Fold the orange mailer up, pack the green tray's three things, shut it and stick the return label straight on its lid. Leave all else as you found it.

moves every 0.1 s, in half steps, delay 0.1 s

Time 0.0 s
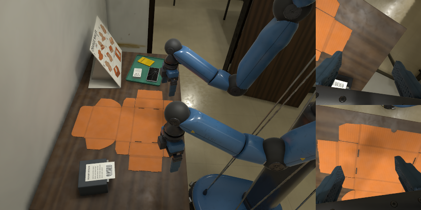C544 R523691479500600500531500405094e594657451 L519683373500600500531500405094e595643354

hold
R510512477 L519512487
R525534440498500501460 L544534464502502501500
R538544416499502502460 L563546448
R541544411499502502460 L568544445504502501460
R541544411 L569542447504502501460
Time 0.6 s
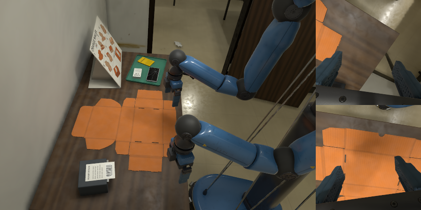C544 R529698466499600499530500405087e602658447 L530691365499600502530502405087e605649350

R539544411496500501460 L569540447504502501460
R539542413496502501500 L569538447504504501500
R541540413496502501500 L569536447502504501500
R542532410494504502500 L569536447502502501500
R546518407489506499500 L570536444504502501500
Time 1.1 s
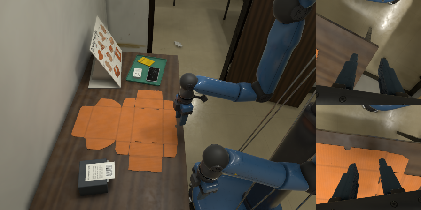C544 R540710441499600498529498404040e619658445 L549702349498600506527506404040e627657343

R546516407488506495500 L570536444504504501500
R539524407490504492500 L566538445
R528522433492504494500 L564542446502502499500
R509510473 L564544446502502499500
R500502494 L547532461
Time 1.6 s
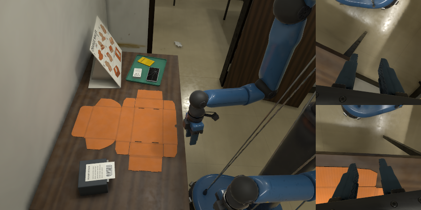C544 R550716419502600491524490403040e625657449 L568713334497599510525510404040e646658343

L521512484500500500500
hold
hold
hold
hold
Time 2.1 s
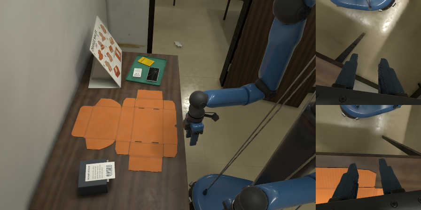C544 R550716419502599490524490403040e624657449 L572715330497599510524511404040e651658344

B500499499
B502493496
L500500500 B505482489
B508470482
B511460476
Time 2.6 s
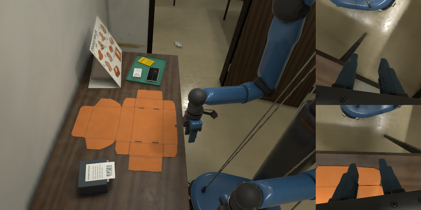C544 R548715425502600490522490403040e623657453 L568716335497599511522511403040e648658347

B513451471
B514444468
B514441465
B514441464
B514442465
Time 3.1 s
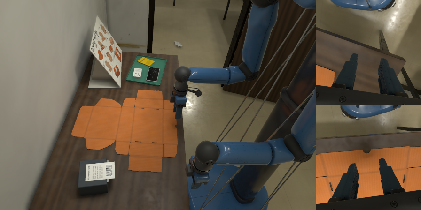C544 R535716464501599490510489401040e615657480 L545716373499599510510511401040e627658372

B514446468
B512452471
B510460476
B508470482
B505482489
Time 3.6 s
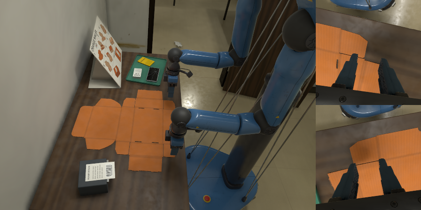C544 R529716500500599489499489401040e610657508 L528716409500599510499510401040e609658400

hold
hold
hold
hold
hold
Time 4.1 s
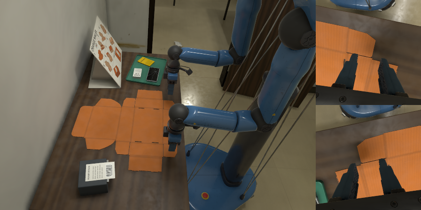C544 R529715502500599490497490401040e609657513 L527716411500599511498511401040e607658404

hold
hold
hold
hold
R501500497 L501502497
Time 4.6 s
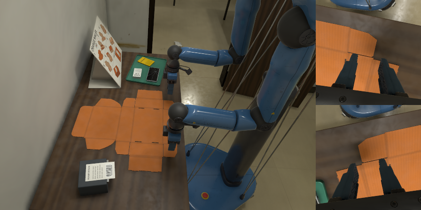C544 R529716503500599489497489401040e609657513 L527716412500599510498510401040e607658404

R500512500e500512500 L500512500e500512500
R499528503e500530500 L499528503e500530500
R499540503e500540500 L499540503e500540500
R500544500e500540500 L500544500e500540500
R499542498e500540500 L501542497e500540500
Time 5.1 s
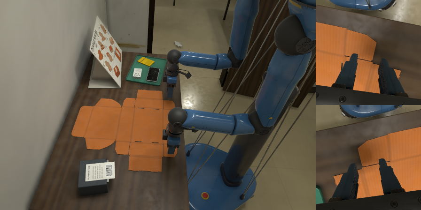C544 R529723503500599489497489401040e609663513 L527723412500599511498511401040e607663404

R501532497e500538500 L502530499e500538500
R502514499e500522500 L500514500e500522500
R501502502
hold
hold
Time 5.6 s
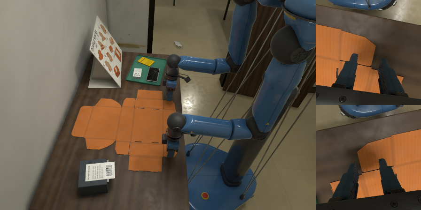C544 R529728503500599490497490401040e609670513 L527728412500599511498511401040e607671404

hold
R499516503 L502516503
R500532504 L501532506
R500530504 L500530504
R499520503 L499520503
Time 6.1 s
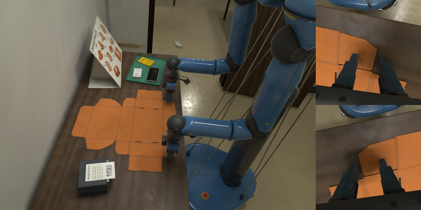C544 R529733504500599490497489401040e609670513 L527733412500599511498511401040e607671404

R500514500 L500514500
R500512500 L502512499
R500510500 L500510500
R500508500 L500508500
hold
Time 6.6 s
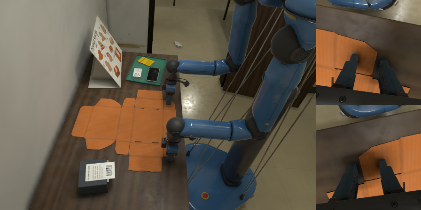C544 R529736504500599490498490401040e609670513 L527736413500599510498510401040e607671404

hold
R500506493 L500506507
R499506487 L499506514
R500506479 L500506521
R500506479 L500506521
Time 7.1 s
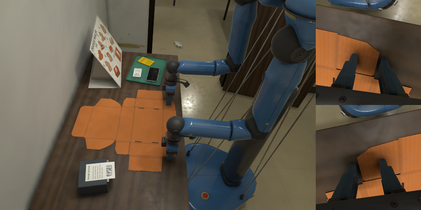C544 R529736503500600491498491400041e608670513 L527736414500600509498509400041e606671404

R498504485 L499504514
R498500489 L499500510
R498496489 L499496510
R500492488 L501492509
R503488482 L504490502
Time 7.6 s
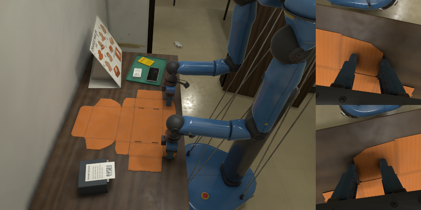C544 R529736502500600492497492400042e608670513 L527736415500600509498509400042e606671404

R506488475 L507488496
R510488466 L512486488
R513486458 L513486483
R512484454 L514486480
R513486451 L514488480
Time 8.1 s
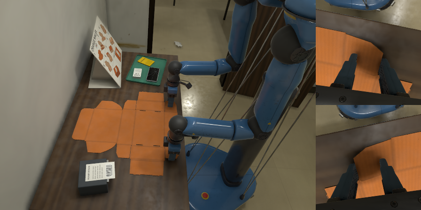C544 R531732496500600492497492400042e610670515 L529732410500600509498509400042e609671404

R513488451 L515488482
R514486452 L515488486
R508480458 L511482503
R501474462 L505476520
R500474461493500504500 L503474533505500501500
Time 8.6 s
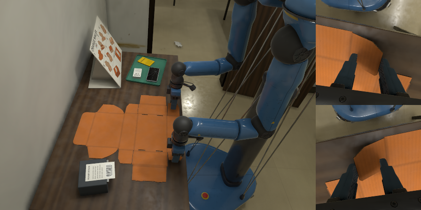C544 R534727487500600493497493400043e610669518 L532726406499600508498508400042e612670405

R499476454493500508500 L503476540506500506500
R499482447492498509500 L502480547506500510500
R500490444492498509500 L502488552506500510500
R499500443490500511500 L503498554511500510500
R498508441486500513500 L503506556513502511500
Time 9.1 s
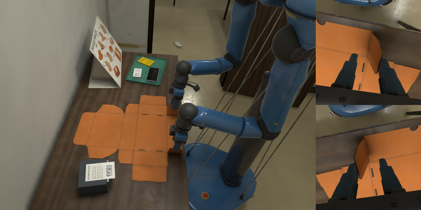C544 R534718476491599492499492400041e607670520 L532718416491599509497508400041e615669403

R500518444484500512500 L503516556515502510500
R500526449485498511500 L503526554517502509500
R501536458487498510500 L504536546516502507500
R501542467486498508500 L502546536514502508500
R498538473487498505500 L501550522514502504500
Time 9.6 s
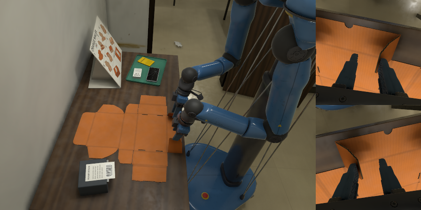C544 R534722462481596481501481402040e607670522 L533721430482596520494519402040e620668399

R499532482488498503500 L500534516513502502500
R502530492 L502530508
R502528499 L503528501
R500524504 L501524497
R499520505 L498518497
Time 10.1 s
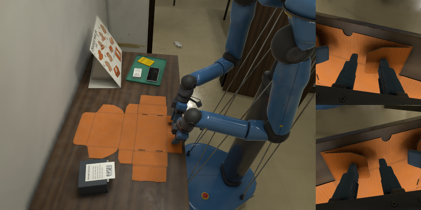C544 R534730459479594475503475403040e608669524 L533730432481595526492525403040e622668399

R499510503 L498510497
hold
hold
hold
hold
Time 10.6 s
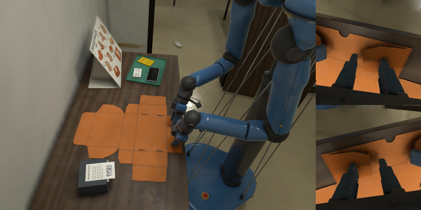C544 R534732459479594474503474403040e608669524 L533732432480595526492525404040e622668399

R500496500 L500496500
R500466500 L500466500
R500434500 L501434502
R500420500 L501420502
R495426503 L495424496
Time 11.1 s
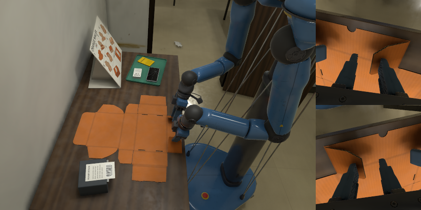C544 R534722460479594474503474403040e609669524 L533722432480595526492525404040e623668399

R463458524504500495500 L461458477498500497500
R427492545507500492500 L425494458495498491500
R408508553507500489500 L408508449493498488500
R408510556507500489500 L407508448491500489500
R412510556508502491500 L409508447492500491500
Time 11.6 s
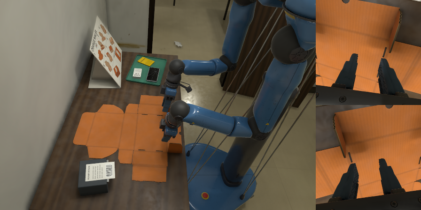C544 R518715469486597478501478402040e601671516 L517715423486596522495522403040e607671404

R414512555509502492500 L413512449491498492500
R416518554508500491500 L414518451491498492500
R415526552508502491500 L415526453492500491500
R414534550508502491500 L413532454492500491500
R417540548507500492500 L417538456492498493500
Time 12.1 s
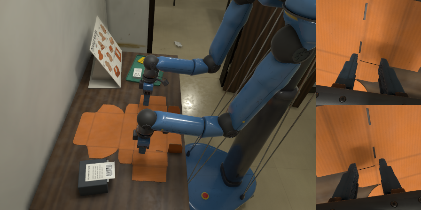C544 R494721484495599485498485401040e578670509 L492721409496599515497515401040e578669404

R431552540506500494500 L429550462493498495500
R451558531505500497500 L449558472495500496500
R475536517503500498500 L475538485
L494510497498500501500
R502500499 L503500501
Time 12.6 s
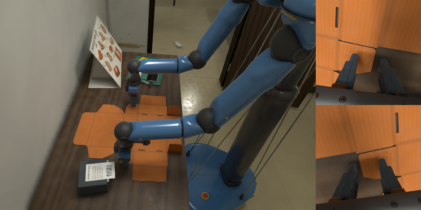C544 R480733493500599489498489401040e559664508 L478733401501599511498511401040e556660401

hold
hold
hold
L499502503
R498500501 L499500503
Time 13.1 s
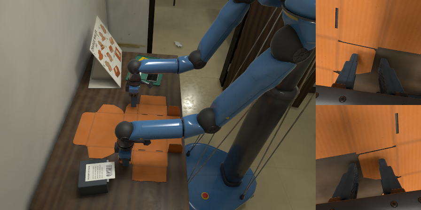C544 R480733493500599489498489401040e559664508 L478733401500599511498511401040e557661401

hold
L500500500
L500500500
hold
R500504500 L500504500
R500512500 L498514501
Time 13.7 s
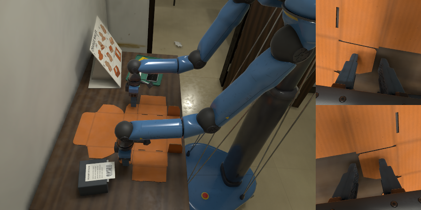C544 R480733493500599489498489401040e559664508 L478733401500599511498511401040e556660401

R499518503 L497518502
R499520503 L498518504
R499516498 L499514505
R499508491 L500508512
R500508484 L501508518
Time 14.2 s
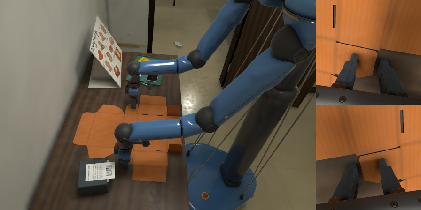C544 R480736493500599490498490401040e558663508 L477736402500599510498510401040e555660401

R499508478 L500508521
R500506479 L499506519
R499502487 L499502514
R500498488496500500500 L500498512
R500494488 L500496512
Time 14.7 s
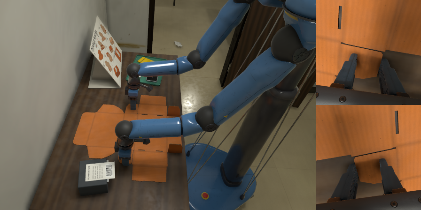C544 R479736491500600491497491400042e557663507 L478736404500600509498509400042e555660402

R500490488 L500492512
R501488490 L503488512
R502488487 L503486512
R501486486 L501486513
R500482484 L502482515
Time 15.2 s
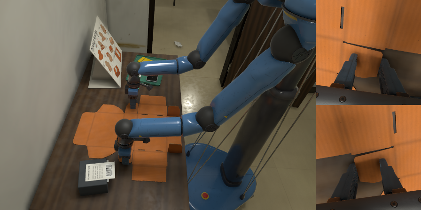C544 R479734491500600491497491400042e558664507 L477734404500600509498509400042e556660403

R501476481 L501478518
R500474477 L501476522
R500472472 L501474530
R500472465495500503500 L501474534505500504500
R501474458494500510500 L503476540506500510500
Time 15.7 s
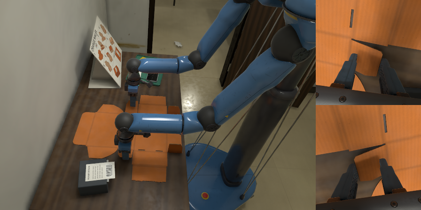C544 R479727488500600492497492400042e558663506 L477726407500600508498508400042e557661404

R501478453495500515500 L502480547506502515500
R500486449496500516500 L502484552505502516500
R500494444494500517500 L503494556507500517500
R501502442489498518500 L503502556512500516500
R502512443488498519500 L503512556515502517500
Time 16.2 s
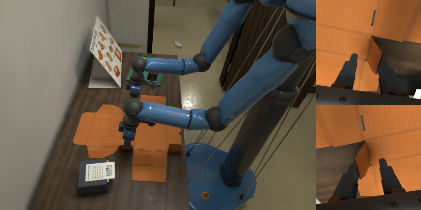C544 R479718477485599491499491400040e564665504 L478718418486599509496509400040e565664407

R501522446487498517500 L503522554515502517500
R501530453487498517500 L503532549515504517500
R503540461487496517500 L503540540514504515500
R502548471488496512500 L503548529513502511500
R496538477488496507500 L499538522513504506500
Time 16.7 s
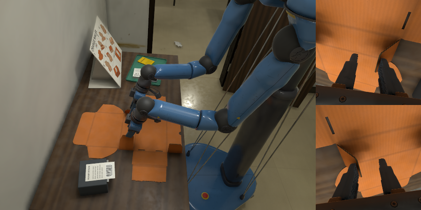C544 R480721464468593481504481402040e572668504 L479721432470593520491518402040e575668408

R499530487492498502500 L502532511508504502500
R502528496 L502528503
R504526502 L502524499
R501522506 L500522496
R500514504 L500516496
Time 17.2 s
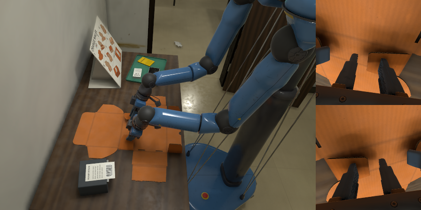C544 R480730460466591475506476403040e573668504 L479730434467591527489524404040e577668408

R499508503
hold
hold
hold
hold
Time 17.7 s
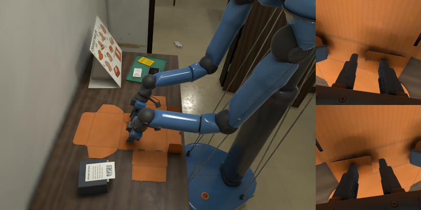C544 R479732461466591475506476403040e573668504 L479732434467591527489524404040e577668407

R500480500 L500482500
R500446500 L500448500
R500424500 L500424500
R502420499 L500418500
R500434500494504494500 L505438501502500499460
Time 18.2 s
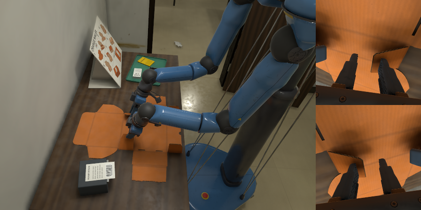C544 R479722461466591475506476403040e574669505 L479722434467591526489524404040e577668407

R498456501486512487500 L512472505501500497500
R497474502480520482500 L516496507498500497500
R495482503479522480500 L518502508498500497500
R492488507479520480460 L520502507498498497500
R487494510479520480500 L520502507498498497500
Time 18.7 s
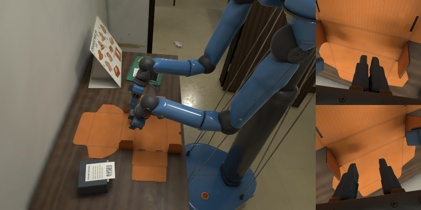C544 R479710462473591467490463408040e570668505 L482714435469592526489524403001e579669408

R484498509479522480500 L520500507498500497500
R482498508479522480500 L518500508498500497500
R481500511480520482500 L518504508498500497500
R481500511480520482500 L520508507498500497500
R481500511479520480500 L522508506498500497500
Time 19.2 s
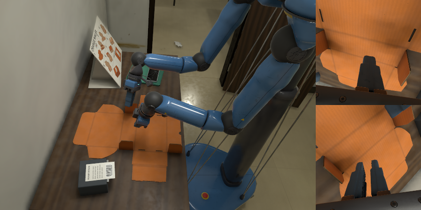C544 R474709464482587453464450421007e563666506 L488714437472593524491522403000e582669408

R482498513479522480500 L521506504498500497500
R482498513480522482500 L521508504498500497500
R481500511478520483500 L522508506498500497500
R481500511477520481500 L522508506498500497500
R482502513479522480500 L520508507498498497500
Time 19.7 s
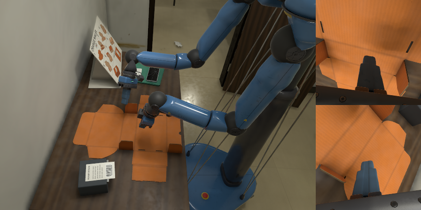C544 R469709468487578439440445442000e556663509 L494717438475594522492520402000e586670408

R482502513480522482500 L520510507498498497500
R484504509480520482500 L517512506498500497500
R486506508480520482500 L516512507498500497500
R488508507479522480500 L517512509498500497500
R489508509479522480500 L518514508498500497500
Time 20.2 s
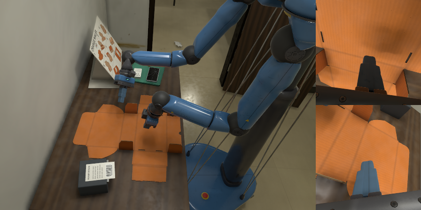C544 R464710470487567427420449468000e551660513 L499720440478596520493518402000e589670407

R491508508480520482500 L517514509498500497500
R492510507480522482500 L517514509498500497500
R495512503479522480500 L517514506498500497500
R495514503479520480500 L517514506498498497500
R496516505480520482500 L514514508498498497500
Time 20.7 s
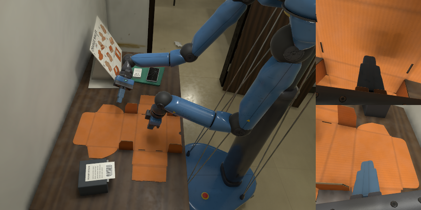C544 R462713472483554417407463495000e549659515 L503724442481597518494517402000e591671407

R498516504480522482500 L512514509498500497500
R499518503480522482500 L515514510500500496500
R499518503479522480500 L517516509500500496500
R498518504479522480500 L514516508498500497500
R498518504480520482500 L512514509
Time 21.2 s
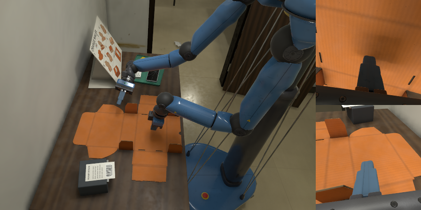C544 R461718473474540412404483521000e547658517 L508728445485598516495515401000e592671407

R499518503480520482500 L514514508499500498500
R499514503485516486500 L513512506498500497500
R498506501493508492500
R500500500
hold
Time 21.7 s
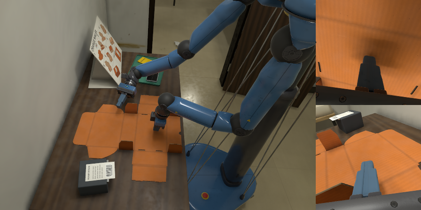C544 R460722474465531411407501537000e545657518 L511731447487598514496514401000e592671407

L500500500
R500500500
hold
hold
hold
R511504498 L500510500
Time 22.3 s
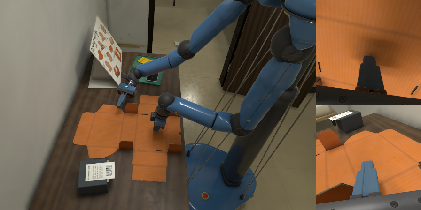C544 R460722474466531412407501537000e545657518 L511731447487598514496514401000e592671407

R521506500 L500520500
R514504501 L502520499
L500514500
L500512500
L498510501
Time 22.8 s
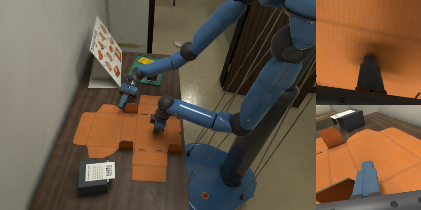C544 R463723474466531412407501537000e548659518 L511736447487598514496514401000e592671407

L498512501
R502500499 L498516501
R509496499
R518490499500498500500
R522484499498496501500
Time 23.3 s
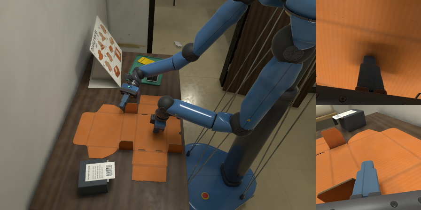C544 R465722474466532411407501536000e551660517 L511736447487598514496514401000e591671408

R522480499498494501500
R527480498500494500500
R530482499499494498500
R532486500499494498500
R534488499499494498500
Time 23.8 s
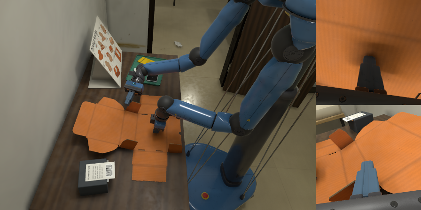C544 R472716473470531410405500532000e561665517 L511736447487598514496514401000e591671408

R536490498499494498500
R536494498500494500500
R537500497500494500500
R537502497499494498500 L498516501
R537506497499492498500
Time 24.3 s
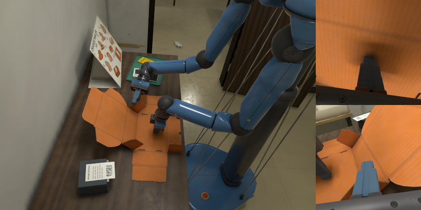C544 R482714473474531409404499527000e570668516 L511736447487598514496514401000e591671408

R536510498499492498500
R537514497501494497500
R540518497501494497516
R540524497501494497500
R536528498500494496532
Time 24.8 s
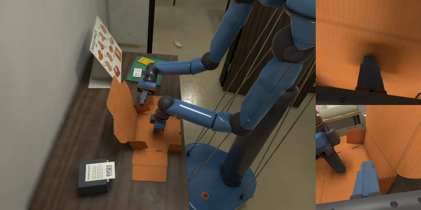C544 R492715472479531407402500521000e577669515 L511736447487598514496514401000e591671408

R527526498500492484500
R519524496499490470530
R510524494499490463500
R508526493499490459520
R508524493498488457500
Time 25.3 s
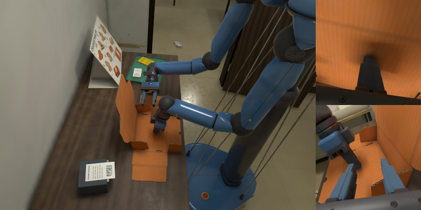C544 R500714472493530405402517513052e577669515 L511736447485598514496514401000e591671408

R509526495500488456500
R504522495500490456500
R501518497501490458500 L501512502
R496518498502494471500 L512484505501500495500
L531456510501500490500
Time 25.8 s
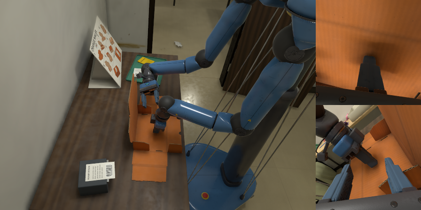C544 R503713471512526404412547502060e569667516 L511735447486598514496514401000e591671408

R497512499 L554460517499500491500
L580484525499500491500
L590494527499500491500
L588496528499500491500
L586498529501500490500
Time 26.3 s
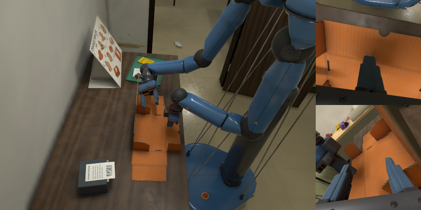C544 R503714471513527404413549502062e567667516 L530728453494599514497514401000e601671404

L584500532501500490500
L570502549500500493500
L552506569501500495500
L528510583
L510512585
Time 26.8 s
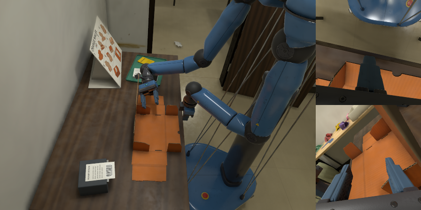C544 R503714471513527404413549502062e567667516 L549729466499599514498514401000e604671399

L500508556
L498502520
hold
hold
hold
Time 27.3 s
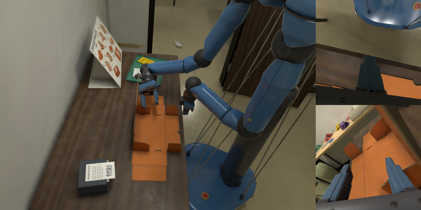C544 R503714471513527404413549502062e567667516 L550730476500599514498514401000e599671404

hold
L496502500
L494502501
hold
hold
hold
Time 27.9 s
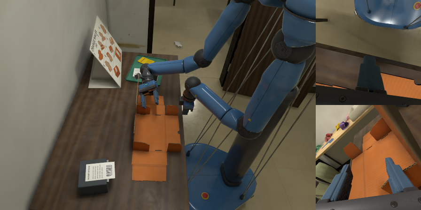C544 R503714471513526404413549502062e567667516 L550730476500599514498514401000e599671405

L480504502
L466506506500496500500
L468498505
L473488502
L478480499
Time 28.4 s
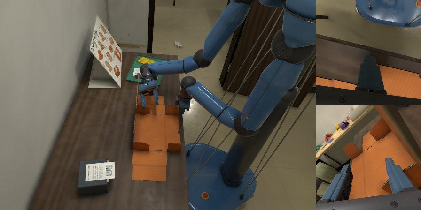C544 R502714471513526404413549502062e567667516 L544730477500599514500514401000e596671407

L481474499
L477474500500500504500
L472476500501500509500
R499512498 L469478499499500510500
L467480499500500512500
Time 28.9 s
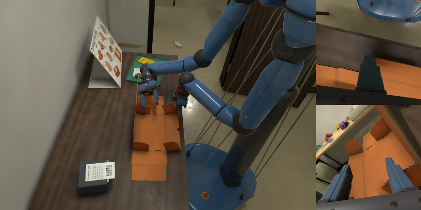C544 R502714471513527404413549502063e567667516 L539723476497599514499514401000e595671409

L465482500501500513500
L463486501500498512500
L462490499500498512500
R499512498501500497500 L461494500500500512500
R502516499502500511500 L461500500498500513500
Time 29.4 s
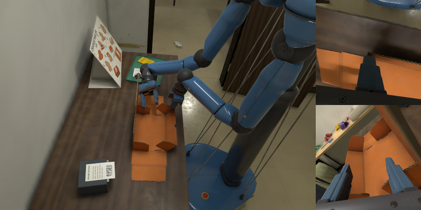C544 R502714471512527404412548502063e567667516 L531719476487598514498514401000e594671410

R503522498501500522500 L461504500501500513500
R503524498502500527500 L462508499500500512500
R503524498501500530500 L464512498499498510500
R503526498501502530500 L476512498500498507500
R501528497503502529500 L487510498499500503500
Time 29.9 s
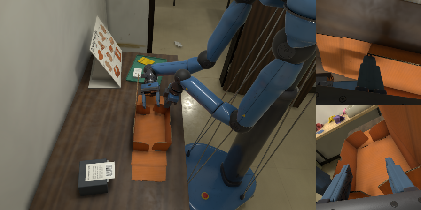C544 R504716471505529404403523502063e572668516 L523719476477596515497514401000e592670412

R501528497503500529500
R499528498501500525495 L494506494
R501528495502500515500 L499482470
R506528490 L503458442
L491460422
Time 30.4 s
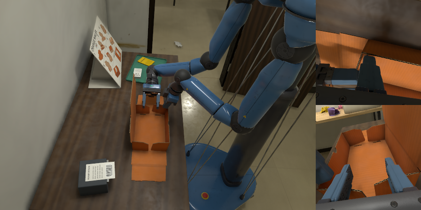C544 R503717471498529404400500502061e576669515 L522716472476596514496514401000e593671410

R509528492 L478480406500500500540
L471490403
L470492404
R509522495501500506500 L470492402
R510522497502502511500 L472492401
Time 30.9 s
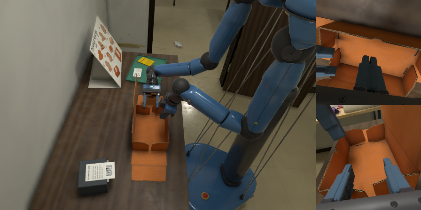C544 R503718470498529404400500502056e576669515 L516710446476596515496515401009e600671404

R510520497501502513500 L473492402
R511520496501500513500 L471492403
L472494401497500499500
R511520496500500504500 L477502400496500498500
L479514401496498493500
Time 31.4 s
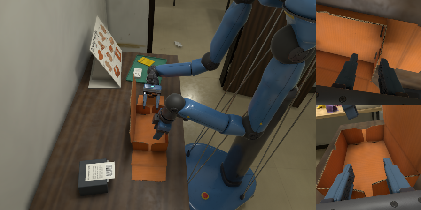C544 R503718471496530405400493502056e578670515 L509708419477596515496514401040e601671404

L483524403495498487500
L485530402494500485500
L486534404494500485500
L486542409494498485500
L489554418495498484500
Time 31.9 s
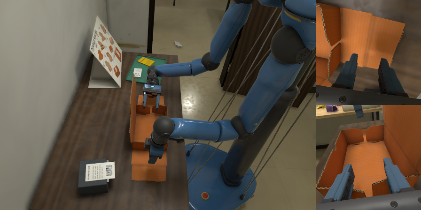C544 R503718471496529405400492502056e578670515 L505716392488599511498511401040e590671403

L494572446498500485500
L497584474501500486500
L498556489499500491500
hold
R513520495
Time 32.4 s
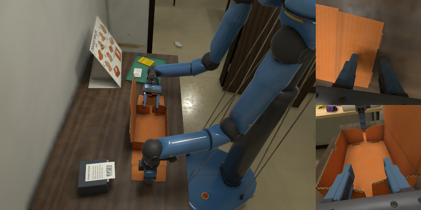C544 R503718470496529405400492502056e578670515 L504733381500599511500511401040e580669399

L501500502
hold
hold
L498508501
L498518501
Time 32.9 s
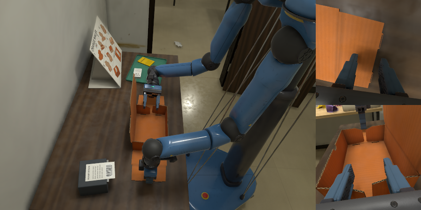C544 R503718470496529405400492502056e578670515 L504733382500599510500510401040e580669399

L498522501
L498518504
L499510510
L499508514
L499508519
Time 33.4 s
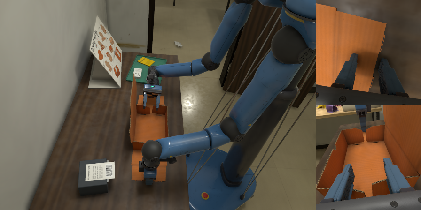C544 R503718470496529405400492502056e578670515 L504736382500600509500509400041e580669399

L500508523
R510520497 L499504519
L500500512
L500496512
L500494512
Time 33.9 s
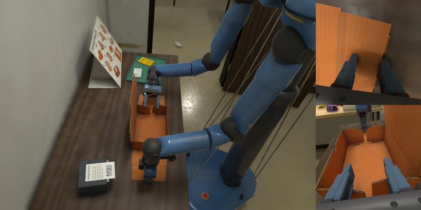C544 R503718470496529405400492502056e578670515 L504736384500600509500509400042e581669400

L501492509
L500490507
L501486509506500499500
L500482512508500498500
L499478514509500499500
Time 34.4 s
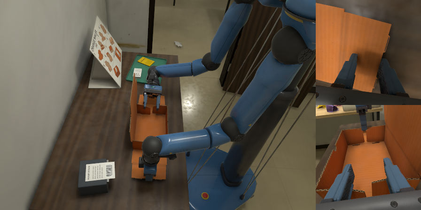C544 R504718470496529404400492502056e579670515 L504733385500599511500511401041e581669400

L501472518512500500500
L500468523513500499500
L501466530515500498500
L501466537515500498500
L499470542515500498500
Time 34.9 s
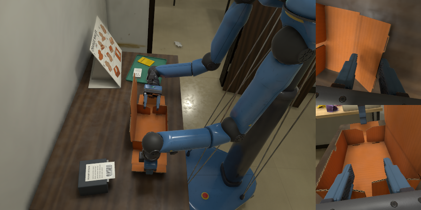C544 R504718470495529404400492502056e579670515 L504724389500598520500520402041e581669399

L500476548516500500500
L500482551516500500460
L500492551516500500500
L499498542514500501500
L498494497513500502500
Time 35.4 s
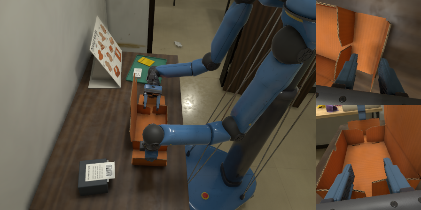C544 R504718470495529404400492502056e579670515 L504717400500595532500532405039e581669400

L499490447513498506500
L499502419517496506500
L497524411521498504500
L497546419525498504500
L498560437528498504500
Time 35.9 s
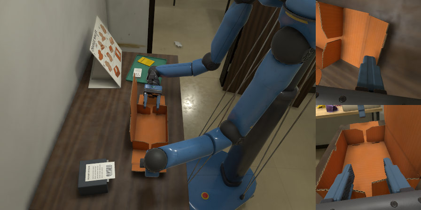C544 R504718470495529404400492502056e579670515 L504720383495588547500547412000e578668394

L498560473530498503500
L499552510530496503500
L499532538523496503500
L498514552518496503516
L500504556513494506500
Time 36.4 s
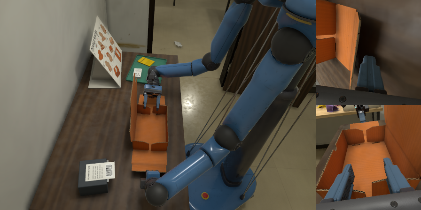C544 R504718470496529404400492502056e579670515 L504732383490572569500569428000e572665385

L499500549509490508534
L498498540512486512500
L497498534513480518500
L495488531515476521500
L491476528517474520500
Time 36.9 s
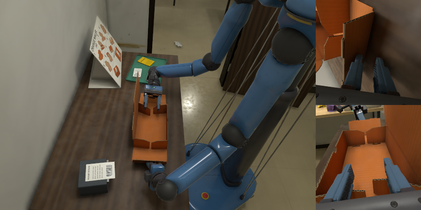C544 R504719470496529405400492502057e579670514 L503731393472561574500577436030e580668391

L490468534512472521500
L487462542505472520500
L489462548498472520500
L489464553490474519500
L489472553482480517500
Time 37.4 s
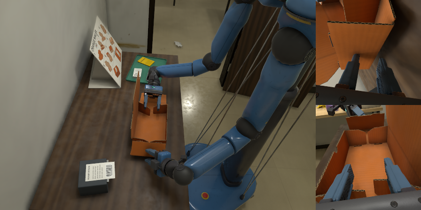C544 R504719470495530405400492503057e579670515 L501721403443549566500580440034e598671404

L488480551475486512500
L490490550471492505500
L494504550469498502500
L497518543467502499500
L501528537466502497500
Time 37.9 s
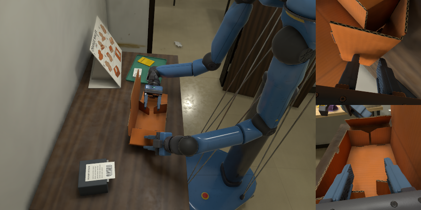C544 R505719470496530405400492502058e579670514 L498715415432558545499561421034e614670409

L502542531465502495500
L500550523465502495500
L499552519466502494500
L505558516465502492500
L510572513461502488500
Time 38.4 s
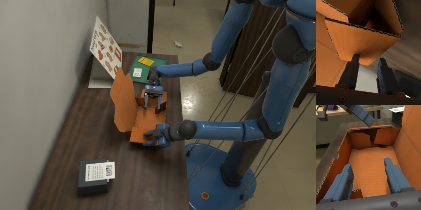C544 R505719470496530405400492502057e579670514 L497717419429567524499533406034e617669404

L510582510457502486500
R489506502499500498500 L491506501503500498500
hold
R492504502
hold
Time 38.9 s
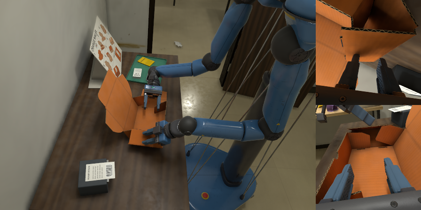C544 R504719470496530405400493502057e579670515 L496717420427566519500528404034e619669403

hold
R503472517 L503468501493508483500
R503442537 L501430506488516472500
R504444558 L507428528489520469500
R506456573 L519446552488520468466
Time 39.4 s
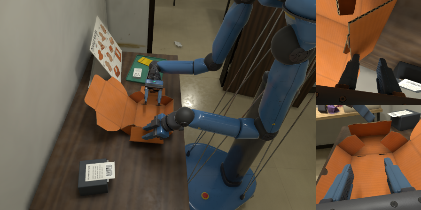C544 R505711476496530405400493502058e582670515 L497707421438576521495522403034e614670403

R507462579 L526460568486518469500
R507464575 L530472580489516469500
R505478544 L530492584490514467500
R501494513 L527514586490512467500
R498500501 L523538584492506466500
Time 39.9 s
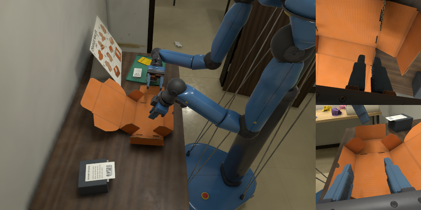C544 R507703492496530405400493502058e581670517 L504700442466592519486515402008e597671405

L519560577492500466500
L515578558494500474500
L511590540497500483500
L508594521
L503588505
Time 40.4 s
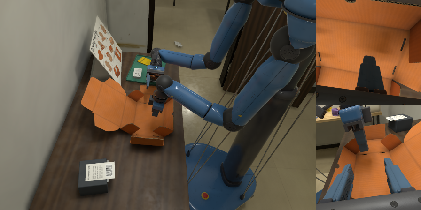C544 R506703493496530405400493502058e581670518 L508720459489598514488512401000e585670412

L499570498
L499552498
L500534500
L500522500
L500514500
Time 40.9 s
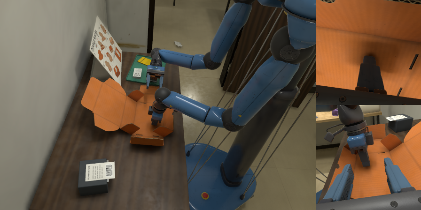C544 R506703492496530405400493502058e581670518 L509735459489598514488513402000e585670412

L500512500
L500516500
L500520496
L499522478500496500500
L496522458500492500500
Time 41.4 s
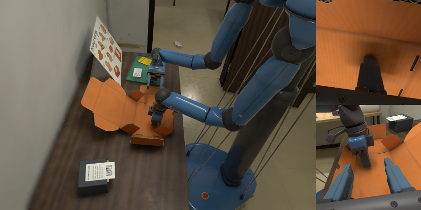C544 R507703492496530405400493502058e581670518 L509736459489598515488514402000e584669412

L496522442497490499500
L497522439495492499500
L499522459496496500500
L501522478
hold
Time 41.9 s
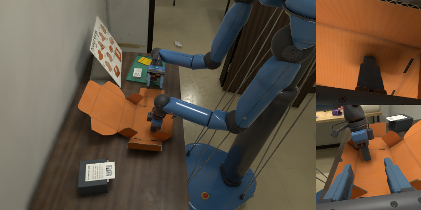C544 R507703493496530405400493502058e581670518 L507736450488598515494515401000e587670410

hold
hold
hold
R495500496
R494500494
hold
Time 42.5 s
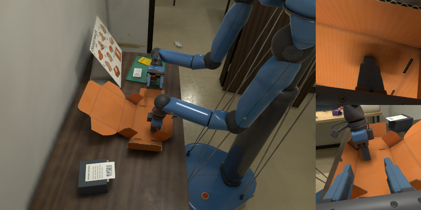C544 R507703492496530405400493502058e581670518 L507736450488598515494514401000e587670409

hold
R458512495501506497460 L504520491
R419524492501514497460 L504520495
R413522493500522496460
R420518493500528493500
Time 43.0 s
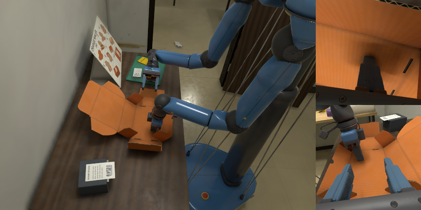C544 R498705491491530405400494507058e575669519 L507736450487598514494514401000e587670409

R422520492501530495460
R417524493500528496460
R411528494500522496500
R415530496501516497500
R453524499502510499500
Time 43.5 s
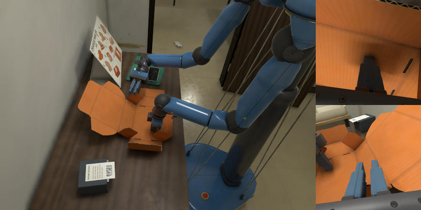C544 R475711489471530409405499530007e564665521 L507736450487598514494513401000e587670410

R497518499
R524512498502500499500
R531502498500498500500
R533498497500496500500
R536498495500494500500
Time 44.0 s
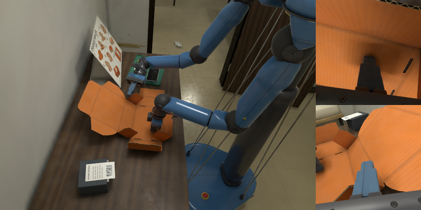C544 R474715489468530410406499533000e563665521 L507736450487598514494513401000e587670410

R538502494500494500500
R539506496500494500500
R541510495499492498500
R543516494501492497516
R543522494502494499500
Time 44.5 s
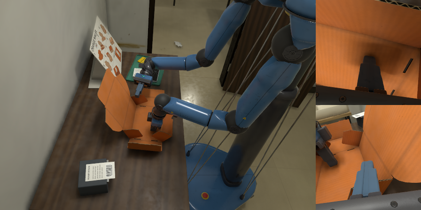C544 R485714488473530409404499528000e571668519 L507736450487598514494513401000e587670410

R541524495501494497532
R531518494498490485500
R518512494496490473537
R511512496495490464500
R509516495496488461525
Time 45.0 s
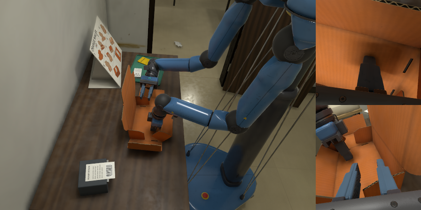C544 R495716487483530406403508521039e575669518 L507736450487598514494513401000e587670410

R508516493496488461500
R508520493497490460500
R506516494496490458500
R502512496497490460500 L505512497499500494500
R498512497498492473500 L505476504498500492500
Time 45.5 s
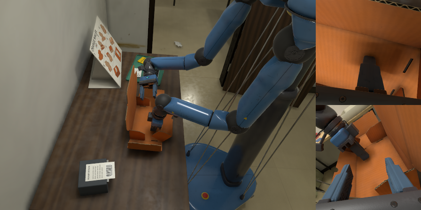C544 R499714486502528404408539509061e567667520 L507736450486598514494513401000e587670410

L506432515499502491500
L507406524499502491500
L518410531498502489500
L540438544499504491500
L563468553499504491500
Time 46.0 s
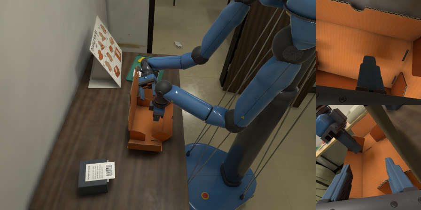C544 R500714486508526404412547506062e564666521 L511718454493599513494513401000e585670411

L580486558498502489500
L582496561499502491500
L569504571500504493500
L553510583500502493500
L531516593
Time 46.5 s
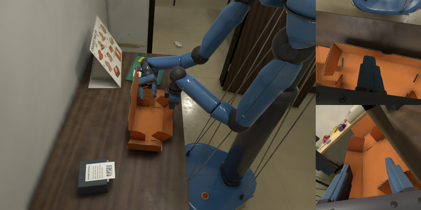C544 R500714485508526404412547506062e564665521 L531714471500599513492513401000e590670412

L512518592
L502512559
hold
hold
hold
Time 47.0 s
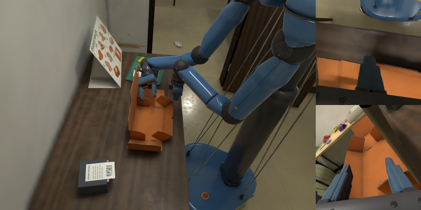C544 R500714486508526404412547505062e564665521 L536716489502599512492513401000e586669420

hold
hold
hold
L493502500
hold
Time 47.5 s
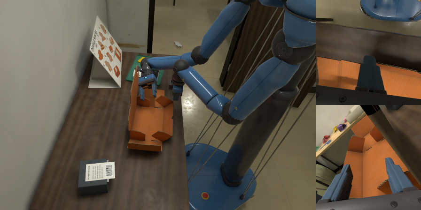C544 R500714485508526404412547505062e564665521 L536716488502599513492513401000e586669420

L496502500
hold
hold
L486512504
L476520507501500502500
L472516507501500513500
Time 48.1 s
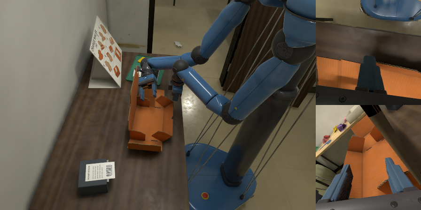C544 R500714485508526404412547505062e564665521 L535717488502599513492513401000e585668421

L470510504501500525500
L470504501501500522500
R497516499502502496500 L468502500501500513500
R498520501502502508500 L464504502501500509500
R500524500503500521500 L463506501501500509500
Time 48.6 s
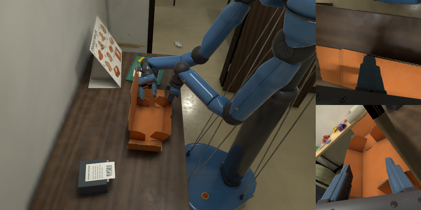C544 R500714485508526404412547506062e564666521 L528719490487598514490513401000e586669420

R502526499504500528500 L463510501499500510500
R500528500504502527500 L466516501499500510500
R498530501504502528500 L475520501
R498530501504502528500 L486524499
R498532501503502526500
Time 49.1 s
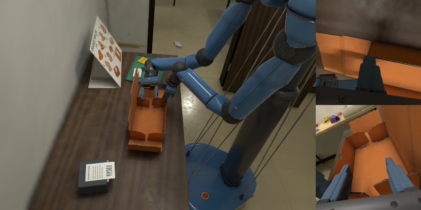C544 R501716485499529404402518506063e570667520 L521718490479597515488513402000e584668421

R497532502504502523495 L494518494
R496528498504502511500 L496490472
R497526495 L496460442500500500500
R500526493502500496500 L482458418
L470476402502500499500
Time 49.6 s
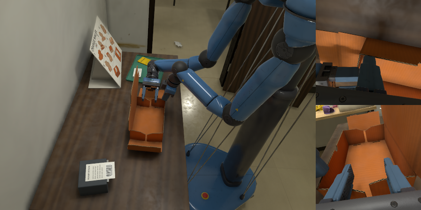C544 R501718485493529405400497507057e574669518 L521713484478596515488513402000e587669417

L464488398
L462490399
R502522496502502499500 L460490400500500500500
R502522496502502503500 L461490398502500499500
R503520498503500505500 L463490397
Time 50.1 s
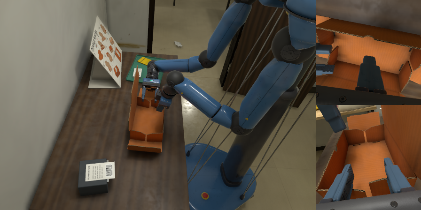C544 R501718484492530405400496507057e574669518 L512708456478596517488515402000e592671408

R503518498503500505500 L464490398
R504518495502500503500 L467490399505500497500
L473490398510498494500
L477490397512498493500
L478492399516498491500
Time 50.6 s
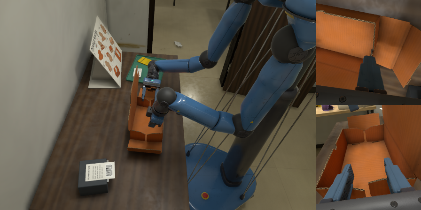C544 R501719485491530405401492507057e575669518 L503705427481596522489521403000e591671405

L480504405520496491500
L480520414523498491500
L482540434526500494500
L484558456532500495500
L487572478536500495500
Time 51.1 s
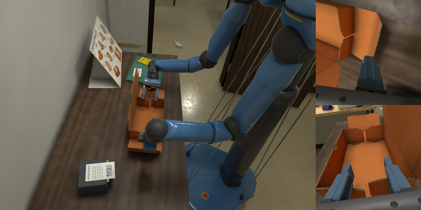C544 R501719485491530405401492507057e575669518 L498709403488590542492542409000e581669400

L491576492536500495500
L495578512535500496500
L500576528533500497500
L500548521520500498500
L500514507504498500500
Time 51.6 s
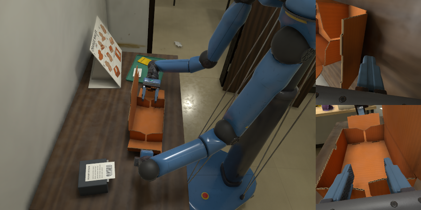C544 R501719484491530405401492507057e575669518 L497729403492570571494571430000e572666392

L498502501
hold
hold
hold
hold
L500500500
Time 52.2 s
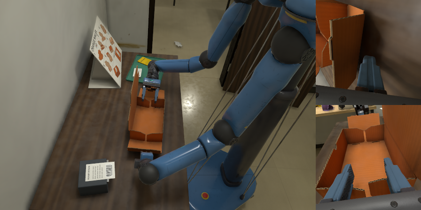C544 R501719484491530405401492507057e575669518 L497731404491568573494572431000e571666392

L502500499
hold
hold
hold
R504518495500502504500 L500508512504496502500
R505518497500502507500 L500514523507492505516
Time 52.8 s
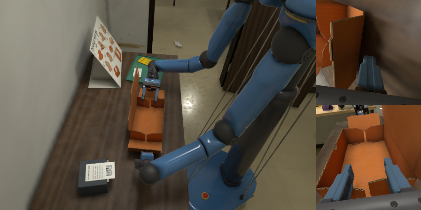C544 R501719484491530405401492507057e575669518 L497731404491568572495572431000e572666392

R505518497501500506500 L500508532509490508500
L500496532509488508534
L497486523512486512500
L494482517514482515500
L491478521514476515500
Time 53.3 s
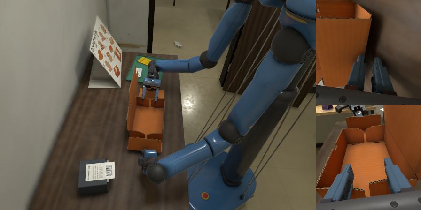C544 R501718484491530405401490506057e575669518 L497731410478560577495578437024e579668396

L491476528510474517500
L491472533504476519500
L492470535500476516500
L493482525499484510500
L495496512
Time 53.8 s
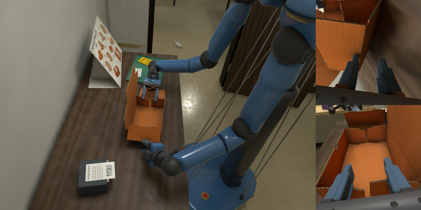C544 R501718484490530405401489507057e576669518 L496723416452549573496581442034e595671403

hold
hold
hold
L496492521496498505500
L494484538492494509500
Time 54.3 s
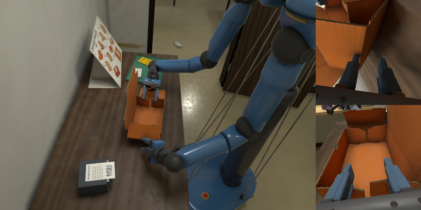C544 R501718484490530405401489507057e576669518 L496722417449548571495581442034e597671404

L495484547484490512500
L495486551475490512500
L494492550470494508500
L492498546466498506500
L490508538465500504500
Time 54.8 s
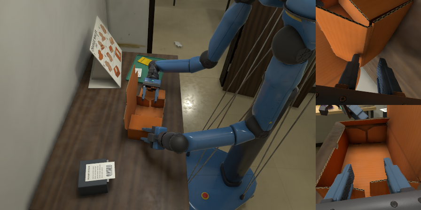C544 R501718484490530405401489507057e576669518 L495717429440554558492569428034e608671406

L492520530465500504500
L491526521465500504500
L491530512463500503500
L490538511462500502500
L490540511464500502500
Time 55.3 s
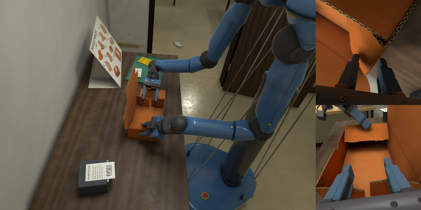C544 R501718484490530405401489507057e575669518 L494720435436568537490540409034e609670403

L492536509464500502500
L495536507466500501500
L496526500466500501500
L496516493468502500500
L495514484470500501500
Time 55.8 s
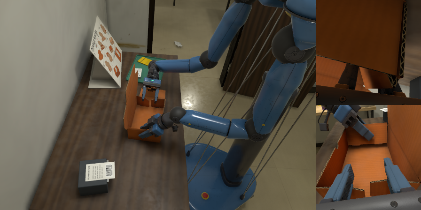C544 R501718484490530405401489507057e576669518 L493727437433574512489507401034e605671402

L496516481471500503500
L496514481473500502500
L496516481477498500477
L495516484486498499500
hold
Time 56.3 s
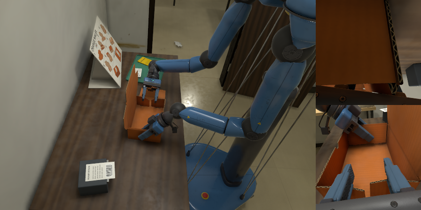C544 R501718485490530405401489507057e576669518 L492729434431573494489482402035e602671403

hold
hold
hold
hold
hold
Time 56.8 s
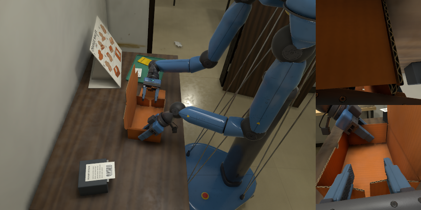C544 R501718485490530405401489507057e576669518 L492729434432573492490480403034e602671403

hold
L497512490
hold
hold
hold
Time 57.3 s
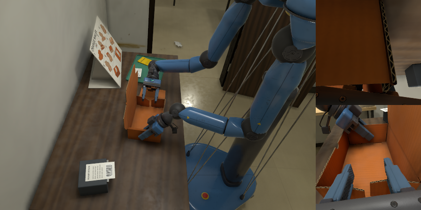C544 R501718485491530405401489506057e575669518 L492729433433574495488483402020e602671403

hold
L496512493492498502490
hold
hold
hold
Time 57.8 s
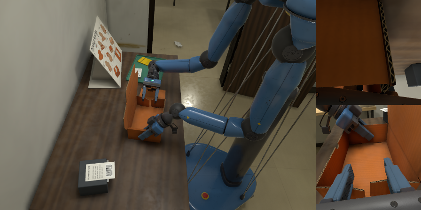C544 R501718485491530405401489506057e575669518 L492729433433574495488482402019e602671403

hold
hold
hold
L496520493492498502507
L498528492
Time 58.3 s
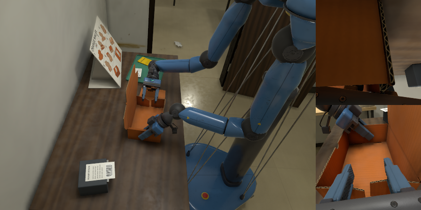C544 R501718485491530405401489506057e575669518 L492729433433574495488483402018e602671403

L498536492
L497544490
hold
L497542490492496502507
L497540490494496501500
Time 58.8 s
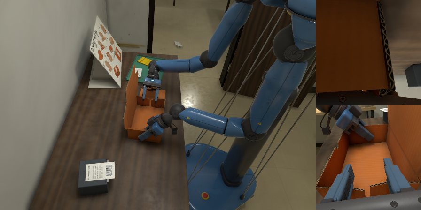C544 R501718485490530405401489507056e575669518 L492730433432574495488482402020e602671403

hold
hold
hold
L497540490495496503508
L496542489
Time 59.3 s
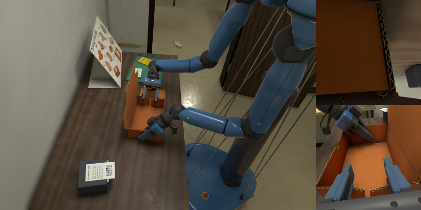C544 R501718485490530405401489507056e575669518 L492730433433574495488482402020e602671403

hold
hold
hold
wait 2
L496530489496496505504
L496524489
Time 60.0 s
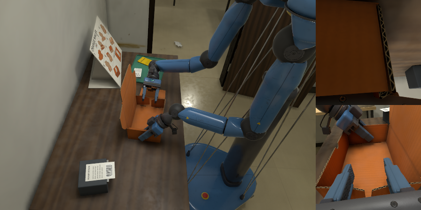C544 R501718485490530405401489507056e575669518 L492730433434575494487481403021e601671403

L494514490
L495508491
L495506491
hold
hold
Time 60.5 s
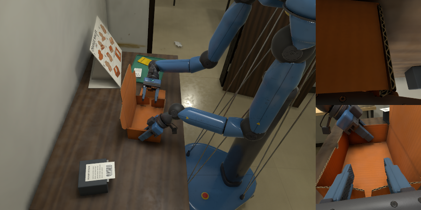C544 R501718485490530405401490507057e576669518 L492730433434575494488482402020e602671403

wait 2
L494514490493498508507
L494522490
L494530490
L495536487
hold
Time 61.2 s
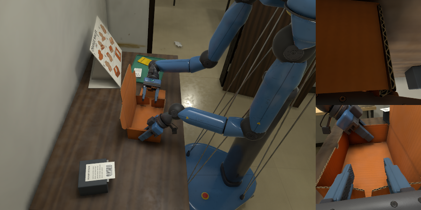C544 R501718485490530405401489507056e575669518 L492730433434575494488482402020e601671403

L495538487
hold
hold
hold
L495540487495498507508
L494542485
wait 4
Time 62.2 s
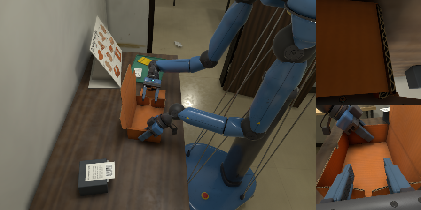C544 R501718485490530405401489507056e575669518 L492730433434575494487481403021e601671403

hold
L495532487
L494524490
R503520494501500497500 L496514493
R503520494500500493500 L495508496
R502520492499502491500 L495506496
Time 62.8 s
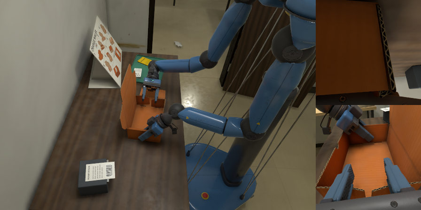C544 R501719485491530405401491506056e575669518 L492730433434575494487481403021e602671403

R502520492499502491500
hold
hold
hold
R504520495500502493494
R506520494499502491500
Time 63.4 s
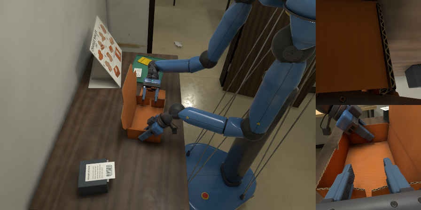C544 R501719484492530405400493507056e575669518 L492730433434575494488481403021e602671403

R508520493
R504518495
R504518495
hold
hold
L496508493497496506504
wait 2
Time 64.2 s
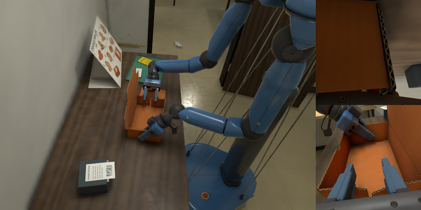C544 R502719484492530405400496507049e575669518 L492730433434575494488481403021e602671403

hold
hold
L496510493494498506500
L495516491494498506504
L496524489
L495532487
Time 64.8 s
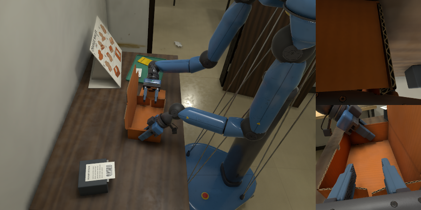C544 R502719484492530405400496507049e575669518 L492730433434575494488482402020e602671403

L495540487
L494542485
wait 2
L495544484493498504508
hold
L495546484
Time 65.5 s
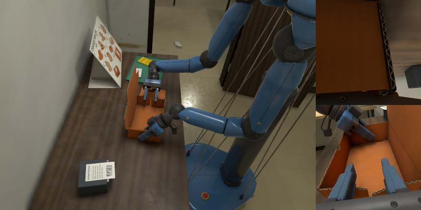C544 R502719484492530405400496507048e575669518 L492730433433574495488482402020e602671403

hold
hold
hold
hold
L495530487496496505508
R503518494501500497505 L494518490
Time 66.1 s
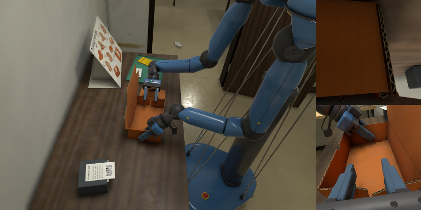C544 R502719484492530405400496507048e575669518 L492730433434575494487481403021e601671403

L496504493
R506516494501500497500 L495494496
R506516494500500496500 L495494496497498506508
R509516495 L495496496
hold
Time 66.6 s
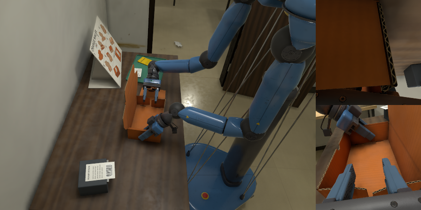C544 R502719484493530405400497507051e576669518 L492729433434574493489481403021e602671403

hold
hold
L495500496498500504490
R510516494
hold
hold
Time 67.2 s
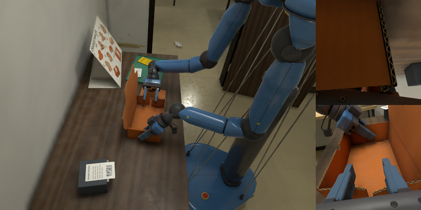C544 R502719484493530405400497507052e576669518 L492729433433574493488480403021e602671403

L497504495497498502490
L496508493493496504491
L496506493493496504491
L496506493493498504491
hold
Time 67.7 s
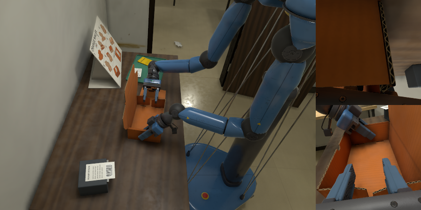C544 R502719484493530405400497507052e576669518 L492729433433574496488483402018e603671403

hold
L497514490
L497520488
L495528484490496503500
L496534481
hold
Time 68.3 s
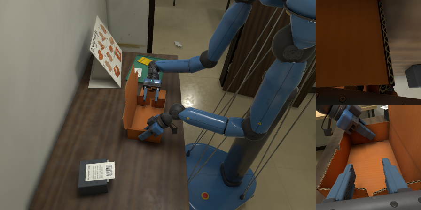C544 R502719484492530405400497507051e575669518 L492729433433574496487483402018e602671403

hold
L496538481490496503507
L495542480
L495546480
L495548480490496503507
L495544480494498501507
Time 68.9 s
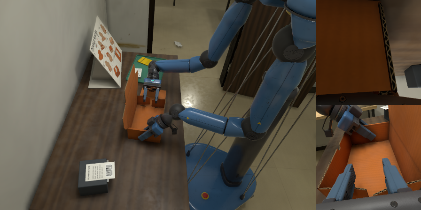C544 R502719484493530405400497507051e575669518 L492730433433574495488482402020e602671403

hold
hold
hold
R506520487501500497497 L495532484
R508520482 L496524486
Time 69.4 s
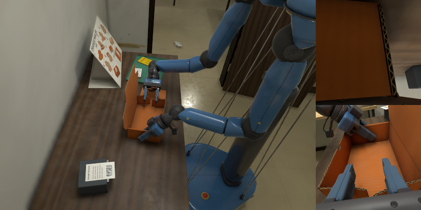C544 R502719484493530405400498507051e575669518 L492731433433574495488482402020e602671403

R508522479 L496516489
R507522480502500499500 L498510492
R504512486511500510500 L496508493
R503502494518500522500
R501492497522498529500
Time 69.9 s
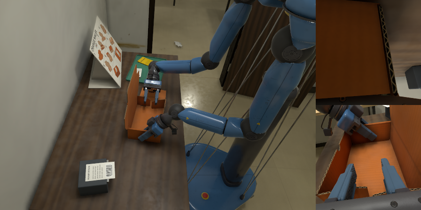C544 R503719481492535407400493506047e578670517 L492731433434575495488482402021e602671403

R499484498523498531500 L497508488494496506500
R497478499520498530500 L498508476494494506500
R497478502522498529500 L500508465496494505507
R497480502522498529500 L503508457496492505500
R498482504521496527492 L503508457496492505500
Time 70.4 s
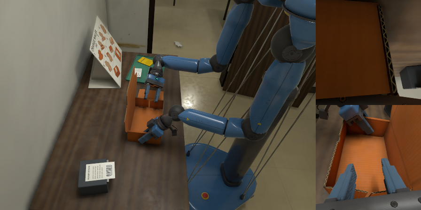C544 R502714482482550416406465499048e589671513 L492731428434574491492481402021e603671403

R496486509522490522500 L504508459496492505500
R495488515524486518500 L503510461496494505500
R495492519523482516500 L500512472
R497498523524478514500 L501512486
R495502526525478511500 L499512491496500505500
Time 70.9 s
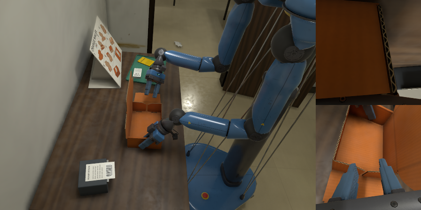C544 R502710486481564426416450478040e592671513 L493731421435575487497481402021e605671402

R494502525525478511500
R495502524526478513500
R498502524526478513500
R499502526526478513500
R496502525523478512500
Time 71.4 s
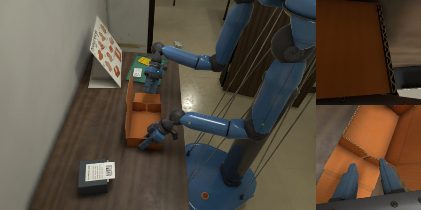C544 R501710493487579440431449449040e587671513 L493731421435575487497481402021e605671402

R496502525523478512500
R496504525526478513500
R498504524526480513500
R498502524526480513500
R498504524526478513500
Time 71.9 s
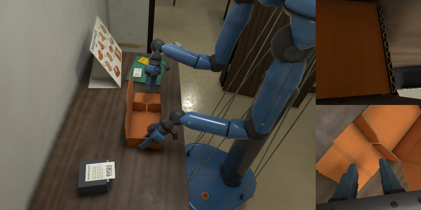C544 R501711501487590458450457425040e586671513 L493731421435575487497481402021e605671402

R498504524526478513500
R500506523524478514500
R500508523523478512500
R500514521525478511500
R500520521524478509500
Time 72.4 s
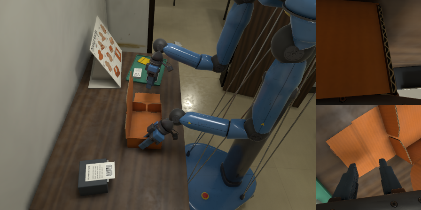C544 R501712508482596476473472408040e589671513 L493731421435575487497481402021e605671402

R501542525519478496500
R501568530513476483500
R500582528511476480500
R501582522511478480500
R503550512506486487500
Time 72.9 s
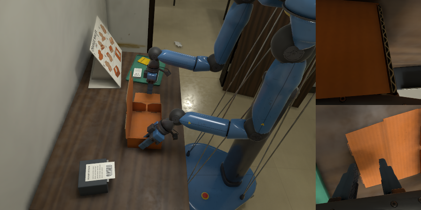C544 R501729515495599488493488401040e585671513 L493731421435575487497481402021e605671402

hold
R500500500502500499500
R499500498
hold
R496500500
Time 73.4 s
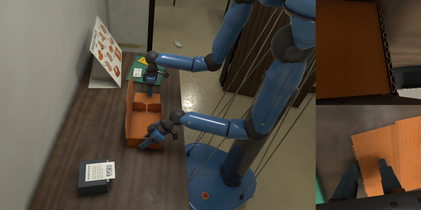C544 R502733516500600490497490401040e581670513 L493731421435575487497481402021e605671402

R488498503500498500500 L500514493
R480498505500496500500
R486506504
R496518500
R497522499
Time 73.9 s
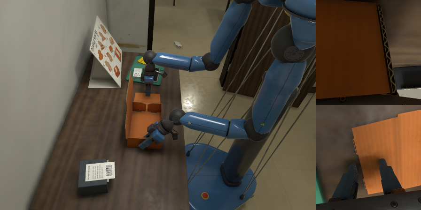C544 R499734517500599490499490401040e578670514 L493731421435575487497481402021e605671402

R499518498
R499510491
R499508482
R499508475
R498506473 L500514496
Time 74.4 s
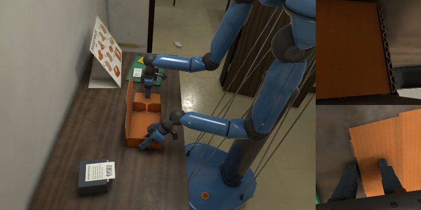C544 R499736516500600491499491400041e578670514 L493731421435575487497481402021e605671402

R500504479
R499500482
R500496484
R500492484
R501492486
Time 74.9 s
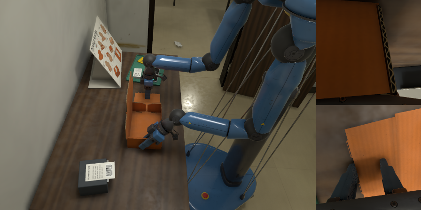C544 R499736514500600492499492400043e578670513 L493731420435575487497481402021e605671402

R501490486
R500488484491498501500
R502484483488498500500
R500478479488500500500
R500476477486500499500
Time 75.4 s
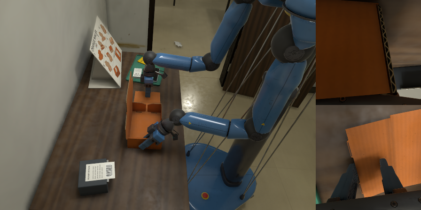C544 R499731514500599490499490401043e578670513 L493731420435574487497481402021e605671402

R500470472483498498500
R500468468483498498500
R500470461483500498500
R500474456481500499500
R500480449481500499500
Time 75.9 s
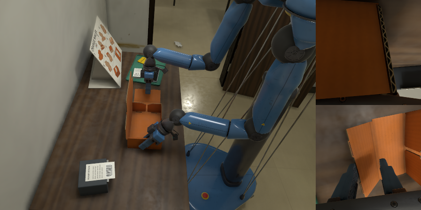C544 R499721508500598479499479402042e578670513 L493731420435574487497481402021e605671402

R500486444481500499460
R499496443483498498500
R500502452486498499500
R500496500488502503500
R499486558488504507500
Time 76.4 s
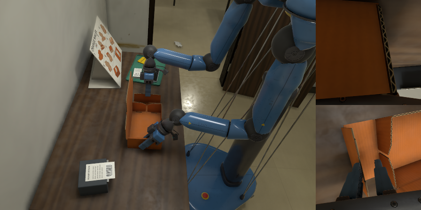C544 R499717496500594467500467406017e578670512 L493731420435574487497481402021e605671402

R501498590481502507500
R500520595474502506500
R498544584470502504500
R498556568470502504500
R500538539480502502500
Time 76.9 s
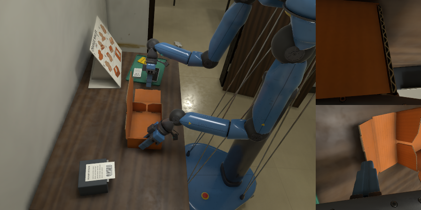C544 R499722519493584446499446416000e577669519 L493731420434575488497481402021e605671402

hold
hold
hold
hold
hold
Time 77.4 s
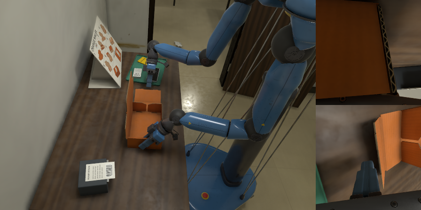C544 R499725522492581442499441419000e575669521 L493731420434574488497481402021e605671402

R497502502
R498504504
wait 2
R497500499
hold
R500516496494500501500
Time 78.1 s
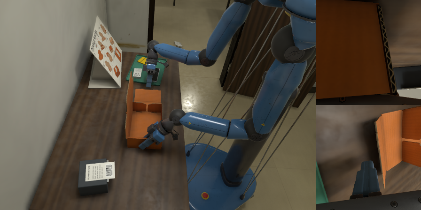C544 R499726522492581442499442419000e575668522 L493731420434574488497481402021e605671402

R502542487480502502500
R503546473474504503500
R500528456480506505500
R499510447486508508500
R499502447489510509500
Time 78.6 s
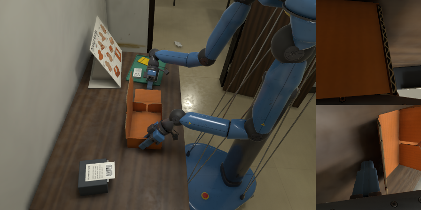C544 R500734515487570429499429430000e574668522 L493731420434574488497481402021e606671402

R496496454492512509516
R495488464492514514500
R495484471490518515534
R493482476488520516500
R491478480487520517500
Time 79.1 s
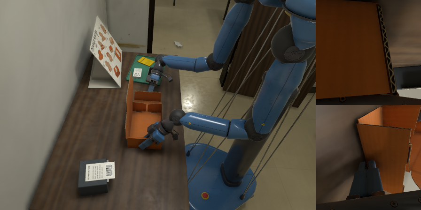C544 R499731504469561427499423436011e585671516 L493731420434574488497481402021e605671402

R490476478488524519500
R488474472494524517500
R487470466500522516500
R486472464505520516500
R488476463507518512500
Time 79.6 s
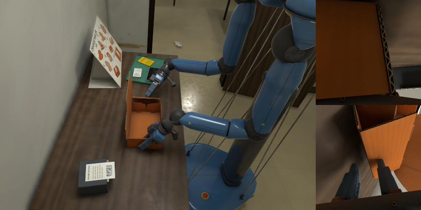C544 R497722498445549433500419441034e599671510 L493731420435574487498481402021e605671402

R488482459513516511500
R487484454522514510500
R487488454528510509500
R489494453531504505500
R492502458533502501500
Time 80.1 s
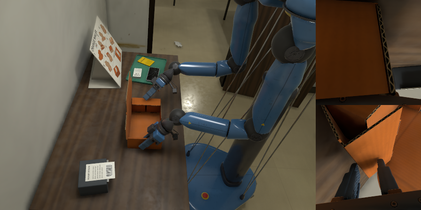C544 R494717486433555450499432427034e611669510 L493731420435574487498481402021e605671402

R494512466534500499500
R496522477536500498500
R496528486537500499500
R497532490537500499500
R497540490535498496500
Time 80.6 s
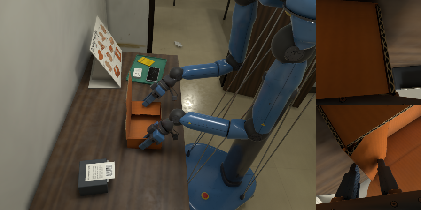C544 R494720479432567472498460408034e610669516 L493731420435574487498481402021e605671402

R496542493535498496500
R496538493535500496500
R496528498535500496500
R498516504533500497500
R498510513530500496500
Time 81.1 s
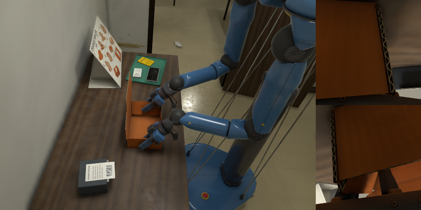C544 R494727479432574497498494400035e603670517 L493731420435574487498481402021e605671402

R497510518529500497500
R499512522529500497500
R498512524527502498500
R498510520520502498500
R497508515510502497475
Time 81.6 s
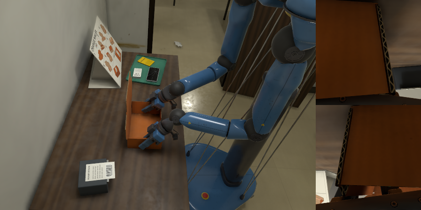C544 R494728481433573515499519402035e599671515 L493731420435575487498481402021e605671402

R497506511
hold
hold
hold
R497506506507504500500
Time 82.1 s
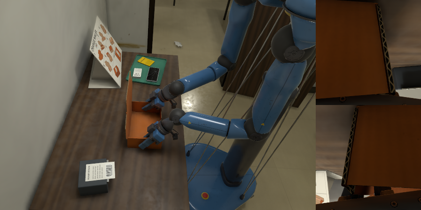C544 R494728483434574513500518402020e599671516 L493731421435575487497481402021e605671402

hold
R496506505
hold
hold
hold
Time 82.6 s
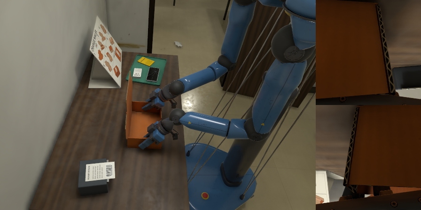C544 R494728483434574513500518402018e600671516 L493731421435575487497481402021e605671402

hold
hold
hold
hold
R497512506
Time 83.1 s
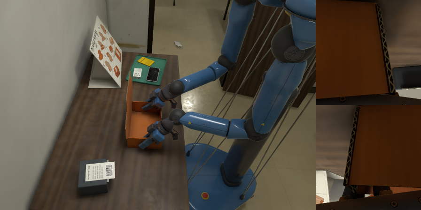C544 R494728483434574513500518402018e600671516 L493731421435575487497481402021e605671402

R496520509
R496526514
R496532516
R497532518
hold
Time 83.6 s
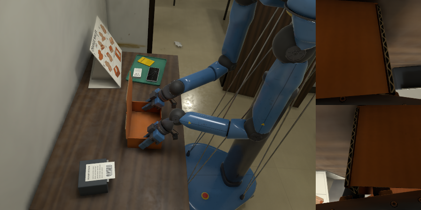C544 R494728483433573512501517401018e600671516 L493730421435575487497481402021e605671402

hold
R497538518511506498507
R497544518
R498550520
R497554523
R497554523
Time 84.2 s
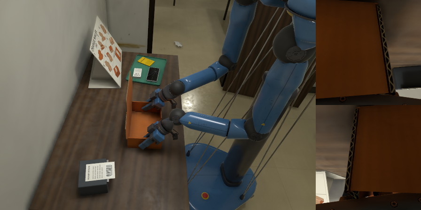C544 R494729483432572511500516401018e600671516 L493730421434574487497481402021e604671403

R496546521511504498507
hold
R496542521510504501507
hold
hold
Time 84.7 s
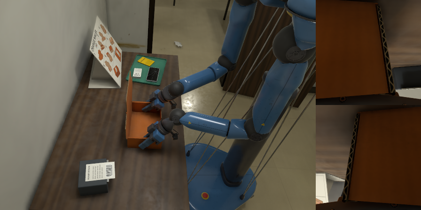C544 R494731483434574513501518402021e599671515 L493730421434574487498481402021e605671402

R496518521 L499506494
R496502521508506502523 L499500494496500505523
R497498518 L500498493
R497500511
R497502506502500503500
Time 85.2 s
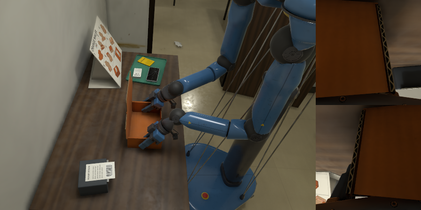C544 R494730485435574517498521402044e599671515 L493730421434574487498481402021e606671402

hold
hold
R499502503500500500506 L499500498498500501506
R499484503 L499482498
R499462503 L499462498502500499500
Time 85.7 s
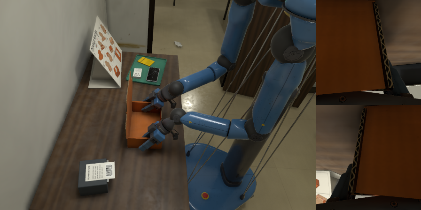C544 R494729485434573517498521402044e599671515 L493729420434573486498479402050e606671402

R502448503492500491500 L503448498509498492500
R505442501483500482500 L504440500516496484500
R504440500481500479500 L505438501519496477500
R505444509482498478500 L503444494519496477500
R508464546491492484500 L502458455513496483500
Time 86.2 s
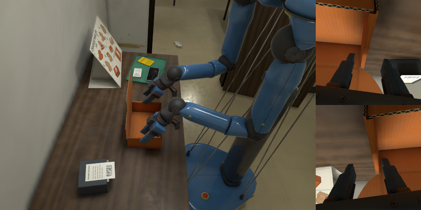C544 R495713486444583507501509400050e600671515 L494713420444583494499492400050e605671403

R511488586501484490500 L501474414505498488510
R513498606506478490500 L502482397502498487500
R514498608507476492500 L500486393501498486500
R513498606508472491500 L499494392502496480500
R512500604509470488535 L498504393502494476500
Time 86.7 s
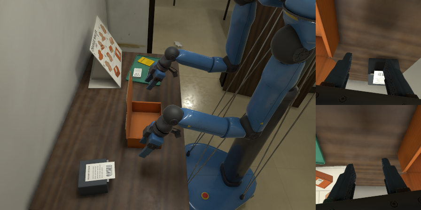C544 R498710510453588498520509403050e604670513 L495707395456590497500497400060e599671404

R510502596511468487500 L496510394502494471500
R509502587511466487500 L499514394503496470500
R508502574511466487500 L502510392503496473500
R509502564511466487500 L503502399502496480500
R507502556511466487500 L503498438501498490500
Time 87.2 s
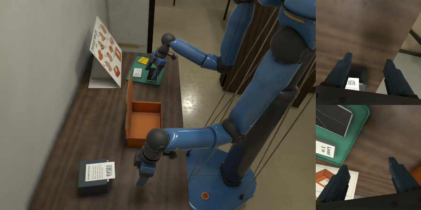C544 R501710534465593493552513415080e596671511 L494709366480598500504500400060e580669397

R507504547509466488500 L502498480
R505504541509466488500
R505504536511468487500
R506504534511468487500
R506504534509466488500
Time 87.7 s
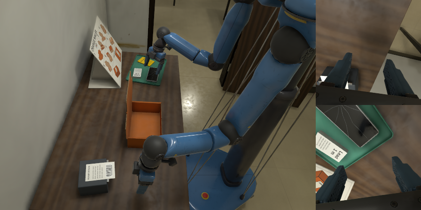C544 R502711546479598492578512438085e586671516 L495709361482598500504501400060e576667394

R506504534509466488500
R509504539509466488500
R510504545509466488500
R511502551509466488500
R512502560510466489500
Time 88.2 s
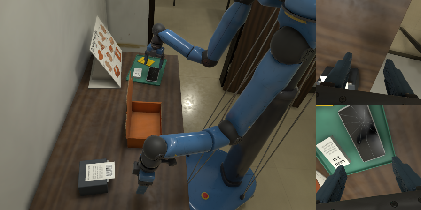C544 R505712558493600496595505469085e578669521 L495709361482598500504501400060e576668394

R511502563510468489500
R509502539507482492500
R504500511
hold
R500498500501500502500
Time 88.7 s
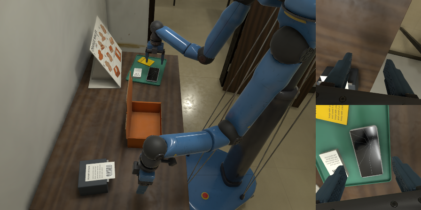C544 R507712568500600500599500487085e573668525 L495709361482598500504500400060e576668394

R500500500
L500500500
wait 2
R500498500
L502498499
R503498501
hold
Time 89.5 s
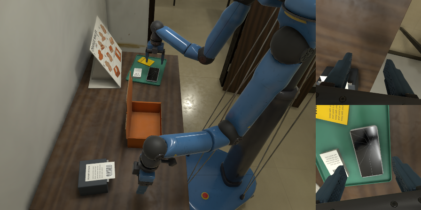C544 R507712568500600501599500487085e573668525 L495709361482598500504500400060e576668394

hold
hold
R499538494
R496576489
R498578489
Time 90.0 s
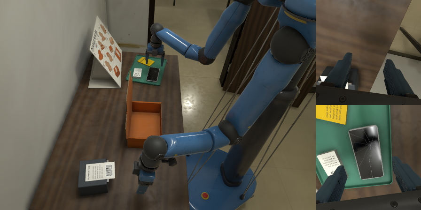C544 R507718567500600501599500487085e574668525 L495709360482598500504500400060e576668394

R498562492
R500546496
R501532497
R502522499
R500514500
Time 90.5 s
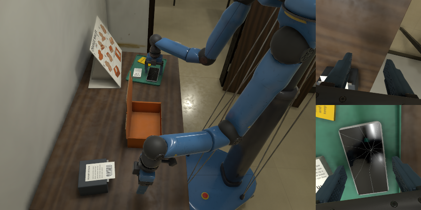C544 R506732566500600501599500487085e575668524 L495709361482598500504500400060e576668394

R500510500
R500510500
R500508500
R500508500
hold
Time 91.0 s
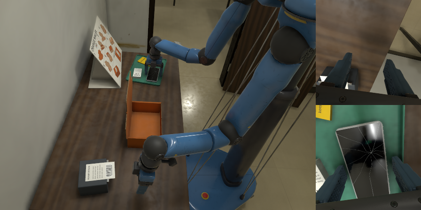C544 R506735566500600501599500487085e575668524 L495709361482598500504500400060e576668394

hold
R500498500500500500478
hold
hold
hold
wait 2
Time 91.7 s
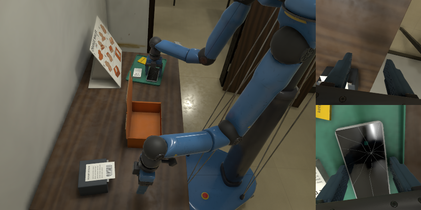C544 R506736566500600501599500487071e574668524 L495709361482598500504500400060e576668394

R500494500
R500456500
R500424500500500500490
R502442499
R502478499
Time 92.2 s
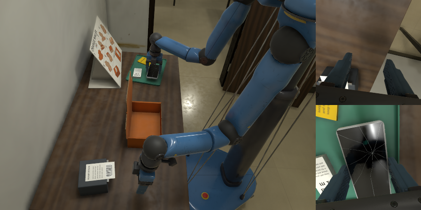C544 R506727566500600501599501487070e575668524 L495709361483598500504500400060e576668394

hold
hold
hold
hold
hold
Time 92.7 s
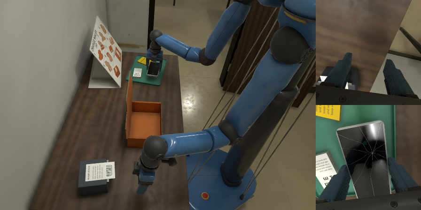C544 R506725566500600501599500487070e575668524 L495709361483598500504500400060e576668394

R500488456500498500500
R498478413499496503500
R501474398499496503500
R502474397498496501500
R503476399498496501500
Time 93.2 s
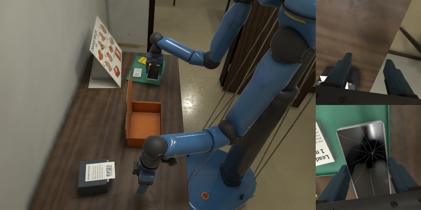C544 R506720548498600501599502489070e580670518 L495709360483598500504500400060e576668394

R503476399498496501500
R502476400498496501500
R501478398498496501500
R500480396498496501500
R500480396500496500500
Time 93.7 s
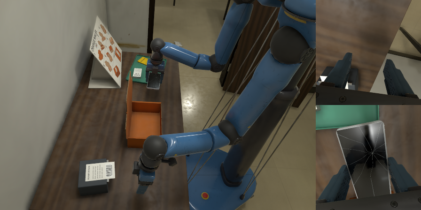C544 R507714520497600501600503493070e586671513 L495709361483598500504500400060e576668394

R497484395500496500500
R493486397497496499500
R492488398497496499500
R491492397499496498500
R488494396
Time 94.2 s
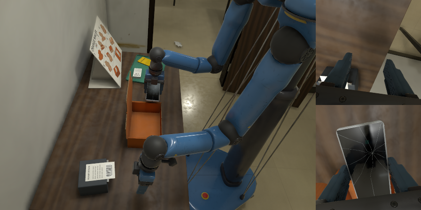C544 R505710491498600501600502497070e583670510 L495709361482598500504500400060e576668394

R485496395499496498500
R484500396
R482502397499498498500
R479504396499496498500
R480504405
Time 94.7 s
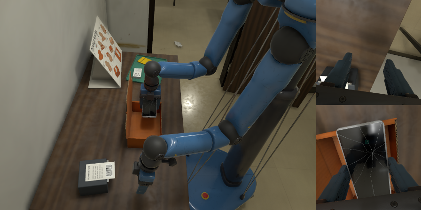C544 R501710462500600501600500500070e571667500 L495709360482598500504500400060e576668394

R487502443
R495498480
hold
hold
R501500502 L501498502
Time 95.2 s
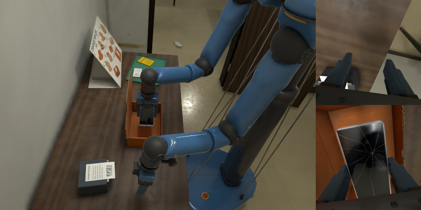C544 R498711452500600500600500501070e565665494 L495709360482598500504500400060e576668394

hold
hold
R502500499
hold
hold
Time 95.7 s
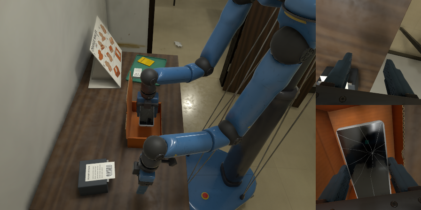C544 R498711452500600501600500501070e565665494 L495709361482598500504501400060e576668394

hold
R498538501
R498578501
R498580501
R497564499
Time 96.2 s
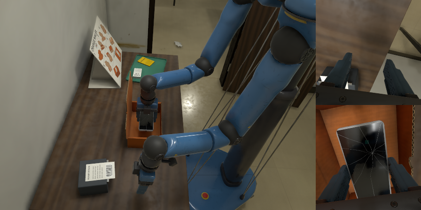C544 R498722452500600501600500501070e566665494 L495709361482598500504500400060e576668394

R497546499
R500532500
R500520500
R501514502
R500510500
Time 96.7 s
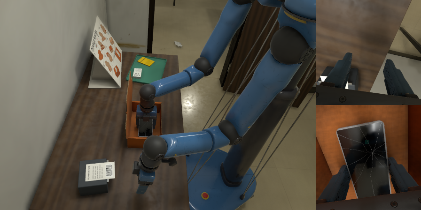C544 R498733452500600500600500501070e565664494 L495709361482598500504500400060e576668394

R500508500
R500506500
R500508500500502500517
hold
hold
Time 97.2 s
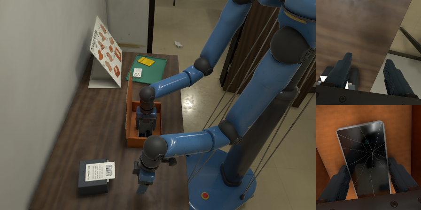C544 R498736452500600501600500500070e565664494 L495709361482598500504500400060e576668394

hold
hold
hold
R502496499
R503468501
R503438501
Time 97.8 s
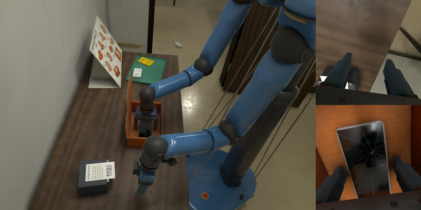C544 R498735452500600500600500500087e565664494 L495709361482598500504500400060e576668394

R503428501
R503426501
R502426499
R502430499 L500500500
R500458500
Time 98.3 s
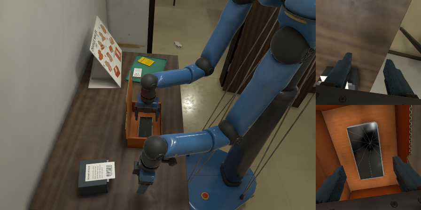C544 R498716452499600500600501500087e566665494 L495709361482598500504501400060e576668394

R500488500
hold
hold
R509494543500514500500
R518490587501530502500
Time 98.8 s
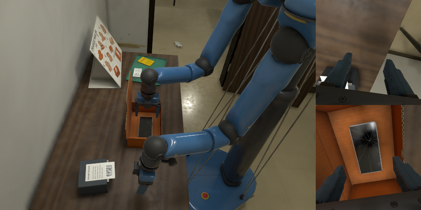C544 R499711453500600500600500498087e565665494 L495709361482598500504501400060e576668394

R520492602499536503500
R517494601499536503500
R512494597501536502500
R508496593500536500500
R505498592500534500500
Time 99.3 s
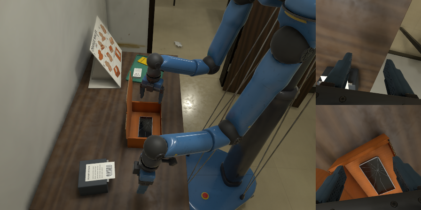C544 R503709480498600500594502465087e576669505 L495709361482598500504500400060e576668394

R502498591501534502497 L500500500499500498500
R498500592501536502500
R496500593501536502500
R495502591500536500500
R493502587500536500500
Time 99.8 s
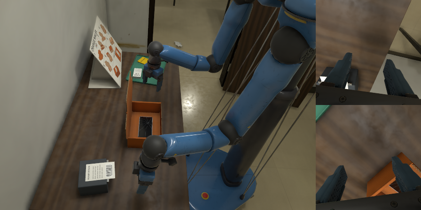C544 R503709506497600500576502435084e582670511 L495709361483599499504500400060e576667394

R490502587501536502500
R490504587500534500500
R489504585500534500500
R488504586500536500500
R488504586500536500500
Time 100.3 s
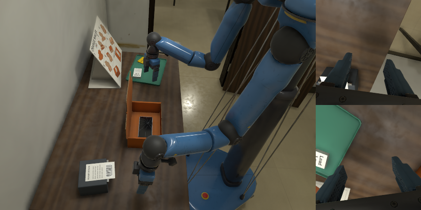C544 R501710530497600500550501413084e579670515 L495709361483599499504500400060e576667394

R487504584502534499500
R488504583502534499500
R488504583500536500500
R488504583500536500500
R489504585500536500500
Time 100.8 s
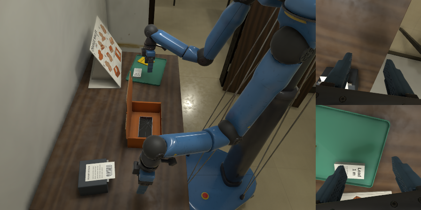C544 R497711554498600500517500401084e571668522 L495709361483599499504500400060e576667394

R491502584500534500500
R493502583500534500500
R495502584502536499500
R496500585501536497500
R499500586499534498500
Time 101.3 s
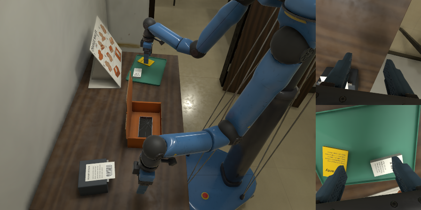C544 R495712578499600500483500402084e563663532 L495709361483599499504500400060e576667394

R501500585500534500500
R505498585502536499500
R507496579501532497500
R503496549502520499500
R502498515
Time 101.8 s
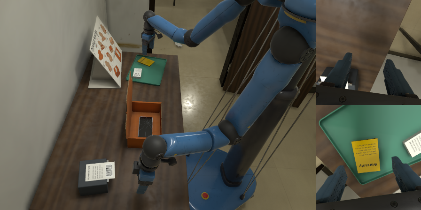C544 R496712601501600500453500412084e555655546 L495709361483599499504500400060e576667394

hold
hold
hold
hold
R498500501
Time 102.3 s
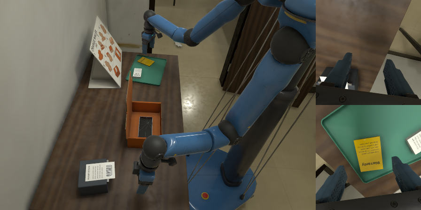C544 R496712601501600500452501412084e555655547 L495709361483599499504500400060e576667394

R498498501
hold
hold
hold
R494538501498502501500
R487576505498504501500
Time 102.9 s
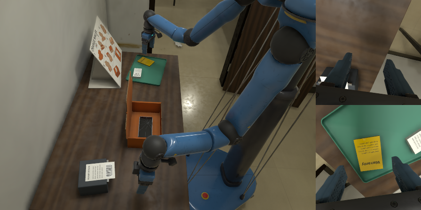C544 R496713601500600501452501412084e555654547 L495709361483599499504500400060e576667394

R488578507500504500500
R491562505
R496546500
R499532498
R500520500
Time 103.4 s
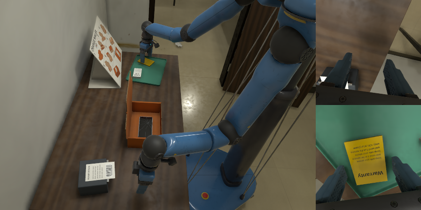C544 R493731602501600500450500414084e551650551 L495709361483599499504500400060e576667394

R502514499
R501512502
R501510502
R500508500
R500506500
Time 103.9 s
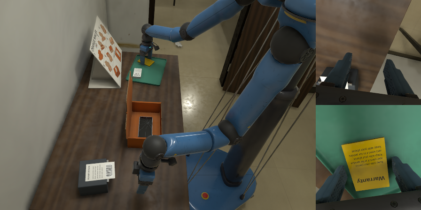C544 R493735602500600500450500414084e549649552 L495709361483599499504500400060e576667394

R500504500
hold
hold
R500498500500500500478
hold
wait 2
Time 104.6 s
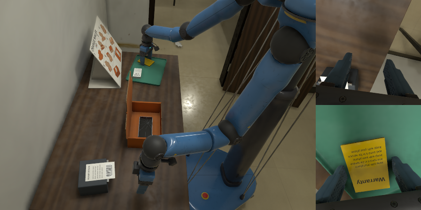C544 R493735602500600500450500414084e549648552 L495709361483599499504500400060e576667394

hold
hold
R500494500
R500456500
R500424500
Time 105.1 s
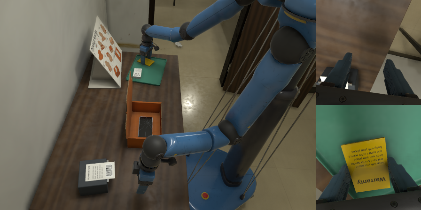C544 R493734602500600500450500414069e549648552 L495709361483599499504500400060e576667394

R502444499500500500490
R502480499
hold
hold
R500500500
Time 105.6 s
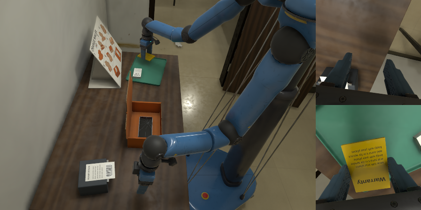C544 R493724602500600500450500414069e552652550 L495709361483599499504500400060e576667394

hold
hold
hold
R498498473500486500500
R498496448500470500500
R500494437500464500500
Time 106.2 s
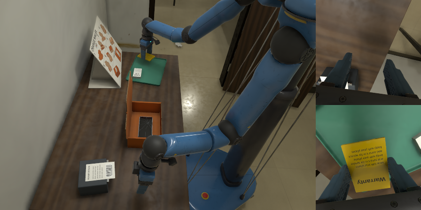C544 R493724600500600500454500411069e553653548 L495709361483599499504500400060e576667394

R500492437500464500500
R501492439500464500500
R502490441500464500500
R504490440498464501500
R505488437498464501500
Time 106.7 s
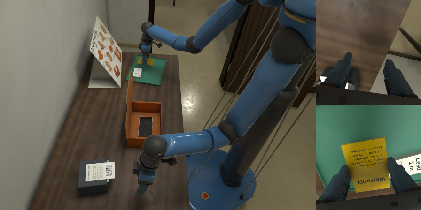C544 R493722583500600501487501401069e559660536 L495709361483599499504500400060e576667394

R507486436500464500500
R508486435500464500500
R507486433500464500500
R506484431500464500500
R507484429500464500500
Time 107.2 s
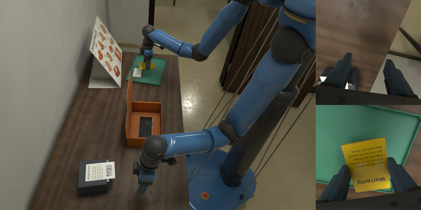C544 R495718564499600501522501403069e566665527 L495709361483599499504500400060e576667394

R509486428500464500500
R510486425499466498500
R508486422499466498500
R507486417500464500500
R508486414500464500500
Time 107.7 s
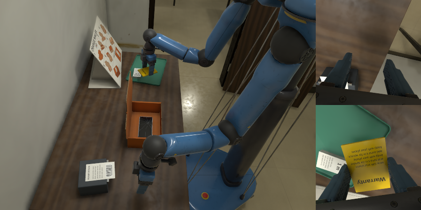C544 R497714544499600501554501416069e573668519 L495709361483599499504500400060e576667394

R506486411497464499500
R506488406497464499500
R505490402500464500500
R506492399500466500500
R505492398499466498500
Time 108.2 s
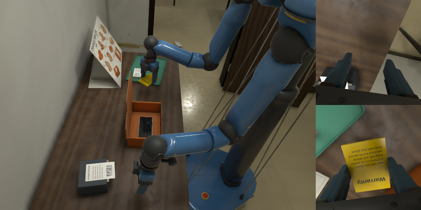C544 R499711518499600501580501440069e577670513 L495709361483599499504500400060e576667394

R502494397499468498500
R500496396498468501500
R500498396498470501500
R499500394499472498500
R496502394499472498500
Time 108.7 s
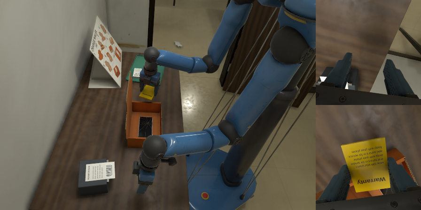C544 R500709489499600501595501468069e576669507 L495709361483599499504500400060e576667394

R497502395497472499500
R495502396497474499500
R494504395498476501500
R494506402498478501500
R496504442500486500500
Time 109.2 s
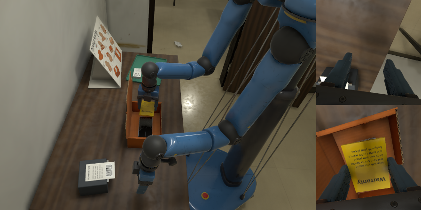C544 R499710459500600501600500494069e568666497 L495709361483599499504500400060e576667394

R499500482
hold
hold
hold
hold
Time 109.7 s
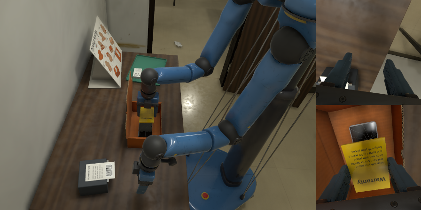C544 R498711452500600501600500500069e565665494 L495709361483599499504500400060e576667394

R497544499
R497586499
R498580501
R498558501498500501500
R498538501
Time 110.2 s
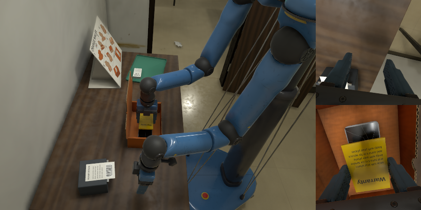C544 R498724452500600501600500500069e565665494 L495709361483599499504500400060e576668394

R499526503
R500516500
R500512500
R500510500
R500510500500500500517
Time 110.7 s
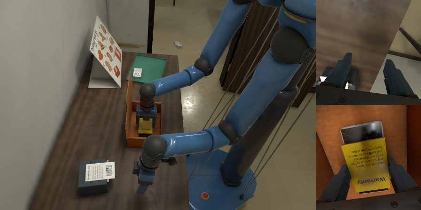C544 R498732452500600500600500500069e565665494 L495709361483599499504500400060e576667394

hold
hold
hold
R501500502
hold
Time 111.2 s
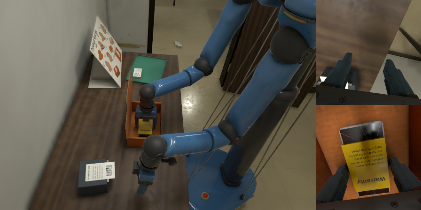C544 R498733452500600500600500500085e565664494 L495709361483599499504500400060e576667394

R500492500
R502456499
R503418501
R504402500
R504406500
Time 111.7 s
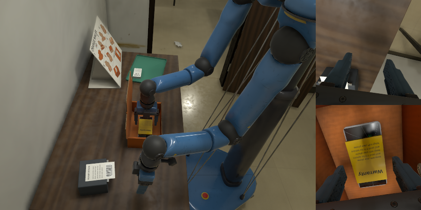C544 R498724452500600500600500500086e566665494 L495709361483599499504500400060e576667394

R502442499
hold
hold
hold
R513494546
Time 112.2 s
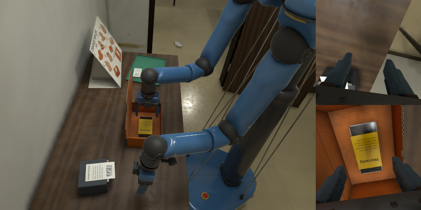C544 R498711452500600500600500500086e565665494 L495709361483599499504500400060e576667394

R525488590499500503500
R523488607500500504500
R517490608500500504500
R505494608
R496498609501502502478
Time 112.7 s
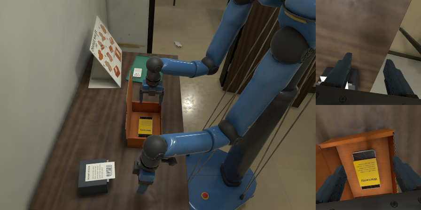C544 R503708473497600500600503500086e576669504 L495709361483599499504500400060e576667394

R491498607
R486500608
R480502609501500502500
R476502606
R474502606503502501500
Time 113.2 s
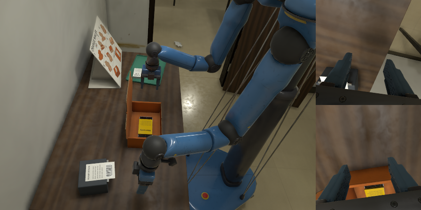C544 R500708503496600499600504499064e579670511 L495709361483599499504500400060e576667394

R469504606
R465504603
R465506603
R465506603502502499500
R465504603
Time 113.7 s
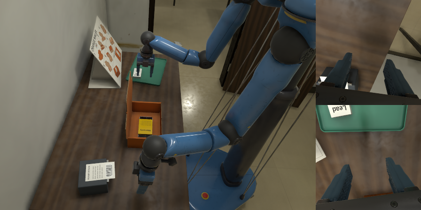C544 R491710532496600500600504498064e570668517 L495709361483599499504500400060e576667394

R465504606501500497500
R466506605
R468504604501502497500
R473502597502502496500
R484500560
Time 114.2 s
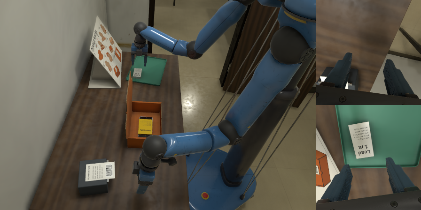C544 R482712561499600499600501497064e556661529 L495709361483599499504500400060e576668394

R495500519
hold
hold
hold
hold
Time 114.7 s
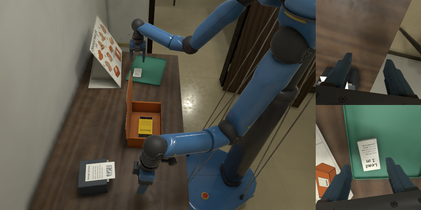C544 R480712568500600500600500497064e552658533 L495709361483599499504500400060e576667394

R500538493
R501574486500498500500
R501578486
R501562490
R501544495
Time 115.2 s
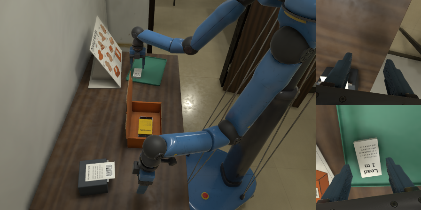C544 R480724566500600500600500498064e552659532 L495709361483599499504500400060e576667394

R502530499
R500520500
R500516500
R500512500
R500508500
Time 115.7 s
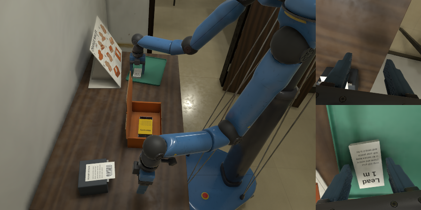C544 R480733565500600500600500498064e551658532 L495709361483599499504500400060e576667394

R500508500
R500508500
R500504500
hold
R500500500500500500478
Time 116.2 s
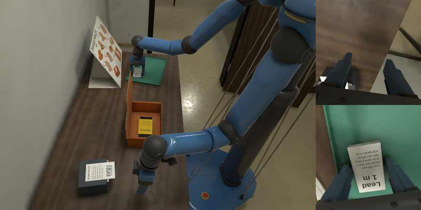C544 R480735565500600501600500498064e551658532 L495709361483599499504500400060e576667394

hold
hold
hold
hold
hold
R501492502
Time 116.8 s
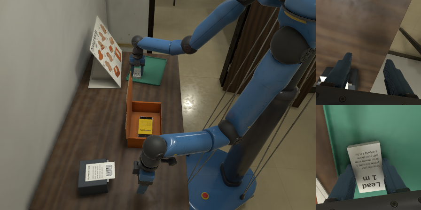C544 R480735565500600501600500498048e551658532 L495709361483599499504500400060e576667394

R501456502500500500492
R500424500
R502444499
R502480499
hold
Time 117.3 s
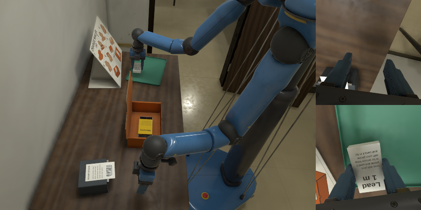C544 R481724566500600501600500498048e553659531 L495709361483599499504500400060e576667394

hold
hold
hold
hold
hold
R514490457499500503500
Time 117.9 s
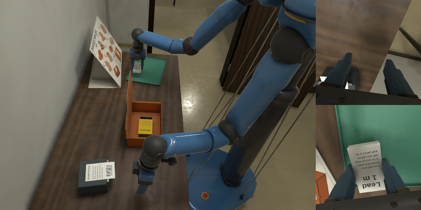C544 R480724566500600500600500498048e553659531 L495709361483599499504500400060e576667394

R527480415
R534478399501498502500
R534476399499498503500
R531478399
R529480400498500501500
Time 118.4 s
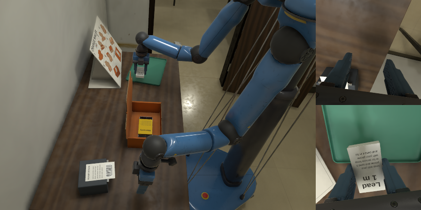C544 R487719545497600501600503498048e565666521 L495709361483599499504500400060e576667394

R528480401
R528480401498500501500
R526482397498498501500
R523482396
R521482397
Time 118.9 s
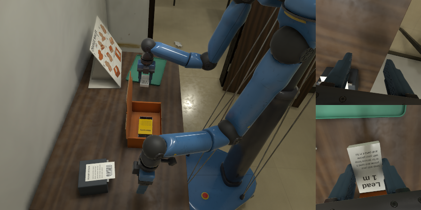C544 R494714518496600501600504499048e575669513 L495709361483599499504500400060e576667394

R520484396
R517488395
R513490395
R509492395499498498500
R508494394
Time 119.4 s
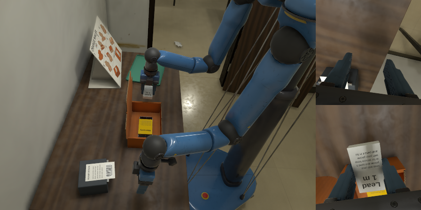C544 R499710489496600501600504499048e577669508 L495709361483599499504500400060e576667394

R503498394498500497500
R499500394500500496500
R494504395500500496500
R494506402498498497500
R495504440
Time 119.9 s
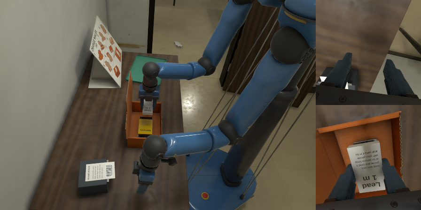C544 R499710460499600501600501500048e568666498 L495709361483599499504500400060e576667394

R498500480
hold
hold
hold
hold
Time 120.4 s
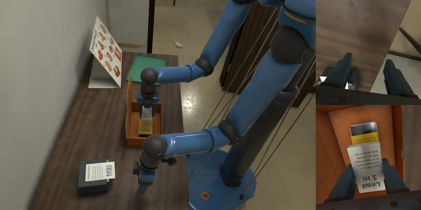C544 R498711452500600500600500501048e565665494 L495709361483599499504500400060e576667394

R499542498
R497582499
R498576501
R498554501
R500536500
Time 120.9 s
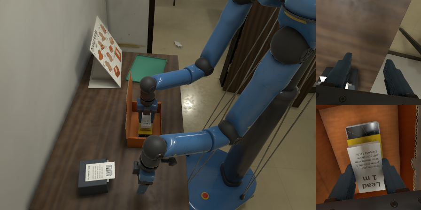C544 R498723452500600500600500501048e566665494 L495709361483599499504500400060e576668394

R500524500
R500516500
R500512500
R500510500
R500508500500500500518
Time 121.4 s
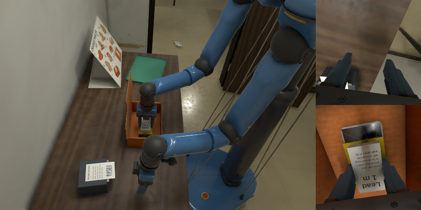C544 R498731452500600500600500501048e565665494 L495709361483599499504500400060e576667394

R500504500
hold
hold
hold
R500500500
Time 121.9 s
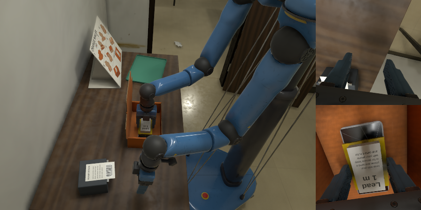C544 R498732452500600500600500501066e565664494 L495709361483599499504500400060e576667394

R500494500
R502460499
R504424500
R504408500
R504414500
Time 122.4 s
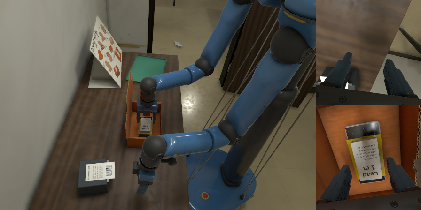C544 R498720452499600500600501501066e566665494 L495709361483599499504500400060e576667394

R502448499
R500482500
hold
hold
R500484516491500512500
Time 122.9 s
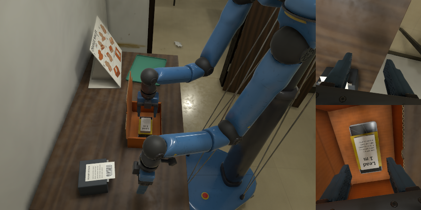C544 R498711452500600500600500501066e565665494 L495709361483599499504500400060e576667394

R500468532482498524500
R502458543478496529500
R498454548476496530484
R495450554476494530500
R489444560477492527500
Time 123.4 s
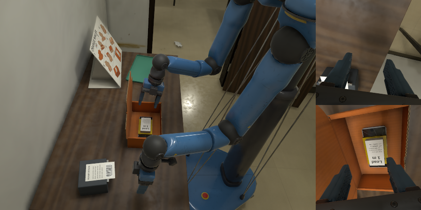C544 R498701462477595482597524501066e578669504 L495709361483599499504500400060e576667394

R482438568477492525500
R473436573476492523500
R464436574479490515500
R455438570482488508500
R439444559486488499500
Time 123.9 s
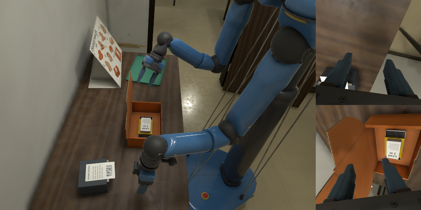C544 R491684481462583459590543502050e586671511 L495709361483599499504500400060e576667394

R425454546487488489500
R413466525490488478500
R408478505495490471500
R409490483499492466500
R415500469500494465500
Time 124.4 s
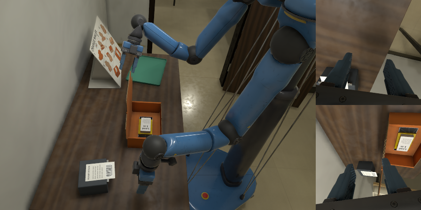C544 R468674489482583447596526508050e555662515 L495709361483599499504500400060e576668394

R427508462501496469500
R436512458503498473500
R448512463503498477500
R475506480
R494502494
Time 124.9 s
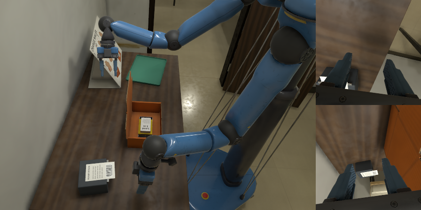C544 R450676479507585447599500513050e526641511 L495709361483599499504500400060e576667394

R502502499500502500500
hold
R501500502
hold
hold
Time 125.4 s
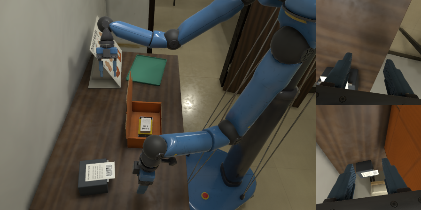C544 R450676479507585447599500512050e525640511 L495709361483599499504500400060e576667394

B494500496
B480500486
B466501475
B457501469
L513490501 B456501468
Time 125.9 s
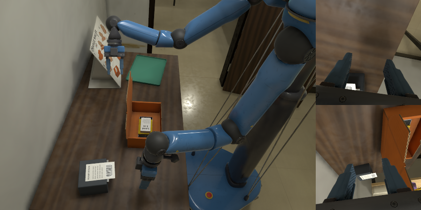C544 R461678488504585447600499507050e536640515 L499710368484599500499500400060e581667396

R507494500501500502500 B464501474
B480501485
R484510495
hold
hold
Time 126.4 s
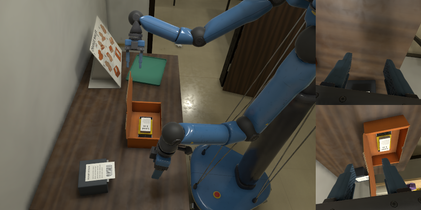C544 R478676498500585447600500500050e556640521 L508708375483598501492500400060e592667399

hold
hold
hold
hold
hold
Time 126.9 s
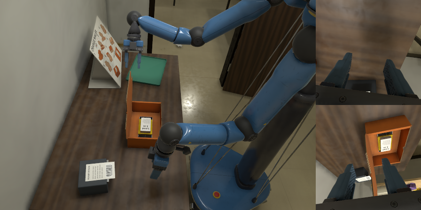C544 R478676499500585447600500500050e555640521 L508708376483599501492500400060e592667399

hold
hold
L493490510504514505490
L483482520509530508500
L478480521510534510500
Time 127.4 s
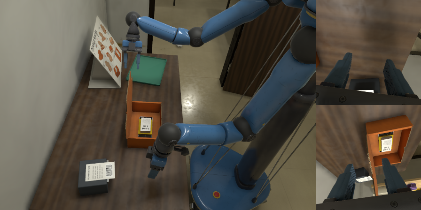C544 R477677498500585447600500500050e555640521 L506708377481598505485502401060e591667399

L476484521510534510500
L473484520510534510500
L474482522513534510500
L477482522513534510500
L477482522510534510500
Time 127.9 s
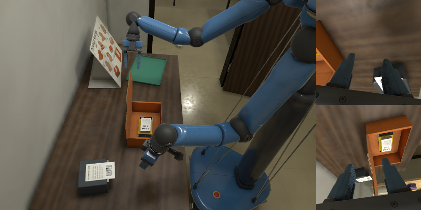C544 R477677498500585447600500500050e555640521 L499703383477595522453509412050e587666396

L477482522510534510500
L476482521510532510500
L476484521510532510500
L475482524510534510500
L477482522510534510500
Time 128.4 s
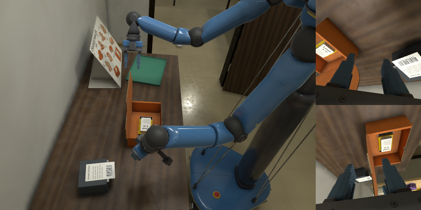C544 R477677498500585447600500500050e555640521 L492698389478589539426510433050e580663393

L477482522511534512500
L477482522513534510500
L476482521512534509500
L476482521510534510500
L475482524510532510500
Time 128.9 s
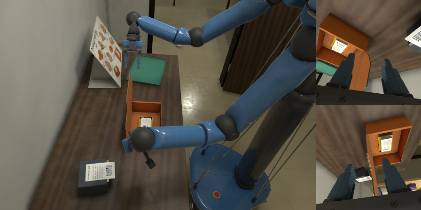C544 R477676498500585448600500500050e555640521 L485693396485583555407508463050e570657390

L477482522510532510500
L476482521510534510500
L476482521510534510500
L477484520510530510500
L487490512505518506500
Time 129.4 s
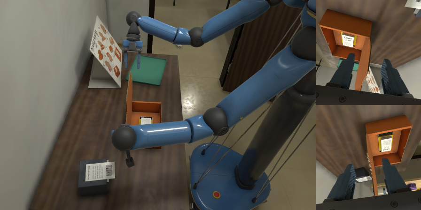C544 R477677498500585448600500500050e555640521 L478689402497576565400501495050e557647388

hold
L502498499500500500500
hold
hold
hold
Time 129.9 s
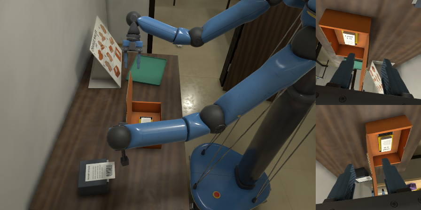C544 R477676498500585447600500500050e555640521 L477688403500575567400499500050e554644387

hold
R501500502 L501500502
R504498502
hold
hold
hold
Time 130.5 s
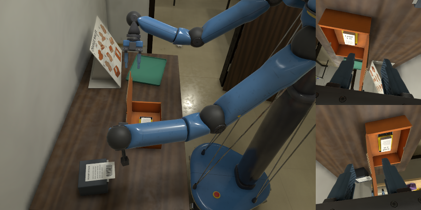C544 R477676499500585447600500500050e556640521 L477688403499575566400499500050e554644387

R502528479500500500494 L503526520500500500494
R501556459 L504552542
R502566456500500503500 L505558549
R503560460 L502552546
R502538476500500500500 L500532527500500500500
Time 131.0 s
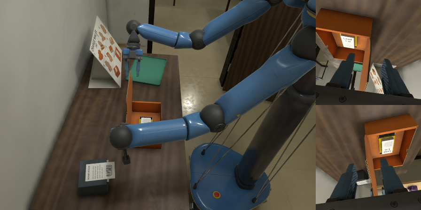C544 R478686492500585447600500500044e557643518 L478697410500575567400499500050e555646391

L499508508
hold
R500498500501500502460 L502498499500500500460
R500498500500500500460 L502498499500500500460
R500498500500500500460 L500500500500500500470
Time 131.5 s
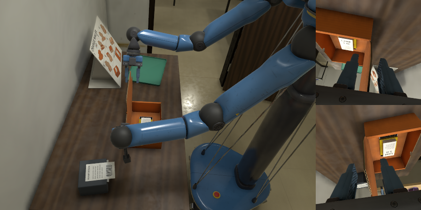C544 R478691489500585448600501501044e558643516 L478701414500575567400500500030e555646393

hold
R503500500500500500467 L501500502
hold
R500500500
hold
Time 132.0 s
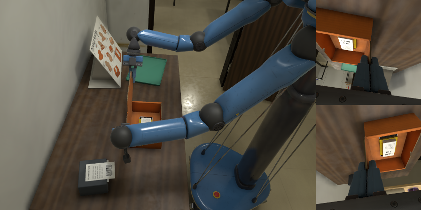C544 R478691488500585448600501501006e558643516 L478701414500575567400499500006e555646393

R500500500500502500500 L501500502499498498500
R504500499500516500500 L507500502499484498500
R510500497500530500500 L510500503500470500500
R515500496500536500500 L514500505500464500500
R515500496500536500500 L514500505500464500500
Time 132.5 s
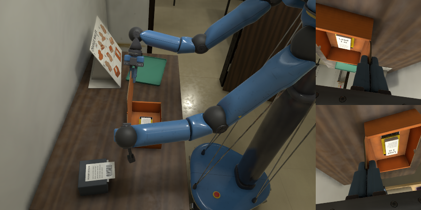C544 R479691489494585448599501489006e562647516 L479701414492575566401500488006e561652394

R514500495498536501500 L514500505500464500500
R512500493498536501500 L511500504500464500500
R511500492499536498500 L510500507498464501500
R511498492499538498500 L509498508498462501500
R512498489500538500500 L510500510500462500500
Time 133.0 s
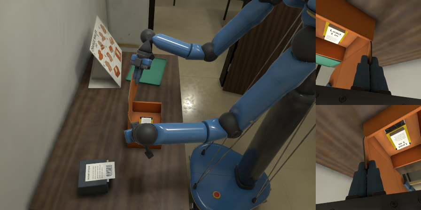C544 R482691488476585454589501455006e575657515 L482701415470574560411500455006e578662398

R512498489500536500500 L510500510500464500500
R510500487498536501500 L510500510500464500500
R509500488498536501500 L508500511500464500500
R509500488500536500500 L508500511500464500500
R508500487500536500500 L508500511500466500500
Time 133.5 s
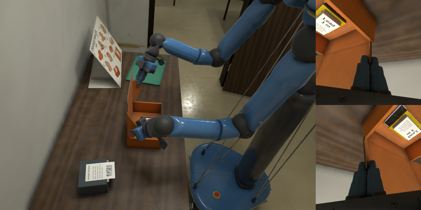C544 R485691486461585465568501427006e585662512 L485701417451574545432500426006e592668403

R510500487498534504500 L508502511500466503500
R513502488498534507500 L510502513500466507500
R516504488497534510500 L511504512503466510500
R518504487498534514500 L511504512502468513500
R518506487496532515500 L514506512504468515500
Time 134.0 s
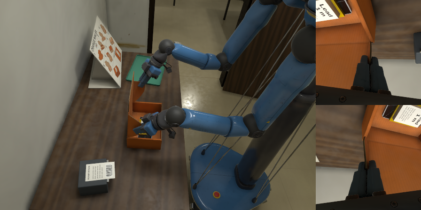C544 R488692483448583479540502408006e594666509 L487702419435571526461498408006e605670406

R518508487495532516500 L514506512504468515500
R518508487495532516500 L511508512505468516500
R516510488495530516500 L510508510505470516500
R517512490493530518500 L510510510506472518500
R520514490493526520500 L512510509507474520500
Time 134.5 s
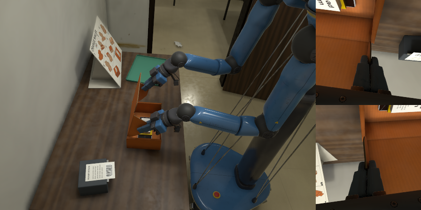C544 R493694480431572495510502400006e606669508 L491704422419559506491498400006e617671406

R522518493495516526500 L515512506504484525500
R526522498498508531500 L515516504502492529500
R524522499499502528500 L514514502500498527500
R519520498501498524500 L510512500500500523500
R516520501501498522500 L506510501500502520500
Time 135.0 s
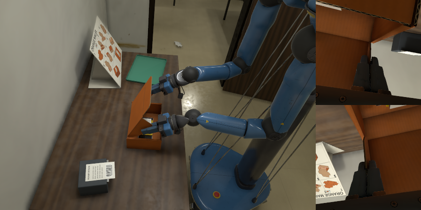C544 R498698479415553503495499400006e620671512 L494707423407537496505501400006e624671404

R513520500502498519500 L506510501499502518500
R513518500502498516500 L507512502499502516500
R512518499501498514500 L507512502500502513500
R510518500501498514500 L506514501497502512500
R511518502501498512518 L506512501497502512500
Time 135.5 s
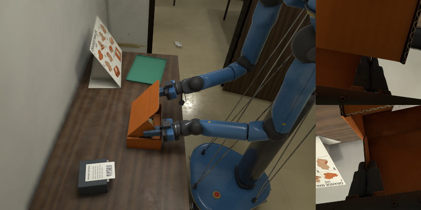C544 R502702479407536502498499400006e626671516 L496710423402519498503501400006e625671404

R507512500500498507500 L504506502500502507500
hold
hold
hold
hold
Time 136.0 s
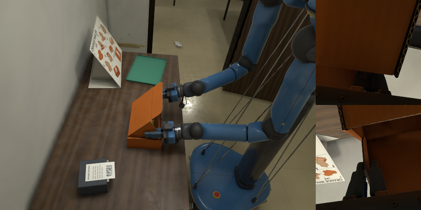C544 R503704479404530501499499400019e628671516 L497712424401513499502501400006e625671404

R507498502
R541486501
R574474499502500499500
R562466499511492494500 L500500500
R529464498519482488500
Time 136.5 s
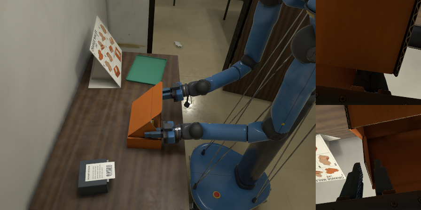C544 R512701479405530501499500400024e634670521 L497712424401513499501501400006e625671404

R509462496522478486500
R504462495524478485500
R504464495525478486500
R504466495522478489500
R501478494512486493500
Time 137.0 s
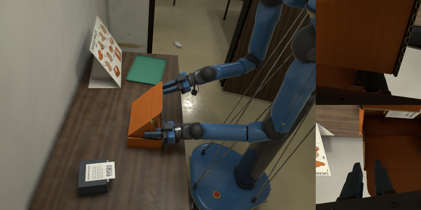C544 R517691478410543491519519404024e639669523 L497712424401513499501501400006e625671404

R499494498505496496500
hold
hold
R499484498511490494500
R498470494520482487500
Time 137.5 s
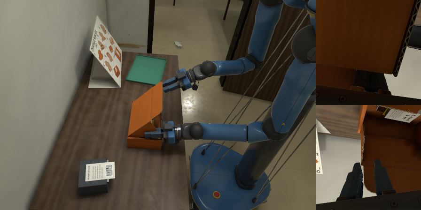C544 R517688477413547488526524406024e638670522 L497712424401513499501501400006e625671404

R497468490522478486500
R496470491522478486500
R494470489524478485500
R492472489525478486500
R490474487524478485500
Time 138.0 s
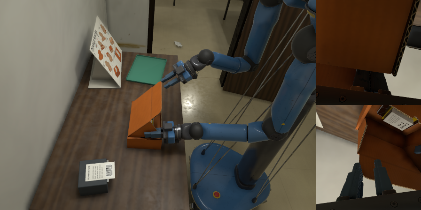C544 R516680475423561483548537420024e630671517 L497712424401513499501501400006e625671404

R489476486524478485540
R485478484524478485540
R484480482524476485540
R484482482522478486540
R483484480522478486540
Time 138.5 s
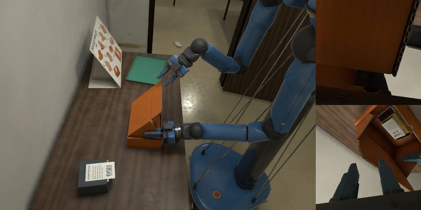C544 R513673471436575482569545443045e612670509 L497712424401513499501501400006e625671404

R480486477524478485530
R479488476524478485500
R475490474522478486500
R474494472523478488500
R473496470525478486500
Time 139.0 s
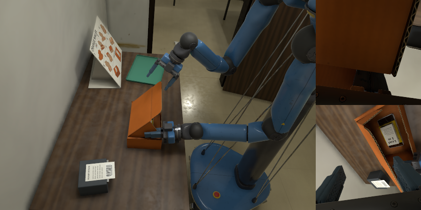C544 R507670464451586488585544470090e594665500 L497712424401513499501501400006e625671404

R470498467524478485500
R469502466522478486500
R471506464520480487504
R487516480512488493500
R506524495
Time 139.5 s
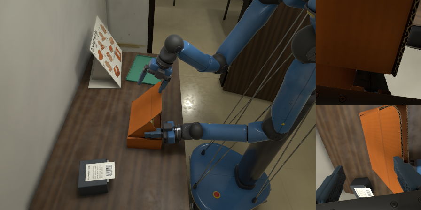C544 R498670455465594500594535498090e579656489 L497712424401513499501501400006e625671404

R523530500
R530530500500500500500
R528538501
R523542500
R517546500
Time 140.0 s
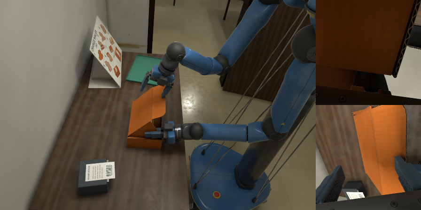C544 R503678454465594501594535501093e585659491 L497712424401512499501501400006e625671404

R510548500500500500490
R506546501
R503544500500500500481
R500540500
R494536499500500500477
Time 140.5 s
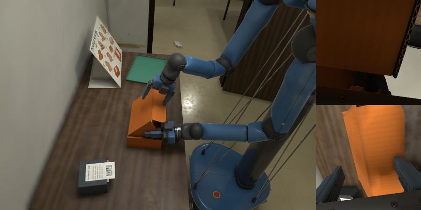C544 R505690454466594501594534501087e589662493 L497712424401512499501501400006e625671404

R490530500
R487526500498500501489
R486526501
R484524502498500501486 L502498503
R483522500
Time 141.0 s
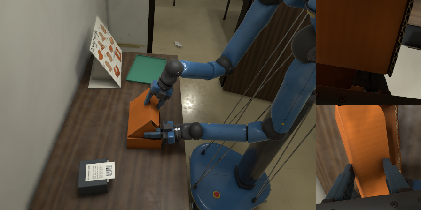C544 R503697454465594501594535501054e589662494 L496712423401513498502501400006e624671404

R486526501499502498490
R484522502499502506490
R490520503501500514490
R490514503500500520490
R492512503499502518490
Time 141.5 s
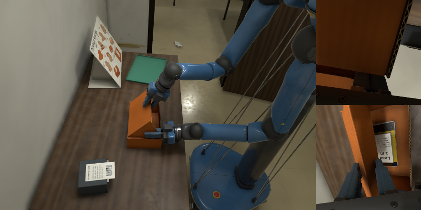C544 R498698454457590501590543502027e590662494 L497712423401512498502501400006e624671404

R492510503499502516500
R497512502498500511492
R497510502499500508500
R500512503499500506494
hold
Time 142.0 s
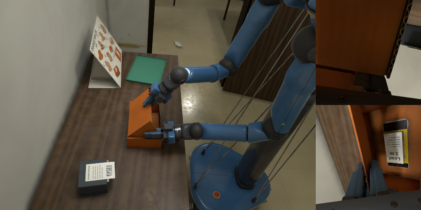C544 R496698454443582500582557501013e596665496 L497712423401512498502501400006e624671404

R502514503499502496504
R502514503499502496500
hold
hold
R497496500500500500500 L500500500
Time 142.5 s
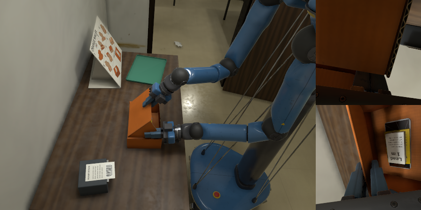C544 R496698454441581501581559501015e597665497 L497712423401513498502501400006e624671404

hold
hold
hold
hold
R501504502497502500497 L503500500500498503500
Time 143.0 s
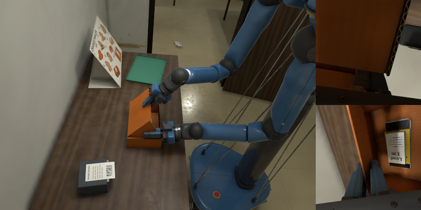C544 R496698454441581501581559502014e596665496 L496712423401513499501501400006e625671404

R502508503496502498496 L503498500
R502508503498502497508
L500496500501500502500
L500496500
hold
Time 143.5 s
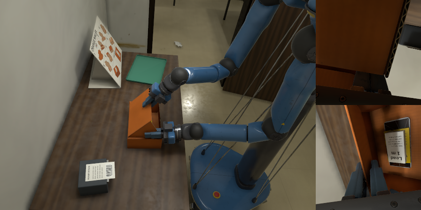C544 R496698454441581500581559500013e596665497 L497712423401512498502501400006e625671404

hold
hold
R500500500500500500500 L500500500500500500500
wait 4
R501504502499500498500 L500498500
R502508503499502496500 L500496500
R504510502 L500496500500500503500
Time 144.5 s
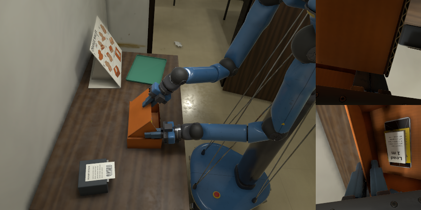C544 R496698454442581500581558500013e596665497 L497712423401513498502501400006e625671404

hold
hold
hold
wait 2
L497492500
hold
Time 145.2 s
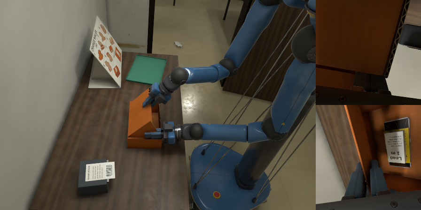C544 R496698454442581500581558500014e596665496 L497712423401512499502501400006e625671404

hold
L500494500
hold
L500496500500500500512
hold
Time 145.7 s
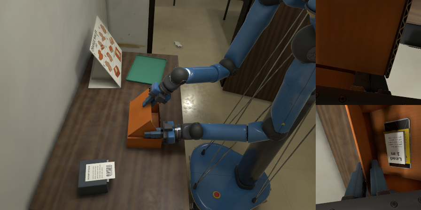C544 R496698454442581500581558500014e596665496 L497711423401512499501501400006e625671404

hold
hold
hold
L526500501
L557496499
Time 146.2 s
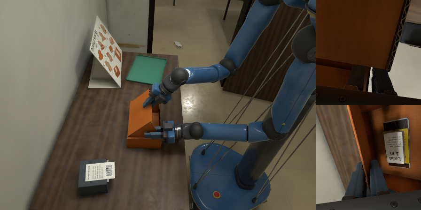C544 R496699454442582500582558500013e596665496 L497710423401512499502501400018e625671404

L573494500
L572490499
L552490489501500494500
L528490474501500484500
L514488469500498483500
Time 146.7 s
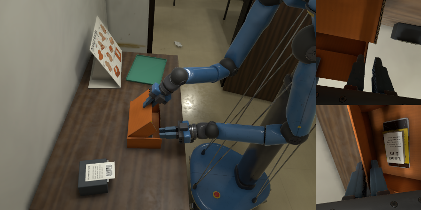C544 R496699454442582500582558500013e596665496 L514708421401516498502501400018e640667398

L510488473501500484500
L505490476499500486500
L502492479499500488500
L502492479500500487500
L503490478500500487500
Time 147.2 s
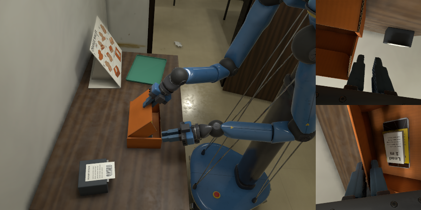C544 R496699454442582500582558500013e596665496 L516705414405530498502501400018e647665400

L505490476500500487500
L505492474499500486500
L504490472500500483500
L503490478501502484500
L502494489
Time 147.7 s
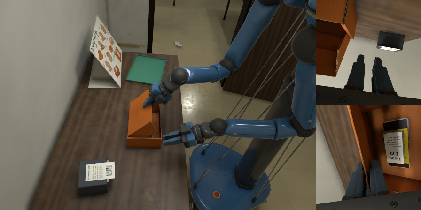C544 R496699454442582500582558500013e596665496 L518702407410543498502501400018e649665405

L499498496499500498500
hold
hold
hold
hold
L498502501
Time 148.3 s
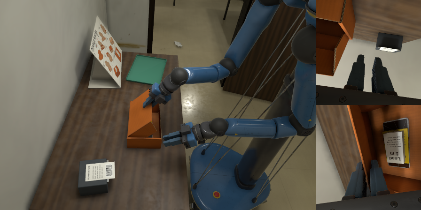C544 R496699454442582500582558500013e596665496 L518702406411545498502500400018e649665406

L498504501
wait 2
L500500500
hold
R504510502499498496506
R513518500498496491500
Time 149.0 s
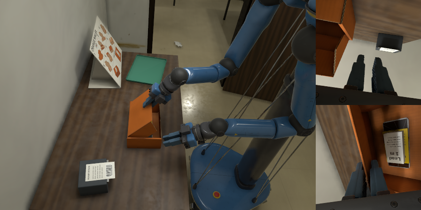C544 R496699454443582500582557500013e596665496 L518703406411545498502500400018e649665406

R520526500500496487515
R526530501500498483500
R526530501501500484509
R526532501500500490500
R526532501499500496505
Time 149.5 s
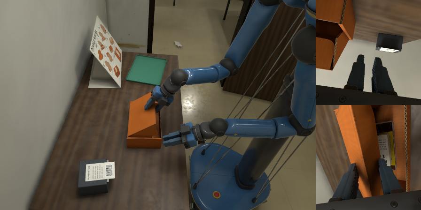C544 R502705454452588499588548502039e597665497 L518703406411545498502500400018e649665406

R523532500500500500500
R518528501500500503500
R516526501500500503500
R513520500500500493500
R510510500500500477500
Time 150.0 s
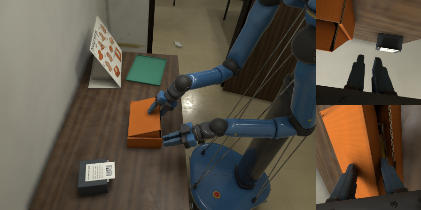C544 R507712454451587499587549502045e602667499 L518703406411545498502500400018e649665406

R508502501502500466513
R513500500501500462500
R516502501501500462527
R520502500501500462500
R521502502500500467535
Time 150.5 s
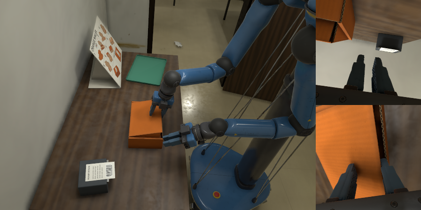C544 R510713454480598500598520502050e592663495 L517703406411545498502500400018e649665406

R516506501499500476500
R508516501501500484500
R506522501
R503524500
R503524500
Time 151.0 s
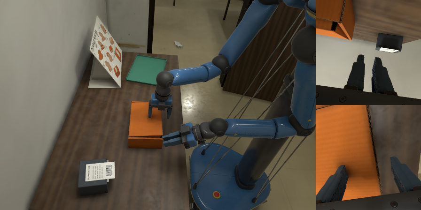C544 R513716454496600500600504502080e585660493 L517703406411545498502500400018e649665406

R501520502
R500516500
R500510500
hold
R498488501500500503500
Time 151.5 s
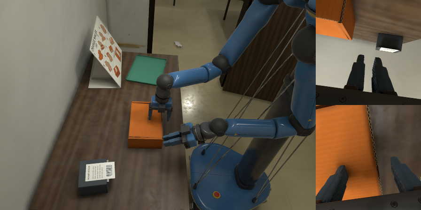C544 R513719454496600500600504502080e586660493 L518703406411545498502500400018e649665406

R494454502500500513500
R476432501500500520500 L500500500
R454440505500500523500
R435450507500500523460
R426458508500502523460
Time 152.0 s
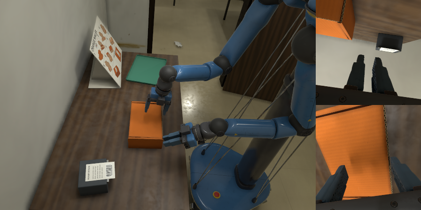C544 R506707455480598500598520502080e587661494 L518703406410545498502500400018e649665406

R425462507498502521460
R425462507500500523500
R445470507500498517500
R475486504499500508460
R496496501500500503460
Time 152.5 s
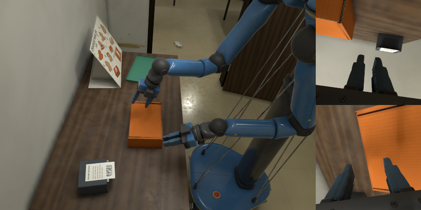C544 R488697457464593499593536502049e580657492 L517703406411545498502500400018e649665406

R503500500501500502460
R502500499500500500473
hold
hold
hold
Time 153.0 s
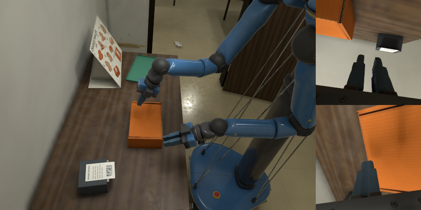C544 R488697457463593499593537502000e580657493 L518703406411545498502500400018e649665406

L487504492484502499512
L474510485468502501500
L470512483464502502500
L471510484464502502500
L474510485464502502500
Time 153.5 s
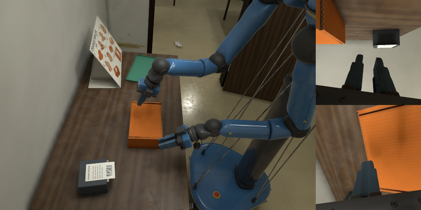C544 R488697457463593499593537502000e580657493 L512705403410543490500478402029e645666405

L476508485464502502500
L475506486461502502500
L475506486461502502500
L476508485464504502500
L476508485464504502500
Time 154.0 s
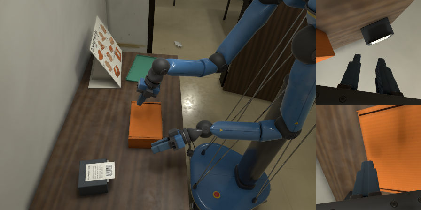C544 R488697457463593499593537502000e580657493 L505707399409535478499445417030e637669405

L474508485464502502500
L475508486464502502500
L474508485464502502500
L471508484464502502500
L468510481463502501500
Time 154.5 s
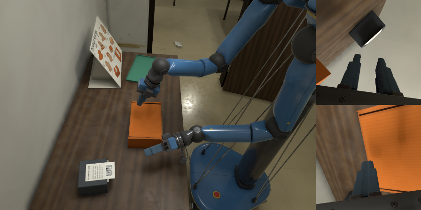C544 R488697457463593499593537502000e580657493 L497710395407524470498419441030e628670405

L467510480461502502500
L465512477462502503500
L462514476464502502500
L458516474464502502500
L454518472464502502500
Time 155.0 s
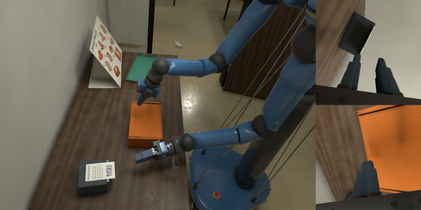C544 R488697457463593499593537502000e580657493 L487713389406510466499404473030e615671407

L450520470463504501500
L451518472466504501500
L471512482480502500500
L491504494
hold
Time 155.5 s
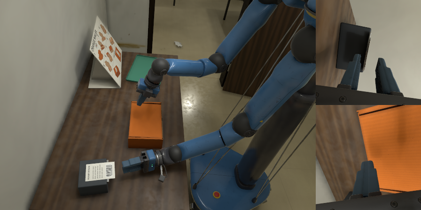C544 R488698457463593499593537502000e580657493 L476718382405500467500400500030e595669405

hold
hold
hold
hold
L503500500
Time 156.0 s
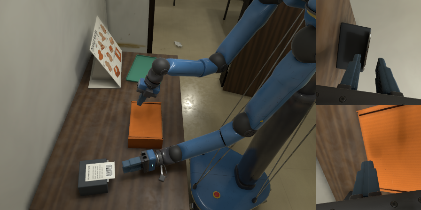C544 R488697457463593499593537502000e580657493 L476718382406500467500400499030e595669405

L503500500498500501500
hold
L500498500
L496498498500500500494
L480500493
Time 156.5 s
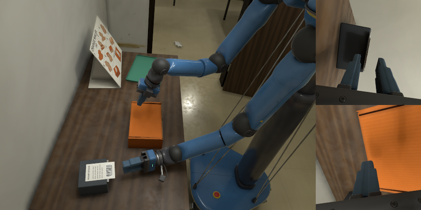C544 R488697457463593499593537502000e580657493 L476718382406499467500400500030e594669405

L459502486
L450502483
L454502482
L473500490
hold
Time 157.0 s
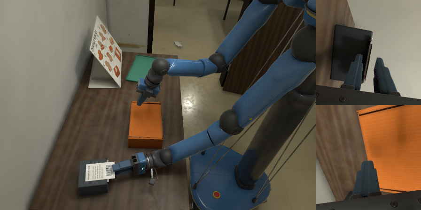C544 R488697457463593499593537502000e580657493 L465718378405499467501400500024e580664403

hold
L502498499500500500476
hold
hold
hold
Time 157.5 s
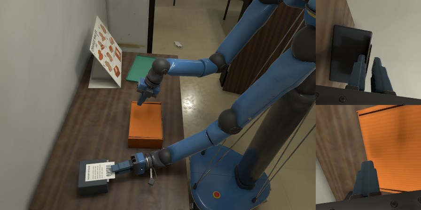C544 R488697457463593499593537502000e580657493 L465718378405499467501400500008e578663403

hold
hold
L501496502
L508478501
L517458502
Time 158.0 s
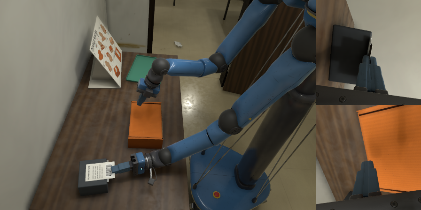C544 R488697457463593499593537502000e580657493 L465717378406500467500400500000e579663403

L521444504
L515432504500500500500
L510446503
L504476502
hold
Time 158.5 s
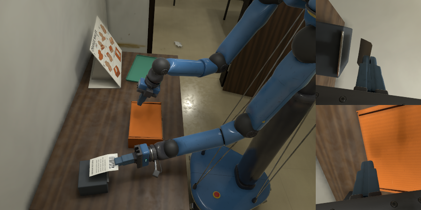C544 R488697457463593499593537502000e580657493 L469703379406500467500400500000e596669405

hold
hold
hold
hold
L502496499
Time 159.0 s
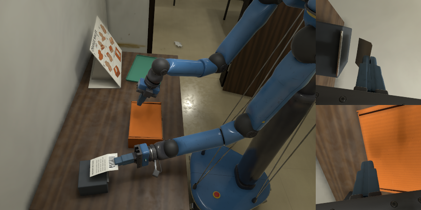C544 R488697457463593499593537502000e580657493 L469703379406500467500400500000e596669405

hold
hold
hold
L523492538500502500500
L545486576500504497500
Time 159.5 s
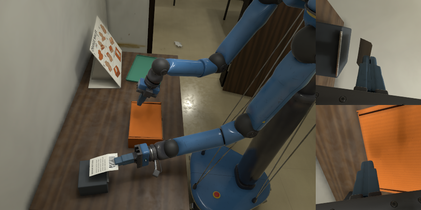C544 R488697457463593499593537502000e580657493 L469703380406500467500400500000e597669405

L555486589501504494500
L553484590499506496500
L550486590499506496500
L547488589501506494500
L547492589501506494500
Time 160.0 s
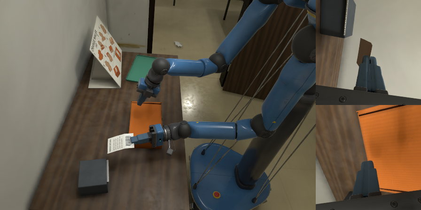C544 R488697457463593499593537502000e580657493 L484699405404505472495400500000e614671407

L547496589501506494500
L547500589501508494500
L547504589499508496500
L547508589499506496500
L546512591500504497500
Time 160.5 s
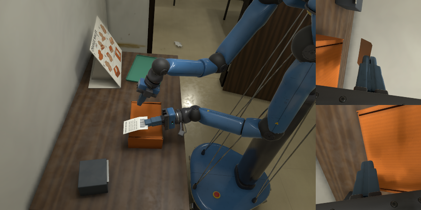C544 R488697457463593499593537502000e580657492 L498699430403511478489401500000e621671404

L545514589500504497500
L544520585500504497500
L530534560
L516546531502502499500
L506542511
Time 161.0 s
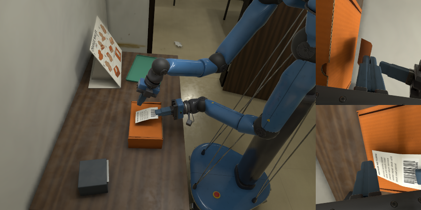C544 R488697457463593499593537502000e580657493 L509706450403513480487401500000e617671406

L500532503
L498522501
L500514500
L500510500
L500508500
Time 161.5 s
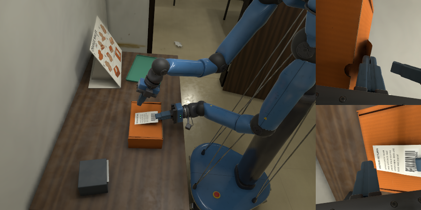C544 R488697457463593499593537502000e580657493 L509714451403514481486401499000e614671408

L500506500
hold
hold
R499542496500500490500
R498582491500500477500
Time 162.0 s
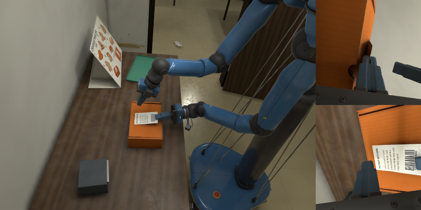C544 R488698457464593499593536502000e580657493 L509715451403514481486401499000e614671409

R500578493500500477500
R498556494501500484500
R499536496500500490500
R502522499500500493500
R502514499
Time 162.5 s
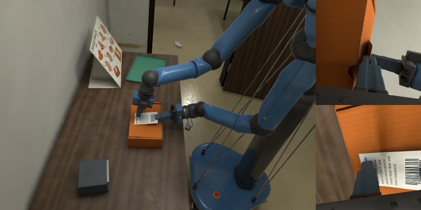C544 R488716455480598500598520502000e572651490 L509715451403514481486401499000e614671409

R500510500500500497500
R500510500
R499510498500500497500
R499510498 L500494500
L500490500500500500514
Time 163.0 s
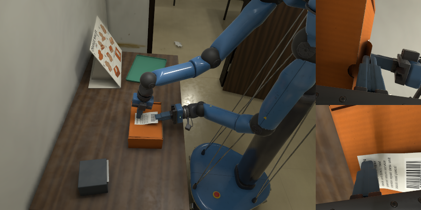C544 R488718455483599500599517502000e569649489 L509714451403513481486401500000e614671409

L502492499
hold
hold
hold
hold
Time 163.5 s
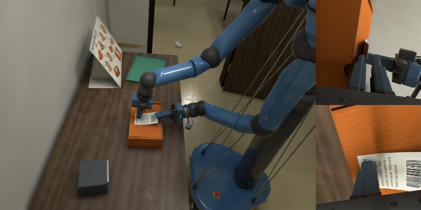C544 R488718455483599500599517502000e569648488 L509713451403513481486401500014e614671408

L501500502
L518500501
L537498499
L544498499
L540498500500500500530
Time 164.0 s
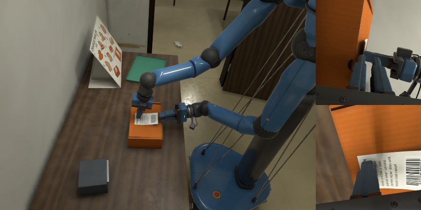C544 R488718455483599500599517502000e569648488 L515713451403514481486401500014e616671406

L524508499
L506518501
L498522501
R504508499 L497522500
R523508500
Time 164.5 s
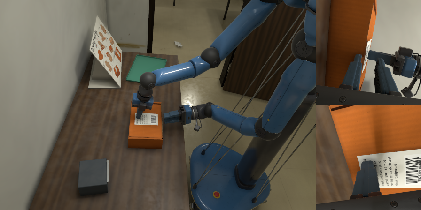C544 R488718455483599500599517502000e569648488 L520716451403513481487401500034e617671404

R547510499 L499504498
R558510501
R564510502
R564510502
R561510504
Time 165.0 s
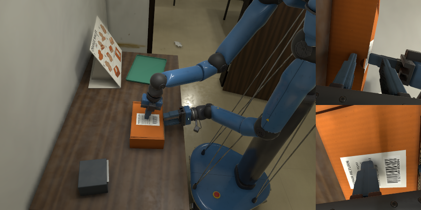C544 R500718455481598500598519502000e580657492 L520717451403514481486401500044e617671405

R560510503
R554504499
R518482491
R471462482
R434468475
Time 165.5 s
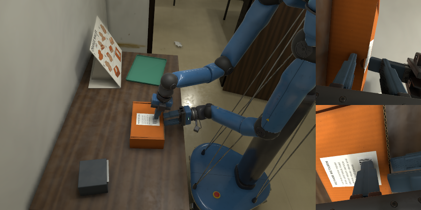C544 R509716454482598500598518502000e589662494 L520717451403513481486401500044e617671405

R420488473
R422498476
R436504481 L500500500
R460512487498500501500
R484520492
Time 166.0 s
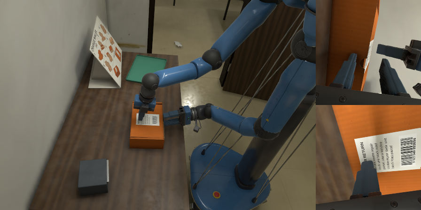C544 R489714447483599500599517502000e571648486 L519717451403514481486401500044e617671405

R494520495
R498514497
R500510497
R503510498
R522510499
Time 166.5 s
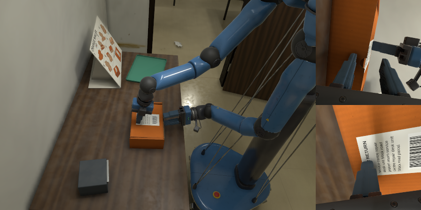C544 R488718447483599500598517502000e567645484 L520717451403513481486401500044e617671405

R544510499
R560510500
R564510502
R562510503
R562510503
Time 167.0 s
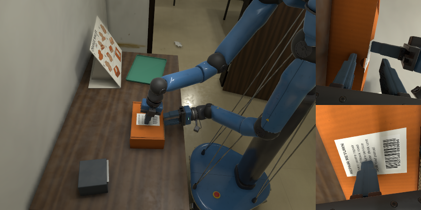C544 R500718446482598499598518502000e578654487 L520717451403514481486401500044e617671405

R562510503
R557508502
R537508502
R518508501
hold
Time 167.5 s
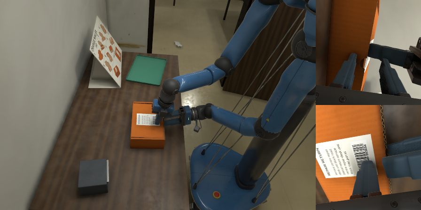C544 R511718447481598499598519502000e589661491 L520717451403514481486401500044e617671405

hold
R504462509500500507500 L508482477500500493516
R502422523500500517500 L516464455500500483500
R495424554500500523500 L519456446500500480500
R491446584500500523540 L517452442501500482500
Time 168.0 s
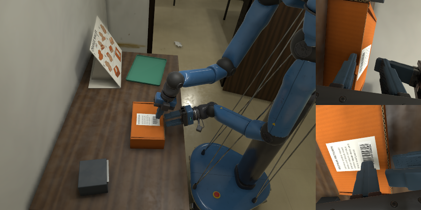C544 R511708450473596499596527502000e592663493 L522712445404522481477403500044e622671398

R485458599498502521540 L512450443501500482500
R483464603498502521540 L509452443500498480500
R483466603501500522540 L508452441498498481500
R483464600501500522540 L508452441500500483500
R485462599500500523538 L510452440501500482500
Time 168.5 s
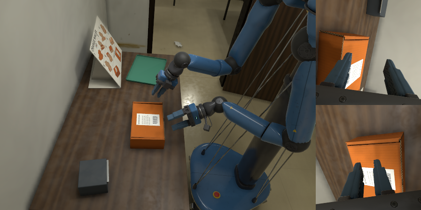C544 R507697478454589499589546502029e604669506 L525699428410540481459409499060e637667388

R487464592501500522500 L511454444500500483500
R492478556502502513500 L506470468500500490500
R496494518501502504500 L500490490
R498502501
R499502498500500500500
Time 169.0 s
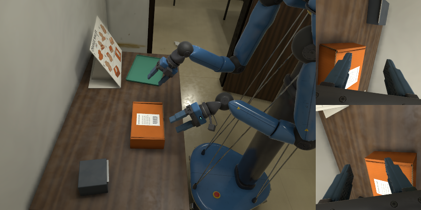C544 R505691494443582499582557501060e611670511 L527691419415549482450413499060e645664389

hold
hold
hold
hold
hold
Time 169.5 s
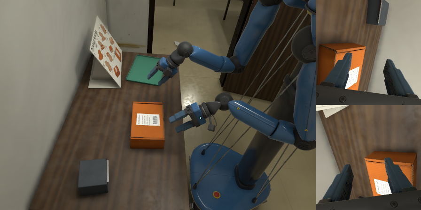C544 R505691494443582499582557501060e612670511 L526691419415549481450413499060e645664389

hold
hold
hold
hold
hold
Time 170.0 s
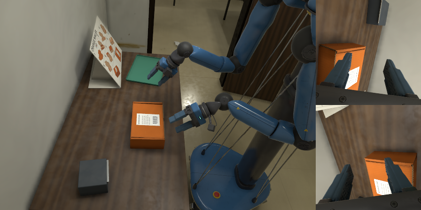C544 R505691493443582499582557501060e612670511 L526691419415549481450413499060e645664389

hold
hold
hold
hold
hold
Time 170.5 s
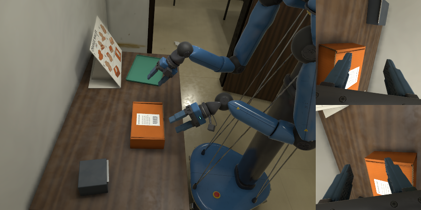C544 R505691493443582499582557501060e612670511 L526691419415549481450413499060e645664389

done
